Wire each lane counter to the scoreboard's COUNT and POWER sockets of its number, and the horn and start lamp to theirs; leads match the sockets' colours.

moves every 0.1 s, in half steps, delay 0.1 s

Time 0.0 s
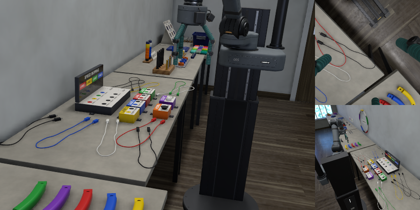C517 R531555560500600500598500480128e563467607

hold
B501500498
B502500493
B504500487
B507500480
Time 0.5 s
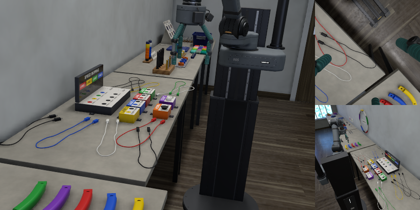C517 R529555561500600500598500479128e562467608

B509500473
B512500466
B514501460
B516502454
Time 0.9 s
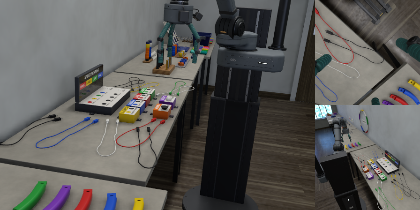C517 R517555564500600500595500470128e555467608

B519502448
B522503443
B524505439
B526506434
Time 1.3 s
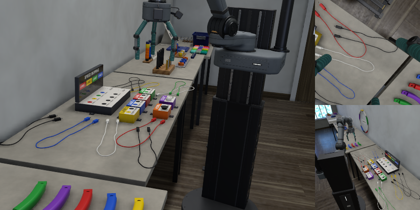C517 R497555572501600500589499455128e543467609

B528508430
B530511426
B531513424
B532515421
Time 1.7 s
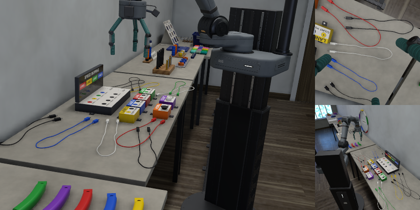C517 R475555585501600500577499437128e528467611

B532517418
B532520417
B530523418
B529525417
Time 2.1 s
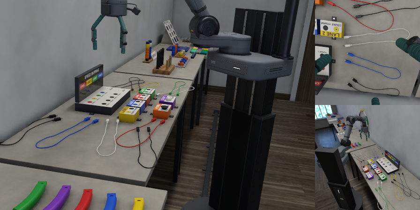C517 R457555603501600499559499419128e514467616

B528526416
B526528417
B523529419
B521529421
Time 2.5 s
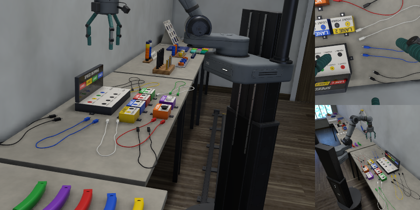C517 R448555624501600499537499407128e506467622

B518529423
B515529426
B513527430
B510525435
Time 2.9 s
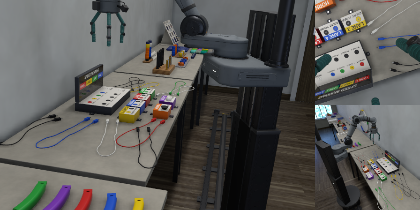C517 R448555644500600499514499401128e503467628

B508523439
B506521443
B504520448
B504517454
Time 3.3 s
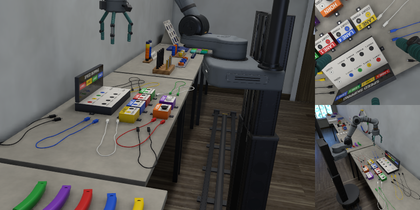C517 R454555659500600499496499400128e505467634

B503515460
B501512466
B500510472
B500507479
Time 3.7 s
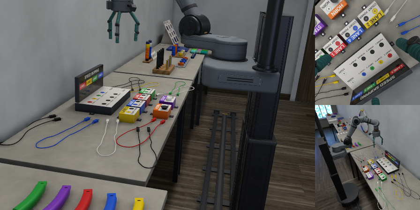C517 R460555669500600499484499401128e508467638

B501505486
B500502493
hold
hold
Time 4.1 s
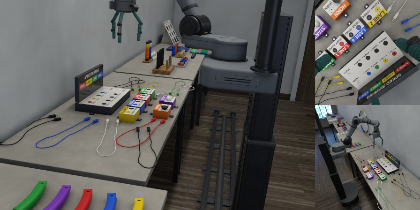C517 R462555672500600499481499402128e510467640

hold
hold
hold
R500506500
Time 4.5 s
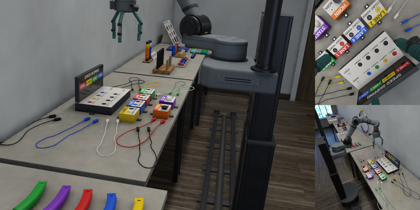C517 R463555672500600500481500402128e510467640

R502514501e500516500
R500526500e502528501
R500536500e500536500
R500542500e498538499
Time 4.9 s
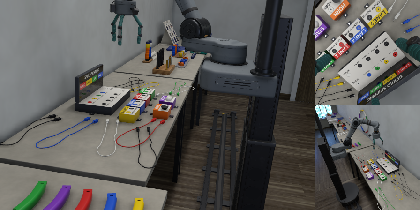C517 R463559672500600500481500402128e510470640

R500548500e498542501
R500548500e499542502
R500542500e500540500
R500538500e500540500
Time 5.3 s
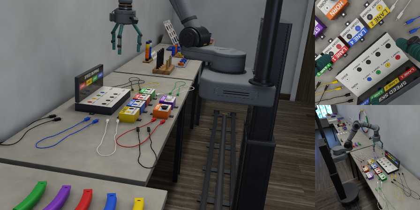C517 R463570672500600499481500402128e510479640

R500540500e500540500
R500538500e500540500
R500540500e500540500
R500538500e500540500
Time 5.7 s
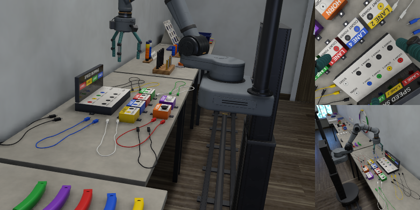C517 R463578672500600499481500402128e510488640

R500540500e500540500
R500538500e500540500
R500540500e500540500
R500540500e500540500
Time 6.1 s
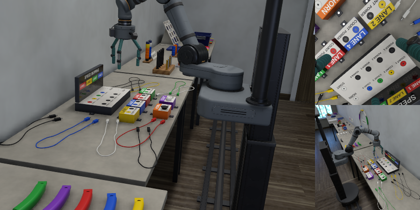C517 R463587672500600499481500402128e510497640

R500540500e500540500
R500538500e500540500
R500540500e500540500
R500540500e500540500
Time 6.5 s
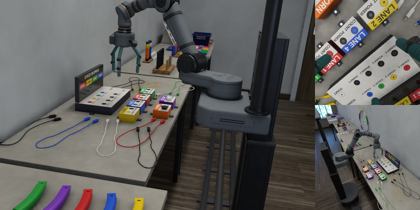C517 R463596672500600500481500402128e510506640

R500540500e500540500
R500540500e500540500
R500534500e502540499
R500524500e502536499
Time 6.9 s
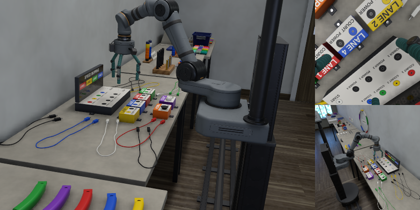C517 R463605672500600499481499402128e510515640

R500514500e502522499
hold
hold
R497504491503496497460
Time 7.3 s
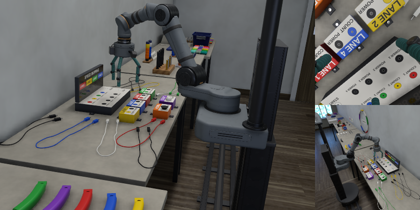C517 R463607672500600500481500402128e510520640

R489508480509492492460
R482512469514486490460
R478514464517484486460
R476516457520480483460
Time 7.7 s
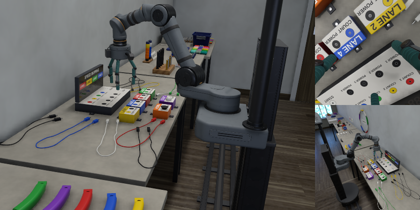C517 R460609667506600507489508401110e507520636

R475518453520478481460
R473518450520478481460
R473518452522478482460
R473518452522478482460
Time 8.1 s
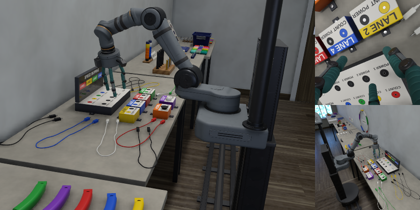C517 R454613657517596524507523403073e497523625

R472518449523478480463
R472518449523478480500
R473518450520478481500
R473518450520476481500
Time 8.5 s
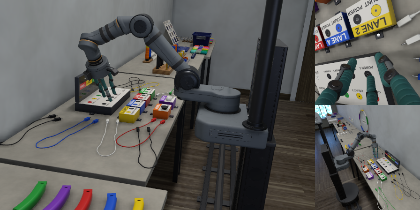C517 R448617646525586543527537411037e486530611

R473518450522476482500
R472520449522478482500
R472520449522478482500
R473520450520478481500
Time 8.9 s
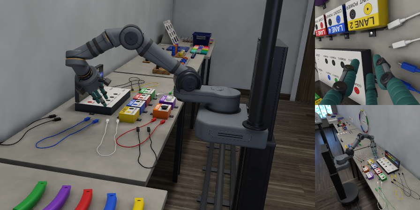C517 R442621635528574561548545424032e476540597

R473518450520478481500
R473520450522476482500
R473520450522476482500
R475522453520478483500
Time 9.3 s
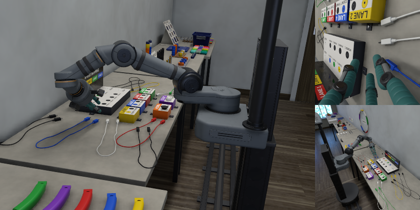C517 R437625624526559577567547442032e470554581

R479526460517482484500
R485528473514486488500
R492530485511488491500
R497528497
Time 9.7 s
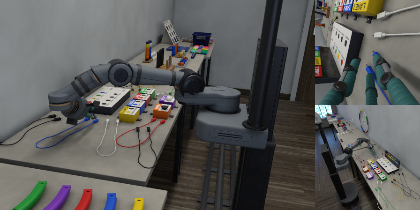C517 R433631616521546586578545457032e467569569

R499526502502496499500
R501516502
hold
hold
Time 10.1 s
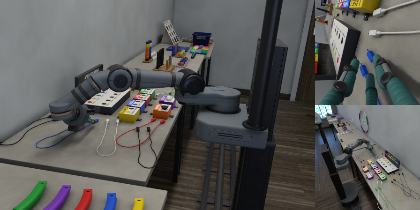C517 R433635616520544588580545460032e467574568

hold
R499500502
R501500504
R502502507
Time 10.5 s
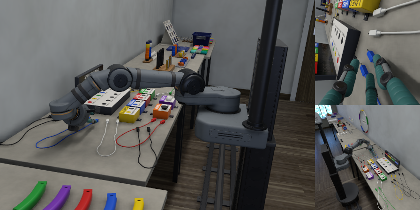C517 R433635616520544588580545460032e467574568

R503502509
R503502509
R503502509
R503502509
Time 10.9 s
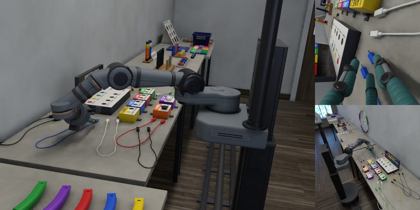C517 R433636618520544588580545460032e467573569

R503502509
R503502509
R503504511
R505504510
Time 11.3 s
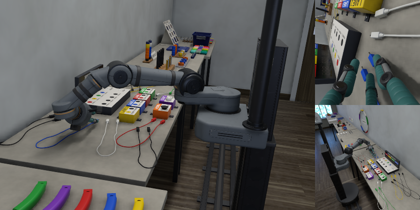C517 R434636620519544588580545460032e467571571

R505504510
R504504507
R504506507
R504506507
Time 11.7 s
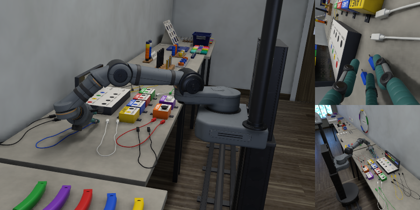C517 R435637622520544588580545460032e467570572

R505506510
R503506509
R502506507
R503506505
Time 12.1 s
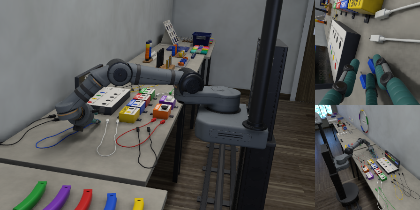C517 R436638624520544588580545460032e467570573

R500500500
R499500502
hold
hold
hold
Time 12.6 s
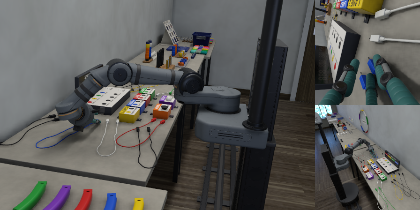C517 R436639625520544588580545460032e467570573

hold
R501504502
R501508502500500500468
R501508502
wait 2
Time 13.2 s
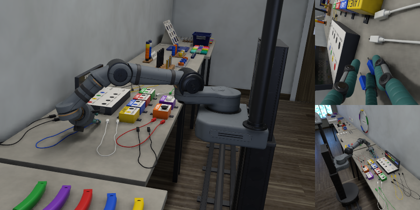C517 R437639624520544588580545459026e466570573

hold
hold
hold
hold
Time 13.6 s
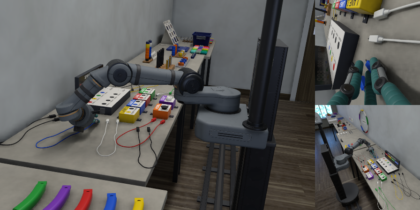C517 R436640625520544588580545460016e466571574

R500498500
R500482500496500501500
R502462501493500504500
R505446504486502506500
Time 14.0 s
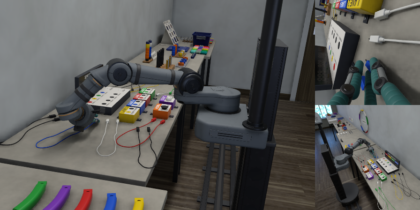C517 R436638625519545587580544459016e467568574

R506438508479502506500
R510440514472504508500
R521448521468504509500
R527458527468504509500
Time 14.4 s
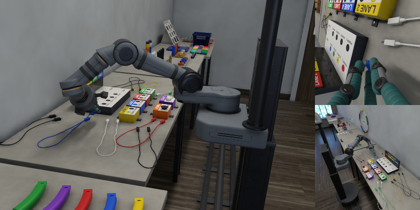C517 R438626626517559579577542452016e472549581

R532468533467504511500
R537474536465504510500
R538476539465504510500
R538476539465502510500
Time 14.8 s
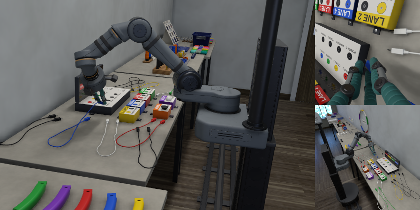C517 R444618633513578561572535440016e485530595

R538478539465502510500
R538482539465504510500
R538488541466504508500
R540492541466502508500
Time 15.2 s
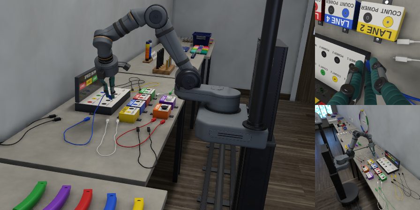C517 R453613642506592539568524431016e501518611

R542496540465502510500
R542498540465504510500
R542500542465504510500
R540502541465502510500
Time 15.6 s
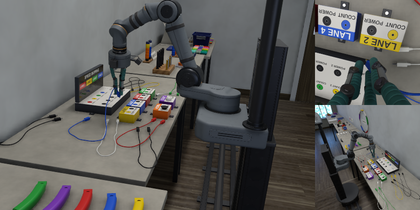C517 R462612651499599514566511425016e514514625

R542502540465502510500
R543502538465502510500
R540502539465502512500
R538504539465502512500
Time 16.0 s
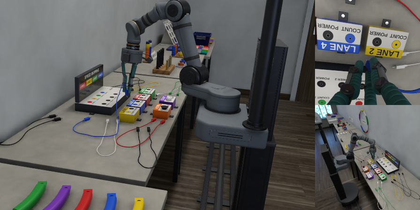C517 R471612659491599488564497423016e523514639

R537506536467502511500
R531512528474502509500
R523518522482502505500
R513520512489500503500
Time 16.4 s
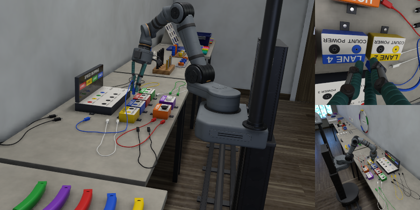C517 R479614667482592465563484424016e528518655

R506520506
R505512504
R502504501500500500500
R500500500
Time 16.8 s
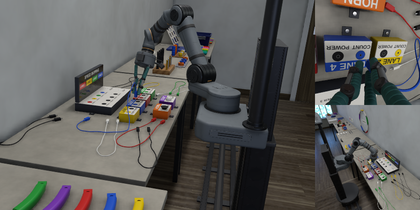C517 R481617669481590460563480425016e528520660

hold
R500502500
R501514502
R500526506
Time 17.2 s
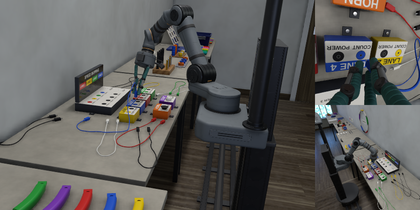C517 R481618669481590460563480425016e528520661

R500524506502500501500
R501518502
R499514498
R493512496
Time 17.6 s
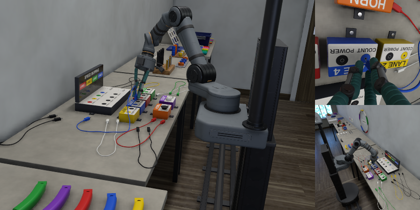C517 R481622670481590461563481425016e527522662

R494512498
R500510500
R500508500
hold
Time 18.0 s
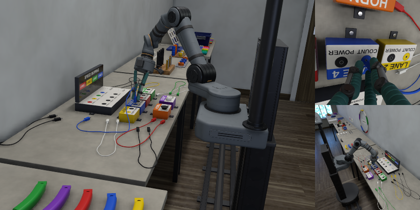C517 R480625670481590461563481425016e526523663

hold
R499510502
R499514502
R499516502
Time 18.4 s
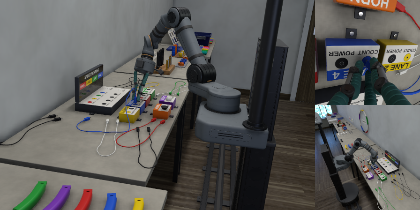C517 R480626670481590461564481425016e526523663

R499518502
R499522502
R498522501
hold
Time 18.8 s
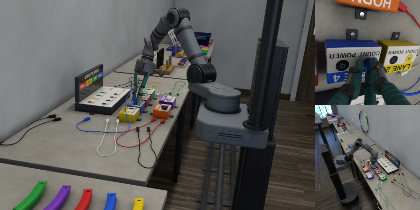C517 R480627670480589460563481425016e525524665

hold
R498510499
R498500499
R498498499
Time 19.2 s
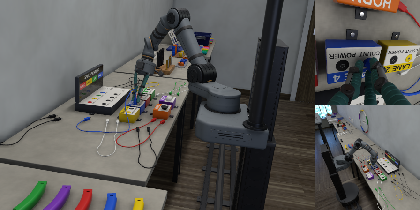C517 R480627670480590460563481425016e525524665

hold
hold
R500498500500500500512
hold
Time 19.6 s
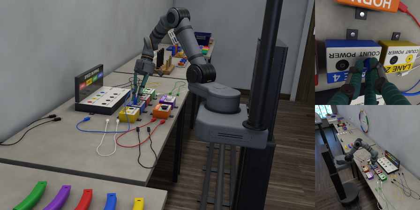C517 R480627670481590461563481425016e525524664

hold
hold
hold
hold
R503490505500500500505
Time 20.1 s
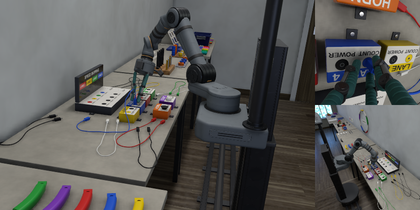C517 R480627670481590461563481425028e525523664

R505472512
R508450515502500499500
R508432515507500498500
R500426508514498496500
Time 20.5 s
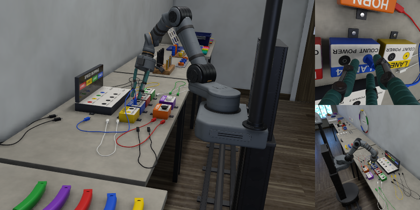C517 R481621672481590462563481425033e528522662

R489432496519498493500
R476446482525496493500
R464462468530496492500
R454478459532496491500
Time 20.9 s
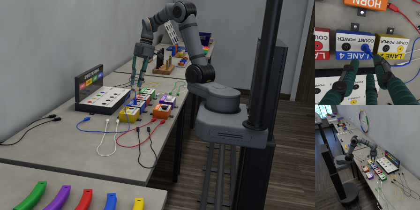C517 R479606672485596475564490424033e530516651

R447490455533496489500
R444498451535494490500
R444502450535494490500
R444502450534496492500
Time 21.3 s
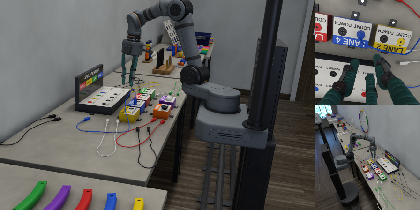C517 R468603662493600499567504425033e524513635

R442504451534496492500
R442506449534496492500
R444508450536496492500
R444508450536496492500
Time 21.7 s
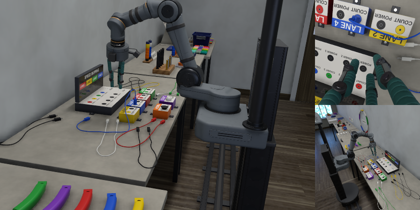C517 R456604651500597525570518431033e512515621

R444510450534496492500
R446512452534496492500
R444512450536494490500
R444510450536494490500
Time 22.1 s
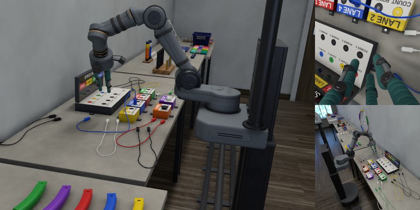C517 R444606640505587549573530439033e496521606

R444510450534496492500
R446512452534496492500
R445516454534494492500
R451524456533494493500
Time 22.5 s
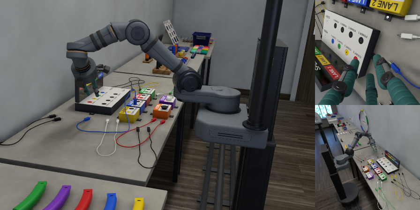C517 R432609629509571570578539451033e479536588

R461538463531496493500
R472554475527496494500
R481570488521496494500
R490574497516496496500
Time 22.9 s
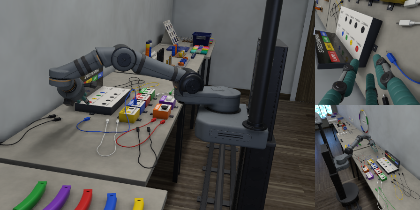C517 R423617621511552585582544463033e469559574

R499570504511496499500
R500558506506498500500
R502542507
R502526507
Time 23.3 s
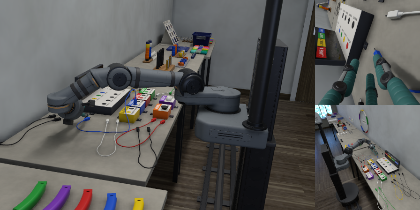C517 R423632621511544589583545468033e466575571

hold
R500502500
hold
hold
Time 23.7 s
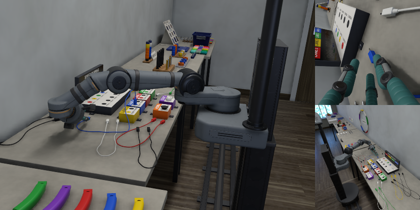C517 R423635622510544589583545468033e466577571

R503502511
R506506523
R506508527
R508508523
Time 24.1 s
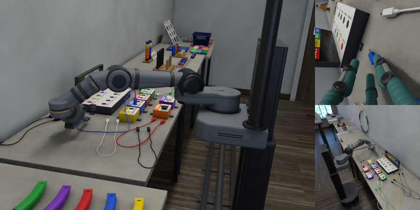C517 R423636624510544589583545468033e466576573

R507508517
R507508512
R505510510
R504508507
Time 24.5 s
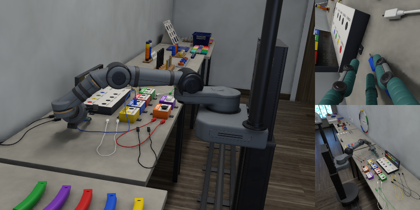C517 R425638628510544589583545468033e466574576

R503504505
hold
hold
R500506506
R501510511500498500468
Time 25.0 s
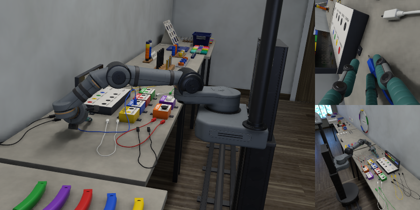C517 R426639629510544589583545468033e465573576

hold
R498510512
hold
hold
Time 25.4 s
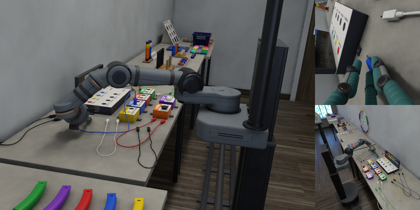C517 R426639630510544589584545469020e465573577

R500504500500500500500
hold
hold
R500500500
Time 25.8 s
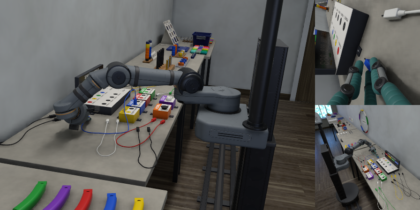C517 R426640631510544589584545468016e465574577

R500482500497502503500
R501460502494506506500
R503442503491510510500
R502432507487512515500
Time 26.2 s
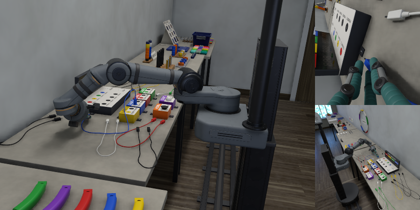C517 R426636631511546588582546466016e466569578

R503432518482516518500
R504438528479520521500
R507450540478522523500
R507460546478522523500
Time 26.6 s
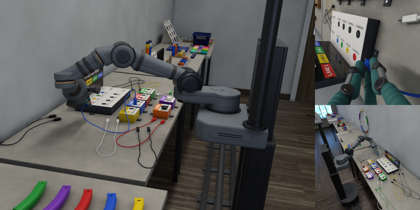C517 R426621634513559580570551451016e469553585

R507468552478520523500
R506472556478520525500
R505480558478520525500
R507486559478520523500
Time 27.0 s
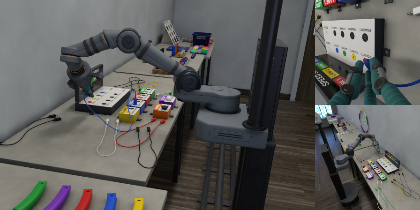C517 R428614645513573567551553432016e475542599

R507492561478520523500
R507498561478520525500
R506500562478518525500
R508500563478520525500
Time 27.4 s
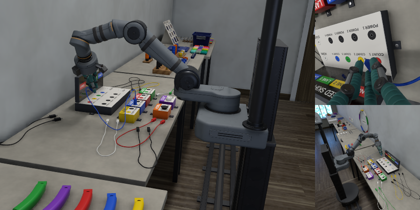C517 R429612659508585552530547417016e480536613

R508498563478520525500
R506500562478520525500
R506500562478520525500
R507500561478520525500e535492571
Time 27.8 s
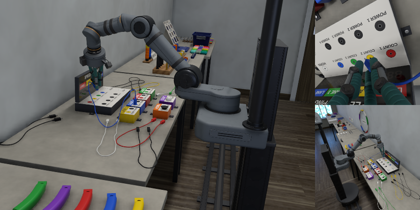C517 R431612672499593536509536407016e487532628

R506500562478520525500
R506500562478518525500
R506500562478518525500
R507500559478520525500
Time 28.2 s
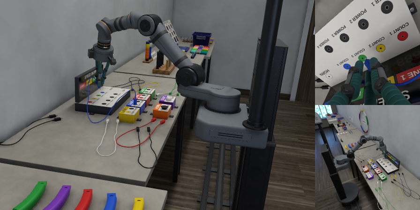C517 R432612686486597522489520403016e494532643

R507500561478520525500
R506502562478520525500
R505504558480518525500
R506506554480518523500
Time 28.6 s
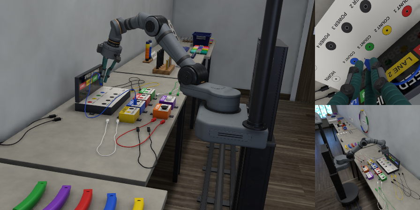C517 R433612699471595509472500404016e501534656

R505510545484516518500
R502516536487512515500
R499522523493508510500
R503520511496504505500
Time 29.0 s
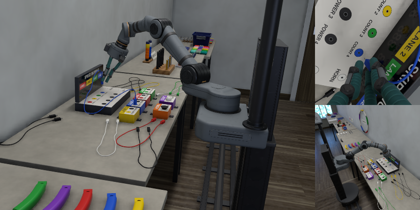C517 R434614710458591501462483409016e506538667

R503512503
hold
hold
R498500499
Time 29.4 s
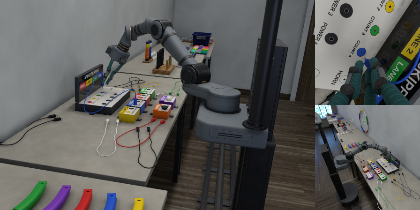C517 R435617711456590501460481410016e507539669

hold
hold
R504512495
R505522491498500499500
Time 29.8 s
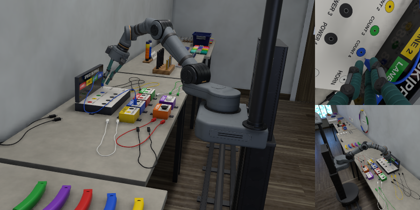C517 R434617711456590501461481410016e507539668

R504522493
R503516497
R498514501
R493514502
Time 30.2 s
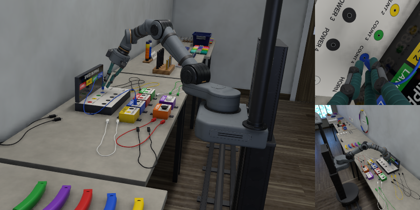C517 R435622710456590500460480410016e507539668

R496514501
R498512499
R500508500
hold
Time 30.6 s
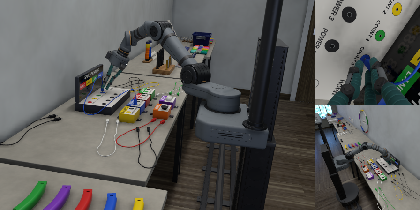C517 R435624710456590500460480410016e506540669

hold
hold
R500510500
R500516500
R500520500
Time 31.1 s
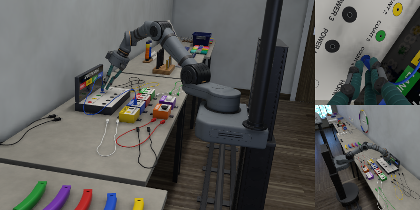C517 R435624710456590500461480410016e506540669

R500524500
R498528499
R498530499
R498532499
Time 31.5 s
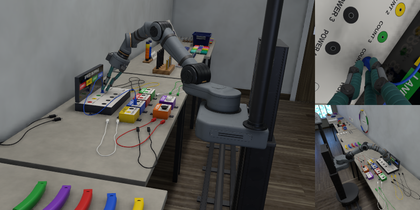C517 R435626710455589500461480410016e506541670

R498538499
hold
R498536499
R498518499
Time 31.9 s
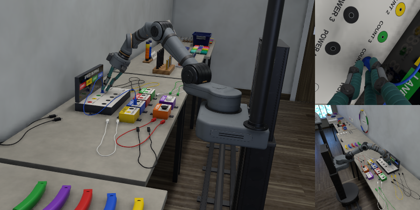C517 R435626710453588500461480410016e506541670

R498500499
R498496499
hold
hold
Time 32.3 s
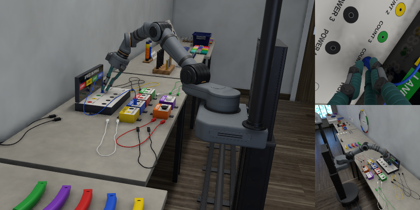C517 R435626710456590499460480410016e506541669

R500496500500500500512
hold
hold
hold
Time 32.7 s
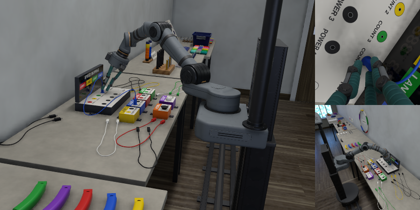C517 R435625710456590500460480410024e506541669

R502500501
R508482500
R517460499502498499500
R521440498506496495500
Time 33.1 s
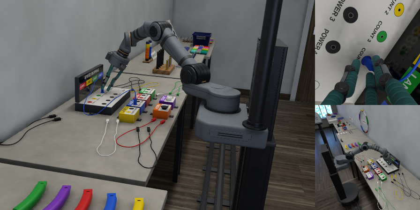C517 R435624710456590500460480410028e506540669

R521430494509492492500
R515430486512488489500
R510442474515486484500
R508460459518482481500
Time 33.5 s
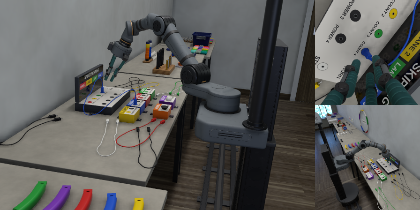C517 R440610709460592503465488407028e509533664

R508476448521480479500
R508490440522480477500
R509500436522480477500
R507506435523478478500
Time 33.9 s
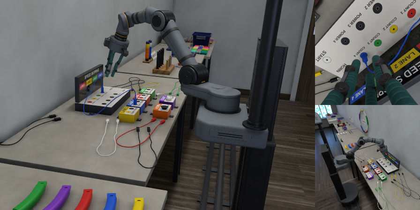C517 R441603699473595513478507403028e507526652

R507510435523478478500
R509514436522480477500
R509518438522480477500
R507520437522478477500
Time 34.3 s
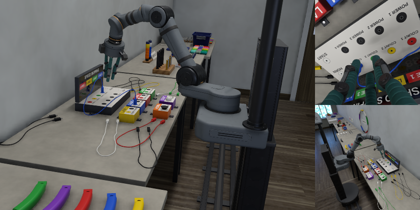C517 R443605684485595526496526403028e505521638

R507520437522478477500
R509520438523480478500
R509522438523480480500
R507522435521480479500
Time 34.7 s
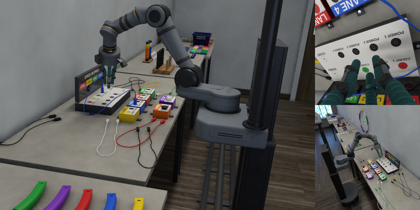C517 R445610671495591541517541410028e501520624

R509520438522480477500
R509522438523480478500
R509522438523480480500
R507520435521480479500
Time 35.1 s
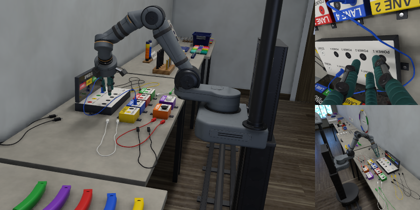C517 R447614657501583556538551423028e496521611

R509522436522480477500
R509522438523480478500
R507522437523480480500
R507524437521480479500
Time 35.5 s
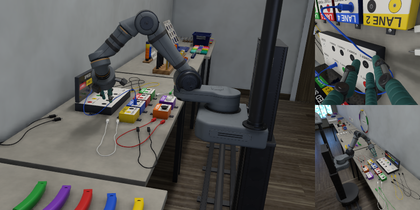C517 R449619643504572570558555440028e489526597

R509524436521480479500
R509524436523480480500
R509524436523480480500
R507526442521482479500
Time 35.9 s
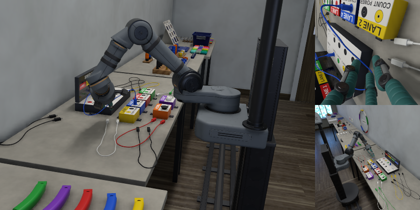C517 R450624629502558581574553460028e483534580

R506528452518482482500
R506532466513486485500
R505534478509490490500
R500532492506494495500
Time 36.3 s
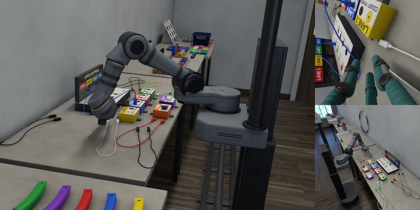C517 R452630619498546589585547477028e479544566

R499526502
R501514504499500498500
hold
hold
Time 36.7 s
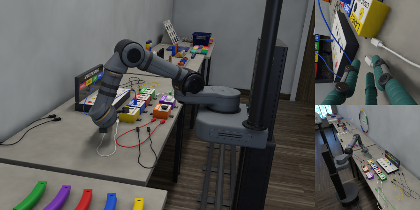C517 R452636618497543590587545481028e477550563

hold
R496502511
R494504521
R494508527
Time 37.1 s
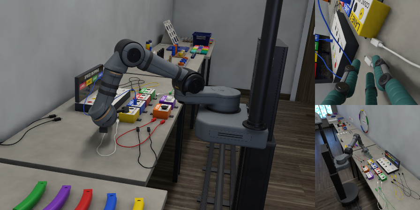C517 R452636619497544590587545481028e477550564

R494508525500498500500
R496508520
R500510515
R500510513
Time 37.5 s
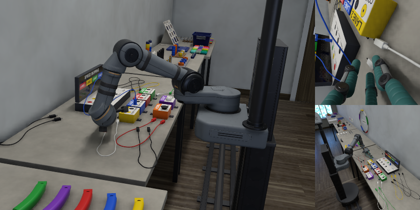C517 R451637624497544590588545481028e475550568

R499508510
hold
hold
R498506506
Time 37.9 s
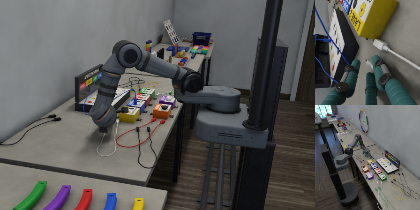C517 R451639626497544590588545482028e474552569

R498508508500500500490
R497508510500500500490
R497508510500500500490
R500506508499500502478
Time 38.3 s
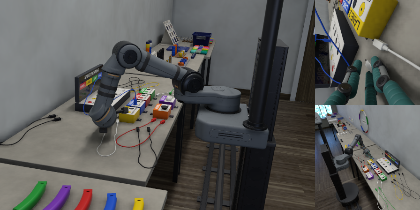C517 R451639626497544590588545482018e474552569

hold
hold
R499502504
hold
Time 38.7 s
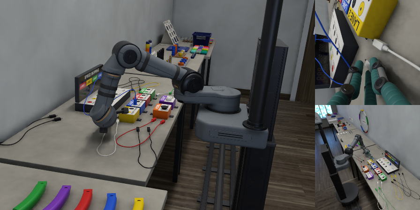C517 R451639627496544590587545482016e474552569

R499498504
R501480502498500499500
R502458501494502500500
R503436503489502501500
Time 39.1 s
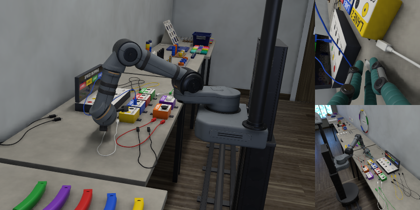C517 R451637627496545589587545481016e475550570

R506422508487504502500
R514414517480506502500
R522412525476506503500
R534416538474506504500
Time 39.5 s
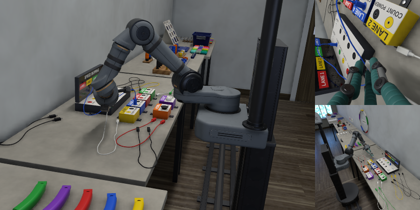C517 R452619629497557582586543473016e485532579

R542424548472506504500
R546432554470506503500
R550438557470506503500
R554448563468506503500
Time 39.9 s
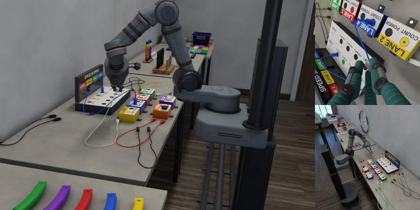C517 R462603640498574567583538460016e508514596

R557460566467508505500
R561472569467508505500
R564484572465506504500
R565494574465504504500
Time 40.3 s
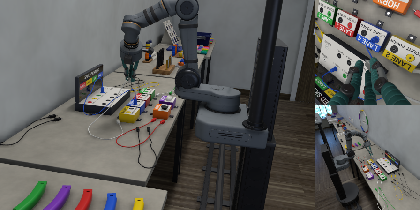C517 R475595654497589546579530447016e530509610

R566500577465506504500
R567502575466506502500
R568506573468504503500
R568512573467506505500
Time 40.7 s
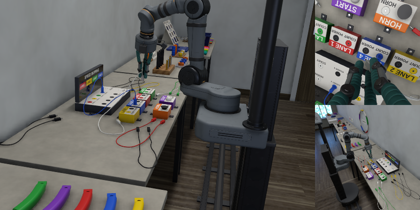C517 R489595671496598521576516437016e541509623

R566516572467506505500
R564524572467504505500
R562532571467504505500
R562538569467506505500
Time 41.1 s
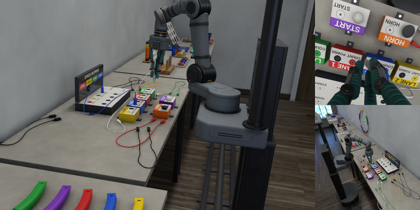C517 R504599687493600495573502432016e544510642

R563540567467506505500
R561542567467506505500
R556544563469506505500
R546544549475504505500
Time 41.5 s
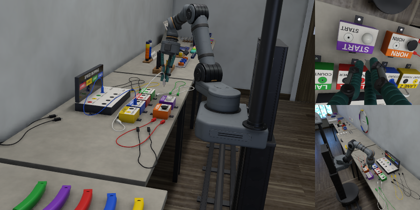C517 R517608701488595470570487430016e547519668

R534540538482502503500
R520534523491502501500
R511528512496502501500
R505514504
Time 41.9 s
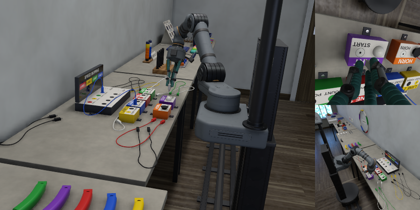C517 R524616709485590459569480431016e551530685

hold
hold
hold
R500512500499500498500
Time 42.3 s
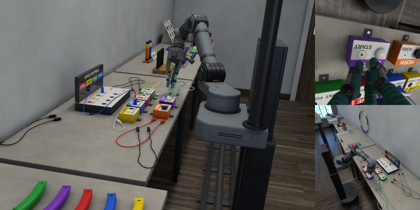C517 R524617709485590459569479430016e551531686

R502522501499500496500
R501522502
R500518500
R496514499
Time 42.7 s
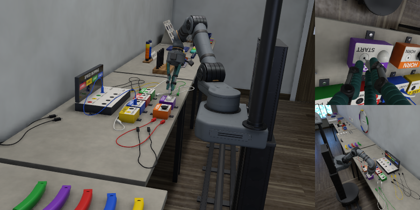C517 R524621709487590458568478431016e550533687

R493512496
R497512497
R500510500
hold
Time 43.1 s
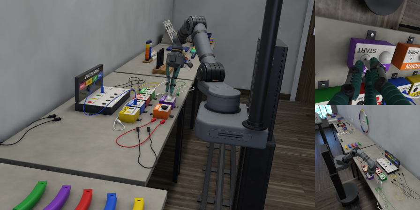C517 R524624709487590458568478430016e550533688

R500504500
R500504500
hold
hold
R500510500
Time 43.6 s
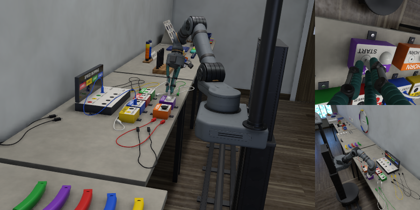C517 R524624709487590458568478430016e550534688

R500516500
R500518500
R500518500
R500524500
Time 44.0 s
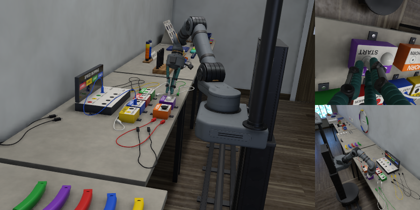C517 R524625709486590458568478430016e550534688

R500526500
R498522499501498498500
R498518499
R498508499
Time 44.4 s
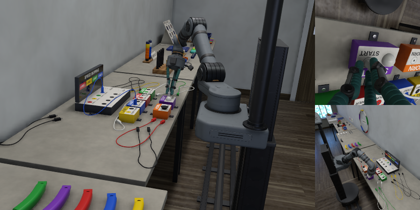C517 R524627709486589457568478430016e550535689

R498500499
R498498499
hold
hold
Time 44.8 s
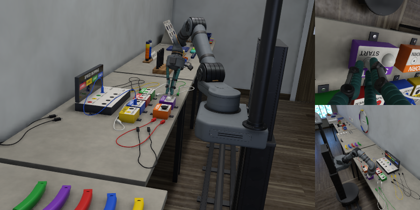C517 R524627709487590458569477431016e549535689

R498498499500500500512
hold
hold
hold
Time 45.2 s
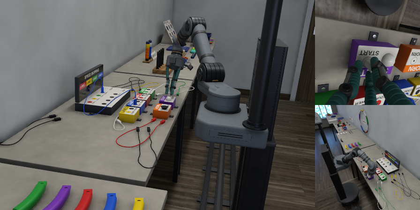C517 R524626708487590458569478431023e549534689

hold
R502500501
R503488505500500500497
R504470514
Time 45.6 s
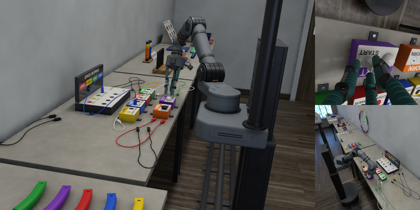C517 R524626709487590458569477431028e549534689

R505450516502500499500
R504432514507498498500
R498426501513498500500
R486432483519496500500
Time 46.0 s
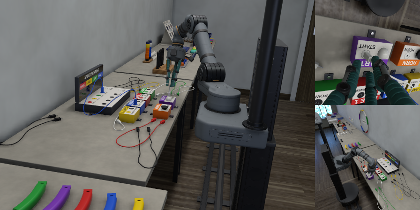C517 R524614712488592462569480430025e550532686

R472448460524494497500
R460468440529494494500
R453482427533494493500
R448490417535494496500
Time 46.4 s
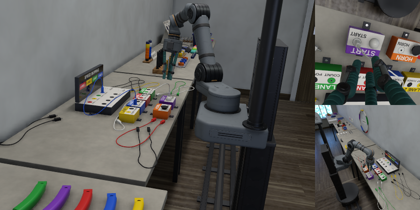C517 R518604702491598481571493430025e549518668

R447496413535494496500
R445498412535492494500
R445498414535492494500
R445498412535494496500
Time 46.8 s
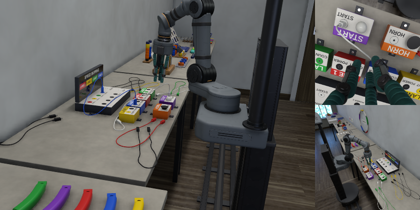C517 R506603683495600509575510435025e547510639

R447498413533494495500
R447498415533494495500
R443500412535494496500
R443500412535494496500
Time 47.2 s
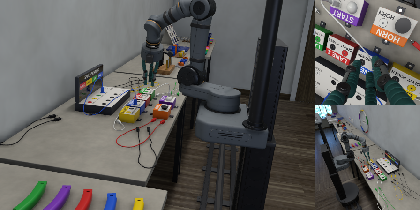C517 R494602664497594535579524443025e546509618

R445502412535496496500
R445506414535496496500
R443512412537494497500
R443516412537492497500
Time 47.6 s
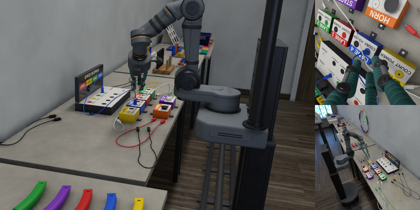C517 R482603645498581559582535455025e534509604

R447522415535492496500
R448526417535494496500
R452536425532494497500
R461548436528494496500
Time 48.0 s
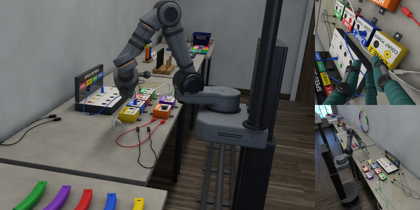C517 R470609626498561579585542470025e509515583

R472562454524494497500
R481574473519494500500
R490580491513496500500
R496576501507498498500
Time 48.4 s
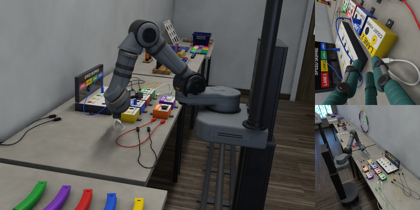C517 R464623617496546589587545481025e489532564

R500562508502498499500
R501544511
R500526508
R499510504
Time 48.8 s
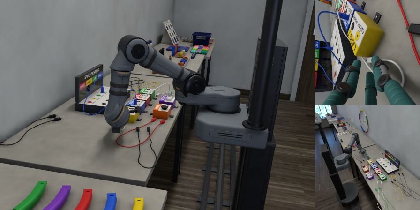C517 R464635619495543590587545483025e481545559

R500502500
hold
hold
R504500501500494500506
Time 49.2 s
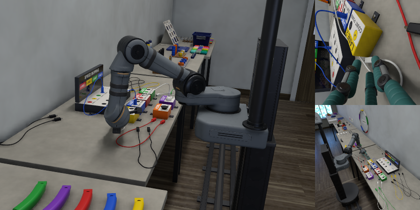C517 R464636619495544590587545483025e480546560

R510500501500486500500
R516498501500480500500
R520498502500478500500
R520500502500476500500
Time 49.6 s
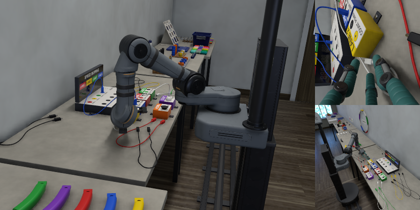C517 R467636619484544589589545493031e482544558

R518500501501476498500
R516500501499480498500
R512500502498486499500
R508500502500494500500
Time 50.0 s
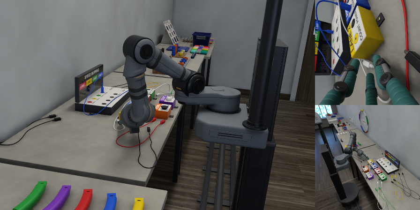C517 R471635620470544585589545508031e486544553

hold
hold
hold
R489502507e503500518
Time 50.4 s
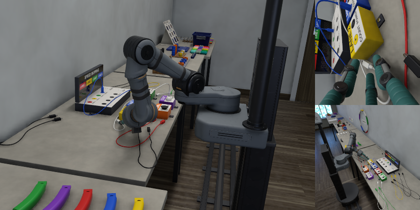C517 R471635620469544584589545510031e487544552

R480502517
R478504525
R478506523
R483508520
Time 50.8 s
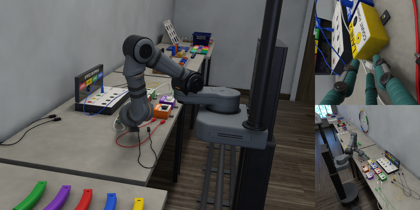C517 R467636624469544584589545509031e485545557

R488510517
R492510512
R493510508
hold
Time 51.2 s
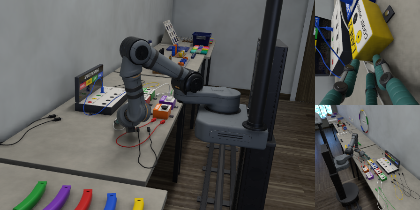C517 R465638627469544584589545509031e482547561

hold
R498506508
R496510511500500500470
hold
hold
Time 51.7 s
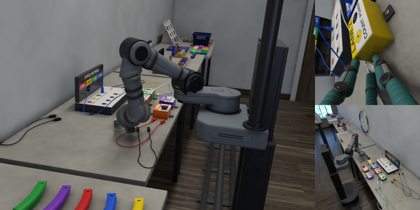C517 R465638627469543585589545510029e482548561

hold
R498504508
hold
hold
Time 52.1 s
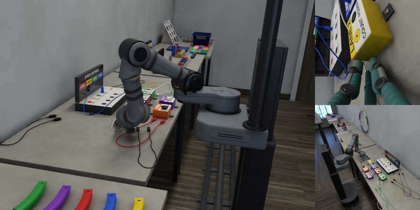C517 R464639627469543584589545510016e481548562

hold
R498500506
R500480508498502501500
R502456507494506505500
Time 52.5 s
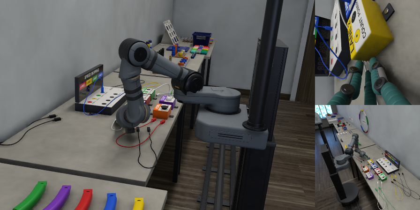C517 R464639627469544584589545510016e481548562

R504432507489512507500
R503418509486516510500e564404565
R504412516483520514500e581406585
R502414520481522515500e583418590
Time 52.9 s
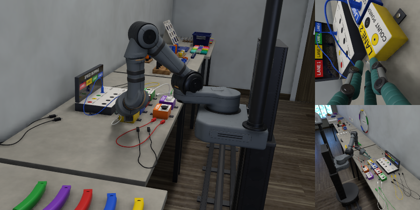C517 R464626628472549582587550499016e491531572

R501422525478524516500
R498432533478524516500
R499442546478524516500
R498452556478524518500
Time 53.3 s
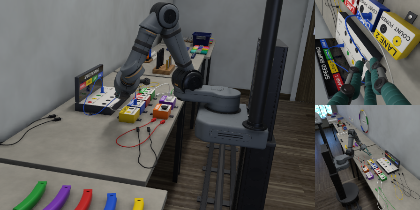C517 R464609633480560577578557476016e509515591

R497458558476524518500
R497460558476524516500
R496464560478524516500
R496470561478524518500
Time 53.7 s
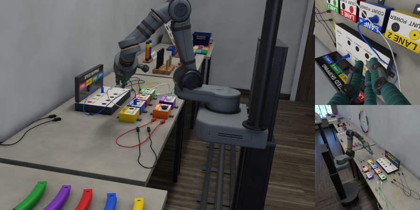C517 R464600646485572568564560451016e521511605

R495478565478524518500
R494486567476522516500
R495494570476522516500
R495500570478522518500
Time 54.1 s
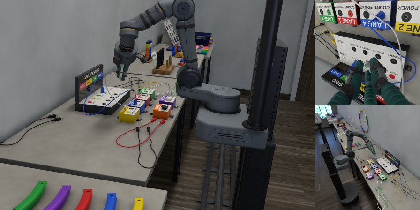C517 R462595660487581557546556431016e526510615

R495502570478524518500
R496502568476524516500
R495502570476522518500
R495504570478522518500
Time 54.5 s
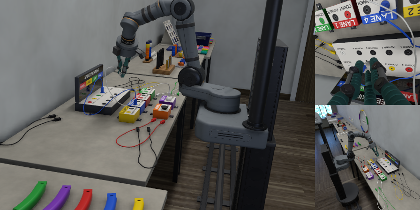C517 R461595675486589544525546415016e526511626

R495506570478524518500
R495506570476524518500
R495506570476522518500
R495506570478522518500
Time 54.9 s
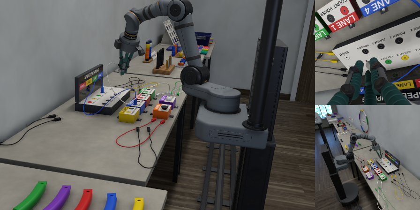C517 R460596691481593530503531405016e524514639

R495506570478524518500
R494506567476524516500
R494508567476522516500
R494510567478524518500
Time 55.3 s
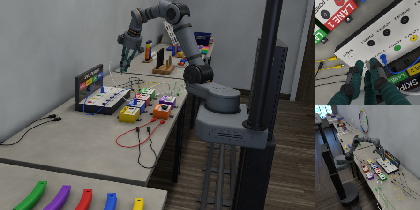C517 R459597706473595517483512402016e523520654

R495514565478524518500
R495520563478522518500
R496534555480520517500
R497546545483518514500
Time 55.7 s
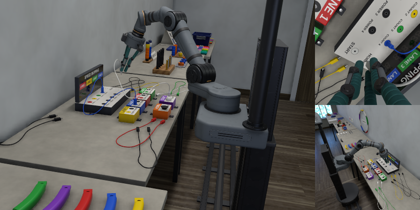C517 R458601720464593505466492406016e522529670

R496554532488516511500
R496556520491510508500
R498548508495506503500
R499538502
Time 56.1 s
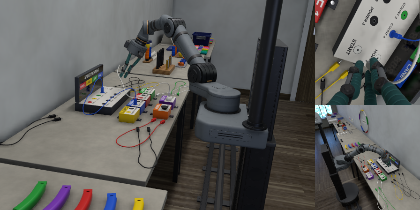C517 R457612728456590500457479412016e523538679

R501520498
hold
hold
R500500500
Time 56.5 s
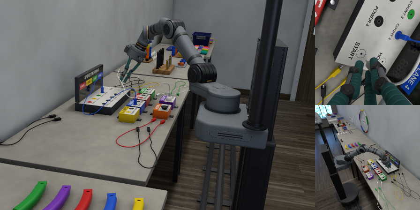C517 R457617728456590500456478413016e522539680

R498504499
R501518496498500499500
R504530493
R504528495498500499500
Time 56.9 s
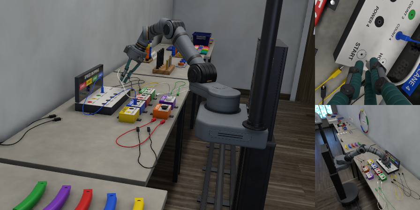C517 R457619727456590499456478413016e522539680

R502518499
R498514501
R494514505
R495514503
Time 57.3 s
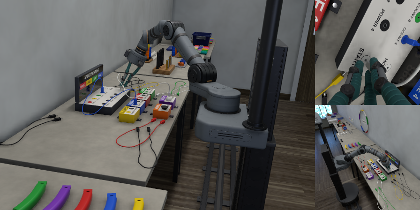C517 R458624727457590498456477413016e522540681

R500512500
hold
R500506500
hold
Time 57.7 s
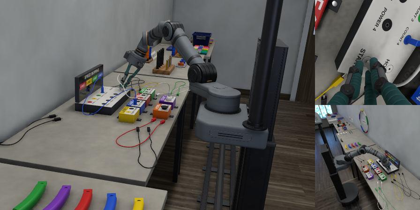C517 R457626727457590499456477413016e521541682

hold
R498510499
R498516499
R498518499
R498522499
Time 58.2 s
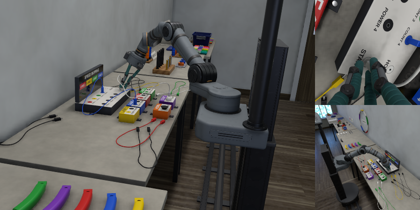C517 R458626727456590499456477413016e521542682

R498528499
R498530499
R498530499
R498536499
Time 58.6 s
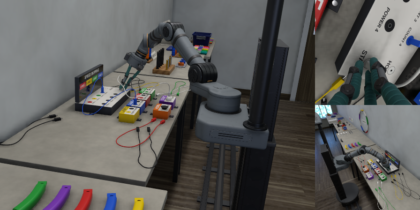C517 R458628727455589499456477413016e521542682

hold
R498534499
R498516499
R498500499
R498496499
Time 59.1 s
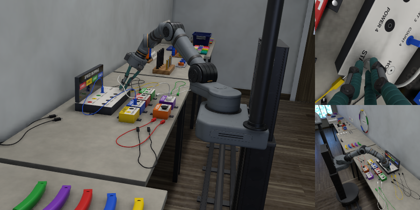C517 R458628727455589499456477413016e521542682

hold
hold
R500496500500500500512
hold
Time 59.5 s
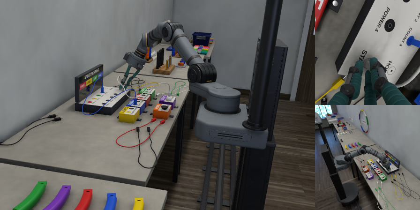C517 R457628727457590499456478413016e521542682

hold
hold
R502500501
R508482500
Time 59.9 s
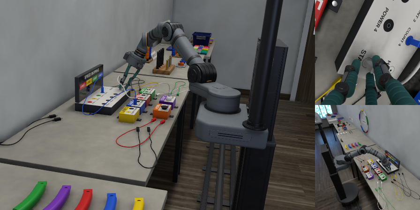C517 R457627727457590499456478413028e521542682

R516460501
R521440500503498497500
R520428496505494491500
R517426484507492485500
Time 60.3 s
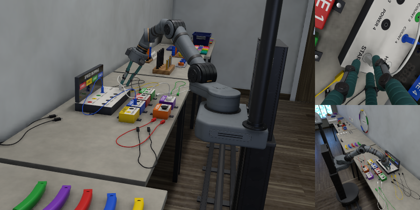C517 R460619728458591499456479413028e523538680

R517434472510490482500
R520452456513486479500
R524470441515484473500
R527486427515484471500
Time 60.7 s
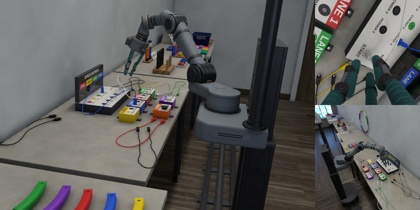C517 R465605722469595504461491408028e523530672

R528496421517484472500
R531500420518482470500
R531500418516482469500
R529500419516484469500
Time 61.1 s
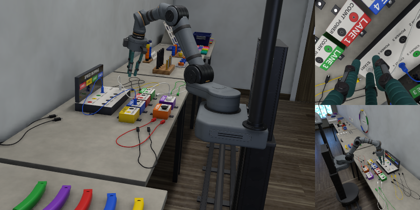C517 R471603706488598514472510404028e522520655

R529500419516484469500
R530498417516482469500e495482436
R530500417516482469500e495486440
R531500418518484470500
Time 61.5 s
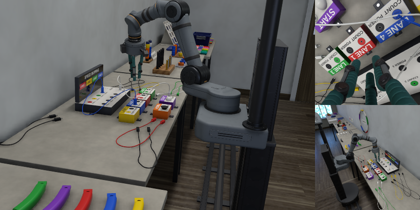C517 R477602688506597525488526404028e522515640

R530500417518484468500
R530500417516482467500
R530500417516484469500
R531502420517484472500
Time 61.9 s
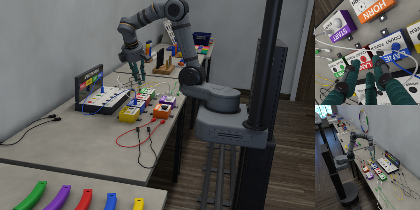C517 R484602671523589540508539408028e520513627

R530504417518484470500
R528510421516484469500
R525522426516484469500
R522536434515484471500
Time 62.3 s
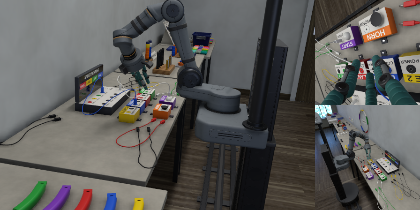C517 R491603653535577554528547416028e514513614

R521546437515484471500
R519556443517484472500
R518564447516484474500
R516570455511486476500
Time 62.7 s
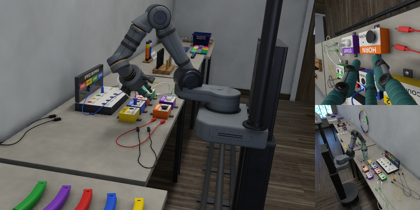C517 R496613640542559569549549428028e498521598

R514570467508488480500
R512566481507492485500
R509558490503494490500
R506546500499496496500
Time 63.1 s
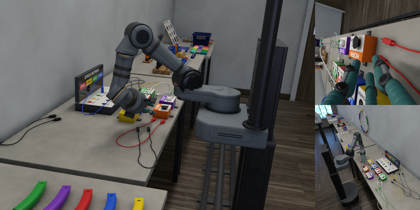C517 R499628632544545578563546438028e482538582

R505532506
R503518505
hold
R500500500500500500500
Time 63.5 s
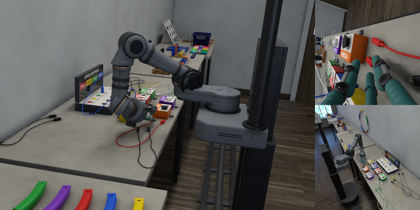C517 R500635633543544579565545439028e478545579

hold
hold
R503502509
R506504521500498500500
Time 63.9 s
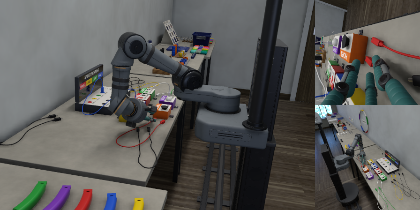C517 R500635633543544579565545439028e478545579

R508506523
R507508519500498500500
R507508517
R507508512
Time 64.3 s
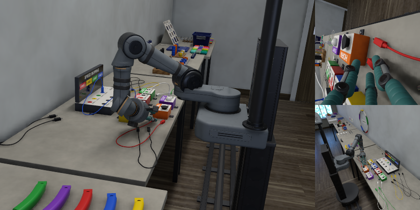C517 R502637637542544580566545440028e478546582

R505508510
R504506507
R503504505
hold
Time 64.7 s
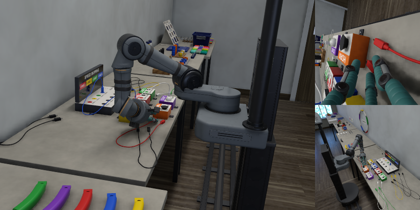C517 R503638639542543580566545440028e477547583

hold
R499504502
R501508502500500500473
hold
hold
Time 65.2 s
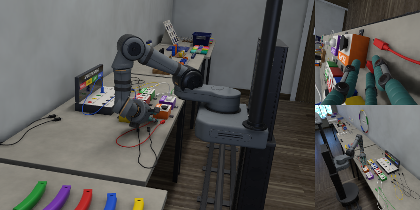C517 R503639639542543580566545440026e477548583

hold
hold
hold
R499498502
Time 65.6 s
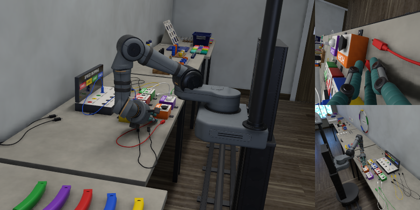C517 R503639640542543580566545440016e477548583

R499480502495500503500
R499456502492502506500
R501434502488502511500
R503418503483504514500
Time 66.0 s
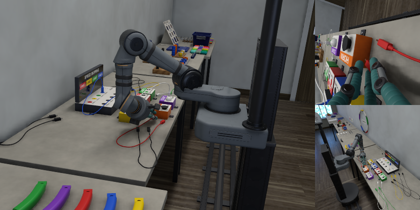C517 R503634640541547578565545438016e480541586

R502410507478506516500
R502408513475508520500
R500414521475508522500
R495424530475506522500
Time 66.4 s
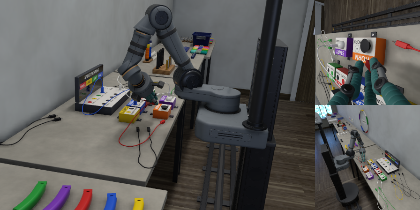C517 R503616641536566566557541429016e506516601

R492436539473506519500
R490444547473508519500
R488454553473508521500
R487462557472506523500
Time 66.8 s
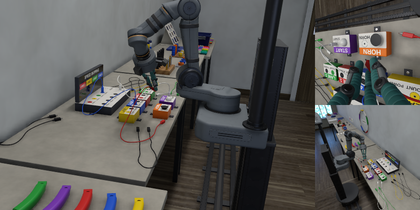C517 R501601649527583548546533418016e533509615

R483474562472506523500
R482484566472506523500
R481492569472506523500
R480498571472506525500
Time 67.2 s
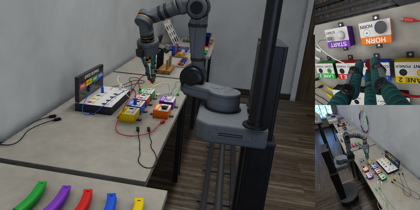C517 R498595662513595527537521410016e543509624

R480502571473506525500
R481502569473506525500
R480506567472506525500
R480512567472506525500
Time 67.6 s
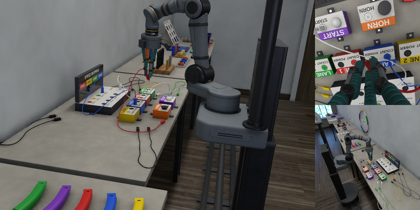C517 R494595678497600506530506405016e543510638

R482522566472506525500
R484530560472506525500
R485544550475506522500
R486558540478506518500
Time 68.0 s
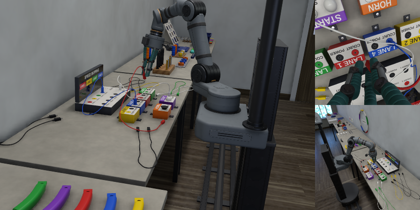C517 R490599692479596484526490404016e541516658

R490564526483504514500
R493562515488502511500
R496550505494502506500
R498538499
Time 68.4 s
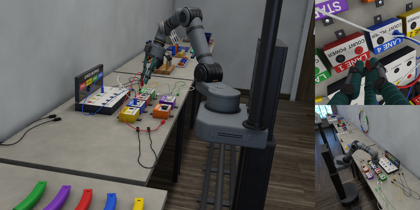C517 R488612699468590472526480406016e540523672

R501522498
hold
R501500498
hold
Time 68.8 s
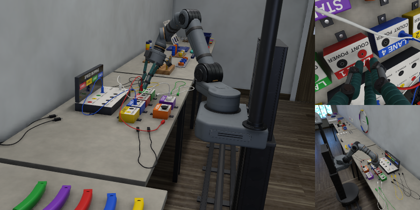C517 R488617699466590471525479405016e540525674

hold
hold
R502514499501500502500
R505526497503500505500
R505524497
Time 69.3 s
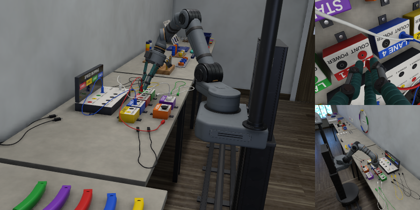C517 R488619699466590472525480405016e540525674

R502516499499500502500
R496514499
R492514500
R494512500
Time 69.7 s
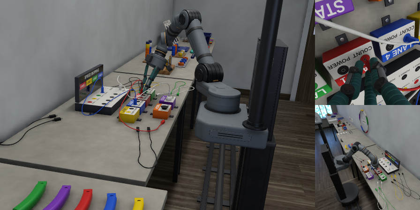C517 R488623698464589472526480405016e540526675

R500510500
R500510500
hold
hold
R498510499
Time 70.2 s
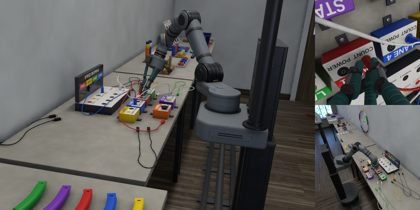C517 R488625698464589472526480405016e539527676

R498518499
R498520499
R498522499
R498526499
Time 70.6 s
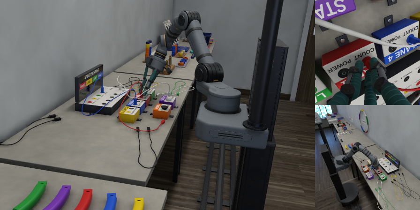C517 R488626698463589472526481405016e539527677

R498526499
R498524499
hold
R498512499
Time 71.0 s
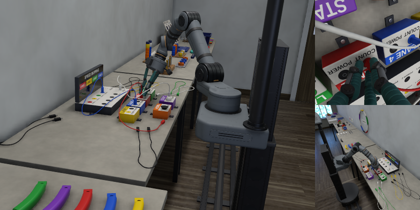C517 R488627698463588471525480405016e539528678

R498500499
R498498499
hold
hold
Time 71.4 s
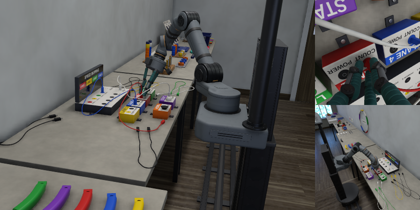C517 R488627698464589472526480405016e539528677

R498498499502500501512
hold
hold
hold
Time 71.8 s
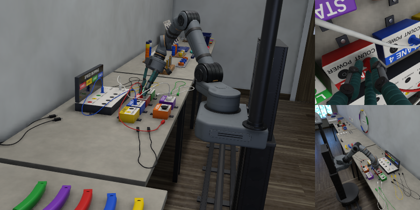C517 R488627698464589472526481405020e539527676

hold
hold
R505490504
R512472508
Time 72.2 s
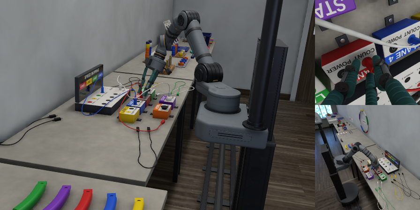C517 R487627698464589472526481405028e539527676

R515450511502500499500
R518434510506500494500
R515428500511498491500
R512432487515496486500
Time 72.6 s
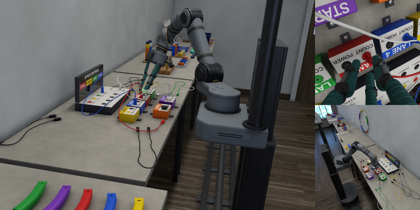C517 R491616700466591475525483405028e542523673

R511444470520496483500
R512464454523496480500
R516480440526494477500
R517490432528494475500e508472412
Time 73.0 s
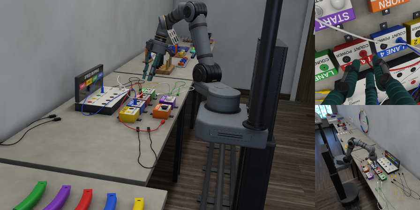C517 R494604695477597488526494404028e543515657

R518496428527494475500e509480415
R520500429526494477500
R518500428526494477500
R516500426527494475500
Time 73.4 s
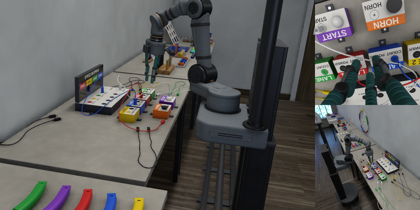C517 R498603679494600508531510405028e545510638

R518500426527496475500
R518504428527496475500
R518508428527494475500
R518510428526494477500
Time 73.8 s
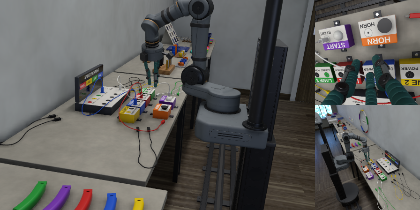C517 R502603664511595529537523410028e545509624

R518512428528496477500
R518514428528496475500
R515516429527496475500
R515518429526496477500
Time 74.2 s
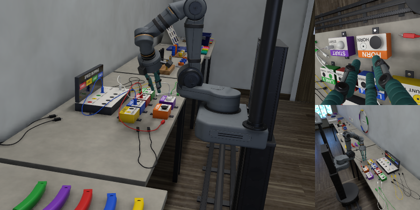C517 R506605648525583550546535418028e535509613

R517518430525496478500
R519518431525496478500
R515528436523496478500
R512542447521496479500
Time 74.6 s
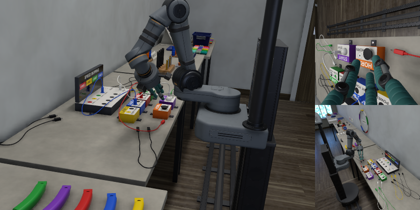C517 R509609633536565567556543429028e515513596

R507556462518496482500
R506570479514498488500
R504574493509498490500
R504572501504498493500
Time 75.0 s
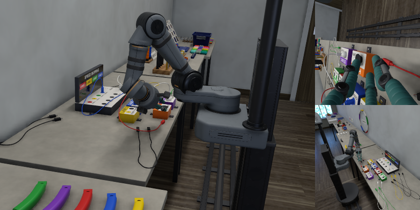C517 R511621624542548577563546438028e493528575

R504560507501500496500
R503542509
R502524507
R501510502
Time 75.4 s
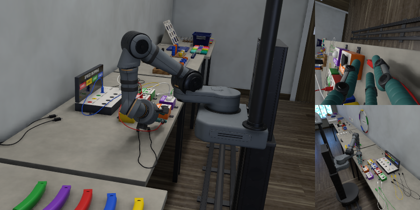C517 R512634625543543579566545440028e482543568

hold
hold
hold
R500502513
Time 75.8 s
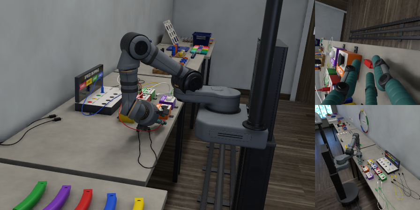C517 R512635625543544579566545439028e482544569

R501504523
R504506526
R506506523
R505508518
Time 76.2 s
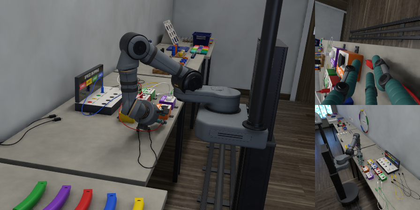C517 R513636629543544579565545439028e481544572

R505508516
R505508512
R503508509
hold
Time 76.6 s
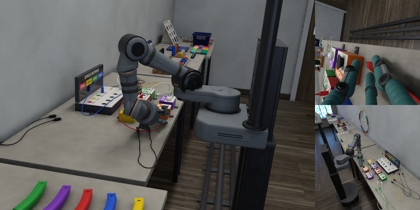C517 R514638633543544579565545439028e479546574

hold
hold
R499502502
R501504504
hold
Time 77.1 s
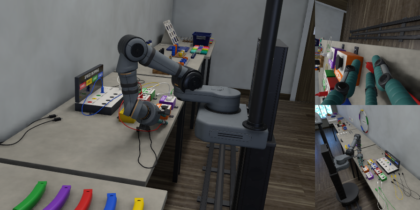C517 R514638634543544579566545439028e479547574

hold
R501508504
R500510506500500500490
R500510506500500500490
R500510506499500502490
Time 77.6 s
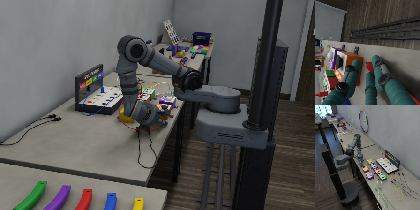C517 R514639633544543579565545439024e479547574

R498506508499498502479
hold
hold
hold
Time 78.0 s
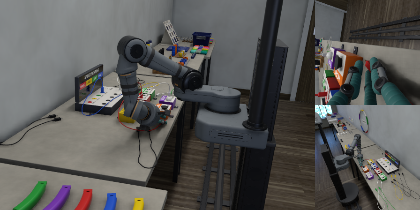C517 R514639634543544579566545439016e479548574

hold
R499500502
R499482502497500503500
R499458504494502505500
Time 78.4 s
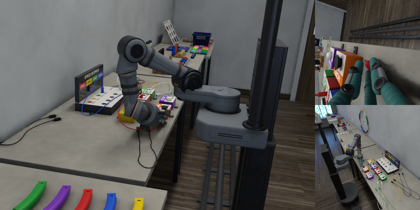C517 R514639634543544579566545439016e479548574

R496434505491504508500e556410550
R489422507488506513500e584396574
R478420512482506518500e606398597
R466420517480508519500e612412605
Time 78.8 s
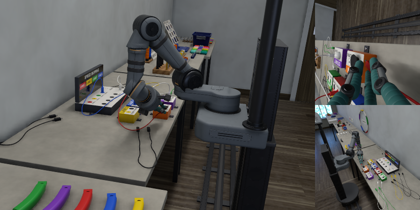C517 R512624635541555573560545433016e492529585

R452424521478510523500
R442430524478510523500
R437432527477510522500
R435436528476510524500
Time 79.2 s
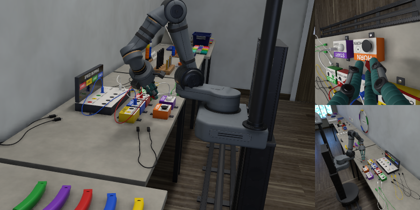C517 R501608639534574557547540421016e516513606

R431442529477508527500
R428452530477508527500
R422466530475510526500
R417480533473510525500
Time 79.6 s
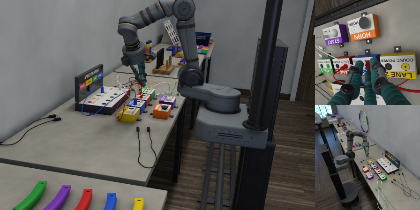C517 R486596646522589540534531411016e526510616

R414492534473508525500
R412502536475508528500
R410512533475508528500
R410520533475508528500
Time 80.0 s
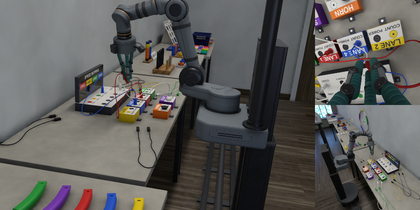C517 R467595653507598520522518404016e521513625

R410526533474510530500
R413532532472510529500
R415536531472508529500
R415538531474508530500
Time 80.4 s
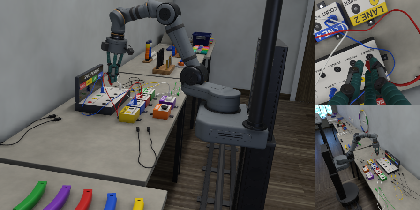C517 R449601660488599500514501401016e512518636

R415540531475510528500
R422540529475510526500
R434540524478508523500
R448540520484506518500
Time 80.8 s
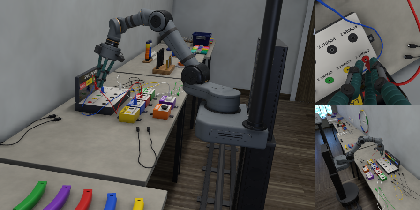C517 R432610666470594483508485402016e505527649

R465536512490504514500
R481530507
R493516502499502504500
hold
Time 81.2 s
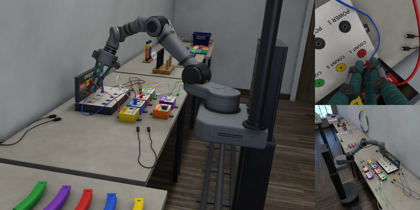C517 R425617669462590477507479403016e502534655

hold
hold
hold
hold
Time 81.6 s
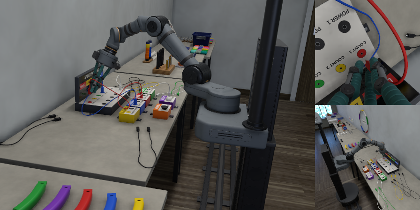C517 R425617668462590478507479403016e502534655

hold
R503516497496500499500
R504530493493500496500
R503528497
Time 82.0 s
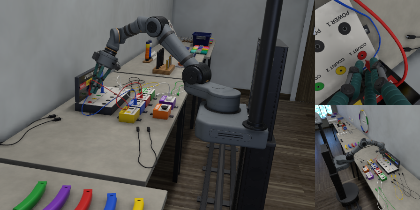C517 R426619668463590476507477403016e501534656

R502518501498500499500
R498514499
R494514500
R494514500
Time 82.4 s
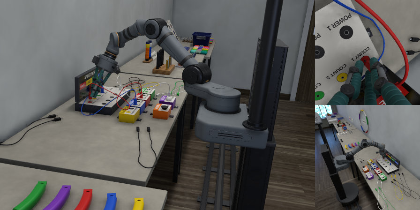C517 R425624668464590474507475403016e500537657

R500512500
R501510498
hold
hold
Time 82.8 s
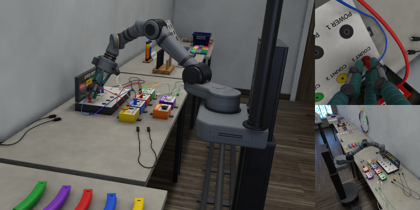C517 R425625668463589475507475403016e500537658

R501512498
R501518498
R499522498
R499522498
R499528498
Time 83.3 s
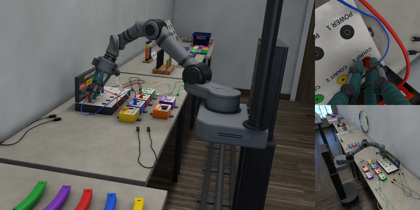C517 R425626668462589475507475403016e499538658

R499532498
R499536498
R499534498
R499534498
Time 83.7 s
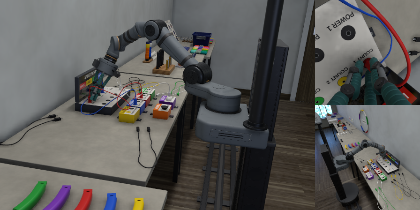C517 R425627668462589474507475403016e499539658

R499532498
R499516498
R499500498
R499498498
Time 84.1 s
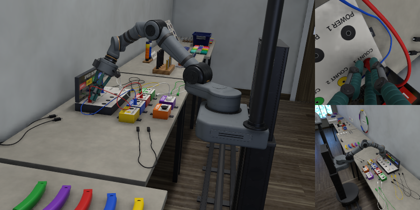C517 R425627668461589474507475403016e499538659

hold
R501498498
hold
R501498498500500500512
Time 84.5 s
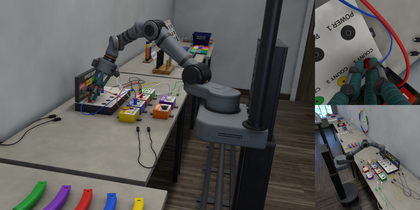C517 R425627668463590475507475403016e499538658

hold
hold
hold
hold
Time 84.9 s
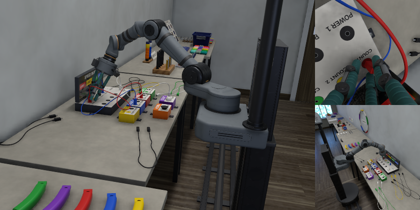C517 R425627667463590475507476403028e499538658

hold
R501498502
R506480506
R514460510501498498500
R517440512505496497500
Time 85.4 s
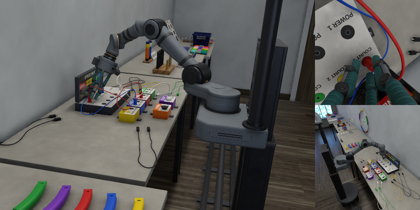C517 R426624668464590475507476403028e500537658

R519426508509496497500
R522428496515492492500
R526436485520488489500
R532456470522486488500
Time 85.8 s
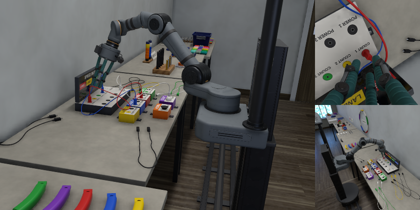C517 R431609669468593481511484402028e504531654

R539474460525484487500
R548488452527482485500
R551500449530482484500
R552508445530482484500
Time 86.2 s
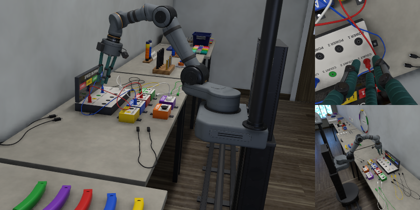C517 R440603660478598497522502402028e509522642

R554512447530482484500
R553518449530482484500
R552522447530482484500
R552524445530482484500e513490450
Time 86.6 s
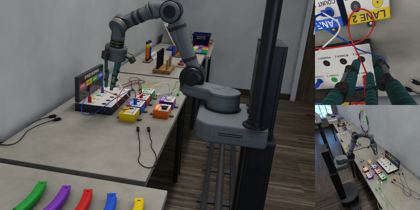C517 R451606649488598517536520409028e515515628

R552524447528482483500
R551524451528482483500
R549524448528482483500
R550522446529484486500
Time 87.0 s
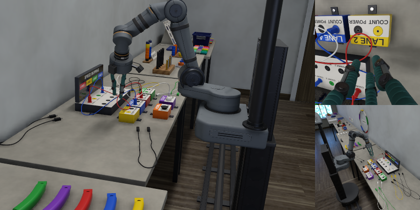C517 R463612638495593537551535421028e518513617

R552522447529484486500
R554524447528482483500
R551526449528484483500
R551524449527484485500
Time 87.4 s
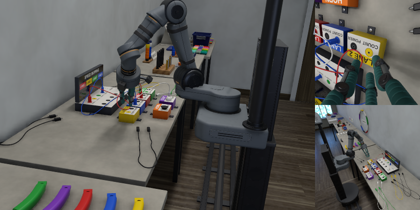C517 R474617626497582557565545438028e515513603

R552524447527484485500
R552524447527484485500
R552524447529482486500
R552524447527482485500
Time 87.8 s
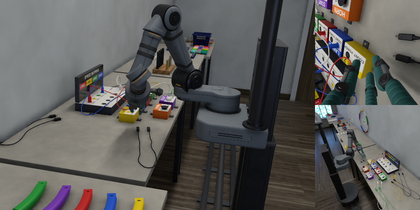C517 R485622615497568573576549458028e509518582

R551524449527484485500
R549528454526486485500
R544530459523486486500
R534532471517490491500
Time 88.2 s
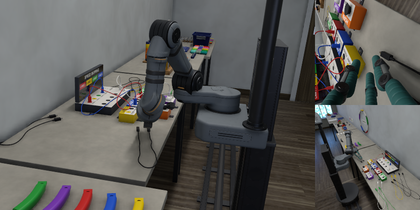C517 R496627604492551586585548480028e507530554

R524532484511494493500
R514532496506496494500
R505526504
R501514502
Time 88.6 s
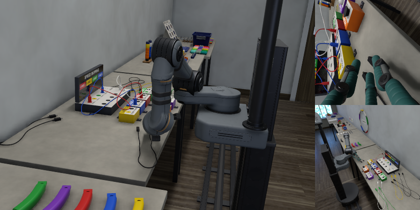C517 R501634601490543590588545489028e510542538

R499506502
R500502500
hold
R499500502
R495500509
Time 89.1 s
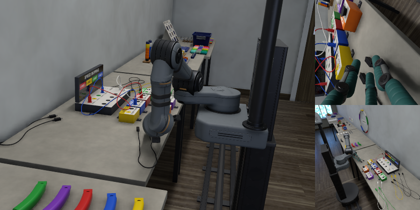C517 R501635602490544589588545488028e509544538

R492502519
R491506522
R494508521
R497508518
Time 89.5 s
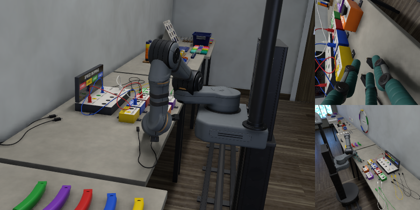C517 R500636605490544589588545488028e507544540

R497508516
R498508512
R500508508
hold
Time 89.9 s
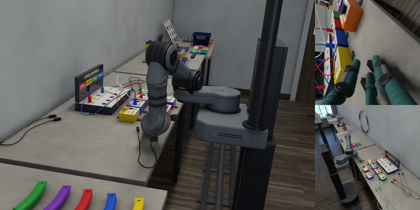C517 R499638608490544589588545488028e505546541

hold
R499504502
R499506502500500500472
hold
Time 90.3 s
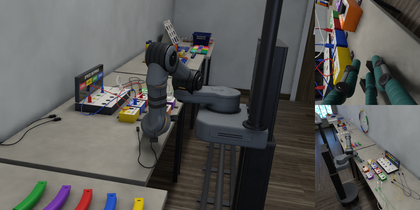C517 R499638609490543590588545488028e505547541

R497506503
hold
hold
hold
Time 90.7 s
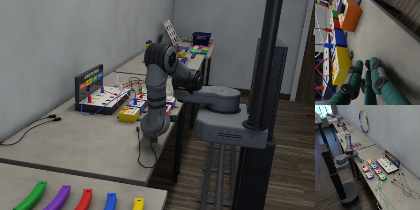C517 R499639609490543590588545488016e504548541

hold
hold
R500498500
R500478500496500501500
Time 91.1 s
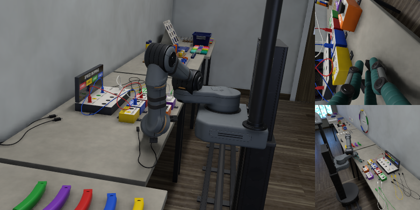C517 R499639609490544589588545488016e504548541

R499456502491502501500e515436546
R496438507485504502500e522412584
R490430514480506502500e530402622
R483432522475508505500e537406647
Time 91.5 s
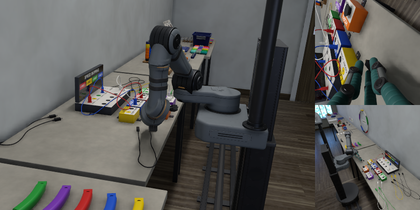C517 R498629610491552585588544482016e508534552

R474438532471510506500e539420660
R462448541467510507500e543438662
R456456547467510507500e544454645
R451464550467508507500
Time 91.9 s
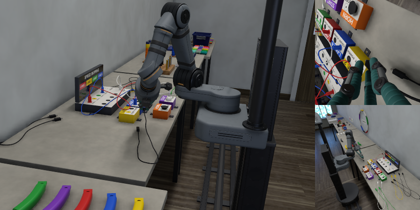C517 R491616617495572570584541465016e517516587

R449468551467508507500
R448472553467508507500
R448474553467508507500
R448474553467508507500
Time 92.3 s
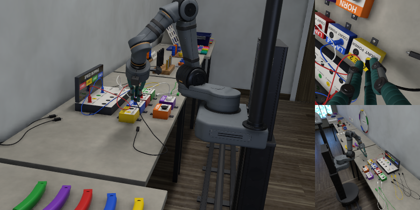C517 R480609628496587548580532449016e527511611

R449476551466508508500
R448478553466510508500
R446478553467510507500
R447480551465508506500
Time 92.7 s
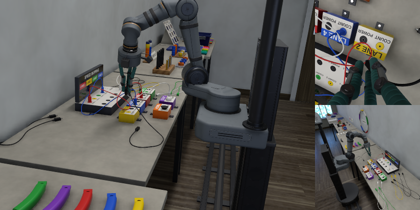C517 R469604640494597524574520436016e529511623

R446480553464508508500
R448482553466508508500
R448482553466508508500
R447484551464508508500
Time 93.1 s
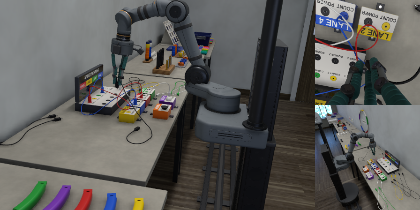C517 R457600651490600498569505427016e522515635

R447486551464508508500
R451500546467508507500
R457514537471508506500
R467536527475506505500
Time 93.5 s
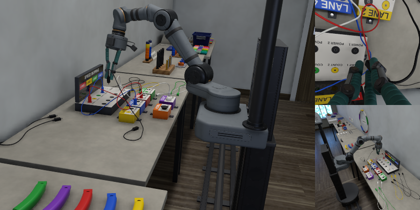C517 R446598662485595472564488424016e510526651

R478556518482506503500
R488570511489504503500
R497572503493502502500
R500560500
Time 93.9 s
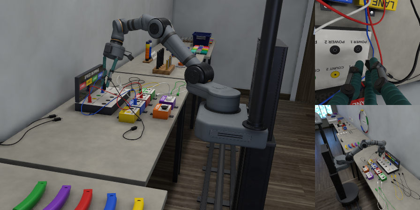C517 R442611666482590461562480424016e505536661

R501542498
R501520498500500500500
R501506498
hold
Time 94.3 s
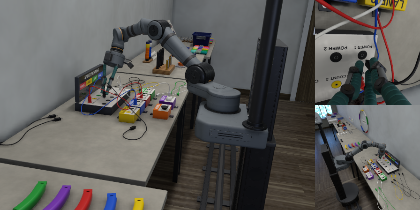C517 R442618666481590460562479424016e504539663

hold
R502512501
R504522499
R504522501
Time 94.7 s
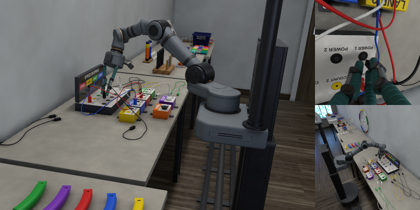C517 R442620666481590460562479424016e504539663

R502516501
R497514497
R493514496
R494514498
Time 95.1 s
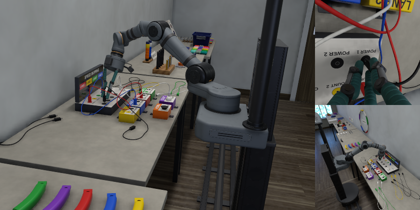C517 R442624665481590460562479424016e504540664

R500512500
hold
hold
hold
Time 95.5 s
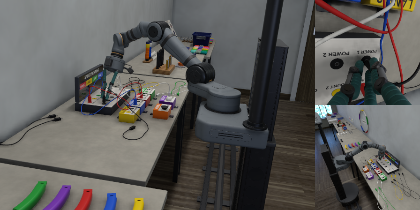C517 R442625665480589460562479424016e503540664

hold
R500514500
R500518500
R498522499
R498526499
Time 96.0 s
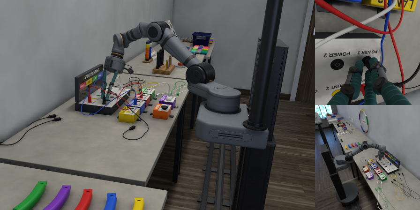C517 R442625665480589460562479424016e503541664

R498530499
R498532499
R498528499
R498524499
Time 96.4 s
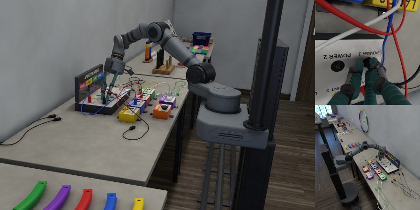C517 R442627665480589459562479424016e503542665

R498512499
R498500499
R498496499503500497500
hold
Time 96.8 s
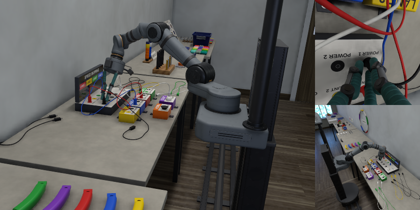C517 R442627665481589459562479424016e503541664

hold
R500498500499500502512
hold
R500498500
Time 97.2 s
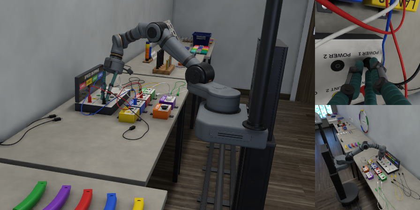C517 R442627665482590460562479424017e502541664

hold
R501496502
R504480507501500498500
R508458515502500499500
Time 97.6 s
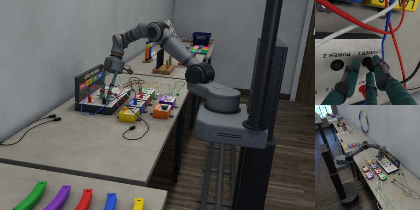C517 R442626665481590460562479424028e503541664

R510438516507502496500
R512426510512502493500
R511430493517500491500
R515440479523502486500
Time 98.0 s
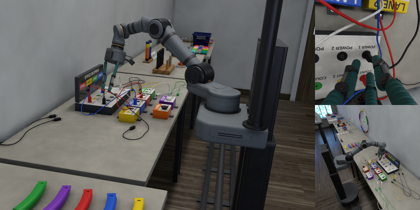C517 R444613668483592465560481422028e505536661

R521458460528502483500
R525474445532502483500
R528488435533502481500
R531496432533502481500
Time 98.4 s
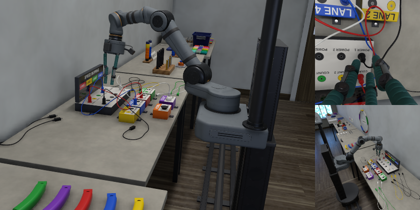C517 R448603661493599485558492419028e507526647

R532502430535502481500
R532504430535502481500
R530506430534502479500
R529510432534504479500
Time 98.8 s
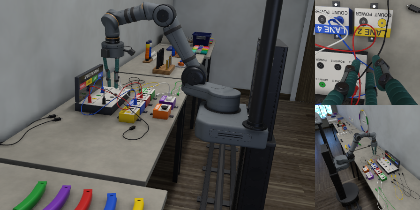C517 R455603646506599510556505417028e508519629

R529512432535504481500e475508430
R532512430535502481500
R531512432533502481500
R529512432533502481500
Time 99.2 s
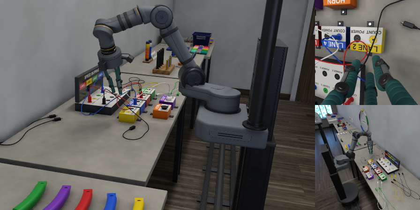C517 R462605631520591535556519419028e503520613

R529514432533504481500
R529514432532504483500
R529514433532502483500
R528518435532502483500
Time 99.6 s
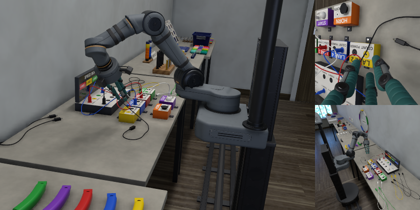C517 R468608616533576556557531424028e494526595

R524530442531504482500
R520544454528504483500
R513562471522502488500
R509574484517500491500
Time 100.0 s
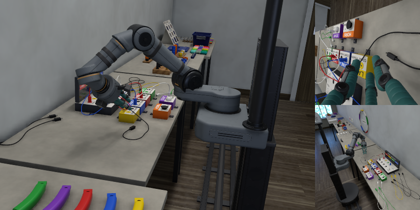C517 R474614604543556571560541432028e484539575

R507574496512500493500
R505570504507500496500
R504554507502500499500
R502536507500500500500
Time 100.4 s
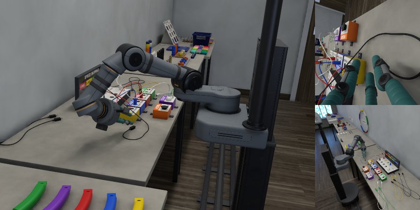C517 R476630602546544577563545437028e477556567

R501518504
hold
hold
hold
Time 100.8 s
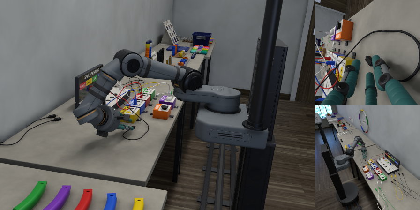C517 R476635603546544577563545437028e476559567

R505502510
R508504521
R509506524
R509508519
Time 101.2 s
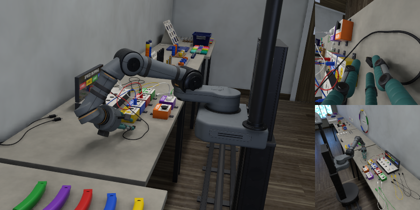C517 R477636605546544577563545437028e476559569

R510508516500502500500
R509508513
R505508512
R503508509
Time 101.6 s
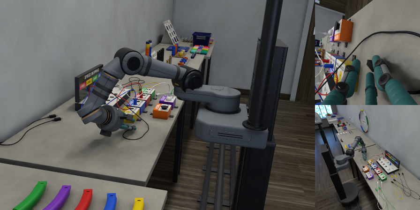C517 R479637609547544577562545436028e476559571

hold
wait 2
R501502502
R503504505
hold
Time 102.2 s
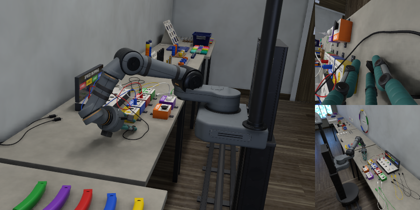C517 R479639610547544577562545436028e476559572

hold
R501506504
R500510506500500500490
R500510506500500500490
R498510506500498500474
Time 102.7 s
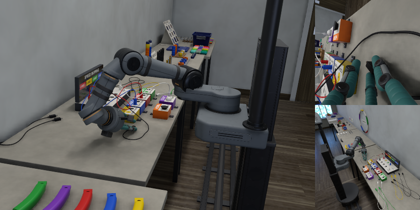C517 R480639610547544577562545436026e476559572

hold
hold
hold
hold
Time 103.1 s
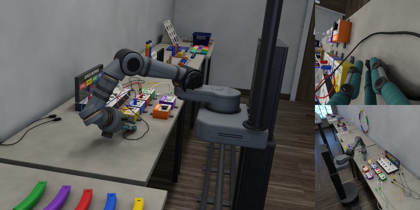C517 R480639610547544577562545436016e476560572

hold
R496500505
R498482506497500503500
R501458504494502505500
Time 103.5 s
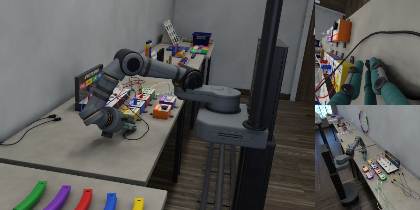C517 R480639611547544577562545436016e476559572

R502434507491502508500
R504420514488504511500e545414551
R504414526483504516500
R506414542478506518500
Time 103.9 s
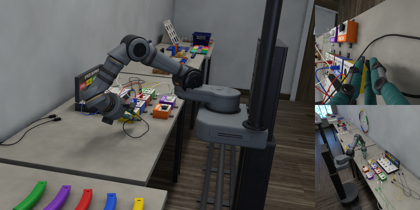C517 R480626612544552573559545432016e482544579

R508422557475508522500
R510430570475508522500
R510436578475506522500
R511442581474506523500
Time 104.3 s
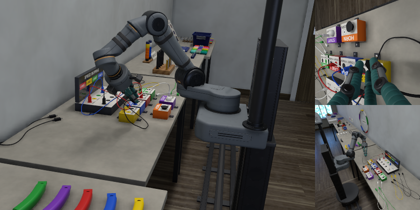C517 R481609624537572559548539422016e500523600

R510450585474508523500
R510456589474506523500
R510468591474506523500
R511478593474506523500
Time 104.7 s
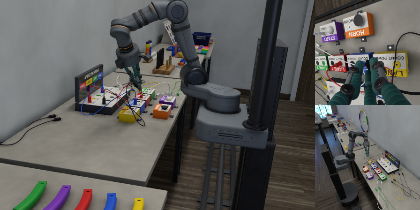C517 R483598643524588540538529412016e521513620

R510490597473506525500
R509498599473506525500
R509500599473506525500
R509502599473506525500
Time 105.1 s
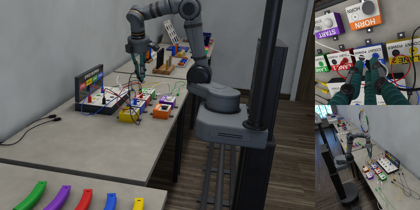C517 R486595664508598519529516406016e536511635

R511502602473506525500
R511502602473506525500
R509504599473506525500
R510506597473506525500
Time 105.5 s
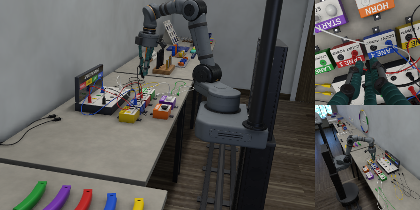C517 R488595686490599498523501403016e542514651

R509514588476506524500
R508526578479506521500
R503546557482504518500
R501562538486502512500
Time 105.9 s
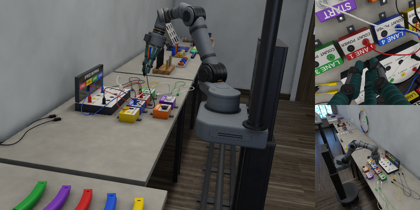C517 R490598706472594481520486403016e544523671

R500572521491502508500
R500572506496502505500
R499560498
R499542498500500500500
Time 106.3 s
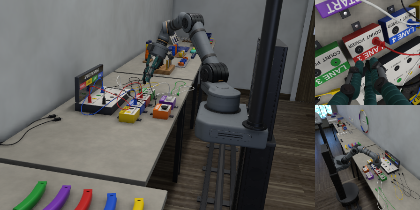C517 R491613712465590474519479404016e545530681

R499522498
hold
hold
hold
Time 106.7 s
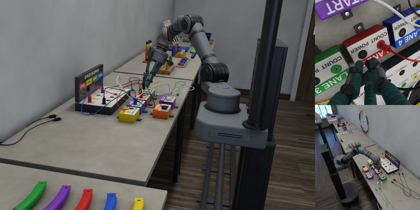C517 R490618712465590474519479404016e544532683

hold
hold
R502514499498500501500
R507526498
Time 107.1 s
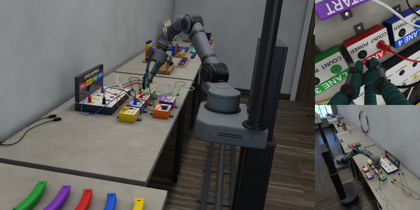C517 R490618711465590474519479404016e544532682

R506524500
R502516499
R496514499
R492514500
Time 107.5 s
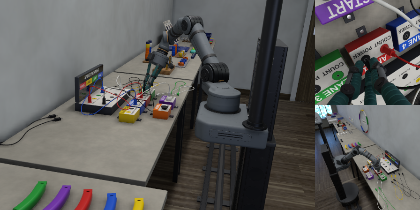C517 R491623711464589472520478404016e544533684

R494512500
R500510500
R502508501
R500506500
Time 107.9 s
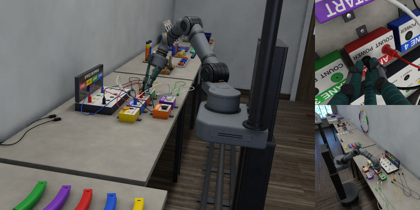C517 R490625711464589473520478404016e543534685

hold
hold
R500512500
R500520500
R500524500
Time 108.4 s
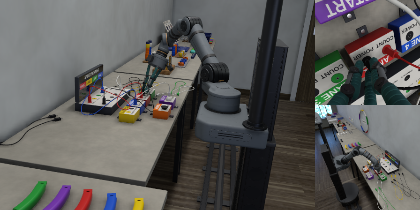C517 R490626711464589473520479404016e543534685

R500524500
R500524500
R500522500
R500510500
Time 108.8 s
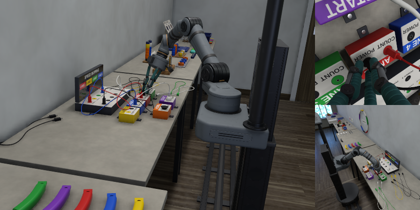C517 R491627711463589472520478404016e543535686

R500500500
R500498500
hold
hold
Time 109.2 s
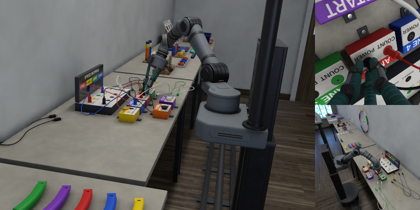C517 R490627711464589472520478404016e543535685

R500498500500500500512
hold
hold
hold
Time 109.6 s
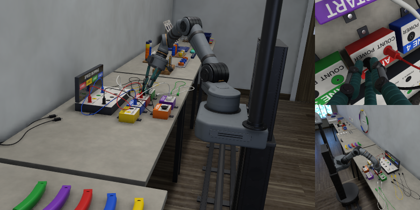C517 R490627711464589473519479404019e543534685

hold
hold
R505488504500500500486
R510470507
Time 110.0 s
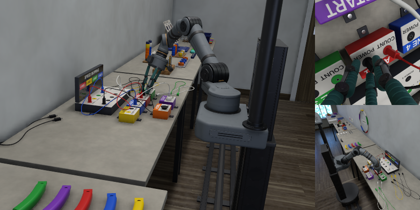C517 R490626711464589473520479404028e543534685

R514448510502498501500
R512430508504494501500
R502426499506490502500
R485434481510484501500
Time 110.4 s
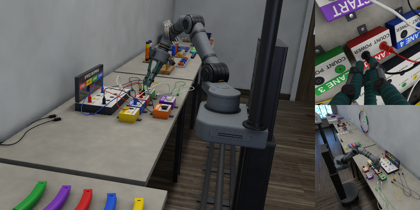C517 R493616713464590474521480404014e546531683

R464450462516480503500e493470456
R445470441520476504500e487470448
R436484430520474504500
R429494424522472505500
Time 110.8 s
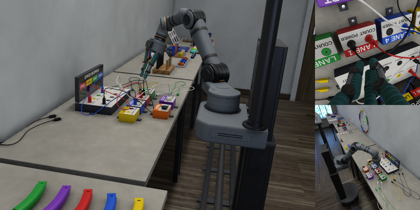C517 R486605705466592479535492407014e544525673

R424498420522470505500
R424498420522472505500
R424498420522472505500
R424498420522470505500
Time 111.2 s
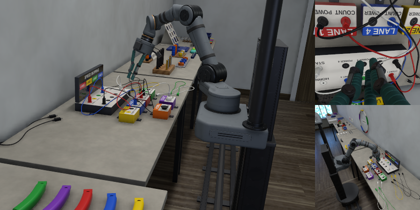C517 R470604688467593487555508417014e538519660

R424498420524470505500
R426498421524472505500
R426498419522472505500
R425498418522472505500
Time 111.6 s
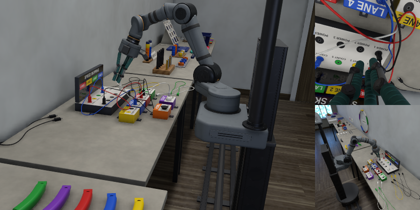C517 R453603671465594496571524434014e530517649

R425500418522472505500
R426500421522472505500
R426502421524472505500
R424504420524472505500
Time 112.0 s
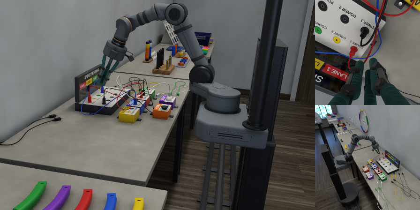C517 R437603653463593504582535455014e520518638

R425510418524472505500
R425514418523472507500
R426516419521472506500
R428516421522472505500
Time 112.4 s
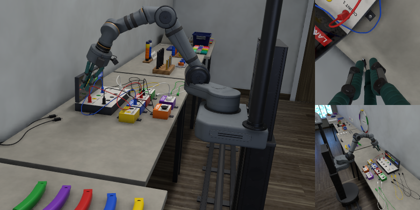C517 R420605635458590512588544481014e508521627

R426518421524472505500
R425518418524470505500
R426518419523470507500
R428518421523472507500
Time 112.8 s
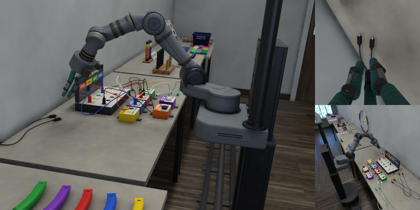C517 R404609617452586517588547509014e495528614

R426518419523472507500
R425518418524472505500e450558439
R426518421524472505500e452562439
R428518421523472507500e455560436
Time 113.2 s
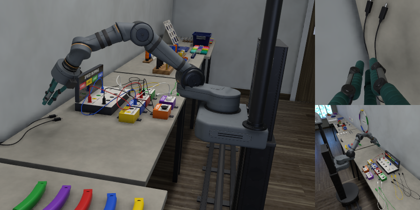C517 R387613599445581520581546536014e483538600

R428520421523470507500e455560434
R429524424521472506500
R438534437519474506500
R454548452517478505500
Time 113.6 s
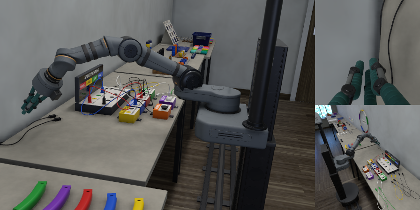C517 R372618581438576521570540559014e473552585

R469556472513484504500
R485560489509490505500
R497556503503494503500
R504544507
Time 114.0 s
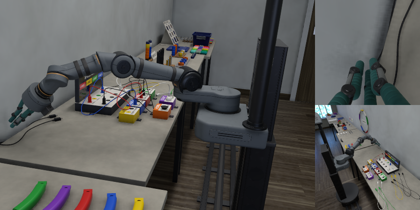C517 R365630573434572520560535572014e469564578

R504526507500500500500
hold
R502502501
hold
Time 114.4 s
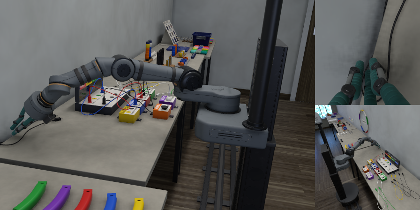C517 R366636574433572520559535573014e469567580

hold
hold
hold
R500504500
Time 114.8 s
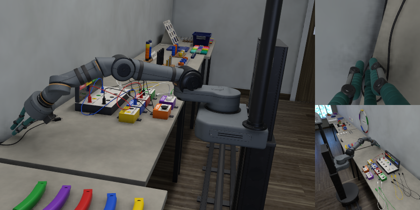C517 R366636575433572520559535572014e469567580

R500508500
R498512499
R498512499
R500510500
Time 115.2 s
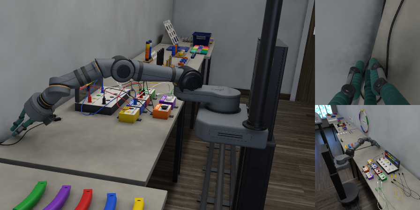C517 R366638575433572520559535572014e468568580

R502510501
R502510501
R500512500
R500500500
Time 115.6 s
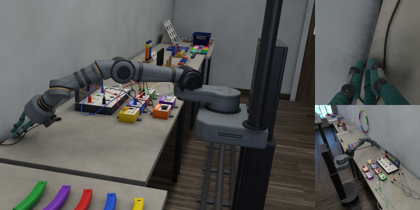C517 R366640575433572520559535572014e468569580

hold
hold
hold
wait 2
R511500499
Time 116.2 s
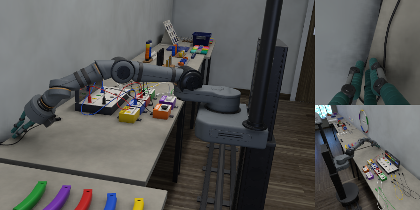C517 R366640575433572520559535572014e468569580

R524500497
R539500495
R550500494
R554500494
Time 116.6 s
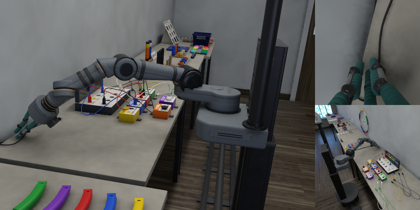C517 R371640574433572520559535573014e471566581

R556500494501498498500
R554500494
R554502494
R554502494
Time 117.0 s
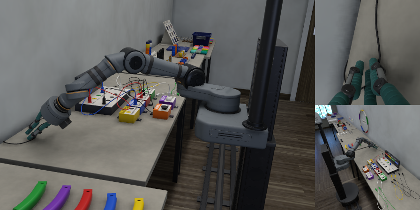C517 R383640573433572520559535573014e479560584

R554502495
R554502495
R554502494
R552500493
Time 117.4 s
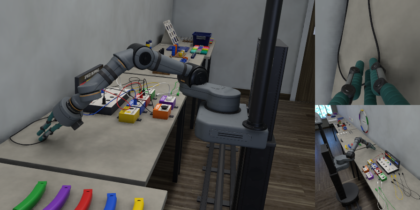C517 R395640571433572520559535573014e486555585

R545494495
R526480497
R506468500
R496464501
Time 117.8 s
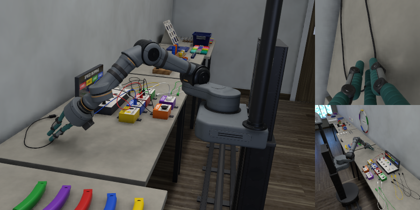C517 R404638570433572520559535573014e493551585

R491468501e502488507
R494480500e499494502
Re500496500
hold
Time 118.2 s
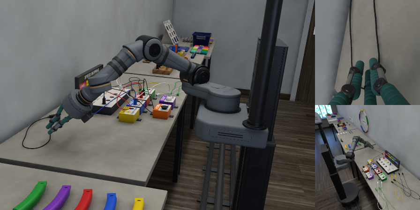C517 R403631571434572520559534573014e493548586

hold
R499496510501506502522
R497494518503512505500
R494494527505518506500
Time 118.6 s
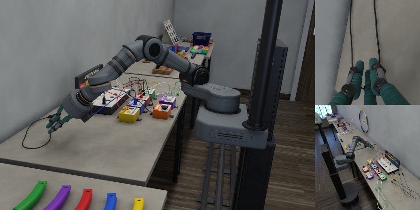C517 R403631571433572521560534572015e493548586

R491494537506524506500
R488496546508528509500
R487498550510530509500
R486498554509532511500
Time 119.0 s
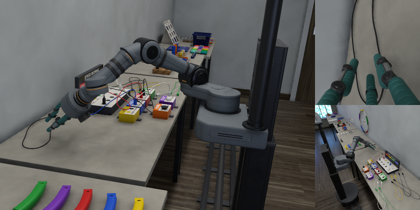C517 R401630579435567535570535563036e491551584

R487498555509532511500
R487498555510532509500
R487498555510532509500
R486500554509532511500
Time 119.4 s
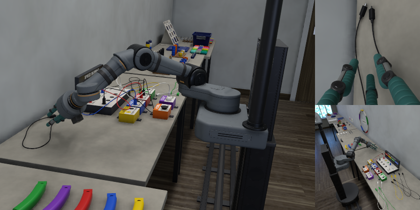C517 R398629591441560555581536547036e484557580

R487500555509532511500
R487500555510532509500
R486500552510532509500
R487502550508528509500
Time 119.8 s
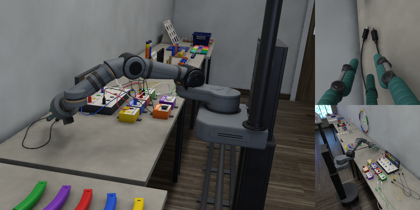C517 R395629603453552572587540528036e476566577

R490508547508524509500
R495514543506520508500
R496520532505514506500
R497522522503508503500
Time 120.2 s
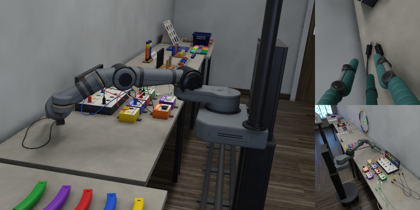C517 R393631614465545582589544513036e469576576

R498522514
R498512506
R499504502
hold
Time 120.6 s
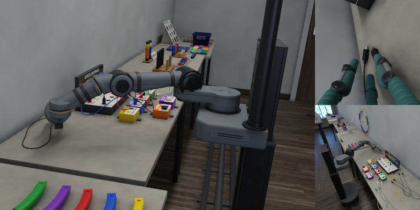C517 R393635617468544584589545510036e468581576

hold
R503504509
R504506520
R505508525e501504523
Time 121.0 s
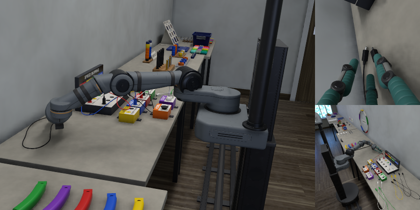C517 R393636619468544584589545511036e468581576

R504508520
R503510518
R500510515
R501510511
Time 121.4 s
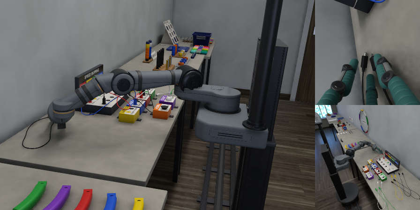C517 R394637623468544584589545511036e468581581

R501508509
hold
hold
R499504504
R500508506
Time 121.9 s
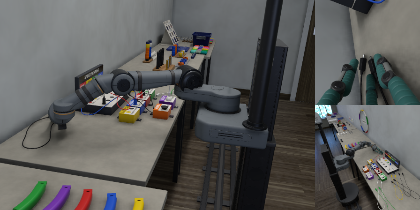C517 R394639624468544584589545511036e468582582

hold
hold
R498510508
R497512510500500500490
R496512511500500500490
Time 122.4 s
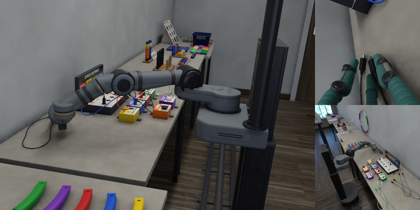C517 R394639624468543584589545511036e468582582

R496512511500500500490
R493510508500500500471
hold
hold
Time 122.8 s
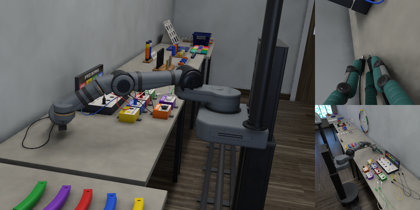C517 R394639625468543584589545511022e468583582

hold
hold
hold
hold
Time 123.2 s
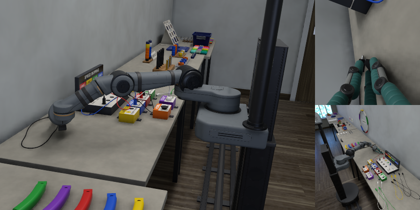C517 R394640626468543584589545511016e468583582

R499500502498500499500
R499482504496500499500
R499458504492500498500
R505436504487500496500
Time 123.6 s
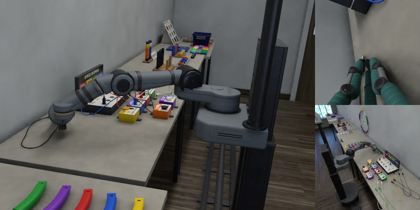C517 R394639626468544584589545510016e468581583

R513426504481500492500
R526426510476500490500
R540430514470500489500
R554438521466500488500
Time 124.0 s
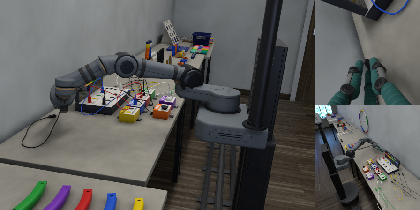C517 R396624627470556577591542505016e472563589

R564448524466500488500
R570454525465500485500e556422571
R572456524465500485500
R574458525465502485500
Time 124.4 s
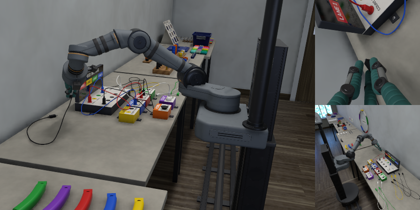C517 R410611631475576560594533496016e484542604

R574458525465500485500
R574460525465500485500
R574462525465500485500
R576468525465500485500
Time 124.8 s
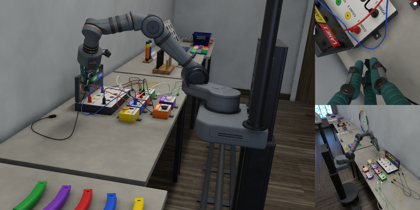C517 R426602637483591537597522490016e497529618

R578474526465500485500
R580482526465500485500
R582490527463500484500
R582498527465500485500
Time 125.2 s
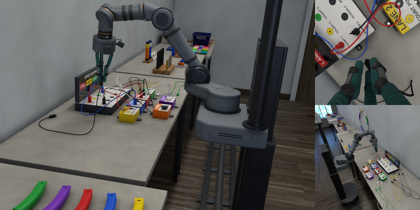C517 R443595642492599512599510486016e508522630

R584504528465500485500
R586504526465500485500
R586506526465500485500
R576516525467500486500
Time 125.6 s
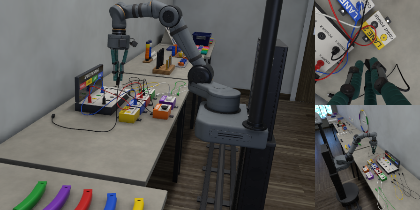C517 R461595648502599485599496485016e516520642

R564530522471500487500
R548548515476498490500
R534562511481498492500
R519568506489500495500e493528531
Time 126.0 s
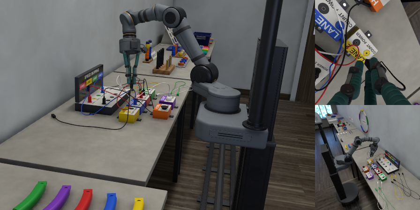C517 R475601652510593464598485488016e520523653

R505568504494500498500
R499556502498500499500
R498540499
R500520500
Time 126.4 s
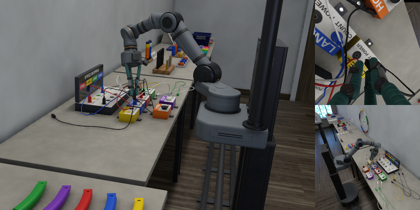C517 R477615653513590458598481490016e517529658

hold
hold
R500500500
R500504500
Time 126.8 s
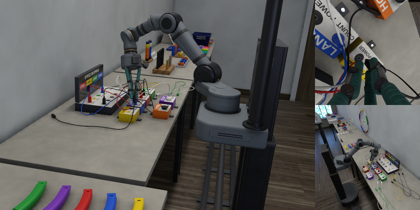C517 R477618653513590458598481489016e517529658

R501514496
R502522494501500498500
R501520496
R496514499
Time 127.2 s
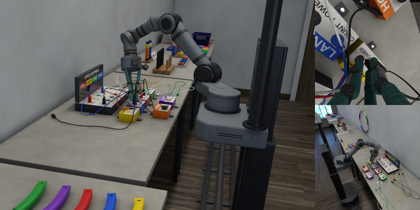C517 R478621652513590458598481489016e516530659

R489508507
R482502511
R485500508
R494502500
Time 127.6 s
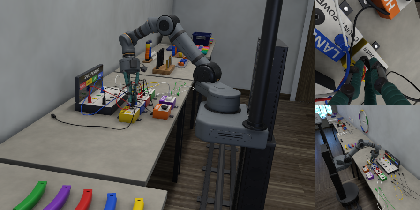C517 R475623653513590458597480489016e514532659

R499506496
R498510493
R499512496
R500510500
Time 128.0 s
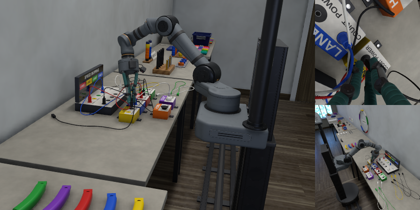C517 R475624653513590458597481489016e513533659

hold
hold
R499512498
R499518498
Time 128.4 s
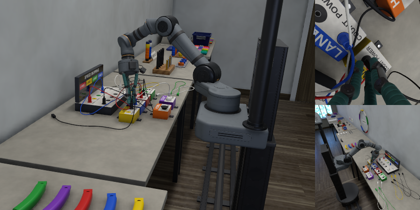C517 R475625653513590458598481489016e513533659

R499522498
R499524498
hold
hold
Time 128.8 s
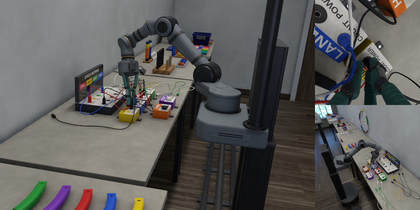C517 R475626653513590458597480489016e512534660

R499510498
R499502498
R499500498
hold
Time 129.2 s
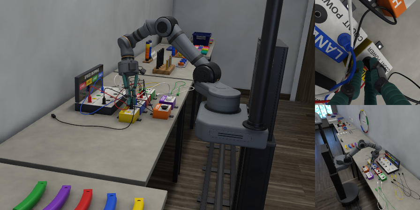C517 R475626653514590458597480489016e512534660

hold
R499500498500500500512
hold
hold
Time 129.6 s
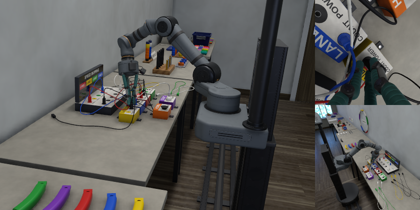C517 R475626653514590459598481489016e512534659

hold
hold
hold
R500490506
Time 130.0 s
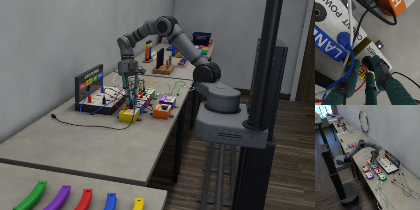C517 R474626653513590459598481489028e512533659

R498470512
R495450515503500503500
R493434515507500504500
R488428507513500506500
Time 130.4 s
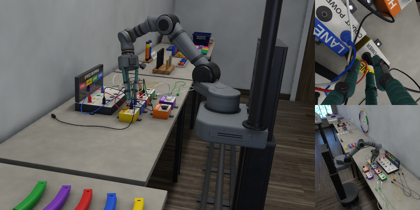C517 R474618655512591460598482489028e514531659

R475434499519498508500
R462450488522496511500
R447468482528496513500
R438482477531496514500
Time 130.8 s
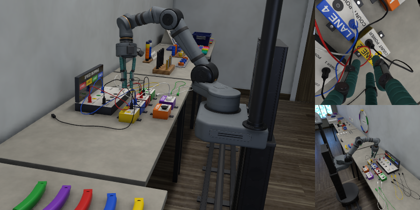C517 R467605655506596474599491489028e517525652

R430492475531496516500
R427498473530496518500
R427498473532496518500
R427498471533496516500
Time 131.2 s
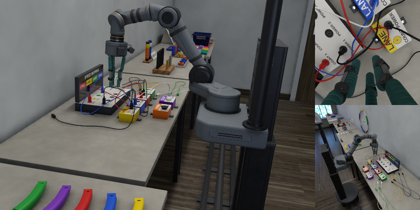C517 R452603649495600498599505491028e514522641

R427498471533498516500e477508453
R425500471532496518500
R427502473532496518500
R427506471532496518500
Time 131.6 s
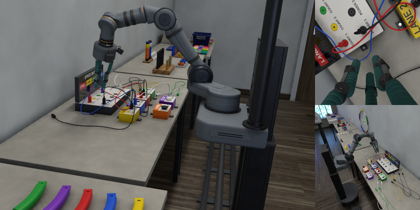C517 R436603643482596522598519497028e509523630

R427510471532496518500
R429512472532496518500
R429512472533496516500
R429516472533496516500
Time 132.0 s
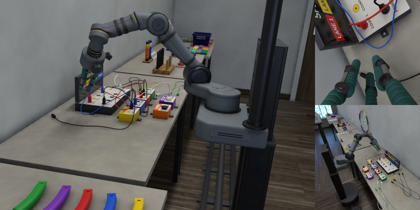C517 R420605637470585543595531506028e500527618

R428516474532496518500
R430516475532496518500
R432518475532496518500
R438530477531496516500
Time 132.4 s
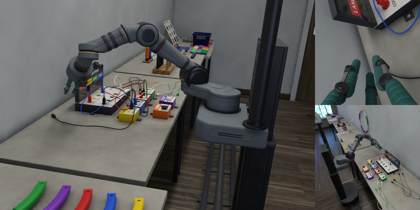C517 R404608630459568561590540517028e490537606

R451542483529498515500
R466558489525498514500
R478572495520498510500e476584476
R489576503515498507500
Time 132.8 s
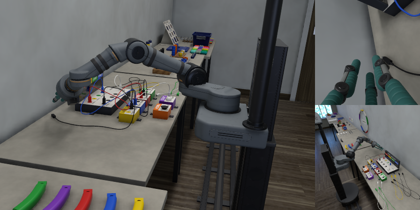C517 R394619626451550571585544527028e480553595

R495574511509498505500
R495560509505498504500
R495544509
R496526505
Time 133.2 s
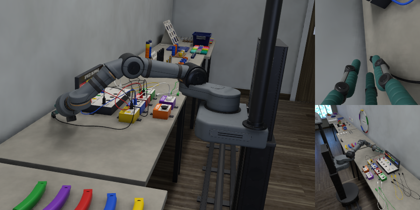C517 R393633628449544574584545531028e476567593

R499510504
hold
R501500502
hold
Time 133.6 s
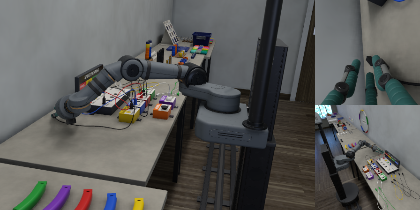C517 R393635628449544574584545531028e476570593

hold
R494504506
R487506515
R484508518
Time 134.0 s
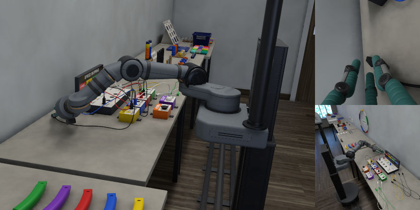C517 R392636629449544574584545531028e475570593

R485508516
R490510514502500501500
R493510510
R493510508500500500500
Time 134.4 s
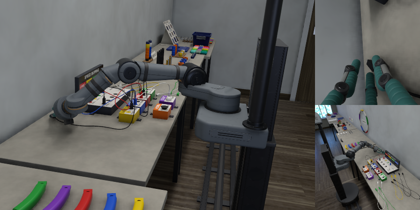C517 R389638633449544574584545531028e473573595

R496506507
R499504504
hold
hold
R498506501
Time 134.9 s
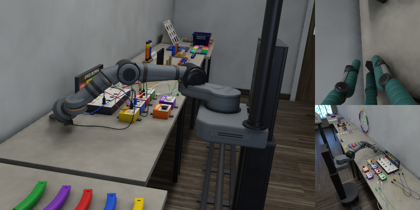C517 R388639634449544574584545531028e473575595

R495508503500500500472
hold
hold
R493506502
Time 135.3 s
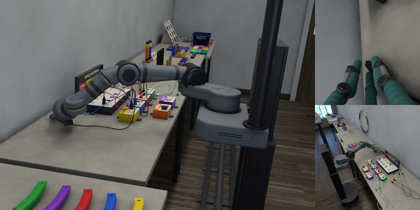C517 R388640634450543575584545531020e472575595

hold
hold
hold
hold
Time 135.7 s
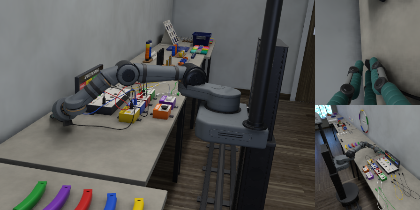C517 R388640634449544574584545531016e472576595

R498500501
R499484502496502501500
R499462502493506502500
R504442501487510502500
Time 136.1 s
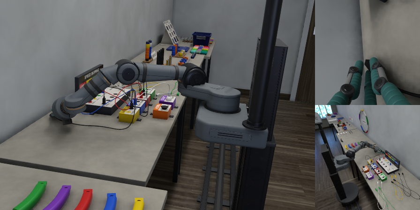C517 R387638634450545574584546529016e472574596

R506434500482514505500
R511432504477518506500
R519438506475520507500
R529446509472522508500
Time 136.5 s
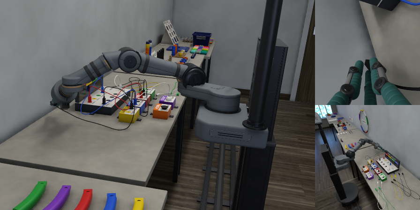C517 R389623635456554572584552512016e474562597

R536454511472522508500
R541460510473522506500
R545464512473524506500
R545464510472524508500e529460530
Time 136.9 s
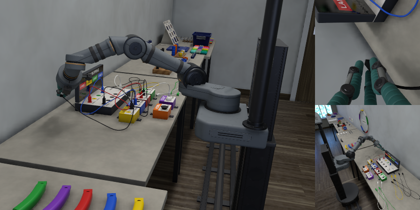C517 R397613637464566566581557486016e478550602

R545464512472522508500e533464535
R546464512470522508500e533456535
R548466513471524506500e536454534
R549468511471524506500e537462536
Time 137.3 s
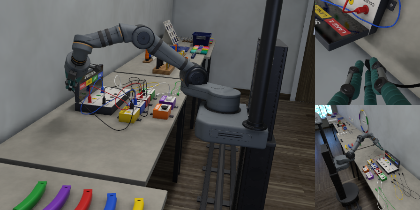C517 R407605639470577556572557461016e486540610

R547470510470522508500
R548470515472522508500
R547472518473522506500
R543478524471522506500
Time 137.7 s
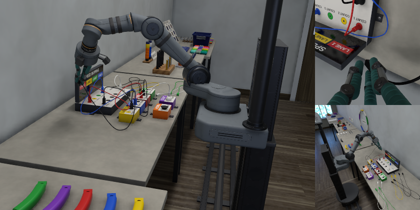C517 R418598642473586544560550438016e495532618

R538484533470522508500
R536490540470522508500
R534494546470522508500
R533498550472522508500
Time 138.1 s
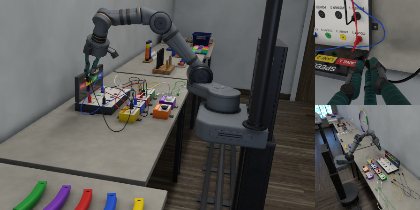C517 R426595649474592528545537419016e504527628

R533502550472522508500
R533502548470522508500
R533502550470522508500
R535502550472522508500
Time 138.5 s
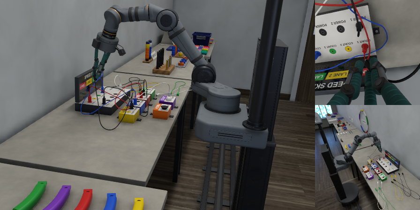C517 R434595660472595512528521406016e512525639

R535502550472522508500
R533502550470522508500
R532504547471520506500
R529514542475520507500
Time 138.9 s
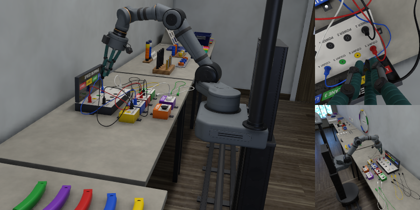C517 R441596671467594497511501401016e520524650

R524526537477518508500
R519544527479516506500e522520538
R513562519484512505500e515526534
R506572508489508503500
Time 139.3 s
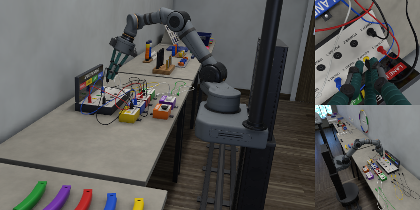C517 R446603678461591486499484401016e526527659

R501570502493506502500
R501556498
R502538501499502502500
R502520501
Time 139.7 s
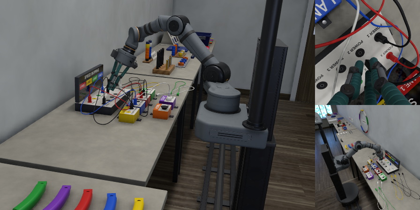C517 R446617678459590483495479402016e526532663

hold
hold
hold
hold
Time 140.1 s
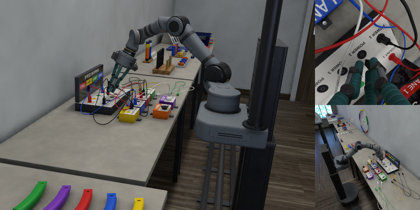C517 R447619679459590483495479402016e526533664

R502510499498500499500
R506520495496500499500
R505522497
R502516499
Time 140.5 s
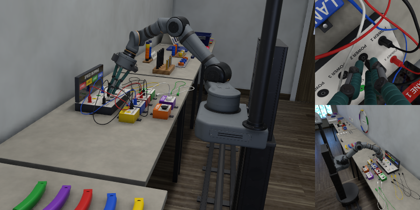C517 R447621678459590482495478403016e526534664

R498514501
R493514502
R495512503
R499510502
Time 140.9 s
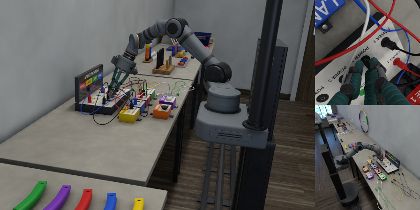C517 R447624678459590481495477403016e525535665

R500512500
R500510500501500498500
hold
R498506499
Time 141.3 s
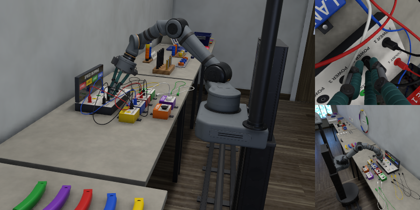C517 R447625678459590482495478403016e525536665

hold
R498512499
R498516499
R498520499
R498524499
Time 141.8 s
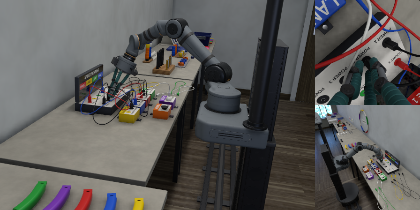C517 R447625678459589482495478403016e524536665

R498524499
R498526499
R498528499
R498524499
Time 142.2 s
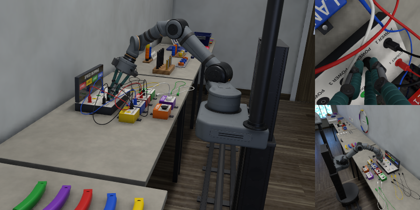C517 R447626678458589481495477403016e524537666

R498512499
R498500499
R498498499
hold
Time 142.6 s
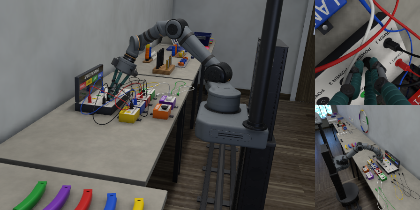C517 R447626678459589482495478403016e524536665

hold
hold
hold
R500498500500500500512
hold
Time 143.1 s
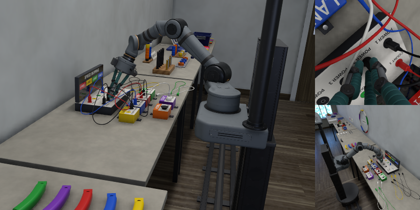C517 R447626678460590482494478403016e524536665

hold
hold
hold
hold
R504492501
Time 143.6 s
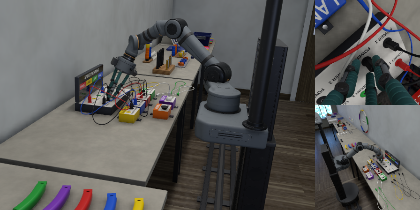C517 R447626678460590482494478403028e524536665

R511476504
R517460507499504498500
R519450508493508496500
R515450507490512493500
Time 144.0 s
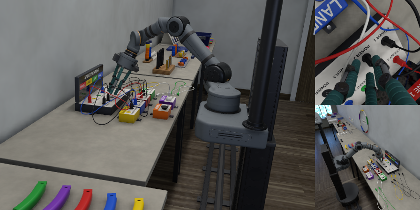C517 R449619679460590482492477403028e526533665

R510454503486516490500
R504458499483520487500
R499462496482522484500
R493468489482522484500
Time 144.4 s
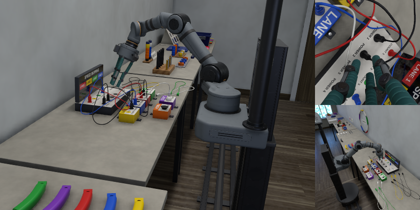C517 R451609680465591477477468408028e526530665

R485474481480522483500
R479480473479524485500
R475486465481524486500
R472488460482524484500
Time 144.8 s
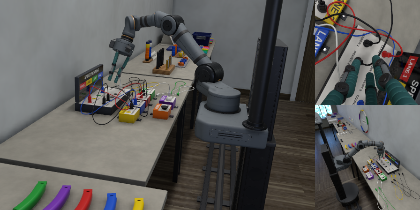C517 R448604675471590468457458420028e519532666

R471488460482524484500
R469488459479524485500
R471488460481522486500
R471488460481524486500
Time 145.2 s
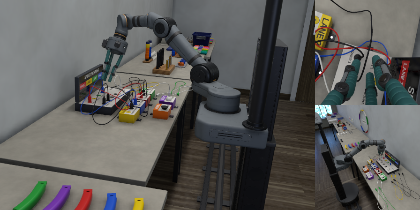C517 R441601666475588460439454436028e511536664

R469488459479524485500
R470490462479522485500
R471490464483522487500
R476490468486518490500
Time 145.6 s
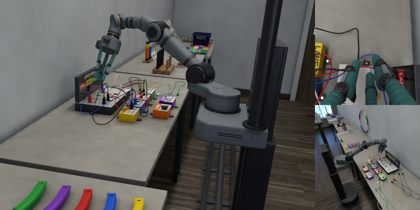C517 R435598658478585452424454455028e502540662

R482492476488514492500
R488496486491510495500
hold
R499498498500500500500
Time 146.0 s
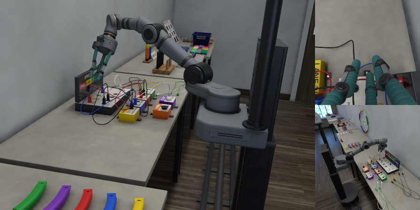C517 R431597653477582448417455466028e498543661

hold
R500500500
B500498500
B500494500
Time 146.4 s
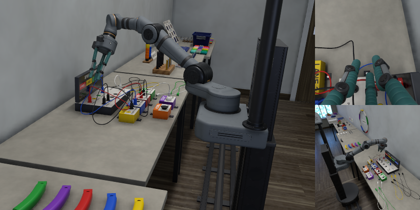C517 R431597653478582448417456465028e498543661

B500487500
B500480500
B500473500
B500466500
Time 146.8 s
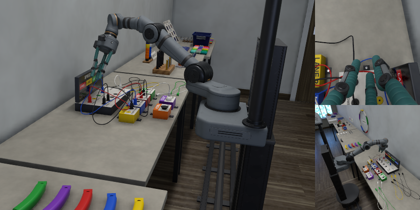C517 R432597659478582448417456465028e499543666

B499460500
B499455500
B500450500
B499445500
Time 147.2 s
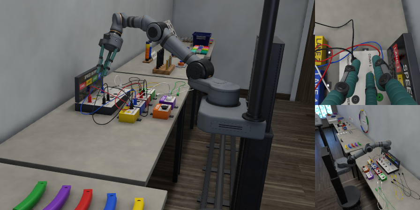C517 R436597677477582448417455465028e503543683

B499441499
B500438499
B499434500
B499432500
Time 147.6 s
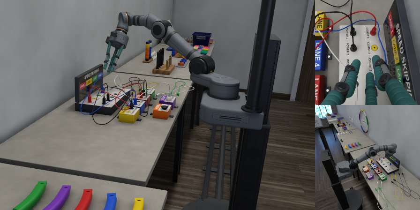C517 R442597703477582448417455466028e508543708

R502500501 B500430500
B499429500
B499428500
B499429499
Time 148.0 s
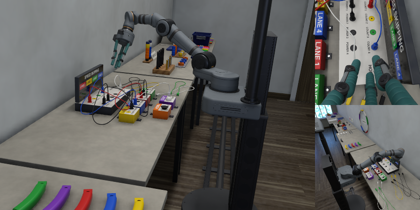C517 R448597734478582448417456465028e515543738

B499430499
B500432500
B499434500
B499437500
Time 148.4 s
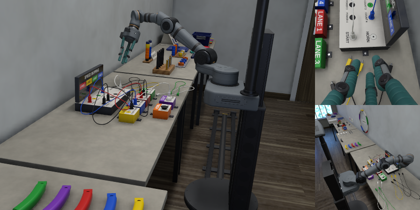C517 R455597764477582448417455466028e521543769

B500440500
B500445500
B499450500
B499454500
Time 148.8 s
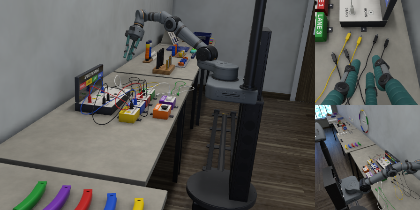C517 R460597790477582448417455466028e527543795

B500459500
B500466500
B500472500
B500479500
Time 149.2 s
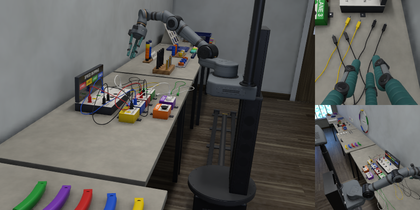C517 R464597806477582448417455466028e531543813

B499486500
B500493500
hold
hold
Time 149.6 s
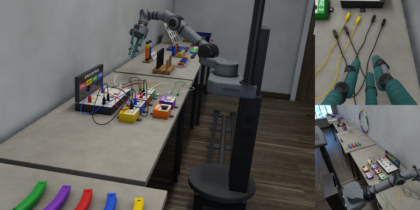C517 R465597811477582448417455466028e532543819

hold
hold
hold
hold
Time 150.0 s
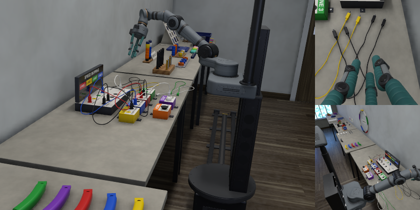C517 R465597811477582448417455466028e532543819

hold
R498504493497504497500
R494508486492510493500
R488514478486516490500
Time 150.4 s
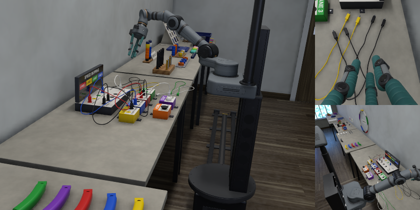C517 R465597810478582447416456468028e532543819

R487518473485520487500
R485520468481522486500
R484520464479524485500
R482522463480526483500
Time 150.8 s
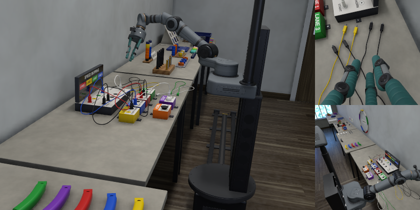C517 R462601804477577440408462487028e530545818

R484522464480528483500
R484520464479528485500
R483520466479526485500
R483522468480526483500
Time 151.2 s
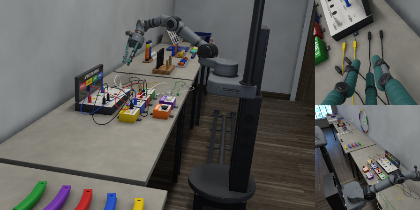C517 R458606795473570433404474512028e529544817

R481522465478526483500
R484522464477526485500
R484522464479526485500
R484522464480526483500
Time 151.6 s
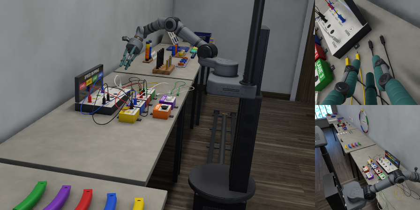C517 R454611788468562428406491534028e527545815

R481522465480526483500
R483522466480526483500
R483520466480526483500
R484520464480526483500
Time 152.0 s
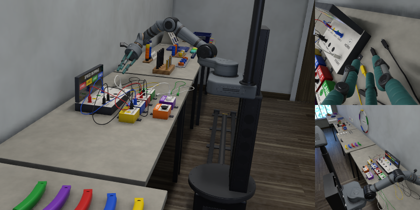C517 R450616780461555426415509552028e526546813

R483522466480526483500
R483524466480526483500
R483524466479526485500
R485530468481524486500
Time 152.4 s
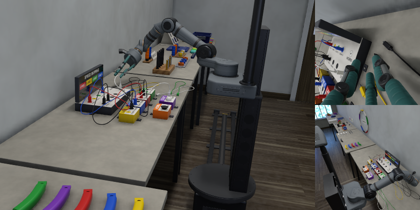C517 R447621772453548426429529564028e523546810

R485538473483522487500
R488544478486516490500
R491544483490512493500
R491538489495508496500
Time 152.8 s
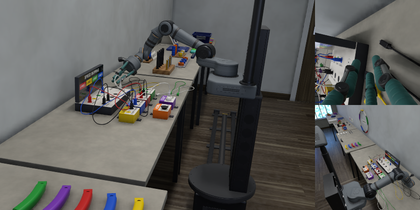C517 R444630766446544428442543569028e519550807

R494530492
R497518495501500498500
hold
hold
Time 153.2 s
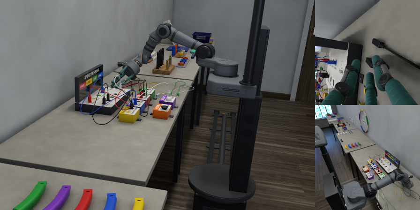C517 R442635765446544429445545570028e516555806

hold
R499500498
R497502495
R499502491
R499502491
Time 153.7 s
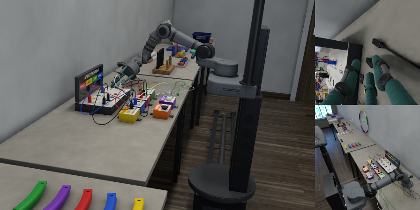C517 R442636764446544429445545570028e516555805

R499504489
R497504489e503506497
R497504491e503506497
R495504494
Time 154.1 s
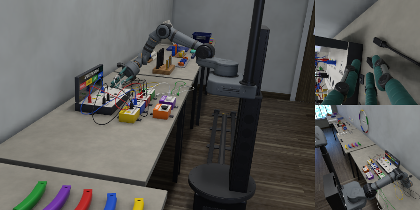C517 R442636762446544429445545570028e515556804

R494504492
R493504489
R494502492
R494504494
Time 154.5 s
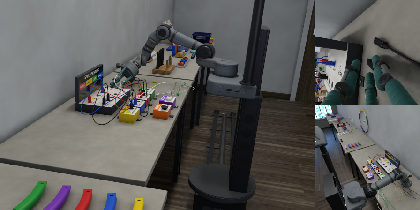C517 R441637760446544429444545570028e514557803

R494506494
R496506493
R496506493
R496508493
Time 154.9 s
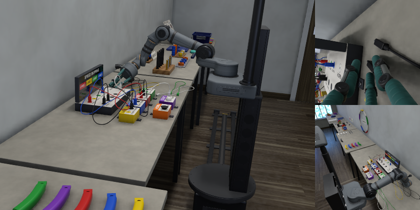C517 R439638759446544429445545570028e513558802

R497508497
R500500500
R498500499
hold
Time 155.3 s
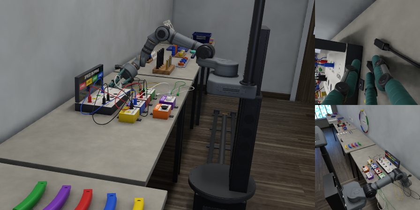C517 R439639758446544429445545570028e513558802

hold
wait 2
R502504501
R503506503500500500472
hold
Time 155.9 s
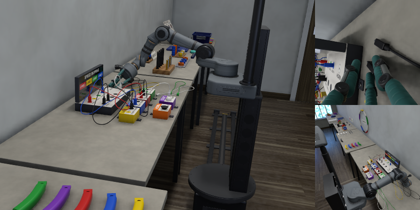C517 R439639758445544429444545570028e513558801

hold
R499504504
R499502502
hold
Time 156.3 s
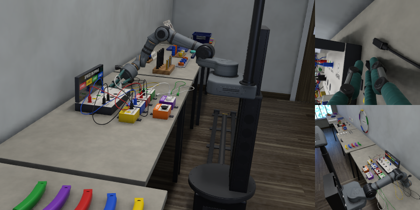C517 R439639758446544428445545570016e513559802

hold
hold
R500498500
R500484500504498501500
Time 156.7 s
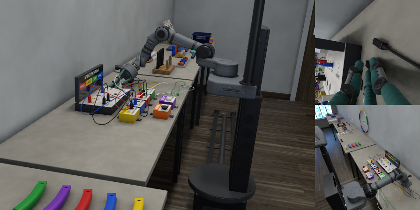C517 R439639758446544428444545570016e513559802

R500464500508496502500
R501446498513492500500
R501436496519488500500
R501432498525484501500
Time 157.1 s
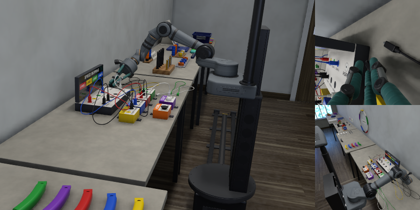C517 R439631758448549430441539571016e515552800

R499428496527482502500
R500430494529480501500
R501434490529480501500
R502440486529482501500
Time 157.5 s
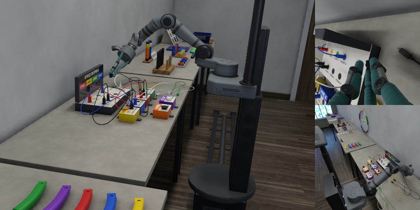C517 R440615757457563435431524568016e520539794

R506446481531480501500
R508454473531480501500
R507460469529480501500
R509464465529480501500
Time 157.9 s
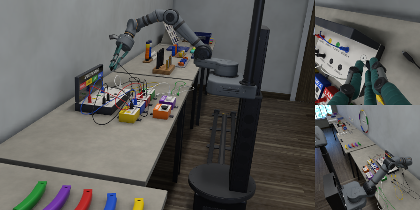C517 R441604753465576446422508561016e523532785

R509466465531480501500
R510470461531480501500
R510476459531482501500
R512486455529482501500
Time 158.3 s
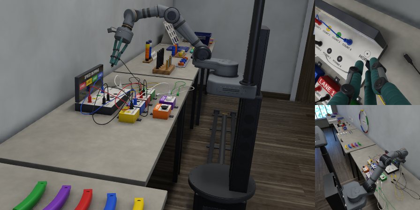C517 R443596745472587460413494549016e523528774

R513492452529480501500
R513498450531480501500
R513500450531480501500
R513502450531480501500
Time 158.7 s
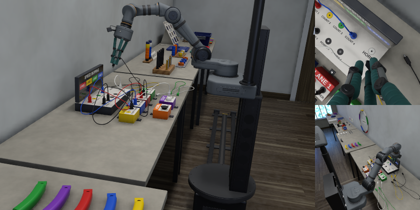C517 R446595734475594477407484533016e522527761

R516504448531480501500
R516502448531482501500
R513502450531482501500
R513502450531482501500
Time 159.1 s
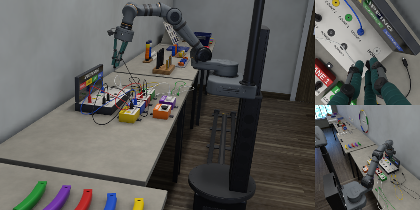C517 R449595723476597496404477515016e522528746

R513502450531480501500
R513502450531480501500
R515504452529482501500
R513514456527482500500
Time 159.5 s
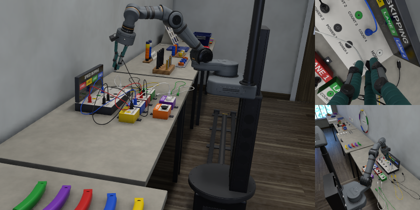C517 R452596712475596515403476495016e522531730

R511528464527484502500
R506548473523486501500
R503562482518488501500
R502572492512492502500
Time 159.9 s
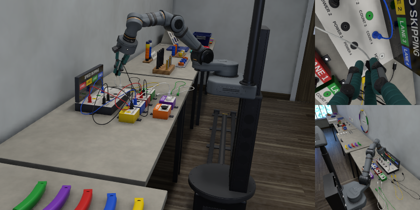C517 R454604705472591530405478479016e523535718

R501568498506496500500
R500554500502498499500
R500538500500498500500
R500520500
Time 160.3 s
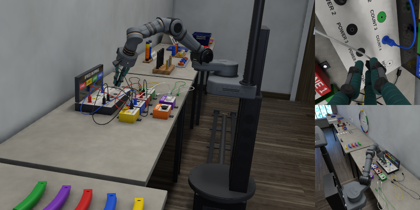C517 R454617704471590534406479475016e522539715

hold
hold
hold
R505516497
R510530495
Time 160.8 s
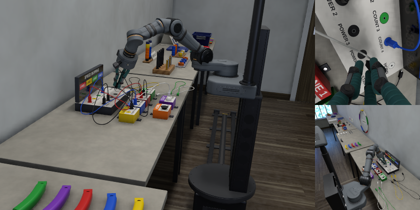C517 R454619704471590533406478475016e522539715

R508530494
R501520498
R489510503
R477502506
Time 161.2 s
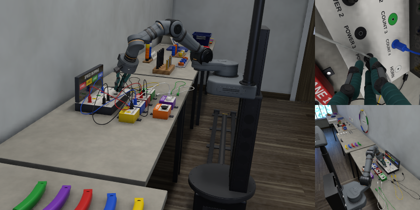C517 R455624703471590533406478475016e521541715

R473500506
R475500505
R492498500
R509496492
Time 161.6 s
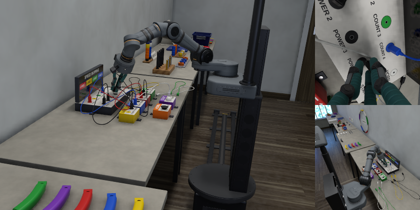C517 R450625705471590533406479475016e518544714

R520494489499498502500
R519496493
R511500497
R502502501
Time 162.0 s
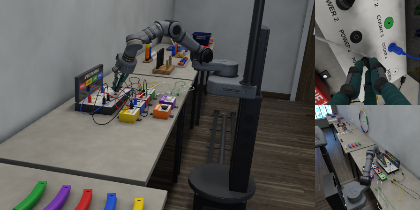C517 R453624703470590532406477474016e521542714

R499506504
R500510506e494510506
R501512504
R499512502
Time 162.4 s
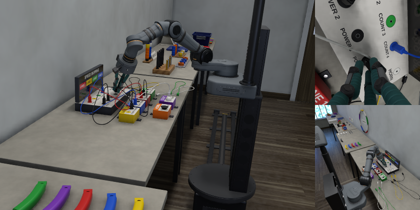C517 R454625704470590533406478474016e520543715

R500510500
hold
hold
R500512500
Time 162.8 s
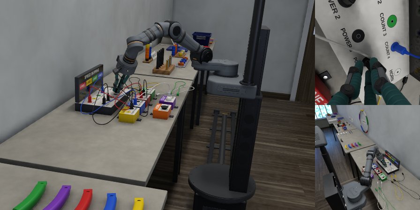C517 R454626704469589533406477474016e520543715

R500518500
R500522500
R500526500
R498526499
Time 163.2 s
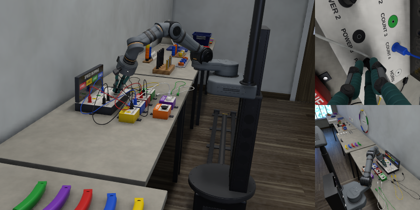C517 R454627704469589533406477474016e520544715

R500528500
hold
R499526502
R499514502
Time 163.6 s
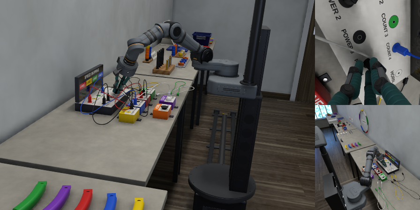C517 R454628704468589533406476474016e520544715

R499500502
R500496500
hold
hold
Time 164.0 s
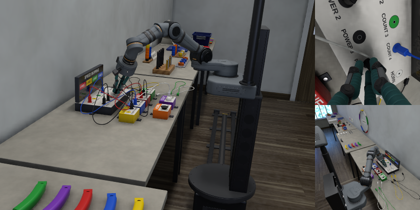C517 R453628704470590532406478474016e520544715

R502498501
hold
hold
hold
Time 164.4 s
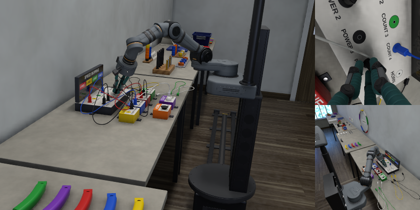C517 R453628704470590532406478474016e520544715

R502498501500500500512
hold
hold
hold
hold
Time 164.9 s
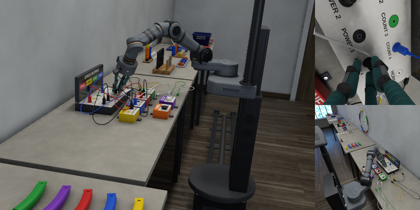C517 R454627704470590532406478474027e520543716

hold
R501494496
R507476492500502500500
R510452488496504499500
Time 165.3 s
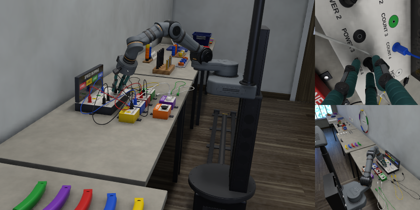C517 R454626703470590532406478474028e520543715

R512432487492506500500
R510426495485510500500
R505430506480514498500
R497442522475516499500
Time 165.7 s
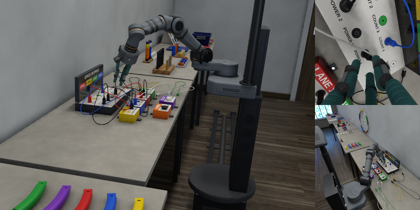C517 R456611701472592526405476482028e523537717

R489460534471518498500
R487478544470518497500
R484490552469520499500
R483496555469520499500
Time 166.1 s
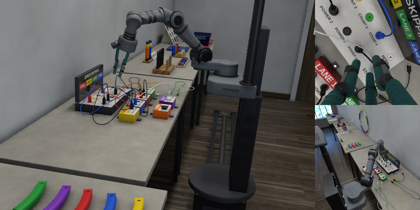C517 R454604709475597509403475500028e524531730

R484498558469520499500
R484500558469520499500
R483500555467520498500
R482498557467520498500
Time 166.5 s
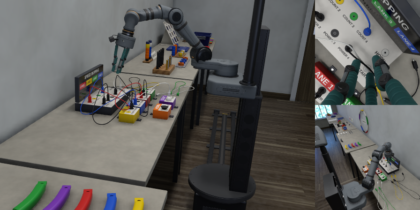C517 R450603722476597490405479521028e524528747

R484498560469520499500
R484498558469518499500
R485498556469518499500
R482502557469520499500
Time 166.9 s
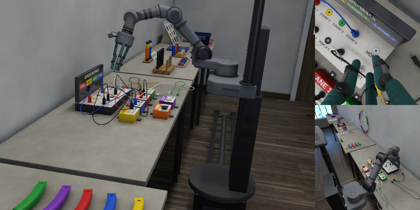C517 R447603734474592471409487539028e524527762

R485504556467520498500
R485506556467520498500
R485508556469520499500
R486512554469520499500
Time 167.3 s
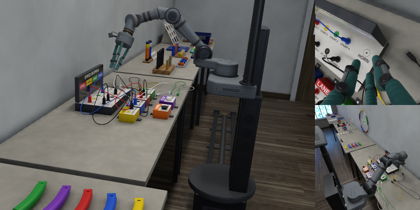C517 R443604747469583454416500555028e524529777

R483514555468520501500
R484516558468520501500
R485516556469518499500
R486516554469520499500
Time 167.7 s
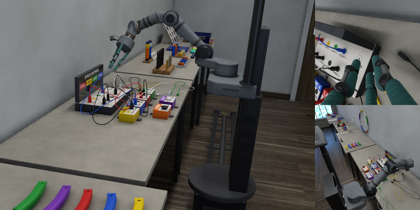C517 R440607759462571441426514565028e523534790

R484516554469520499500
R487522550469520499500e498544556
R489536543471518499500
R492552533473516500500
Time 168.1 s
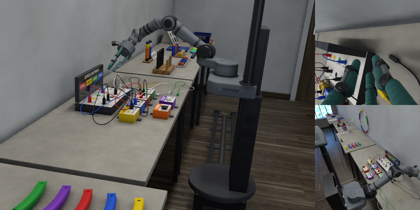C517 R437611771453557432436531570028e522542803

R492568519477514499500
R493576508482512499500
R494574500487510500500
R495564496494506500500
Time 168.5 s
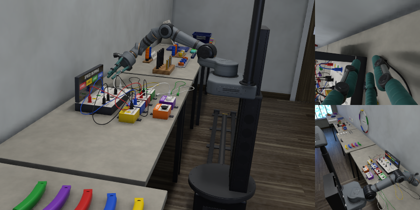C517 R435626775446545429443543570028e519555810

R494548492496504499500
R494528492
R497514495
hold
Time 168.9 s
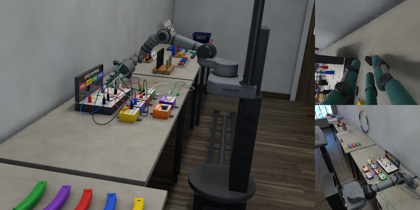C517 R434635773445543429445545570028e516563810

hold
hold
R495500490500494500500
R489502480500488500500
R486508477500490500500
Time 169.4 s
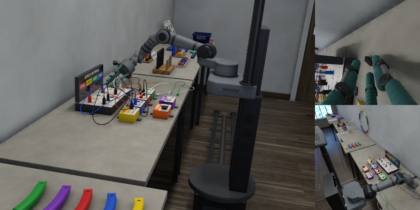C517 R433635773446543428444545569028e515565810

R486508479500494500500
R489508482
R491510487
R492510491
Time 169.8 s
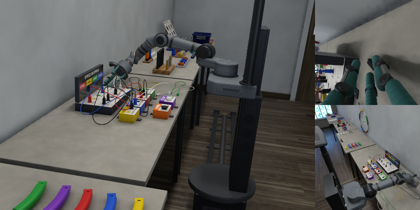C517 R431637768450544425440545566028e512570807

R494508492
hold
hold
R497504497
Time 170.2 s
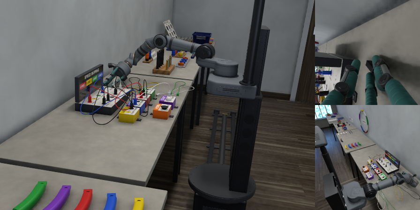C517 R430639766450544425440545566028e511571806

R495508494
hold
hold
R496508493
R496510493502500501490
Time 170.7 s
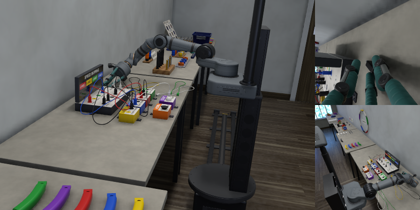C517 R429639766450543425440545566028e511572806

R497510491502500501490
R494508492502500501474
R494506494
hold
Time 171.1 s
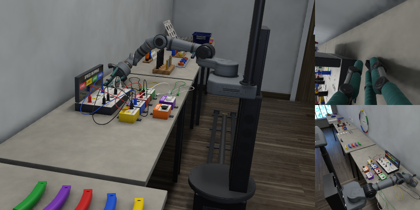C517 R429639765450544425440545566017e511572805

hold
hold
R500504500500500500500
R500500500
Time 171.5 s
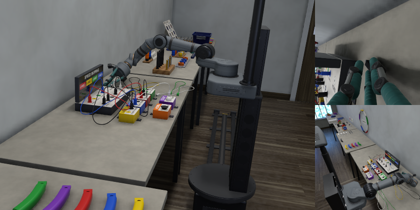C517 R429639765450544425440545566016e511572805

R500482500502498499500
R501456498506496500500
R504434495513492500500
R507424490519490500500
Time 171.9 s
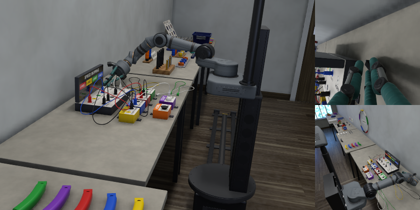C517 R429635765451545426439543566016e511567805

R512418481525486501500
R518418468529482501500
R524424461532482499500
R529432454532482499500
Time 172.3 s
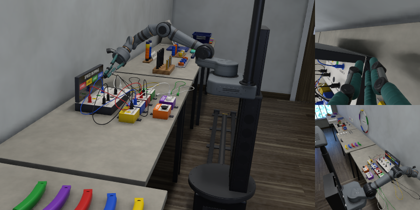C517 R431618761457558430432531567016e515550798

R530436451532480499500
R530438449534480500500
R533444445534480500500e524456442
R537452440534480500500
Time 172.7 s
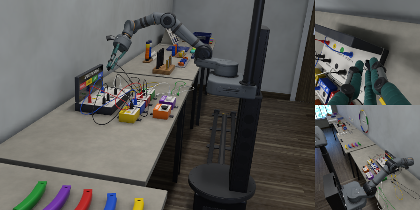C517 R438603751466574441423515562016e520535786

R540466437534480500500
R542480431534480500500
R546492426532482499500
R547498427534482500500
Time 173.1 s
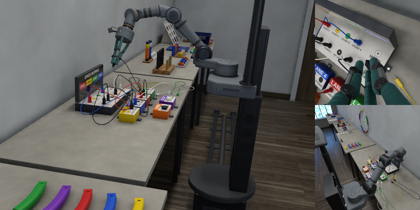C517 R446595737473586457415499552016e525527772

R548500425534480500500
R549502423534480500500
R548504425534482500500
R548504425534482500500
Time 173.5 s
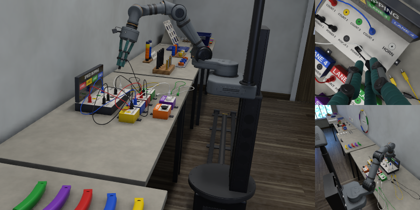C517 R457595720478595476408488538016e530523756

R546502424534482500500
R546502424534482500500
R548504425534482500500
R547502427534482500500
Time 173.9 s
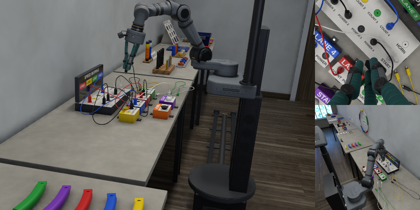C517 R467595704479598498404480521016e533523737

R547502427534482500500
R547506429534482500500
R543516434531482501500
R539526441527484500500
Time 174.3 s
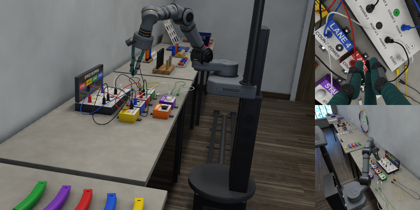C517 R478596688478596519403477501016e536526716

R527544458523488501500
R517562472516490501500
R509572484511492499500
R504572495504496499500
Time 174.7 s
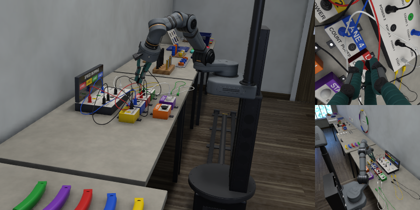C517 R484605678475591534403478488016e538533700

R500558500502498501500
R500540500
R501520498
R500506500
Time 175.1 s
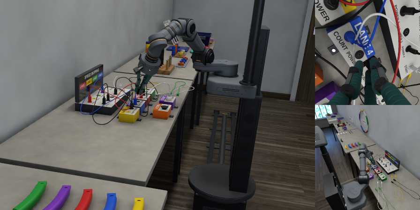C517 R485618677474589537404478485016e537538698

hold
hold
hold
R504512495
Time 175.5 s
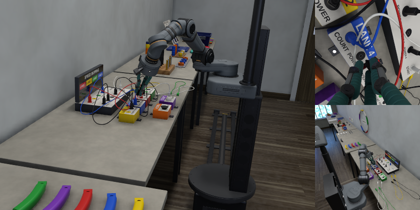C517 R485619677474590536404478485016e537538698

R505522491498500501500
R502522492
R501516498
R501514504
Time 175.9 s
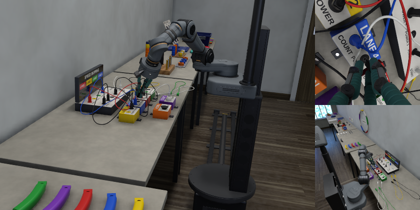C517 R485622676473590535404477485016e537539697

R500514506
R501512504
R500510500
R500508500
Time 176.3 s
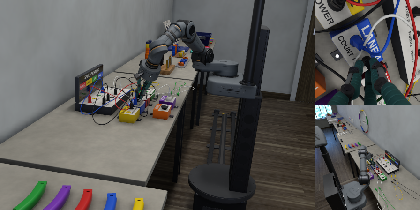C517 R485625677473590535404477485016e536540698

hold
hold
R500510500
R500514500
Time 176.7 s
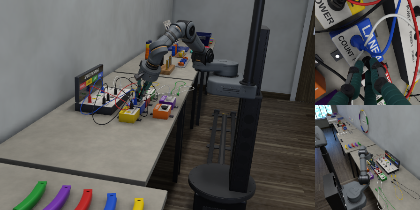C517 R485626677473590535404477485016e536540697

R500518500
R498520499
R501518498
R500524500
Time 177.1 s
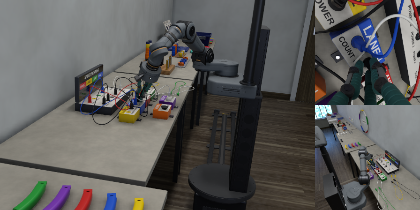C517 R485627677473589535404477485016e536541697

hold
R500522500
R500510500
R500500500
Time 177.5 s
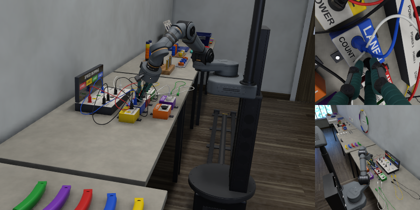C517 R485627677472589536404476485016e536541697

R500496500
hold
hold
R502500501
hold
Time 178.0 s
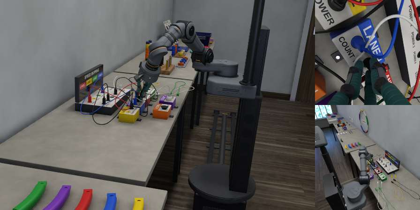C517 R485627677474590535404478485016e536540698

hold
hold
R500500500500500500512
hold
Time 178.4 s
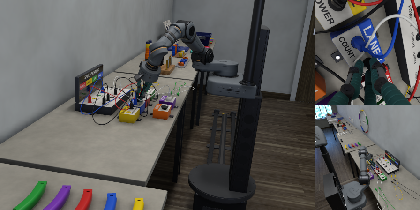C517 R485627677473590535404477485016e536540698

hold
R500500500
hold
hold
R503492497
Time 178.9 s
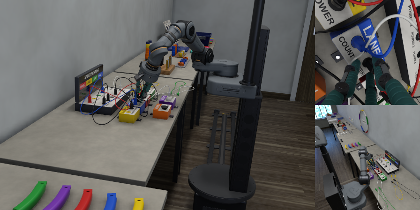C517 R485627677473590535404477485028e536540698

R507474492
R509452486498502499500
R510436486495502496500
R510428495491504495500
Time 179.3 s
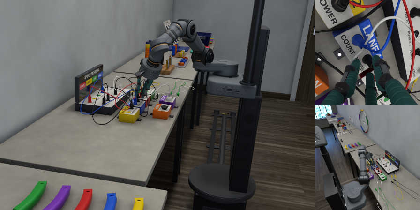C517 R486621675474590534404477486028e537538697

R505432512485506495500
R496444532479508494500
R489462555474508490500
R487478571470508489500
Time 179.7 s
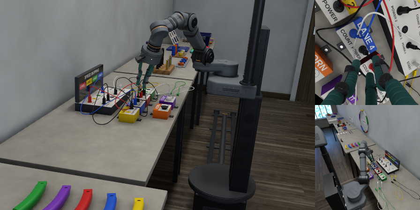C517 R487607677478594525402479492028e539530706

R484490581467510490500
R484496587468512488500
R484498587468512488500
R484498587468510488500
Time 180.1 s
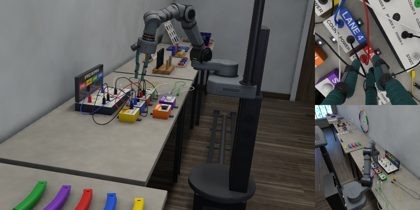C517 R484603694487599503401486503028e538522731

R483498589467510490500
R483498589466512489500
R484498587466510488500
R482500586468510488500
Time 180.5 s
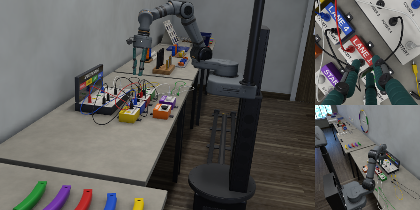C517 R480603714494598479401496514028e538519753

R482506586467510490500
R484512585467510490500
R484520585468510488500
R484528581468510488500
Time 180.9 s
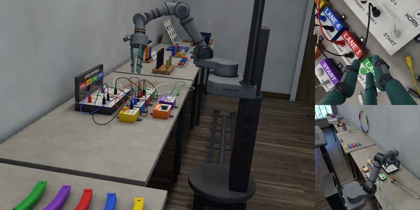C517 R477604733499590456403509521028e534521772

R485538577467512490500
R487544576467512490500
R485546575467510490500
R484548574467510490500
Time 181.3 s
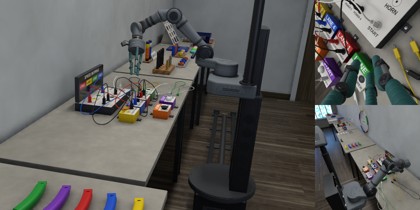C517 R473612750501576435406523525028e526531790

R485550575467512490500
R487550571469512491500
R489550564471510491500
R488550553475508492500
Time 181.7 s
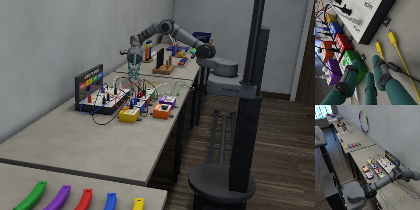C517 R470622766500558418410536525028e519551808

R491548537481508494500
R494542519489506496500
R499532504494504498500
R499524496
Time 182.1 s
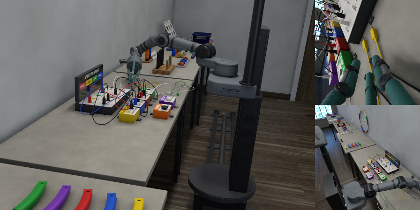C517 R469632775498544410413544523028e516572817

hold
hold
hold
R503496490
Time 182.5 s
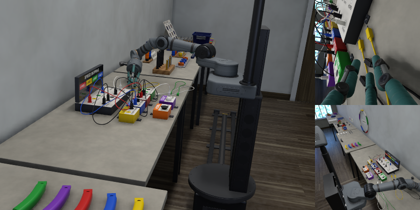C517 R468636774498544410414544524028e516575817

R504492480
R506492475
R506498475
R503506478
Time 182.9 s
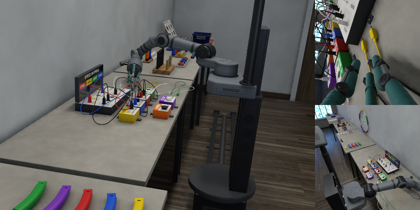C517 R469634771498544410414544524028e516570815

R501512482
R502514486
R502516492
R501514496
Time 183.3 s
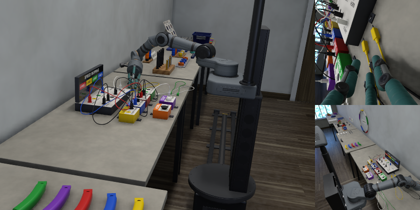C517 R470636767498544410414544524028e515569813

R498512499
hold
hold
R500506500
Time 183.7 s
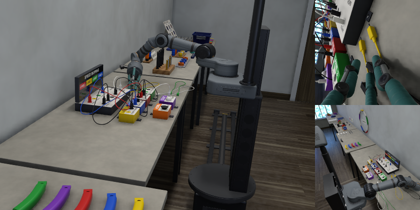C517 R470639766498544410414545524028e514571813

R502510501500500500473
hold
hold
R496506499
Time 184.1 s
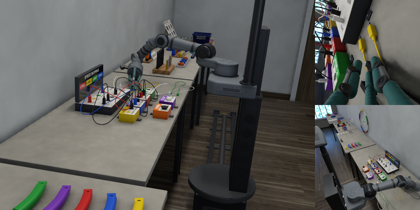C517 R471639766498543410414545523018e514571813

hold
hold
hold
hold
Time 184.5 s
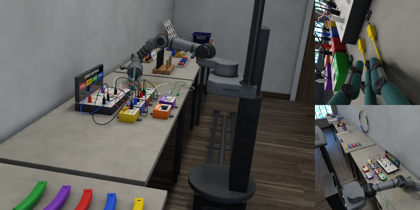C517 R470639766498543410414545523016e514572813

hold
R498496499
R498490499
R500478500
R502474501
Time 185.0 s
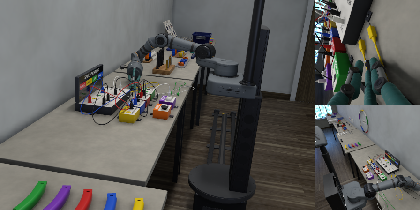C517 R470638766498544410414545524016e515570813

R500482500e506492502
Re506502502
hold
hold
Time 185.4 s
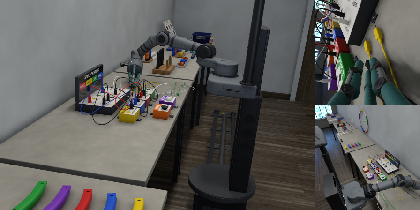C517 R470635766498544410414545524016e516568813

R501478498503498503500
R501454498507496504500
R502436494513492506500
R500428487518488510500
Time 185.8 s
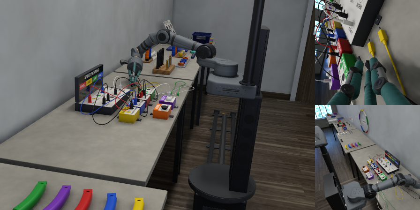C517 R470630766498546411413542524016e517563812

R496428478523486513500
R493428469527484515500
R491436460529482515500
R489442455530482518500
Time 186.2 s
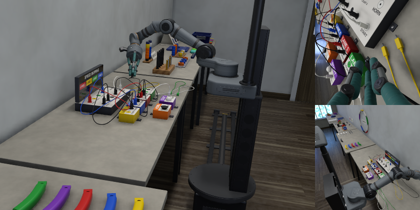C517 R469614762501561420407530521016e520546803

R489444453528484517500
R489446453529484515500
R488452450529482515500
R485462445528482517500
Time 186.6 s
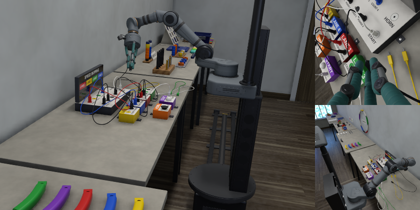C517 R467601752502577437402514514016e523534789

R485474441528484517500
R484482437530484518500
R481490432530484518500
R480498429530484518500
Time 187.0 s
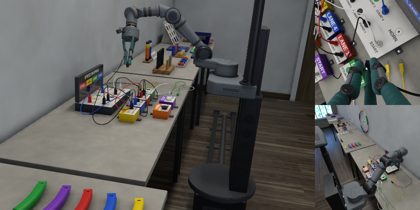C517 R464595739498590456400499502016e524529774

R482502430528484517500
R482502430530484518500e496506424
R482500430530484518500
R480500429530484518500
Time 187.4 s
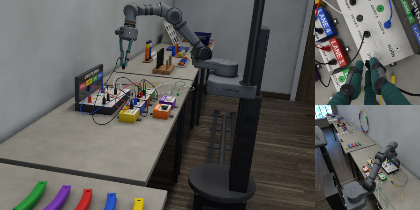C517 R460595723491597476401488488016e523528756

R480502429528484517500
R482504430530482518500
R481502432530482518500
R481502432530484518500
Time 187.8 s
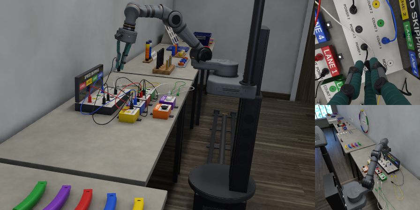C517 R455595708480598497406480472016e522531737

R482514436528486517500
R485528445524486516500
R489546461519488512500
R491560474516490509500
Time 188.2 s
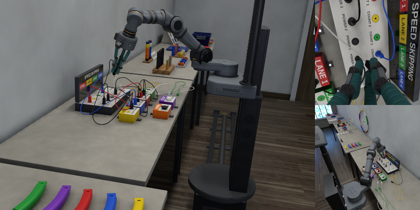C517 R452599694468594514413477457016e523537719

R494570486510494507500
R498572493505496504500
R500558500502498501500
R499542502502498501500
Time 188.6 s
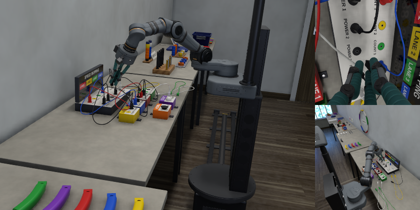C517 R450613690462590521417477450016e523543714

R502522501
hold
hold
hold
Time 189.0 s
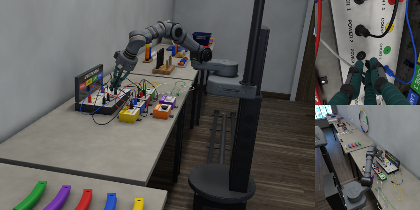C517 R451619690461590522417477449016e522545714

R501512496498500499500
R502524492
R502524494
R501516496
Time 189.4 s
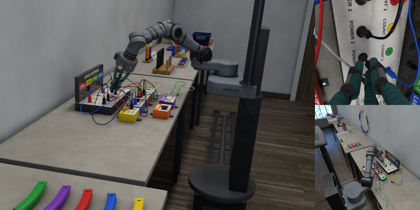C517 R451621690462590521417477449016e522546714

hold
R502502501
hold
hold
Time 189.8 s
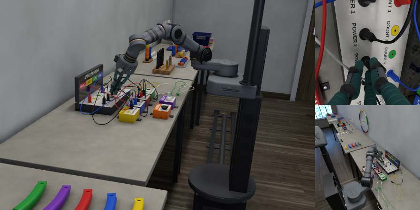C517 R451624689462590521417476449016e522547714

R499500502
R499504504
R496506505
R496508505
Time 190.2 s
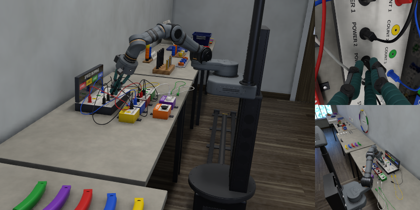C517 R451624690462590521417477449016e522547714

R499506504
R499506504
R499506504
R500500500
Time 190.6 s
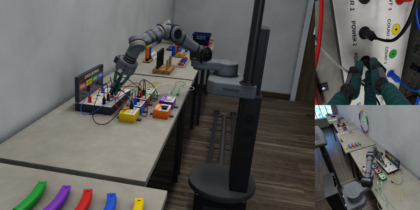C517 R451625690461590520417476449016e522547715

hold
hold
hold
hold
hold
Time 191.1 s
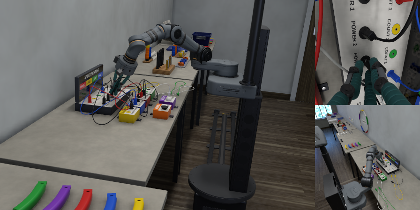C517 R451625690462590521417476449016e522547715

R502502499
R505502497
R505506497
R503508497
R501508498
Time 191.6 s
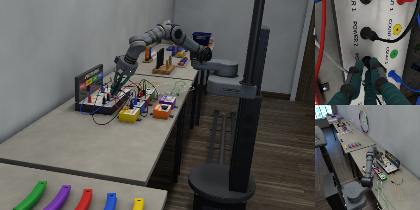C517 R451625690461590521417476449016e522547714

hold
hold
hold
R502510499
R502516499
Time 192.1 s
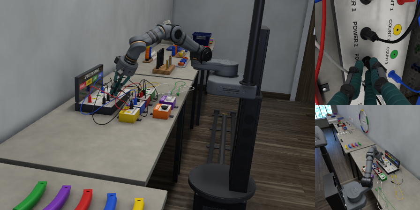C517 R451626690461590521417476449016e522547714

R502522499
R502526499
R501526498
R502528499
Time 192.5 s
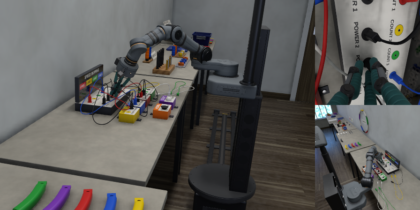C517 R451627690460589521418475449016e522548714

hold
R502526499
R502512499
R502498499
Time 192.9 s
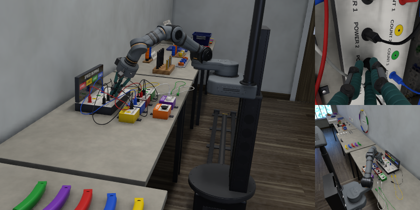C517 R451627690460589521418475449016e522548714

R502494499
R502494499
hold
hold
R502498501
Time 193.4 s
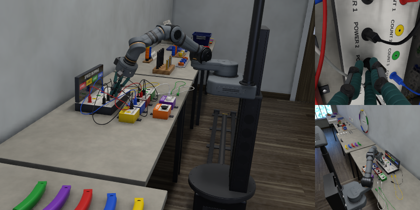C517 R451627690462590521417477449016e522548714

hold
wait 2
R500500500
hold
hold
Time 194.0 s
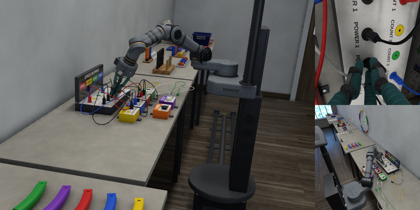C517 R451627690462590521417476449016e522548714

hold
R500500500500500500512
hold
hold
hold
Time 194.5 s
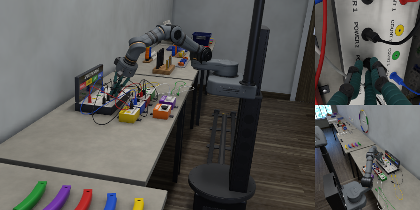C517 R451627690462590521417476449020e522548714

hold
hold
R502494499
R510476495
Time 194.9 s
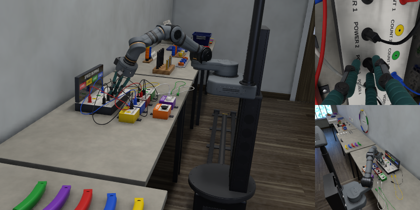C517 R451627690462590521417477449028e521548714

R517454491499502498500
R519436491495504496500
R518428497492504493500
R515430513486506490500
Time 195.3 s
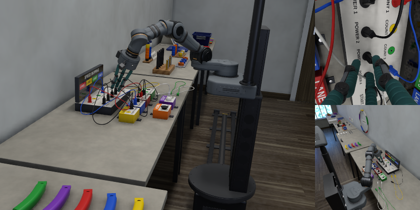C517 R454616688464591519416476451028e524543715

R513440527481510486500
R513458546477512485500
R515476559474514482500
R519490568473514479500
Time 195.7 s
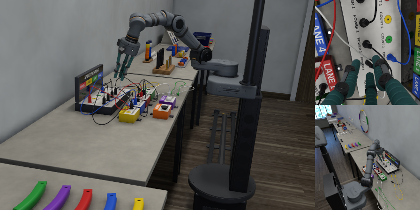C517 R458604695474596507410479461028e524535723

R520498573473514479500
R519500575472514481500
R519498575472514481500
R520498577473514479500
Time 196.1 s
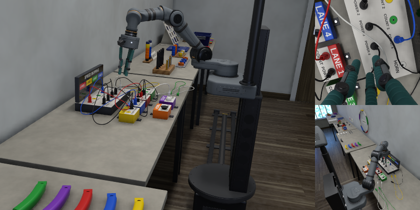C517 R462603711488599488404485475028e524530743

R518500577473514479500
R519500575471514479500
R519500575472514481500
R521502575472514481500
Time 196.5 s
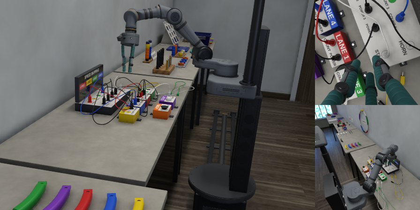C517 R466603728500595468401496488028e524529761

R521502575473514479500
R518506577473514479500
R519510575472514481500
R520514573472512481500
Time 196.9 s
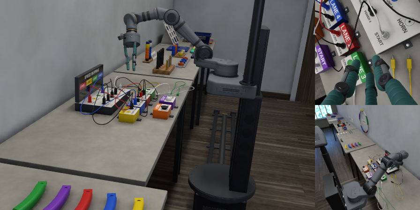C517 R470603744508585449400509498028e523531778

R519516575472512481500
R518518572472514481500
R520520573473514479500
R520522573473514479500
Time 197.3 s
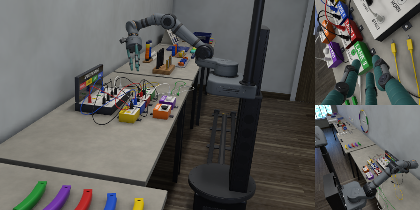C517 R474607760513571430403523505028e520539795

R517526568474514482500
R514538557476512484500
R512550543479510485500
R506566527483508487500
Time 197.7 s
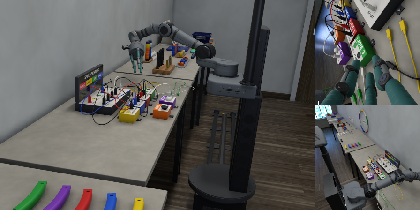C517 R478614774514554417407537508028e519554810

R502576513486506490500
R502576501492504493500
R502566494495504496500
R501548490
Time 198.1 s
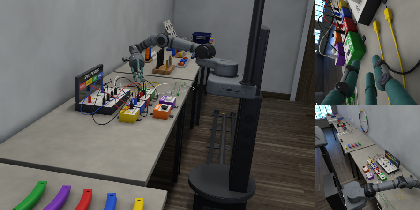C517 R479630777514544412411544508028e516571816

R500532492500502500500
R501516496
hold
hold
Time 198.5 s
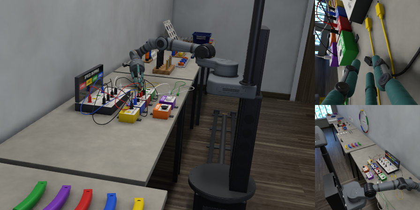C517 R479636775513544411411545508028e515576816

hold
R503496484
R507494471e503470490
R509496463
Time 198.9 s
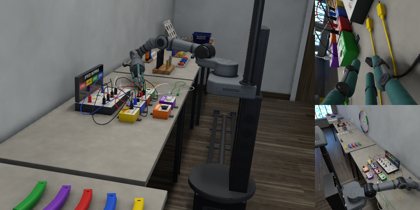C517 R480635773513544411411545509028e515574816

R511500464
R509504465
R505508470
R504510480
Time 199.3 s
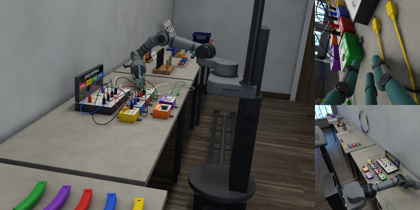C517 R482636765513544411411545509028e515568813

R504512489
R501512496
R499508502
R498506508
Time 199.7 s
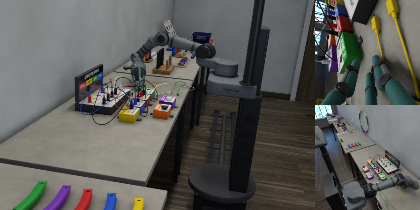C517 R482638763513544411411545509028e514568811

R498504512
R498502514
R495502515
R496502513
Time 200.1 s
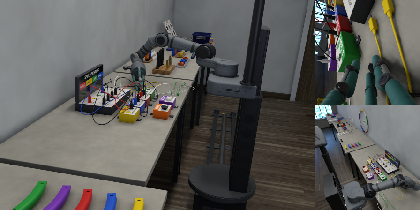C517 R482639765513544411411545509028e514570812

R496502511
hold
hold
hold
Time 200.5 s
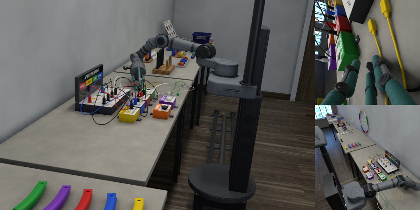C517 R481639767513543411411545509028e515571813

R499504504
R500508506500500500473
hold
hold
hold
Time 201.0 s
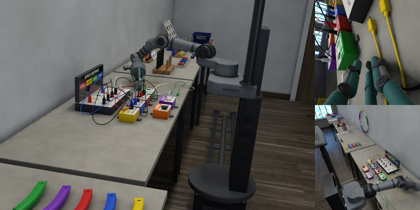C517 R481639767514543411411545508019e515572813

hold
hold
hold
hold
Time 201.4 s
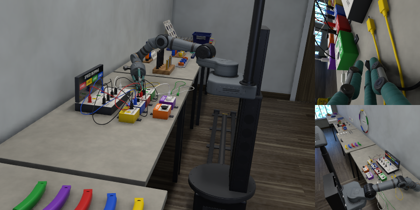C517 R481639768514543411411545508016e515572814

R499500502502500501500
R500486500506500502500
R500468500510502501500
R501452498517502499500
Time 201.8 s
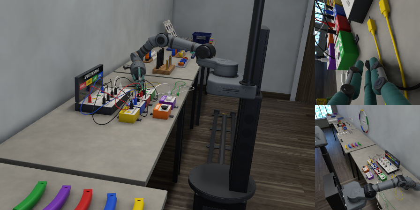C517 R481637768513546412411544510016e515570813

R501446496521504498500
R502448492528504498500
R503450490534504498500
R507456485536504498500
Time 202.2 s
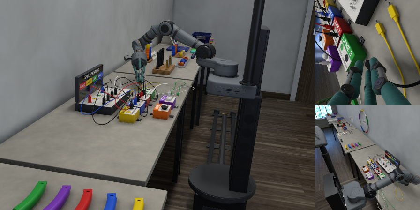C517 R481626767510561422412542521016e519551808

R508464480536506498500
R510470474536506498500
R513474472536504498500
R514478469536504498500
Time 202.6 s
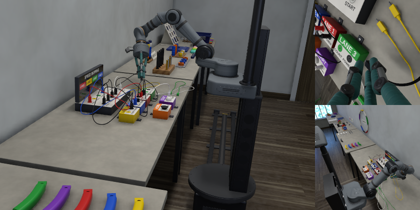C517 R483618762508581441414535536016e527532795

R514478469538506499500
R514480469538506499500
R514480469536506498500
R514484469537506497500
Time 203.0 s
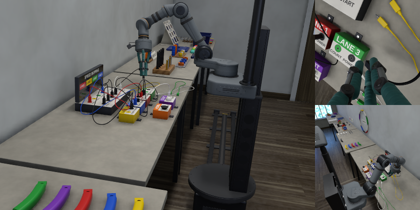C517 R486614755506594466415523548016e536521780

R514486467537508497500
R512486466538508499500
R515488465538506499500
R517490465538506499500
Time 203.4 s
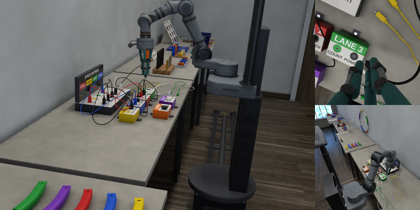C517 R489610748505600492418509557016e540517766

R517490465539506497500e494504438
R515490465537508497500e488510436
R514494469536508498500
R513504471534506500500
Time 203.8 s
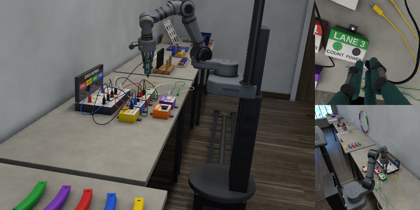C517 R493608741507598520422493562016e539517751

R512518474532504499500
R507532483523504499500
R504540489517504499500
R502540494509502499500
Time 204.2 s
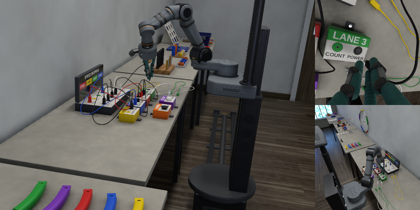C517 R495613736509591540424481562016e535521737

R501534498504500499500
R502520501
hold
hold
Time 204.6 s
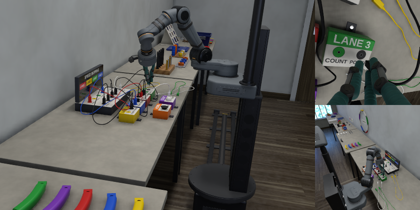C517 R495619735510590543424479561016e532525733

hold
R495512496501500504500
R490522493500500506500
R492520493501500504500
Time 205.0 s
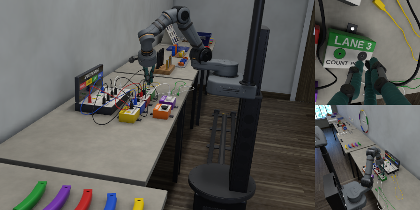C517 R495621735508590544424477561016e532525733

R497516497
R503514503
R506512506
R503512503
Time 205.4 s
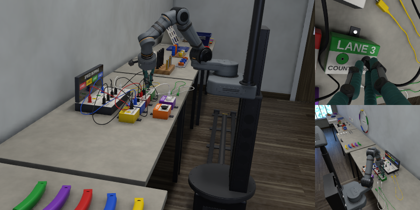C517 R495624735507590544425476561016e530526731

R500510500
hold
hold
R500510500
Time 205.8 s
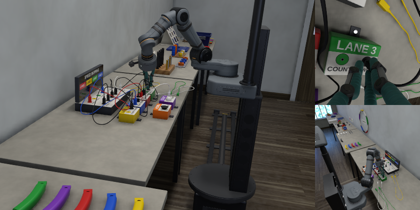C517 R495625735506590544425476561016e530526731

R500516500
R500520500
R500522500
R500518500
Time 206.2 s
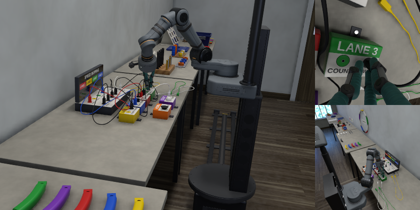C517 R495627735506589545425475561016e530527731

R500516500
R500508500
R500500500
R500498500
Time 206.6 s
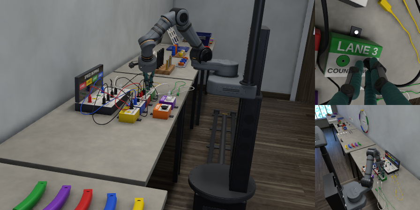C517 R495627735507589544425475561016e530527730

hold
R500498500
hold
R500498500500500500512
hold
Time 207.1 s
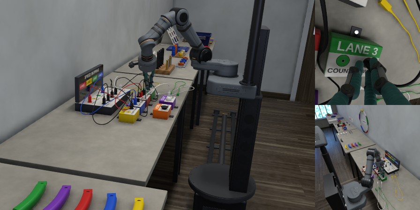C517 R495627735507590544425476561016e530527731

hold
hold
R501498498
R499480491
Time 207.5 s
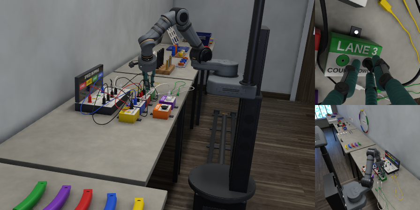C517 R495626735507590544425476561028e530527731

R496460484498500501500
R497442482493502504500
R498430487486502504500
R494430498481502507500
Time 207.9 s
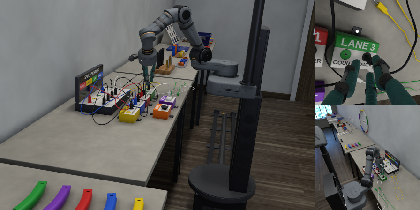C517 R494616732505592540425477563028e533524732

R489438509476504509500
R483456522470506510500
R477474533467506511500
R473486542467506511500
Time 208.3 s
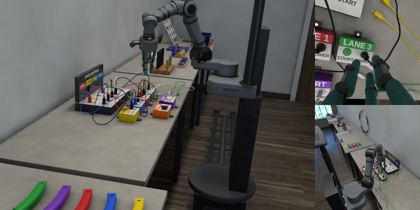C517 R491605734499598520429485569028e541517744

R472494544467506511500
R471498546467506513500
R471500546467504513500
R471502546465504512500
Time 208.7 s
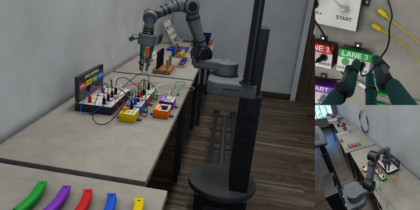C517 R485603744490599496433496574028e547514761

R472506544465506512500
R475512540467506513500
R476520537467506513500
R479528533467504513500
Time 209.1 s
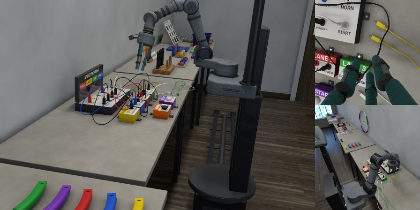C517 R479605753480594472436510576028e549514775

R480534532467504513500
R482538530465506512500
R482540530465506512500
R482542530467506513500
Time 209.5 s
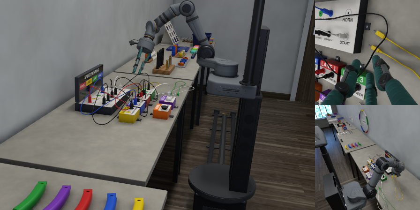C517 R475613761471582450438523575028e546518788

R483542528467506513500
R484542526465504512500
R482540526465504512500
R482542526467506513500
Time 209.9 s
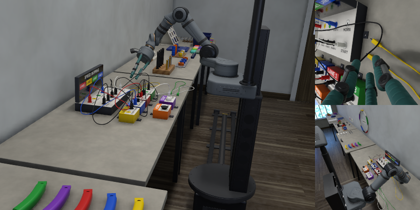C517 R471622768462564433438535570028e538529803

R483544520471506512500
R486542512478504510500e477574541
R488540505484504505500
R492534500491502503500
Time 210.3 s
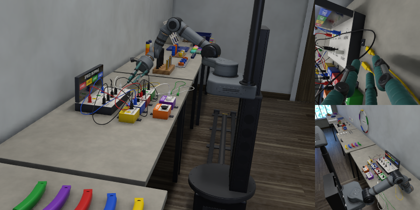C517 R467631772455546424437543564028e531545815

R493528496
R495516494
hold
hold
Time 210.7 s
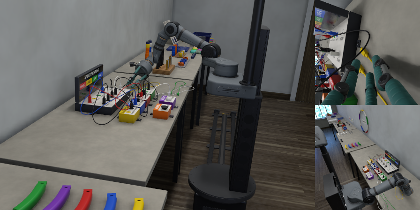C517 R466636771454544423437545563028e528553817

R492502485
R482506471
R479508466
R482508471
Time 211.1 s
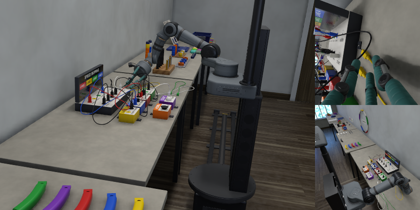C517 R463637767454544423437544563028e527553814

R483506472
R482504471
R481502473
R482500476
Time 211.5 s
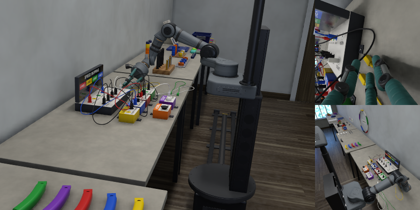C517 R459638761454544423437545563028e523554810

R486502483
R490502486
R494504492
R497504495
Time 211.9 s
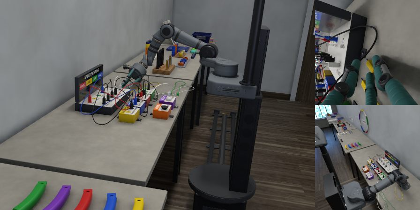C517 R456638757454544423437545563028e521555806

hold
R500502500
R500502500498500499500
hold
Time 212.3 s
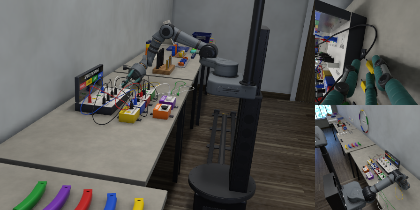C517 R456639757454544423437545563028e520555806

hold
R501502498
R501506496500500500472
hold
hold
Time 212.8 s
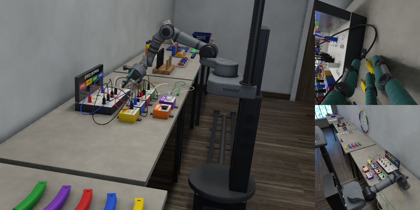C517 R456639757454543423437545563028e520556806

hold
hold
hold
hold
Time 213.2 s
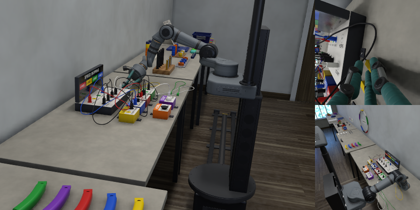C517 R456639756454543423437545563016e520556806

hold
R501500502
R512498516
R523496534
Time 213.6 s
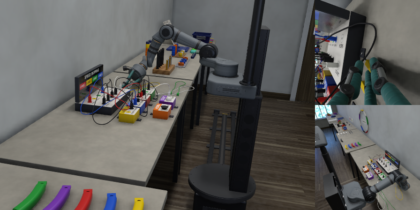C517 R456639756454543423437545563016e520556806

R529494542
R529494542500500500500
R529496540
R526494537
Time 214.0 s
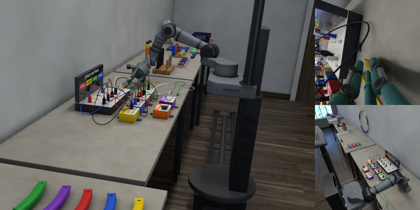C517 R462638765453544423437545563016e524554812

R516484524
R505478506
R501484498
hold
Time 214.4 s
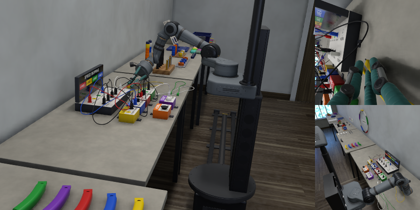C517 R466635770453544423437545563016e528552816

hold
hold
hold
R500480500502498501500
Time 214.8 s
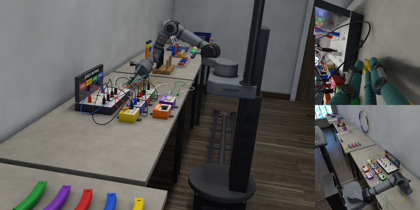C517 R466634770454544423437545563016e528551815

R500458500506498500500
R501438498511494499500
R501424496515492498500
R499412498519490500500
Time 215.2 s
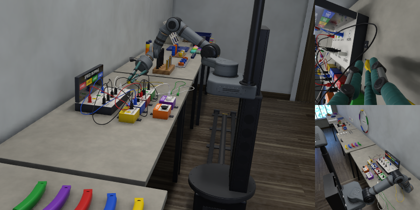C517 R466626770455547424436542564016e531543813

R499406498523488501500
R498410499525486499500
R497420497525486499500e531460468
R492434498525486499500
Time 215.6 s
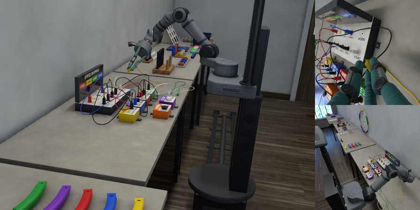C517 R466607769462560430430531565016e540528805

R492448500525486499500
R488466498527486500500
R486480498530484499500
R484486499530484499500
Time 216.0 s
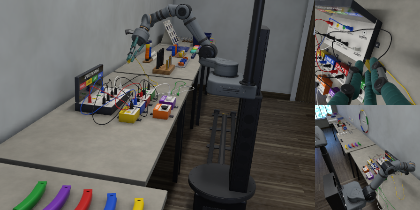C517 R464595769469574440424519562016e542523798

R483490501532484499500
R483492501531484501500
R483490501531486501500
R485490502532486499500
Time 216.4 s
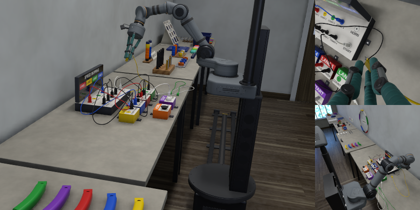C517 R460592769476586455416505555016e536524791

R485490500532484499500
R485490500530486499500
R485492500527488500500
R489494501521490500500
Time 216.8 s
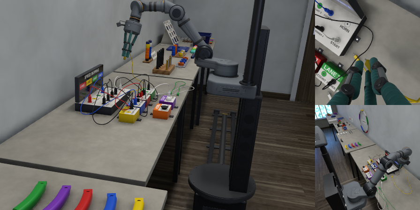C517 R457590769481595474411494545016e530525783

R491496501515492500500
R496498501509496499500
hold
hold
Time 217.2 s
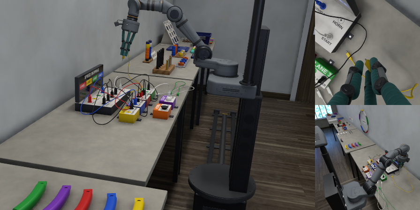C517 R455589770482597484408490539016e527527778

hold
B500503500
B500511500
B500523500
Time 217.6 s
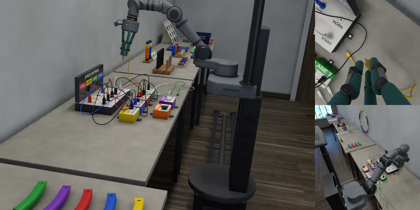C517 R455589769482597484408490539016e527527778

B500535500
R499500496502500501500 B500545500
R499500498 B501553500
B501560499
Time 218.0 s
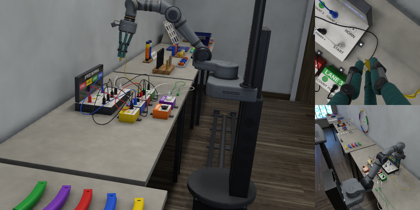C517 R452589753482597485408489539016e524527764

B500563499
B500563500
B501561500
B501558500
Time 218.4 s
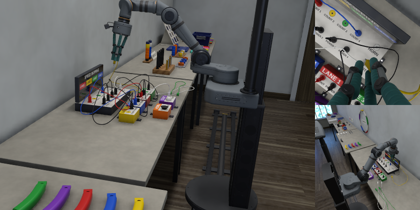C517 R446589726482597485409489539016e518527737

B500553500
B500545500
B500533499
B500522499
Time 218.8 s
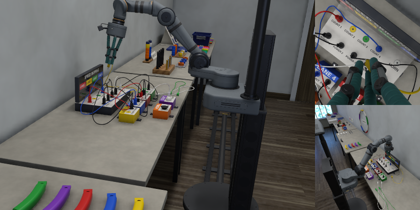C517 R441589704482597485409489539016e513527714

B500510500
hold
hold
hold
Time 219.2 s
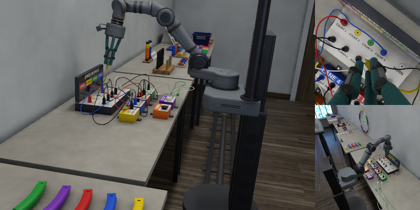C517 R441589701482597485409489539016e512527708

hold
hold
hold
hold
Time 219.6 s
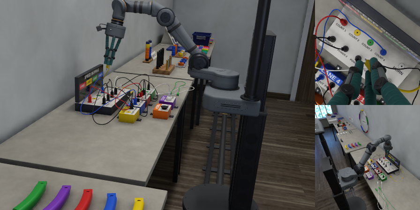C517 R441589701482597485409489539016e512526709

hold
R497492495504498499500
R493486488508496500500
R489490476515494498500
R485498468521490498500
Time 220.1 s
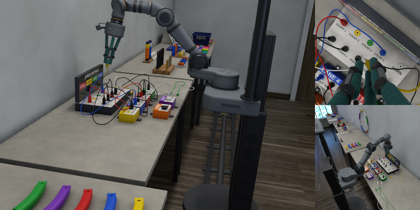C517 R440587700482598487408488537016e511527707

R478510462530488499500
R476520455534486500500
R475524453536484498500
R473526452536484498500
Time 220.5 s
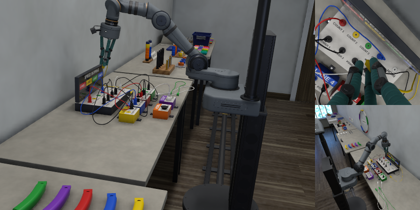C517 R436589692484599506405483526016e505530693

R474534456534486500500
R476540461532486499500
R482554469525488499500
R484568478521490500500
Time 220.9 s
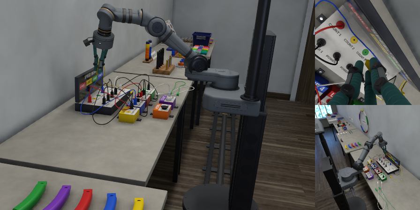C517 R430596682483594529403480510016e499537676

R487574488515492500500
R492570493510494501500
R494556498
R498542499502498501500
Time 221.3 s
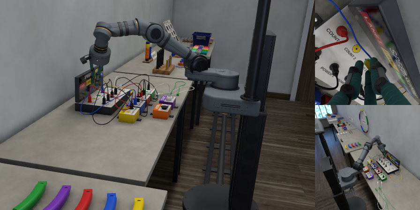C517 R428612679482590540402479502016e497543671

R500520500
R501506498
hold
hold
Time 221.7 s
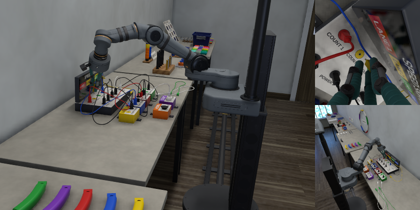C517 R427617678481589540402479501016e496545671

hold
hold
R502512494498500499500
R501524490499500498500
R500524492
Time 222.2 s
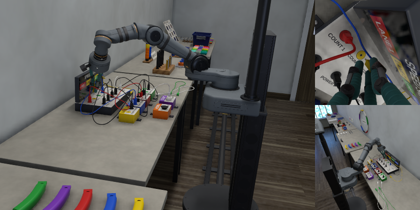C517 R428619678481590540402479501016e496546671

R501516496
R503514503
R502514507
R501514504
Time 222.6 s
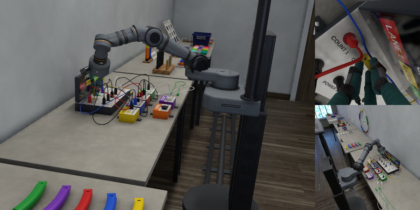C517 R428623678482590540402480501016e495547670

R498512499
R500508500
hold
hold
R500510500e499510504
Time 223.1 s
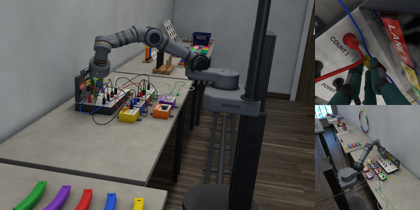C517 R428625678482590540402480501016e495548671

R500516500
R500520500
R500520500
R500526500
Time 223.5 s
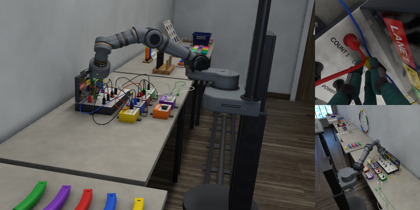C517 R428626678481590540402479501016e495549671

R499530502
R499530502
R499532502
hold
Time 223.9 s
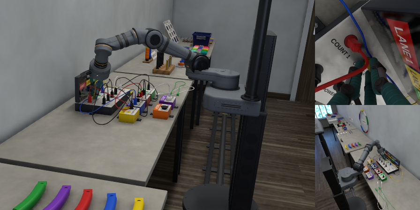C517 R428627678480589541402478500016e495550671

R499530502
R499514502
R500500500
R500496500
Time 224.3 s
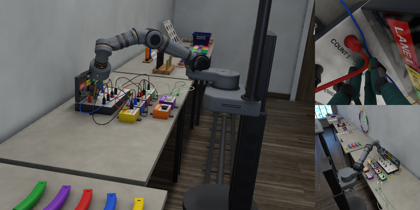C517 R428627678480589541402478500016e495550671

hold
hold
R500500500
hold
hold
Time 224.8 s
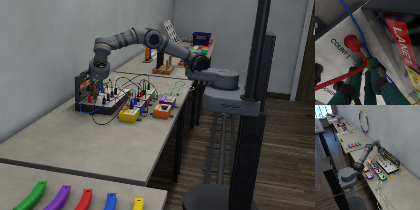C517 R428627678482590540402480501016e495550671

hold
R500500500500500500512
hold
hold
hold
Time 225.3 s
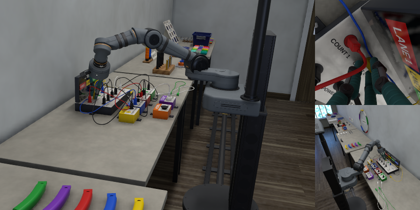C517 R428627678482590540402480501021e495550671

hold
hold
R503492497500500500505
R507472492
R509450486498502501500
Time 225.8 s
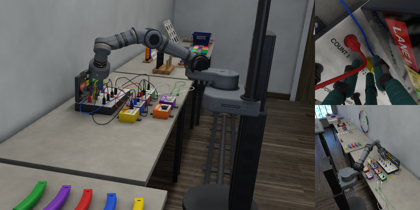C517 R428626678482590540402480501029e495549671

R509434484494504500500
R510428495490506499500
R514432510484508499500
R518444529477510501500
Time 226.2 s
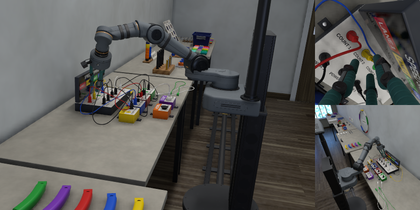C517 R430613675483592536402480504033e498543671

R523462549473514500500
R527478563469514499500
R531492570466516500500
R533498577466516500500
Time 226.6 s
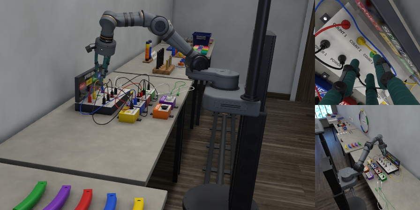C517 R435604684485597519403481517033e503534686

R535498578466516500500
R534498575466516500500
R535498576466516500500
R534498579466516500500
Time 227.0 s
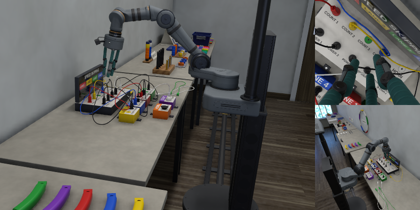C517 R442603701485599496407487533033e512528707

R534500579466514500500e536502588
R533500577466514500500e534508586
R535500576468516501500e531510583
R535500578468516501500
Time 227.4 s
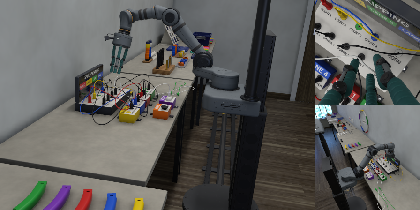C517 R449603718482595473411496546033e521528726

R535500578466516500500
R533500577466516500500
R534504575466516500500
R535508576466516500500
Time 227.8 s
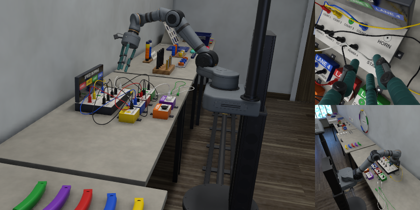C517 R457602735477585453418508556033e527531743

R534516575468516501500
R530526572468514501500
R530536568466514502500
R527546563466516500500
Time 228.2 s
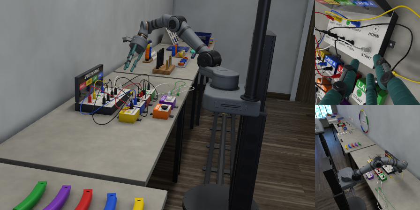C517 R464606751469571437425523562033e531541761

R524552558468516501500
R521558548470514501500
R518568537475514501500
R512572522481512500500
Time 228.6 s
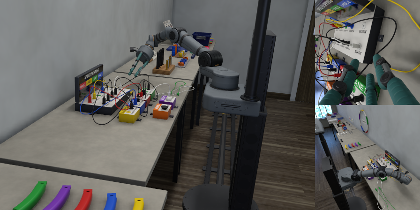C517 R470617764461553425431538562033e535560776

R505568510487508500500
R500558500492504500500
R498544493
R498530493
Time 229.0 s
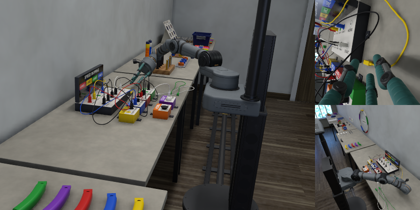C517 R472631767456544422435545561033e536575781

hold
hold
hold
R500500500
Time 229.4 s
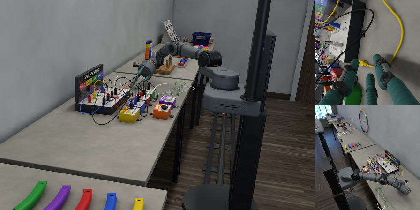C517 R471635766456544422435545562033e535577781

R498502493
R496506478
R496508465
R495510463
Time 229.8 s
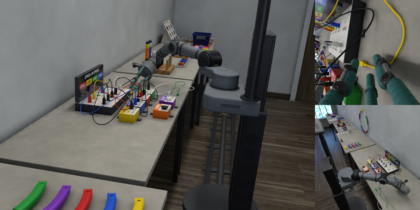C517 R471636764456544422435545562033e535575780

R494508465500500500500
R496504465
R496502465e497482489
R495500469
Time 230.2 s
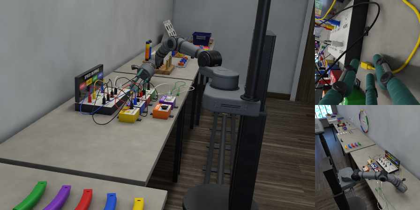C517 R470637756456544422436545562033e532569777

R497502476
R496502480
R497504482
R499504489
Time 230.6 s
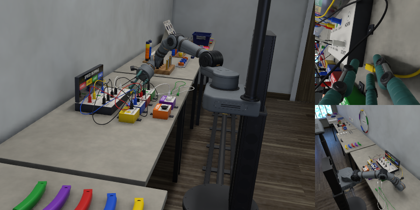C517 R469638750456544422436545562033e532566775

R499504496
hold
hold
R499506498
R499510498500500500490
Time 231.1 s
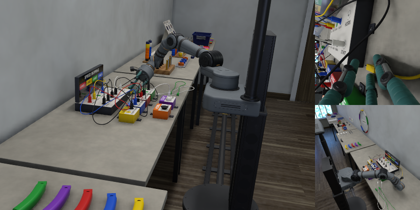C517 R469638749456544422435545562033e531566775

R499510496500500500490
R499510496500500500490
R497508497502500501473
hold
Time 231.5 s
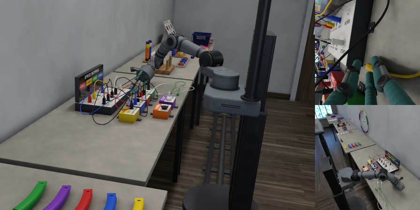C517 R469639749456543422435545562022e531566775

R496504499
R498502499500500500500
hold
R499502504
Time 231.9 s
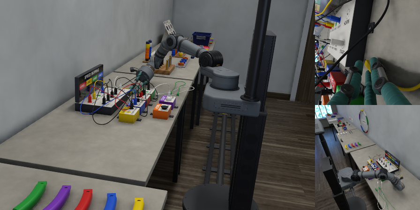C517 R469639748456544422435545562016e531566775

R502500520
R506498535
R507496544
R506496542
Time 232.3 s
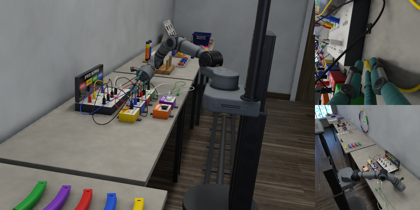C517 R469639752456544422435545562016e532568776

R506498542
R506498542
R508496542
R507494540
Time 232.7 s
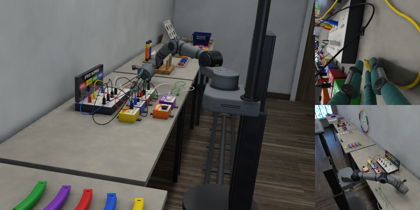C517 R471638761456544422435545561016e534575780

R503486524
R500478506
R499482498
hold
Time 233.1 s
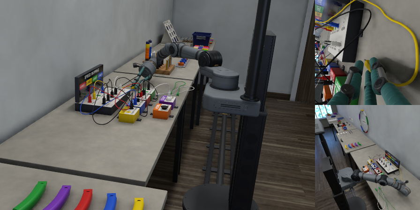C517 R472635767456544422435545562016e536578781

hold
hold
R500478500502500499500
R500452500505500497500
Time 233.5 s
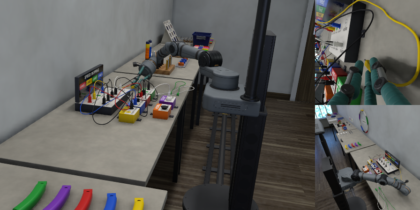C517 R472635767456544422435545562016e536578781

R501428498509498497500
R501416496514496496500
R501406490516496495500
R500402479519496493500
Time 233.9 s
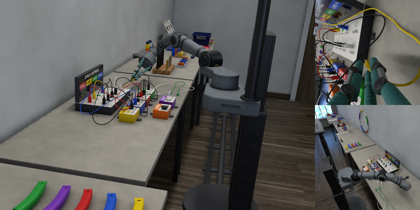C517 R472620767457550425436542564016e537562778

R501408463523496492500
R501418448526494491500e512404433
R500428431526494491500
R502440419526494491500
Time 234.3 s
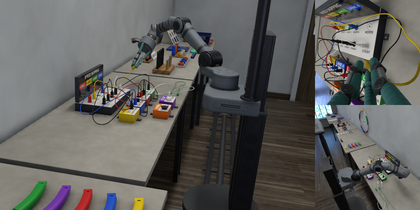C517 R472600759463565434436534569016e539539766

R501454408528494490500
R501466402528494490500
R502480398528494490500
R502490396528494490500
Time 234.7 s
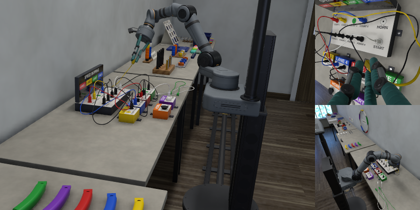C517 R472590740470580448436523573016e543522745

R501496394528496490500
R502498392528496490500
R501500394528496490500
R501502394528496490500
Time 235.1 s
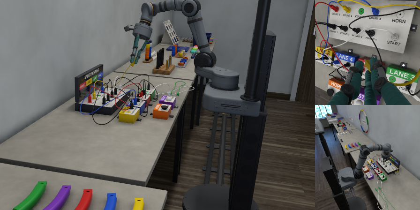C517 R472588716478591466434511575016e545514724

R502502392528494490500e484496430
R501500394528494490500
R501500394528496490500
R499502393528496490500
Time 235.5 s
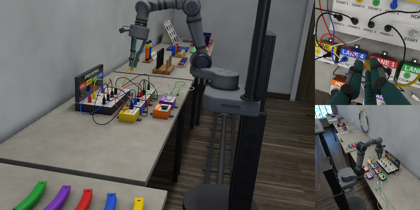C517 R473588693486598487432500573016e542512708

R499502393528496492500
R501502394528496492500
R503502394528496490500
R501504394528496490500
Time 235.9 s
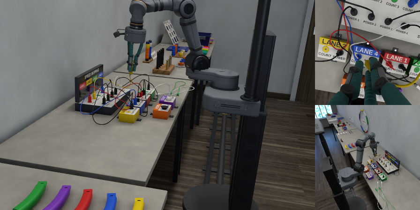C517 R473589669493599508429489570016e532514688

R501506394528496490500
R502510398528494492500
R502524413525494493500
R503540430523496494500
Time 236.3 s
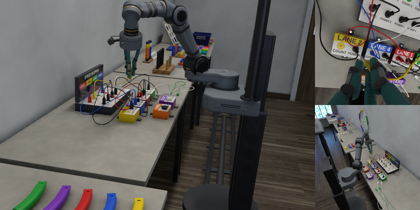C517 R473590646500596529426481564016e521522661

R500562452516498495500
R500578473511498497500
R499582489505498497500
R499576498
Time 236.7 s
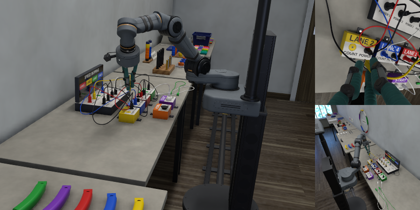C517 R474603635503591542423475559016e515532644

R500560500500500500500
R499540502
R500520500
hold
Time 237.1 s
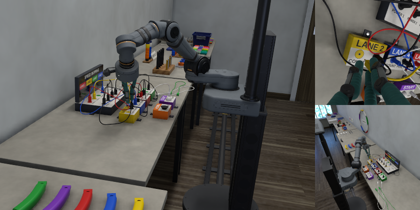C517 R474616634503590544423474558016e513537642

hold
hold
hold
R497512497
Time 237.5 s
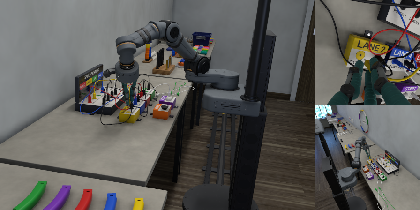C517 R474617634503590543423475559016e513537643

R494522494
R494522494
R497516497
hold
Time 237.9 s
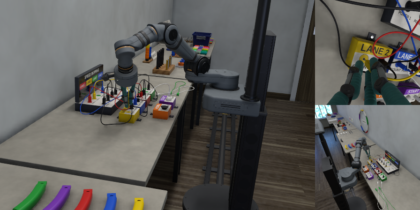C517 R473621633503590544423474559016e512540641

R500502500
hold
hold
hold
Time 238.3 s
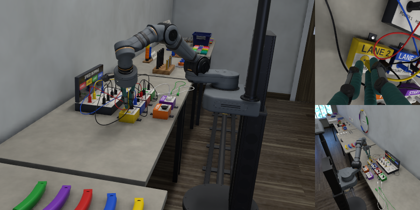C517 R473621633503590543423475559016e511540641

hold
R502502501
R503506503
R503506503
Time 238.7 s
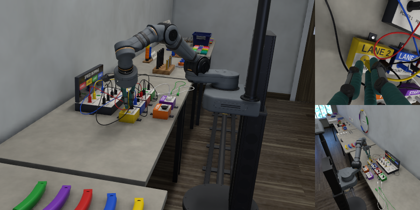C517 R473622634503590543423474559016e511540641

R503506503
R503506505
R503506505e500506508
R503504503
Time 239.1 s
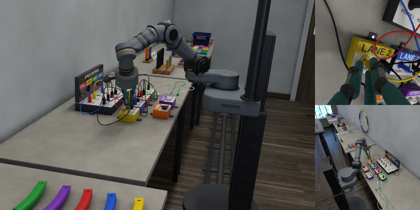C517 R474623634503590543423474559016e512540642

R500500500
hold
hold
hold
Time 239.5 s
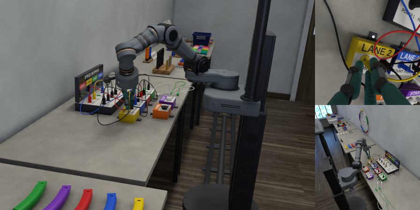C517 R474623634503590543423475559016e511541643

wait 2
R498500499
hold
R499504498
R499506498500498500500
hold
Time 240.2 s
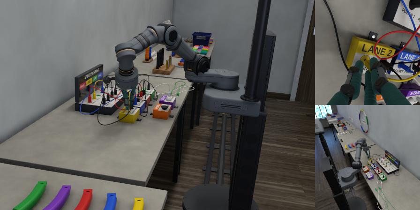C517 R474624634504590544423475559016e511541643

R498504499
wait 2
R498508499
R498514499
R496518499
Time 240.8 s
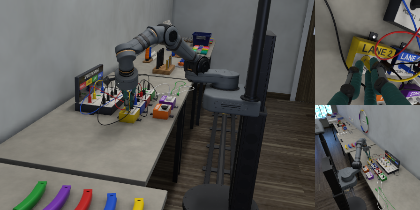C517 R474624634504590544423475558016e511541642

R498518499
R496522499
R496522499
R498522499
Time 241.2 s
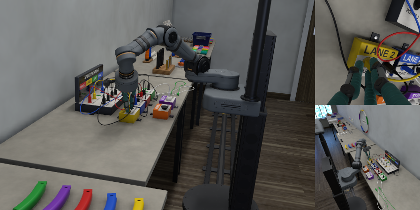C517 R474626634503590544423474558016e511543642

R498518499
R498508499
R498498499
R498496499
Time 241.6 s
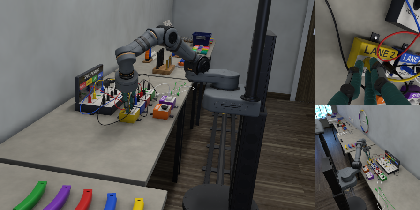C517 R474627634503589545423474558016e511543641

hold
R498496499
hold
R500500500500500500500
hold
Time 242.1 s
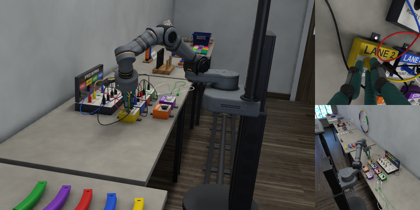C517 R474626634504590543423475558016e511542642

hold
hold
R500500500500500500512
hold
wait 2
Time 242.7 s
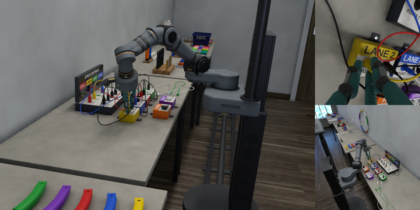C517 R474626634504590543423475558023e511542642

hold
R500482494
R498458485499500502500
R500438481498500501500
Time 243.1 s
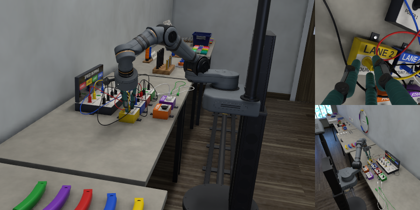C517 R473624633504590543423475558028e511542642

R502428488494500500497
R506430508489498501500
R514438529485498502500
R523456555479500502500
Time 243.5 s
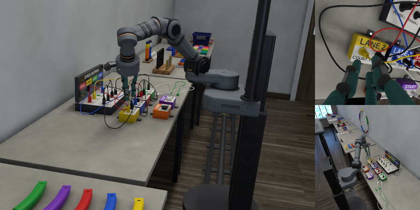C517 R474609632502593537422478559025e514535644

R531474576475500501500
R535486590473498500500
R538494595472498502500
R541498598472498502500
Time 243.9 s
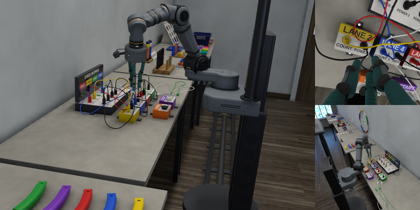C517 R481603650500598519422488561025e525521669

R541498598473498500500
R539498600471498499500
R539498600471498499500
R540498600472498502500
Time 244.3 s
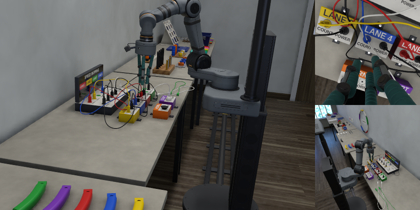C517 R490603671498600497421500561025e540513696

R541498598472498502500
R539498598473498500500
R539498600473498500500
R539498598472498502500
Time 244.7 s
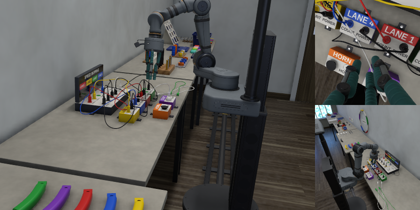C517 R498602693496597475420512559025e556511714

R541500598472496502500
R539500598472496502500
R537500599473496500500
R539502598473496500500
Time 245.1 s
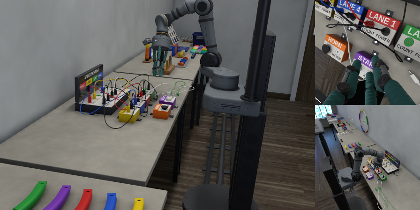C517 R507602715495589454419523554025e562512728

R539504598472498502500e496532587
R538512595472498502500
R538522593472496502500
R534538588472496502500
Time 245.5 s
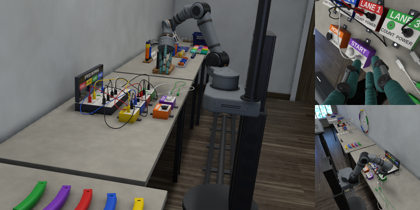C517 R516603736494577436418533546025e560519747

R531550585474498503500
R530558580474498503500
R529564576474498503500
R527570569474498503500
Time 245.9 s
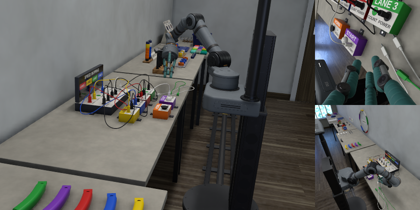C517 R523614755494561421416540537025e557535769

R523568561477498501500
R519564548481498500500
R512558531487498502500
R505548512493498502500
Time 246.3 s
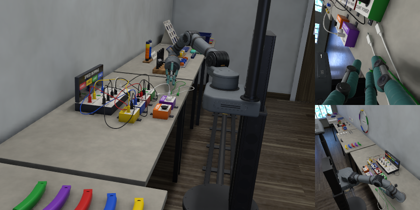C517 R528629767494546411415545529025e556562787

R502536501498498499500
R499520498
hold
hold
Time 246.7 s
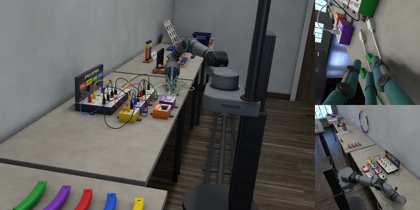C517 R528635768494543410415545527025e555572789

hold
R501500482
R502500465
R500502466
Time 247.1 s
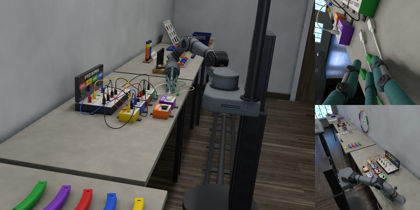C517 R529635765495544410415545527025e555570789

R497506476
R496510486
R498512493
R501512496
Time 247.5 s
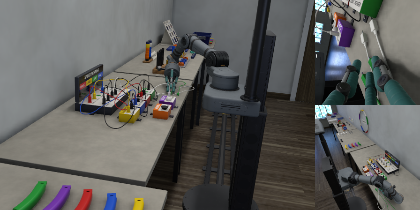C517 R528637761494544410415545527025e554566787

R501510498
R499506498
R497502495
R498502493
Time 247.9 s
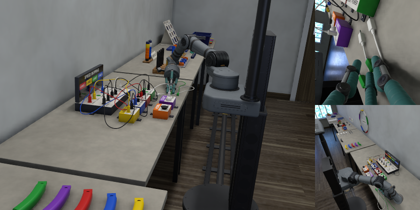C517 R528639760495544410415545527025e554567787

hold
hold
R501504496
R503506497500500500476
hold
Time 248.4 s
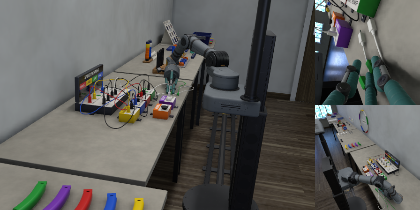C517 R528639759494544410415545527025e554567787

hold
hold
R499502498
hold
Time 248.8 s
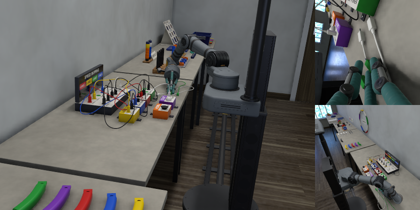C517 R528639759495544410415545527016e554567787

hold
hold
R498498499
R499482498504498501500e509482490
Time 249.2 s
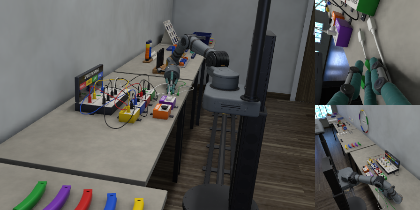C517 R528639759495544410415545527016e554567787

R501462498508498502500e511454485
R502442499516498503500e512422474
R499430498522496503500
R498424493527494502500
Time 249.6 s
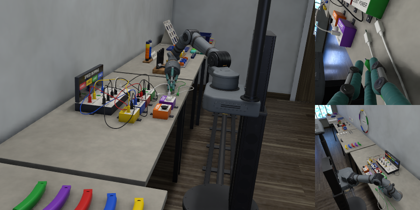C517 R528632759495550414414542530016e556557783

R495424490530494503500
R490430486532492504500
R484438483533492502500
R480446477533492502500
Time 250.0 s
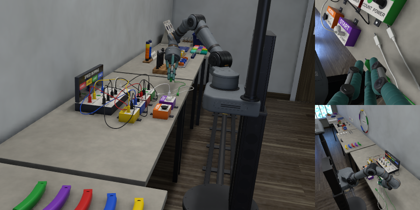C517 R527615757497569428412532535016e560534769

R475452473534494504500
R473456471534494504500
R473456471534492504500
R471458470534492504500
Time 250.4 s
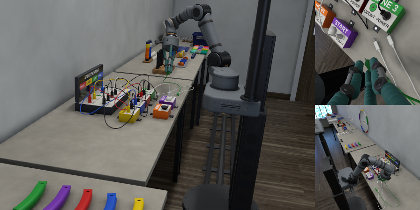C517 R522604751498586449410520537016e563520751

R470464470532494504500
R468470469535494502500
R464478466535492502500
R460488461534492504500
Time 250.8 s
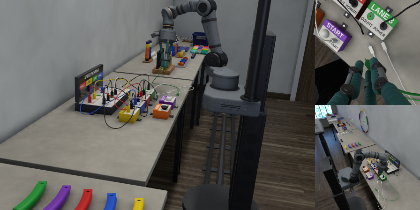C517 R515596744498596473407508536016e567513735

R460496461534494504500
R458500460534494504500e494496465
R458502460534494504500
R458504460534494504500
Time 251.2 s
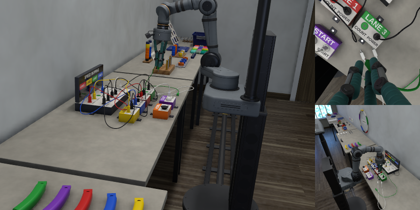C517 R506595736496600500405496532016e567511725

R458504460534494504500
R459512462532494504500
R466524467530496505500
R474542475526496504500
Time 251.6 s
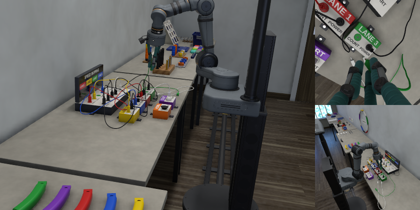C517 R497596727493596526404486524016e560511717

R482558482520496502500
R490566491512496502500
R497568497508498502500
R502554499504500501500
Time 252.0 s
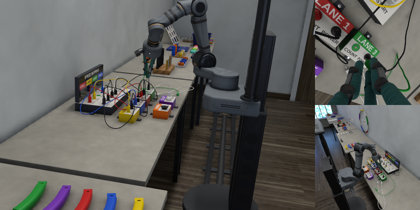C517 R493608723490591541404481519016e550512710

R502538499502500501500
R500520500
hold
hold
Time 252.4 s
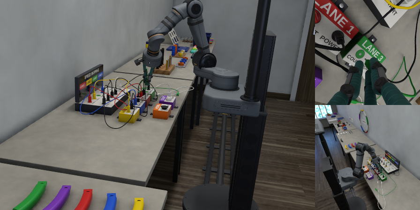C517 R493617723489590543404480518016e545514707

hold
R501512496
R500522492
R499522491
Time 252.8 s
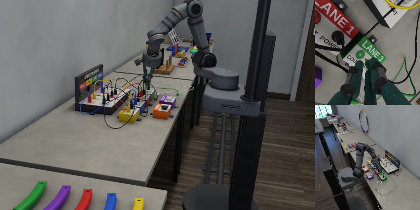C517 R493618723490590543404480518016e544514707

R499516496498500499500
R501514502
R503512509
R503512505
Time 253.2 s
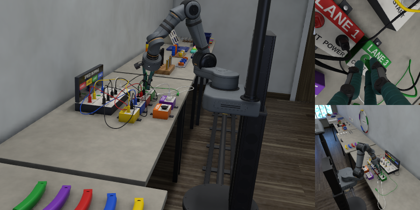C517 R493622722490590542404480518016e542516706

R502510501
R501506498
hold
hold
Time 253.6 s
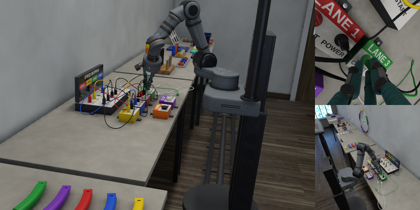C517 R493624722489590543404480518016e541516706

R500508500
R500514500
R500518500
R500518500
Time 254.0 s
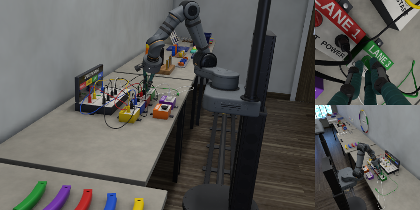C517 R493625722489590543404480518016e540516706

R500522500
R500526500
hold
R500514500
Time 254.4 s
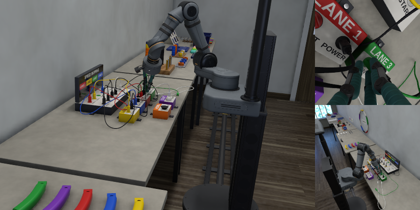C517 R493627722489589544404479518016e539517705

R500506500
R502498501
R502496501
hold
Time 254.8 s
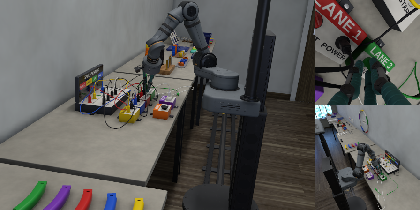C517 R493627722489590542404480518016e539517706

hold
R500500500
hold
hold
hold
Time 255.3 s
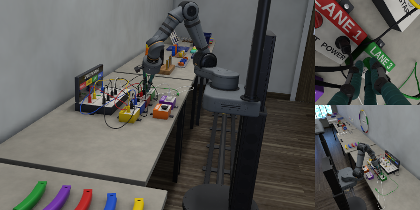C517 R493627722490590542404480518016e539517706

R502500501500500500512
hold
hold
R500500500
hold
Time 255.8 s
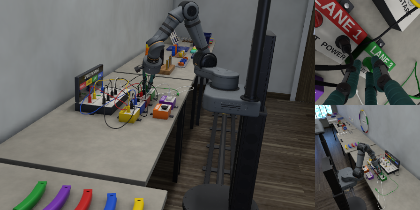C517 R493626723490590542404480518028e540517706

hold
R499492496
R502470488
R505448485496500499497
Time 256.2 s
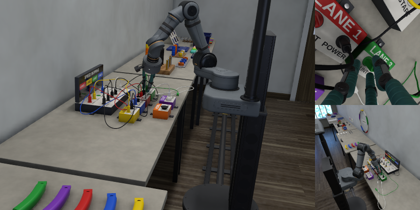C517 R493625722490590542404480518028e540517706

R507432483490502499500
R509428490484504497500
R516432503478504497500
R524446518472504496500
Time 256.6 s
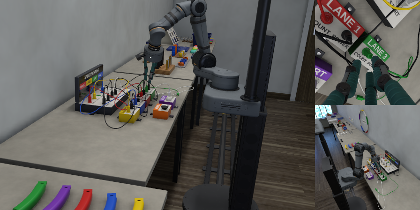C517 R495610719491594534404483521025e549512710

R532464533466506494500
R537480543464506493500
R542492546464506493500
R546496548464506493500
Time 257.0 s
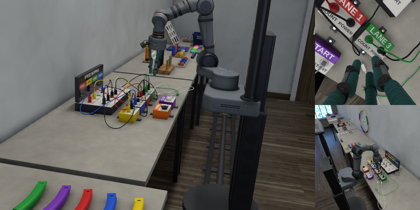C517 R502603726495599509404493528025e561511719

R546498549462506495500
R544500549464506495500
R544502549464504495500
R544504549464504495500
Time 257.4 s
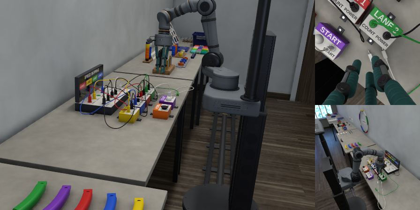C517 R512602737499598481406505533025e566512729

R544508549464506495500
R544512549464506495500
R544514547464504493500
R544516549464504493500
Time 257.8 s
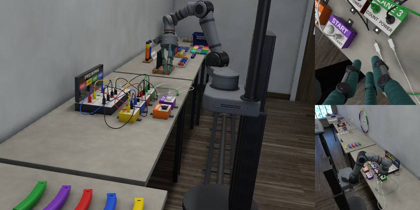C517 R522604748501589454408518534025e564516743

R544516549464506495500
R544518547464506495500
R542518546464506495500
R539524543464504493500
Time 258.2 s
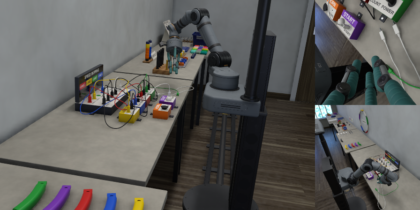C517 R532608758501572431410531531025e562527763

R534538538466504494500
R525552528470504495500
R516566517474504496500
R508576507480502496500
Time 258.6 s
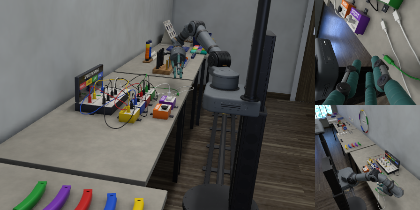C517 R538617766500553415412541525025e562546781

R502576499486502498500
R499566491492502500500
R499548491498500499500
R500530494
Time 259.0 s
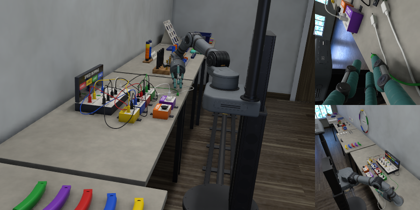C517 R539632765500543410413545521025e560564789

R499514498
hold
hold
hold
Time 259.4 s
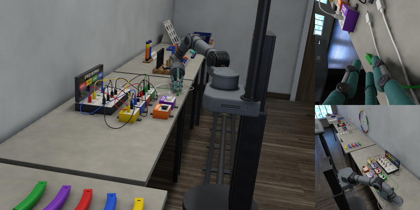C517 R539635765500544410413545522025e559566789

R500498485
R502498473
R502502467e504480489
R497506468e504486487
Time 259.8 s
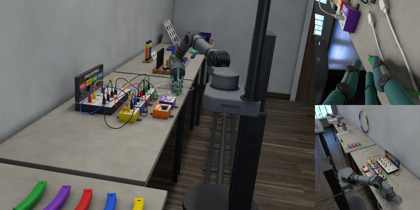C517 R539635761500544410413545522025e559563788

R497508474e499492491
R498512485
R498512493
R500510500
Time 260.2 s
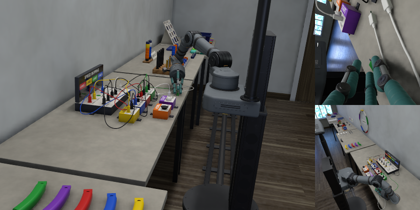C517 R539637756500544410413545522025e559562786

R501508504
R501506504
hold
R499500502
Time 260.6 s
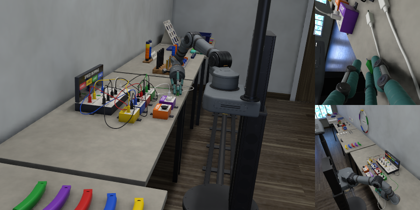C517 R539639756500544410413545522025e558563787

hold
hold
R502502501
R502506501500500500476
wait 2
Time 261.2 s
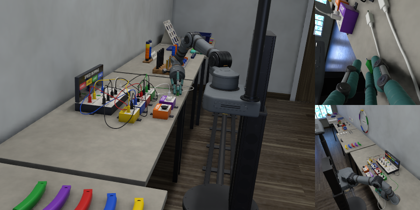C517 R539639757500544410413545522023e558564787

hold
hold
hold
R500498500
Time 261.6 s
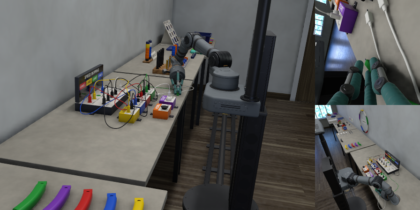C517 R539639757500544410413545522016e558564787

R500480500502500501500
R501456498506500502500
R495436494510498501500
R488424490514496502500
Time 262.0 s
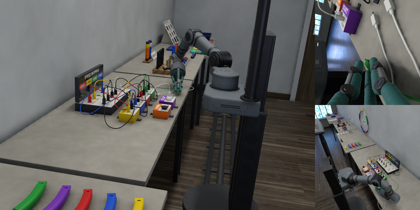C517 R539633757500547412413543523016e559559785

R477418485518496503500
R467416477522496503500
R457422470526494504500
R447426463528494504500
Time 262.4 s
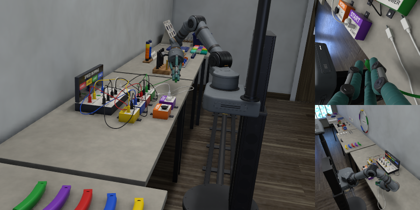C517 R533615753501562421411537528016e560538773

R441430461528494504500
R437434460528494504500
R433444459529494507500
R430456456529494507500
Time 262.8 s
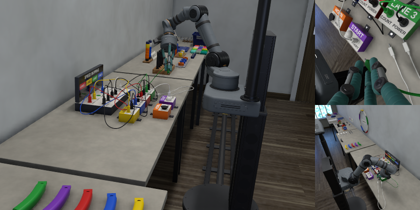C517 R520600744502578437409527531016e559523754

R425470452530494505500
R417484450530494505500e476486442
R413494448531494507500
R413500448531494507500
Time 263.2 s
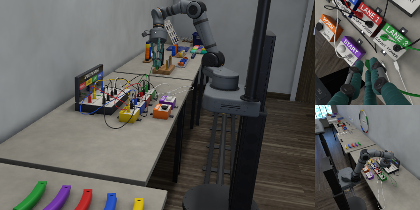C517 R503594733502590457406517531016e554517740

R412502446531496507500
R412502446531496507500
R412500446531494507500
R412502446531494507500
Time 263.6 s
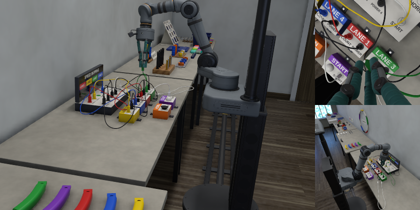C517 R483594722499598480405505530016e544516727

R411504448532494506500
R411502448532494506500
R411502448531494507500
R411502448533494508500
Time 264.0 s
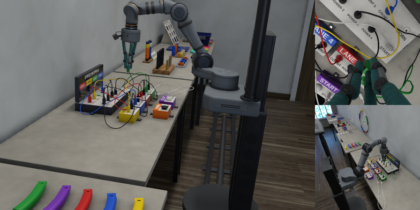C517 R464595710496600503403495525016e528520713

R413502448533494508500
R413504448531494507500
R420514453529496507500
R431526460528496504500
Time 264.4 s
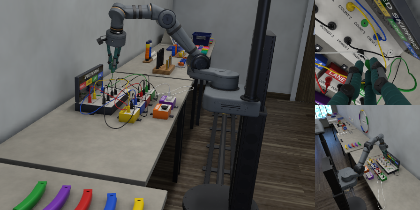C517 R445596698490596526403485518016e512528695

R448544472524496505500
R463558483517496505500
R481566494510496503500e483538488
R492570500504498501500
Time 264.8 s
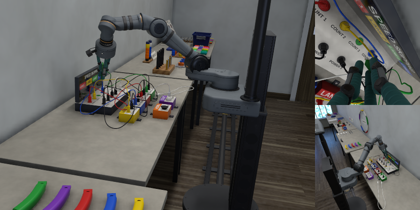C517 R435606691487590541403480513016e501538681

R499558504502500501500
R501540502
R502520501
hold
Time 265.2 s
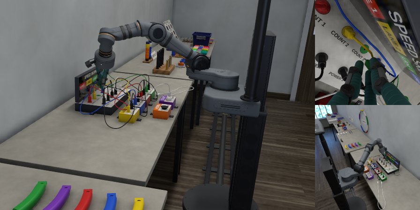C517 R434617692486590542403479513016e499543681

hold
hold
R500514500
R501526498
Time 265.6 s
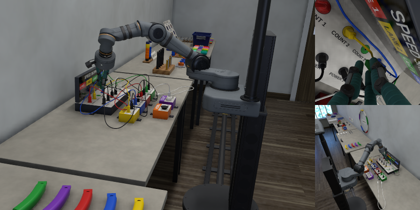C517 R434618692486590542403479513016e500543681

R501528498
R498520499
R491510501
R480504504
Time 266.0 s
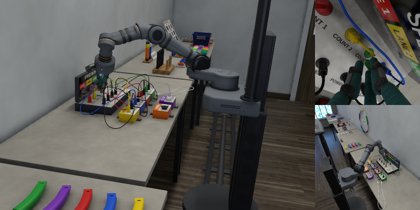C517 R434623692487590542403480513016e499546681

R474500504
R474500504
R475500505502498501500
R478500504
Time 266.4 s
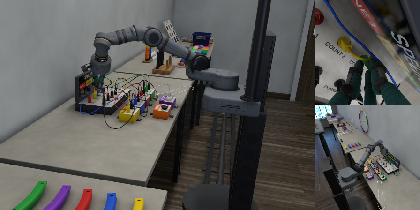C517 R429623693487590542403480513016e495549680

R494498500
R509496497
R517494493
R517498493
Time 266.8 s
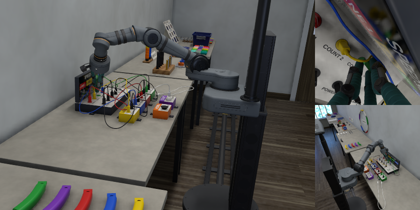C517 R428622692486589542403479512016e494550679

R510500495
R504502499
R503506505
R502512507
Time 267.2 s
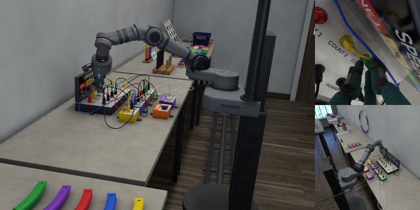C517 R430622692486589542403479512016e496548680

R501514504
R500512500
R500508500
hold
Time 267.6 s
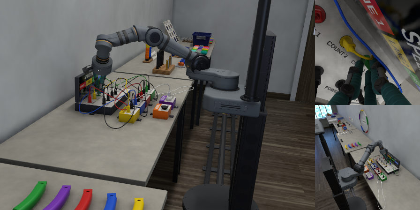C517 R431624692486589543403479512016e496549680

hold
R500510500
R500516500
R500520500
R500520500
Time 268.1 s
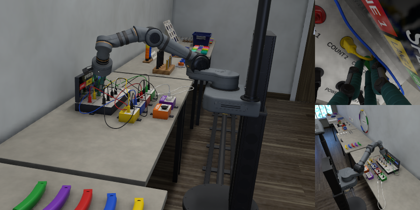C517 R430625692486589543403479512016e496549680

R500524500
R500530500
R500532500
R500532500
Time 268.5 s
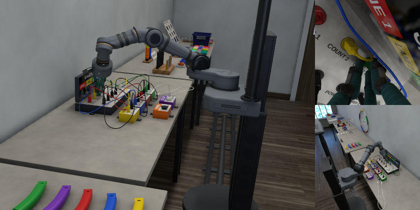C517 R430627692485589544403478511016e496550680

hold
R500530500
R500514500
R500500500
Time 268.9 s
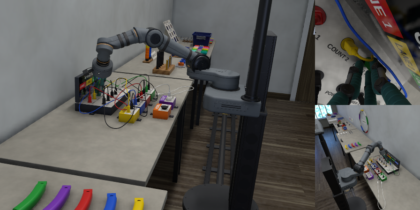C517 R430627692485589544403477511016e496550680

R500496500
hold
hold
R500500500
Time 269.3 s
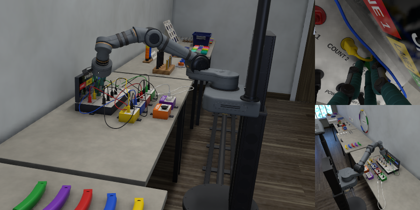C517 R430627692486590542403479512016e496550680

hold
hold
hold
R500500500500500500512
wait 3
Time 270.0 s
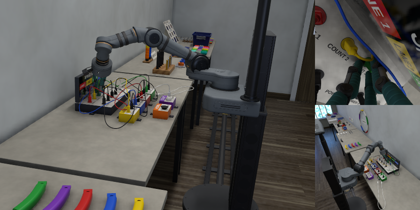C517 R430627692486590542403479512022e496550680

hold
hold
R501492496
R505472489
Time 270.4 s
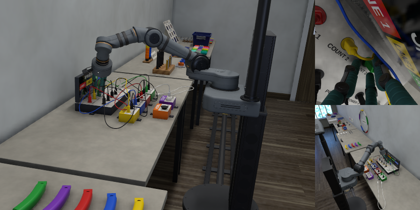C517 R430627692486590542403479512028e496550680

R507450483496502501500
R510432482493504502500
R514426490489506501500
R524432503483510501500
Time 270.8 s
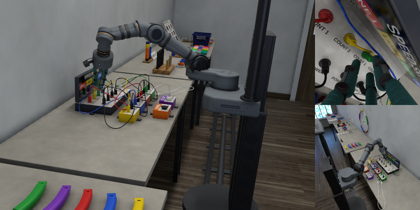C517 R432614689486591539403479514028e498544679

R537444517476512503500
R552462535472514504500
R564480543469516505500
R571492547467518505500
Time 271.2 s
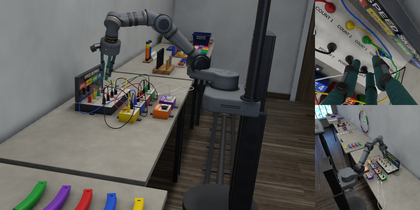C517 R441604694486596523406480527028e507533690

R577496549465518504500
R577498551465516504500
R577500551465516506500
R578500551465518506500
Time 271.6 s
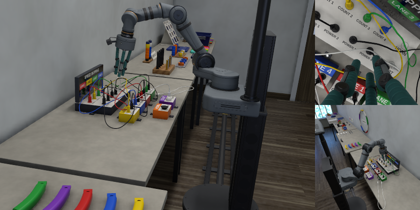C517 R458603704483599501411484544028e526523709

R578498551465518504500
R577498551465516504500
R577500549465516504500
R578500551465516504500
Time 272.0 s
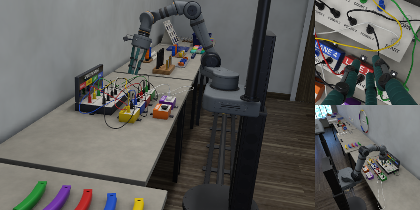C517 R475602715477595478419493558028e547517724

R577498551467516505500
R577500551467516505500e569504548
R577500551465516504500
R578500551465516504500
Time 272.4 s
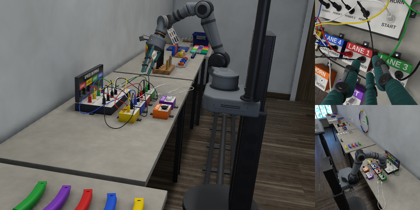C517 R492602727468585459427506568028e564516735

R575500550465516504500
R575504548467516505500
R575510548467516505500
R571520547465516504500
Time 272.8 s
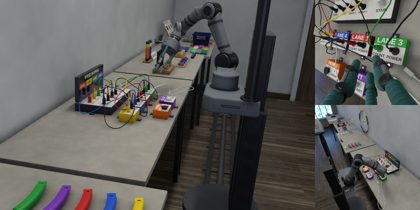C517 R508602738458571443436521574028e576518745

R562536542467516505500
R550556534469514505500
R539570524474512504500e493556584
R526580518478510504500e486562581
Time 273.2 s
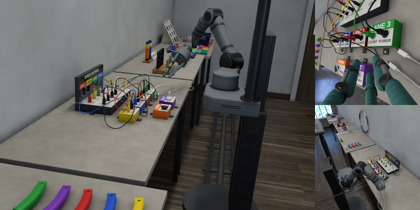C517 R521612746448553433443537574028e581526760

R512584508483508501500
R502580499489506501500
R497566495
R494550494501502498500
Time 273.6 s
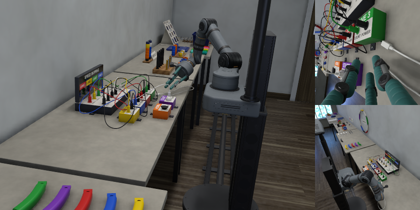C517 R524629747443543430446545572028e578541777

R495530494
R499514496
hold
hold
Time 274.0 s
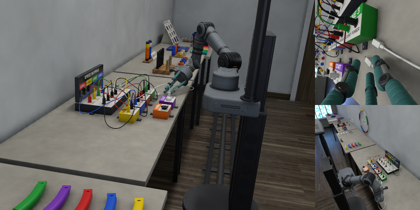C517 R523635746443544431447545572028e575547780

hold
R497502491500498500500
R491504481
R488508478500498500500
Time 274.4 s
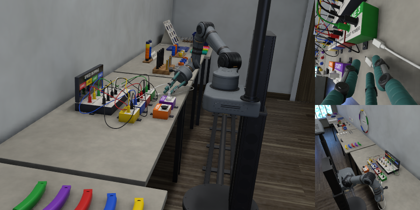C517 R522635745443544430447545572028e575547779

R489508480
R488508484
R490510486
R493508489
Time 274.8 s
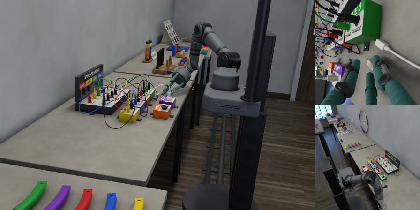C517 R520637741444544430446545571028e571547778

R496506493
R497504497
hold
hold
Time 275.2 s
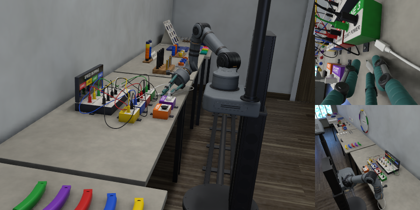C517 R519638740444544430446545571028e569548778

hold
R499502498
R497504497
R497504497
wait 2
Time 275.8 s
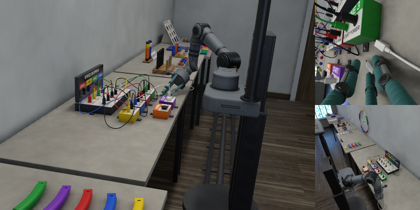C517 R519639739444544430446545571028e569549778

R497506495
R499508496500500500490
R499508496500500500490
R499508496500498500490
R497506497502500501477
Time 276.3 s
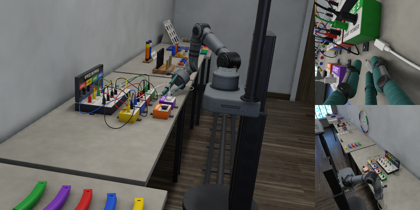C517 R519639739444544430446545571019e569549779

hold
R496504499500500500500
hold
hold
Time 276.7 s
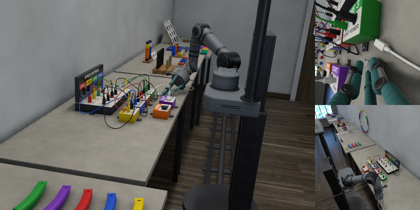C517 R519639739444544430446545571016e569550779

R498498499
R499480498505500497500
R499456498506500494500
R499432498509502490500
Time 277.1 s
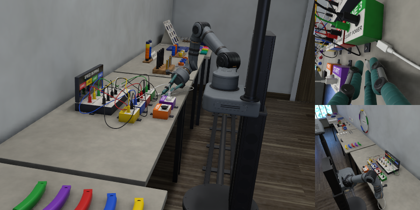C517 R519636739444546431447544572016e569547777

R499416498512502487500
R499406496518500482500
R499400496520500481500
R499402491521502479500
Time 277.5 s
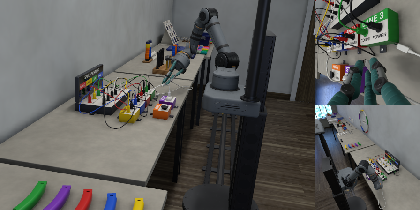C517 R518617738450561438453541578016e575526761

R496408486522502477500e547446399
R496422474522502477500e540464410
R496438457522502475500e531474418
R493464439522502475500
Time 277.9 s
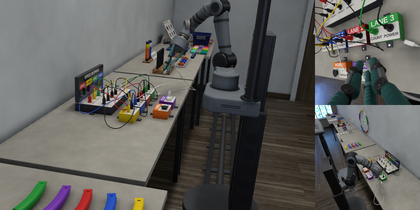C517 R518598734460578452462533586016e585512737

R493480427525502474500
R495492419525504474500
R495496413525504474500e496502478
R493500412525504474500e473502500
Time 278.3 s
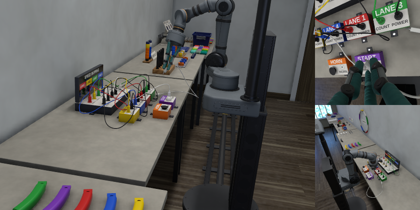C517 R517594717476592469469522592016e589510724

R495500415525504474500e445500502
R495502413525504474500
R493504412525504474500
R493510414527504475500
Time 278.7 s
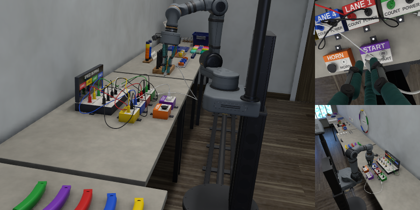C517 R516594698495599489474509596016e579510722

R495514419525504474500
R498516439519504479500
R500518460515502486500
R499518468512500489500
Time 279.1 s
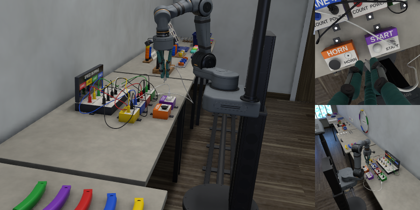C517 R515597683512599507477496597016e557511710

R497518468510502488500
R496532459515502486500e440544448
R498552451520502481500
R502562453518502481500e437588426
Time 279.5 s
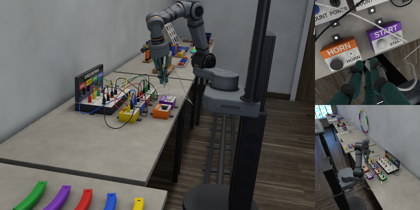C517 R514604675523596518477487596016e545516699

R498558460515502484500e445576435
R499548475509502490500e467556458
R500536487504502495500e480538477
R501522496e490520491
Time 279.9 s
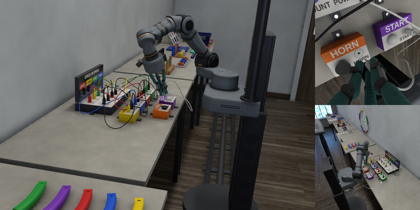C517 R514615667533590528476479595016e533533685

R499508498500500500500
R500500500
hold
hold
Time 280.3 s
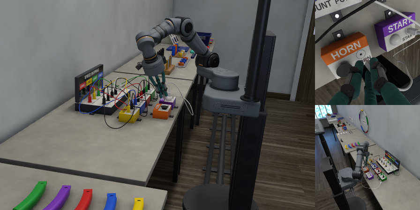C517 R514617667534590528476479595016e532535684

hold
hold
hold
hold
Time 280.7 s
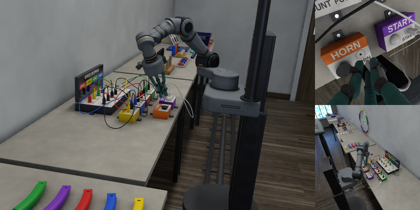C517 R514617667534590528476479595016e532535684

R496514499
R492526498e495522496
R494526498e499528498
R498518499
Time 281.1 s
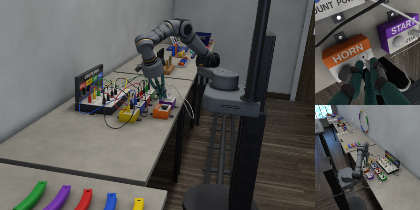C517 R513621666534590529476479595016e531537683

R504514501
R508514500e510510503
R506512502e508514502
R500508500
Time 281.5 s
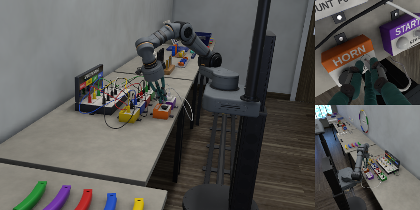C517 R514624667534590529476479595016e532541683

R500506500
hold
hold
R500508500
R500514500
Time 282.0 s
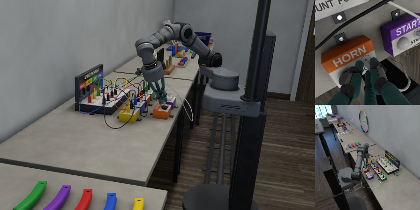C517 R514624666534590529476479595016e532542683

R500516500
R500516500e504516501
R500520500e504518501
R500520500498500501500e507512504
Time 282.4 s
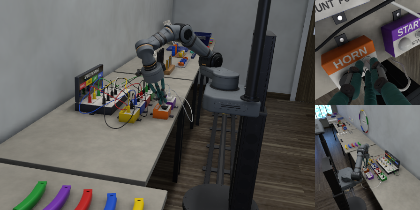C517 R514626666534589529476478595016e532544683

R500514500e507508504
hold
R500508500
R500502500
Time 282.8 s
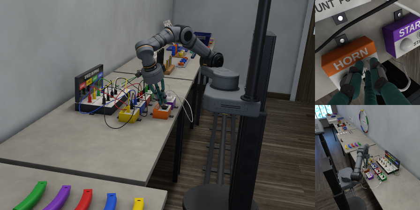C517 R514627666534590529476479595016e532545683

R500500500
hold
hold
R500500500500500500512
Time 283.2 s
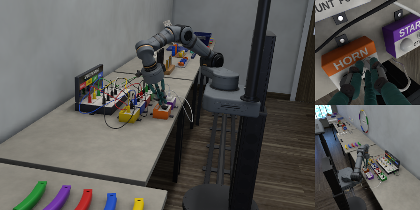C517 R514627667534590528476479595016e532545683

hold
hold
hold
hold
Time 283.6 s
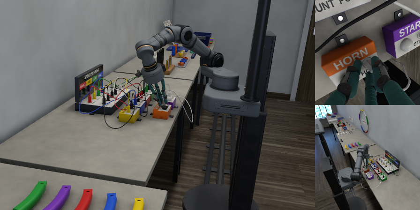C517 R514627667534590528476479595026e532544683

hold
R497490497500500500504
R490470493
R486450490497500503500
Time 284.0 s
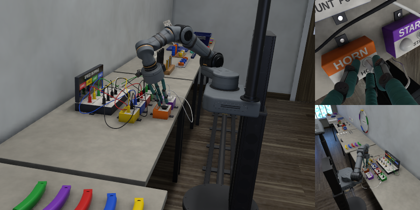C517 R514626666534590528476479595031e532544683

R486434490494500506500
R492426500493502510500
R496430513489502515500
R500444534485502521500
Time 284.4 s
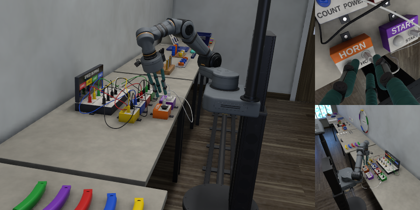C517 R511612665529592524478482596032e534536685

R507462552482502524500
R511478566480502525500
R511490574479502527500
R512496577479504527500
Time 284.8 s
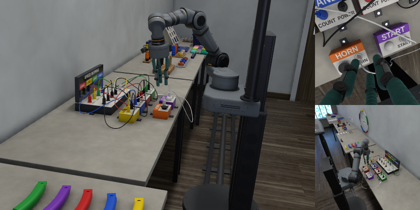C517 R512603675512599511482491598032e552526700

R512496577479504527500
R511496579479502529500e605456559
R511498581479502529500e598458557
R510498583479504527500e592468549
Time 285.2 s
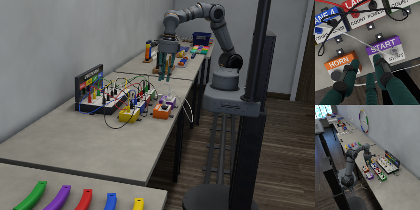C517 R514603692491599495484504599032e576517714

R513498581479504527500e582478540
R513498579479502529500e572484530
R511500579479502529500e558490522
R511504579479504527500e538494518
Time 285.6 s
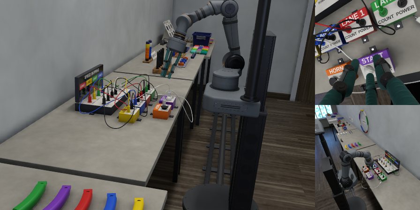C517 R517602710469593479485517597032e595512723

R512506577481502528500e517500520
R511512574481502528500e500502527
R511516574481502528500e484510545
R508522576481502530500e473520567
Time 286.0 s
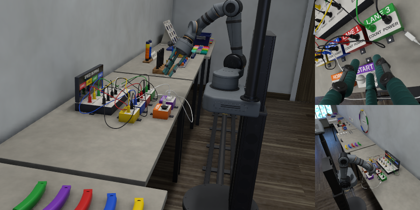C517 R520604727450580466482529594032e600511728

R509526574481502530500e469530589
R509536567481504528500e469540601
R508548557484504526500e469552610
R505562539487502521500e467564607
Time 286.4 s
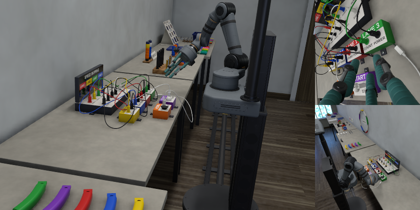C517 R522610743434560456477540589032e593518746

R501574523491502516500e465572602
R498576512492502512500e466574590
R495572503495500509500e467570574
R492558498499500504500e467554555
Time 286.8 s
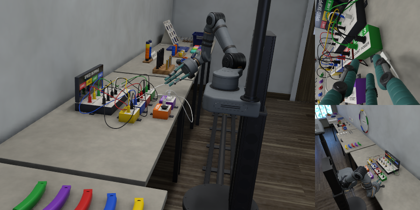C517 R523625749425546452473545585032e586534770

R490542497e470534537
R493526496
hold
R501500498500500500500
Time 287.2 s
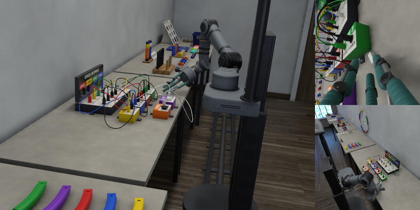C517 R521635749424544452472545585032e580543779

hold
hold
R491502495
R483506488
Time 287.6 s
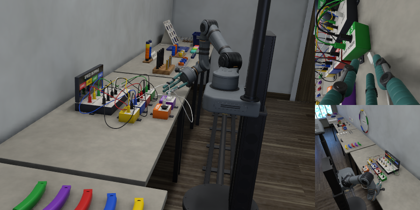C517 R521635748424544452472545585032e580543779

R477508487
R478510489
R481510492
R485508495
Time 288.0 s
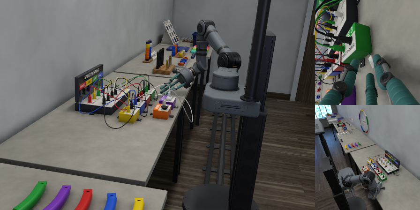C517 R517636746424544451472545585032e575545778

R489508496
R492508498
hold
R498500499
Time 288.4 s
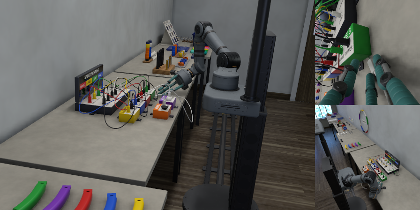C517 R514638745424544452472545585032e572547779

hold
hold
R498502499
R496504499
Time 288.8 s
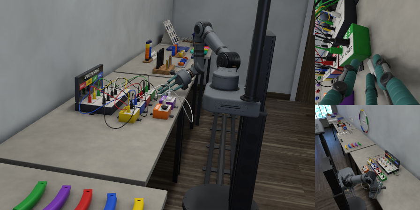C517 R514638745424544452472545585032e571547779

R494504500
hold
hold
R494508498
R495510496502500501490
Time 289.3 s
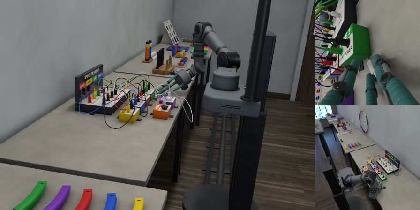C517 R514638745424544451472545585032e571547779

R495510496502500501490
R495510496501500498490
R492508500500500500472
R492506500
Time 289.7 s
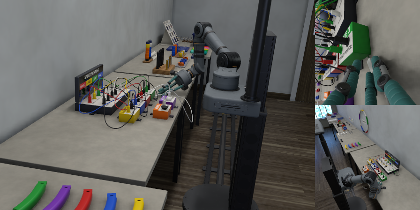C517 R514639744425544451472545584022e571547779

hold
hold
hold
R498500499502500499500
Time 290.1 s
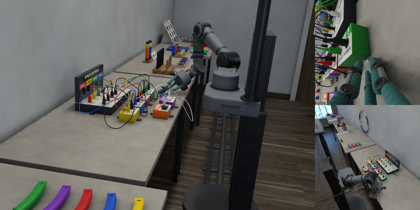C517 R513639745424543451471545584016e570548779

R498482499505498497500
R499460498507496498500
R501438498511492497500
R501422498516488495500
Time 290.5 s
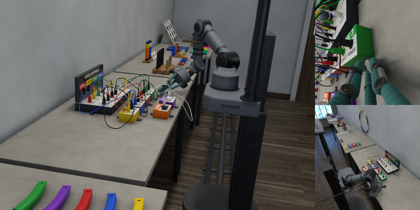C517 R513635744426546452471543586016e571542776

R501412498521484492500
R499406496526480491500
R499404498528480492500
R497408497528480492500
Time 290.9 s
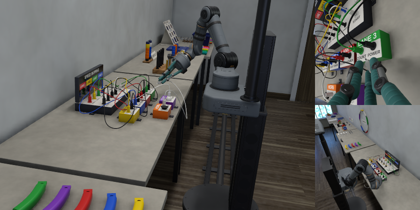C517 R513616744434558452463530588016e578521756

R489418495528478492500
R479432494528478492500
R465452491528480492500
R454470488528480490500
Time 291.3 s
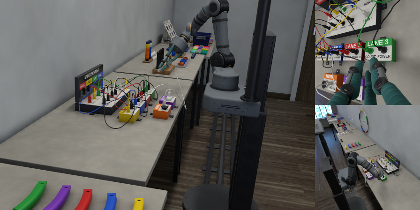C517 R511598743446572458451514586016e584512737

R442486484528480490500
R434496484528480492500
R432502483530480492500
R434502484530482492500
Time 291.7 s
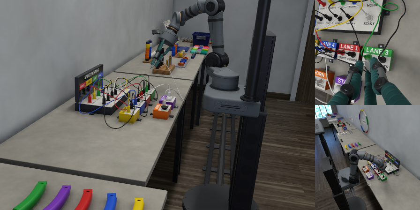C517 R499594740458584467439500579016e575511732

R434500484530482492500e443506489
R434500484530480492500
R434502484530480492500
R434502482528482492500
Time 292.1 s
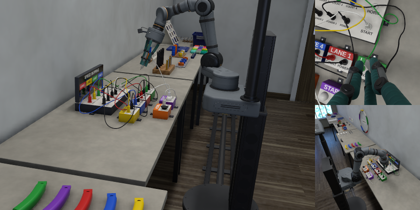C517 R484594736468593481427489567016e562513729

R434502482530482492500
R434500484530480492500
R434500484530480492500
R434502484530480492500
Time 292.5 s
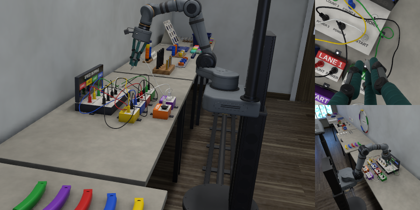C517 R469595732476597498417481552016e545515723

R436502485530480492500
R436502485530482492500
R436502485530482490500
R436504485530480490500
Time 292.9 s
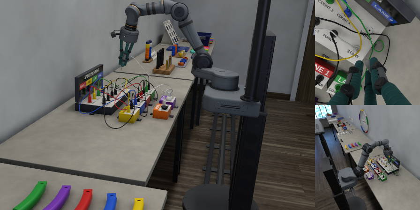C517 R455595729482597516409478535016e528520715

R439512488528480492500
R449524491525482493500
R461542498522486496500
R470556503518488497500
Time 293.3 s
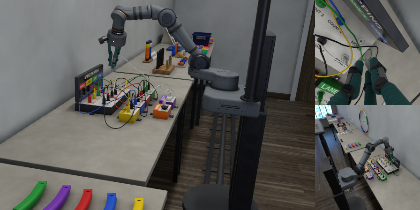C517 R442598726486593533404480517016e512528705

R484566505511492497500
R494568506506494500500
R498554508
R500538506500500500500
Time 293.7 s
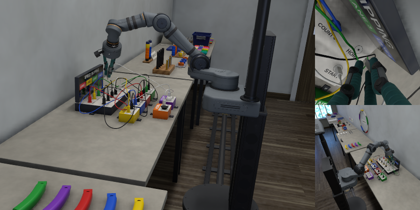C517 R438612727486590542402480508016e507534702

R499520502
R500506500
hold
hold
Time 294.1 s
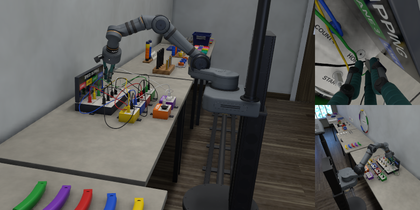C517 R438617728486590542402480508016e506535703

hold
R498502499
R499514496499498498500
R498524493
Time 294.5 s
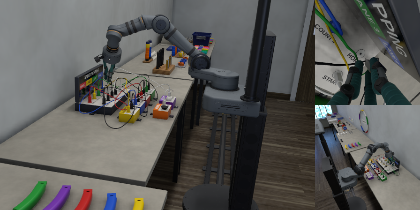C517 R438617728486590542402480508016e506535703

R497524495499500498500
R501518498
R501514502
R502514507
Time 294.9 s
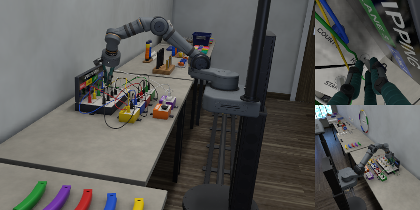C517 R437622727487590541402482508016e504538702

R503514505
R500512500
hold
R498506499
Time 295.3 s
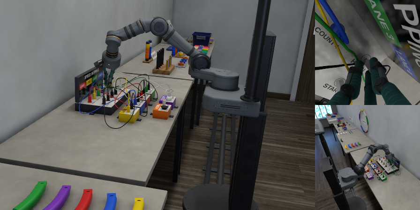C517 R438624728487590541402482508016e503538703

hold
hold
R500510500
R500516500
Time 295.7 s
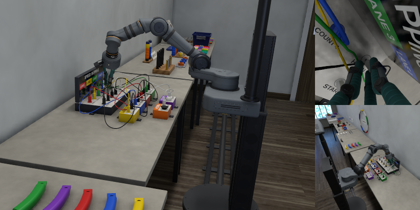C517 R438625728487590541402482508016e503539703

R498518499
R498518499
R498524499
R500528500
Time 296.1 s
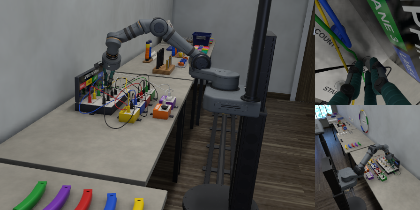C517 R438626728486590542402482508016e503539703

R500526500
R500530500
hold
R500528500
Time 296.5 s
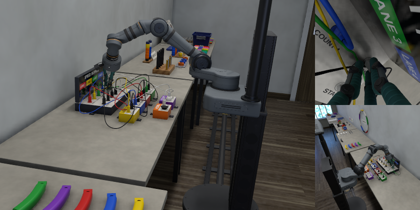C517 R438627728485589543402480508016e503540703

R500514500
R500498500
R500494500
hold
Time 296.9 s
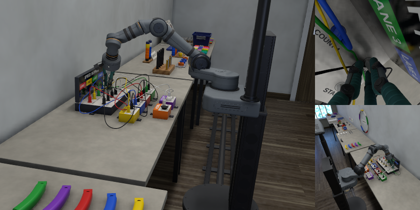C517 R438627728487590541402482508016e503539703

hold
R502498499
hold
hold
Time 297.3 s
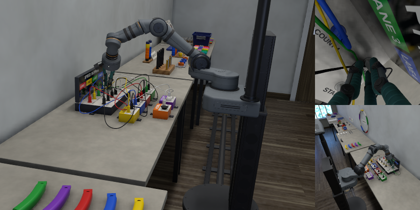C517 R438627728487590541402482508016e503539703

hold
R500500500500500500500
hold
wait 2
R500500500500500500512
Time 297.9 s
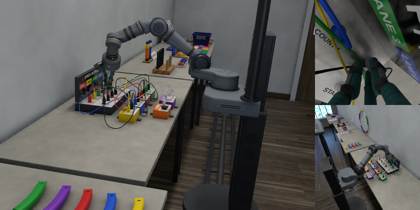C517 R438627728487590541402482508016e503539703

hold
hold
hold
hold
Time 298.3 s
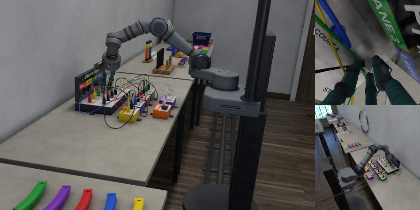C517 R438627728487590541402482508027e503539703

hold
R501498498
R502482492
R505462485
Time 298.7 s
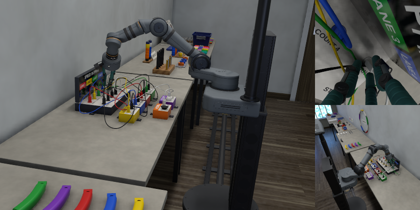C517 R438626728487590541402482508028e503539703

R506442481
R505430483
R507422483
R512418483499502498540
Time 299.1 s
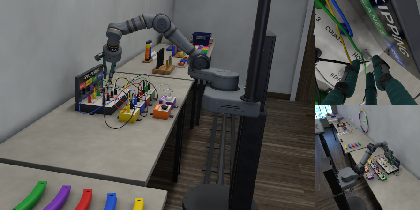C517 R439613724486590541402482508028e506534701

R521422473497502497540
R529434461494500498540
R539446447490500497536
R547456435489500495500
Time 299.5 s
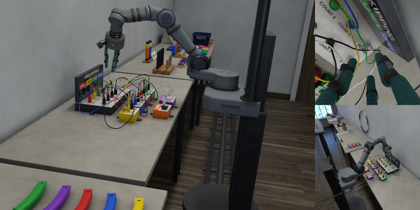C517 R444597717487592537402483508046e511527698

R551462428487500494500
R554466425487500494500
R553470428487502494500
R548474437487502494500
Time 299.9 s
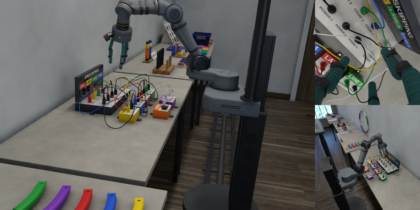C517 R455588701490595528401487510070e520521694

R539478449489500495500
R528484463493500496500
R515492479
hold
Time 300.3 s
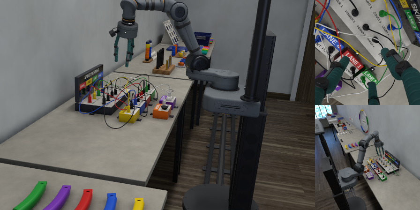C517 R463583691492597522401490511070e525518691

hold
hold
hold
hold
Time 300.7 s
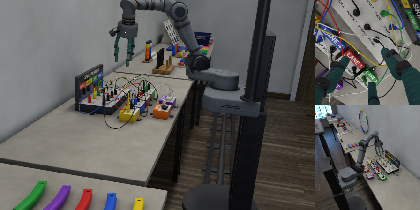C517 R463583691493597522401491511070e525518691

hold
hold
hold
hold
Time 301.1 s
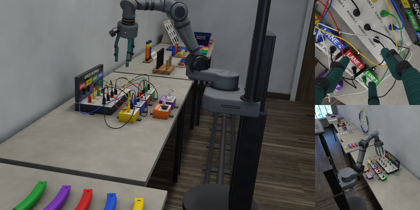C517 R463583691493597522401491511070e525518691

hold
hold
hold
hold
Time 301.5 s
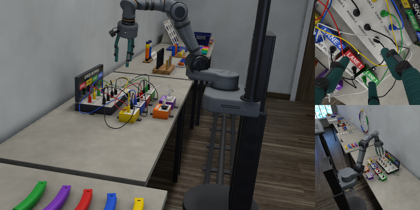C517 R463583691493597522401491511070e525518691

done
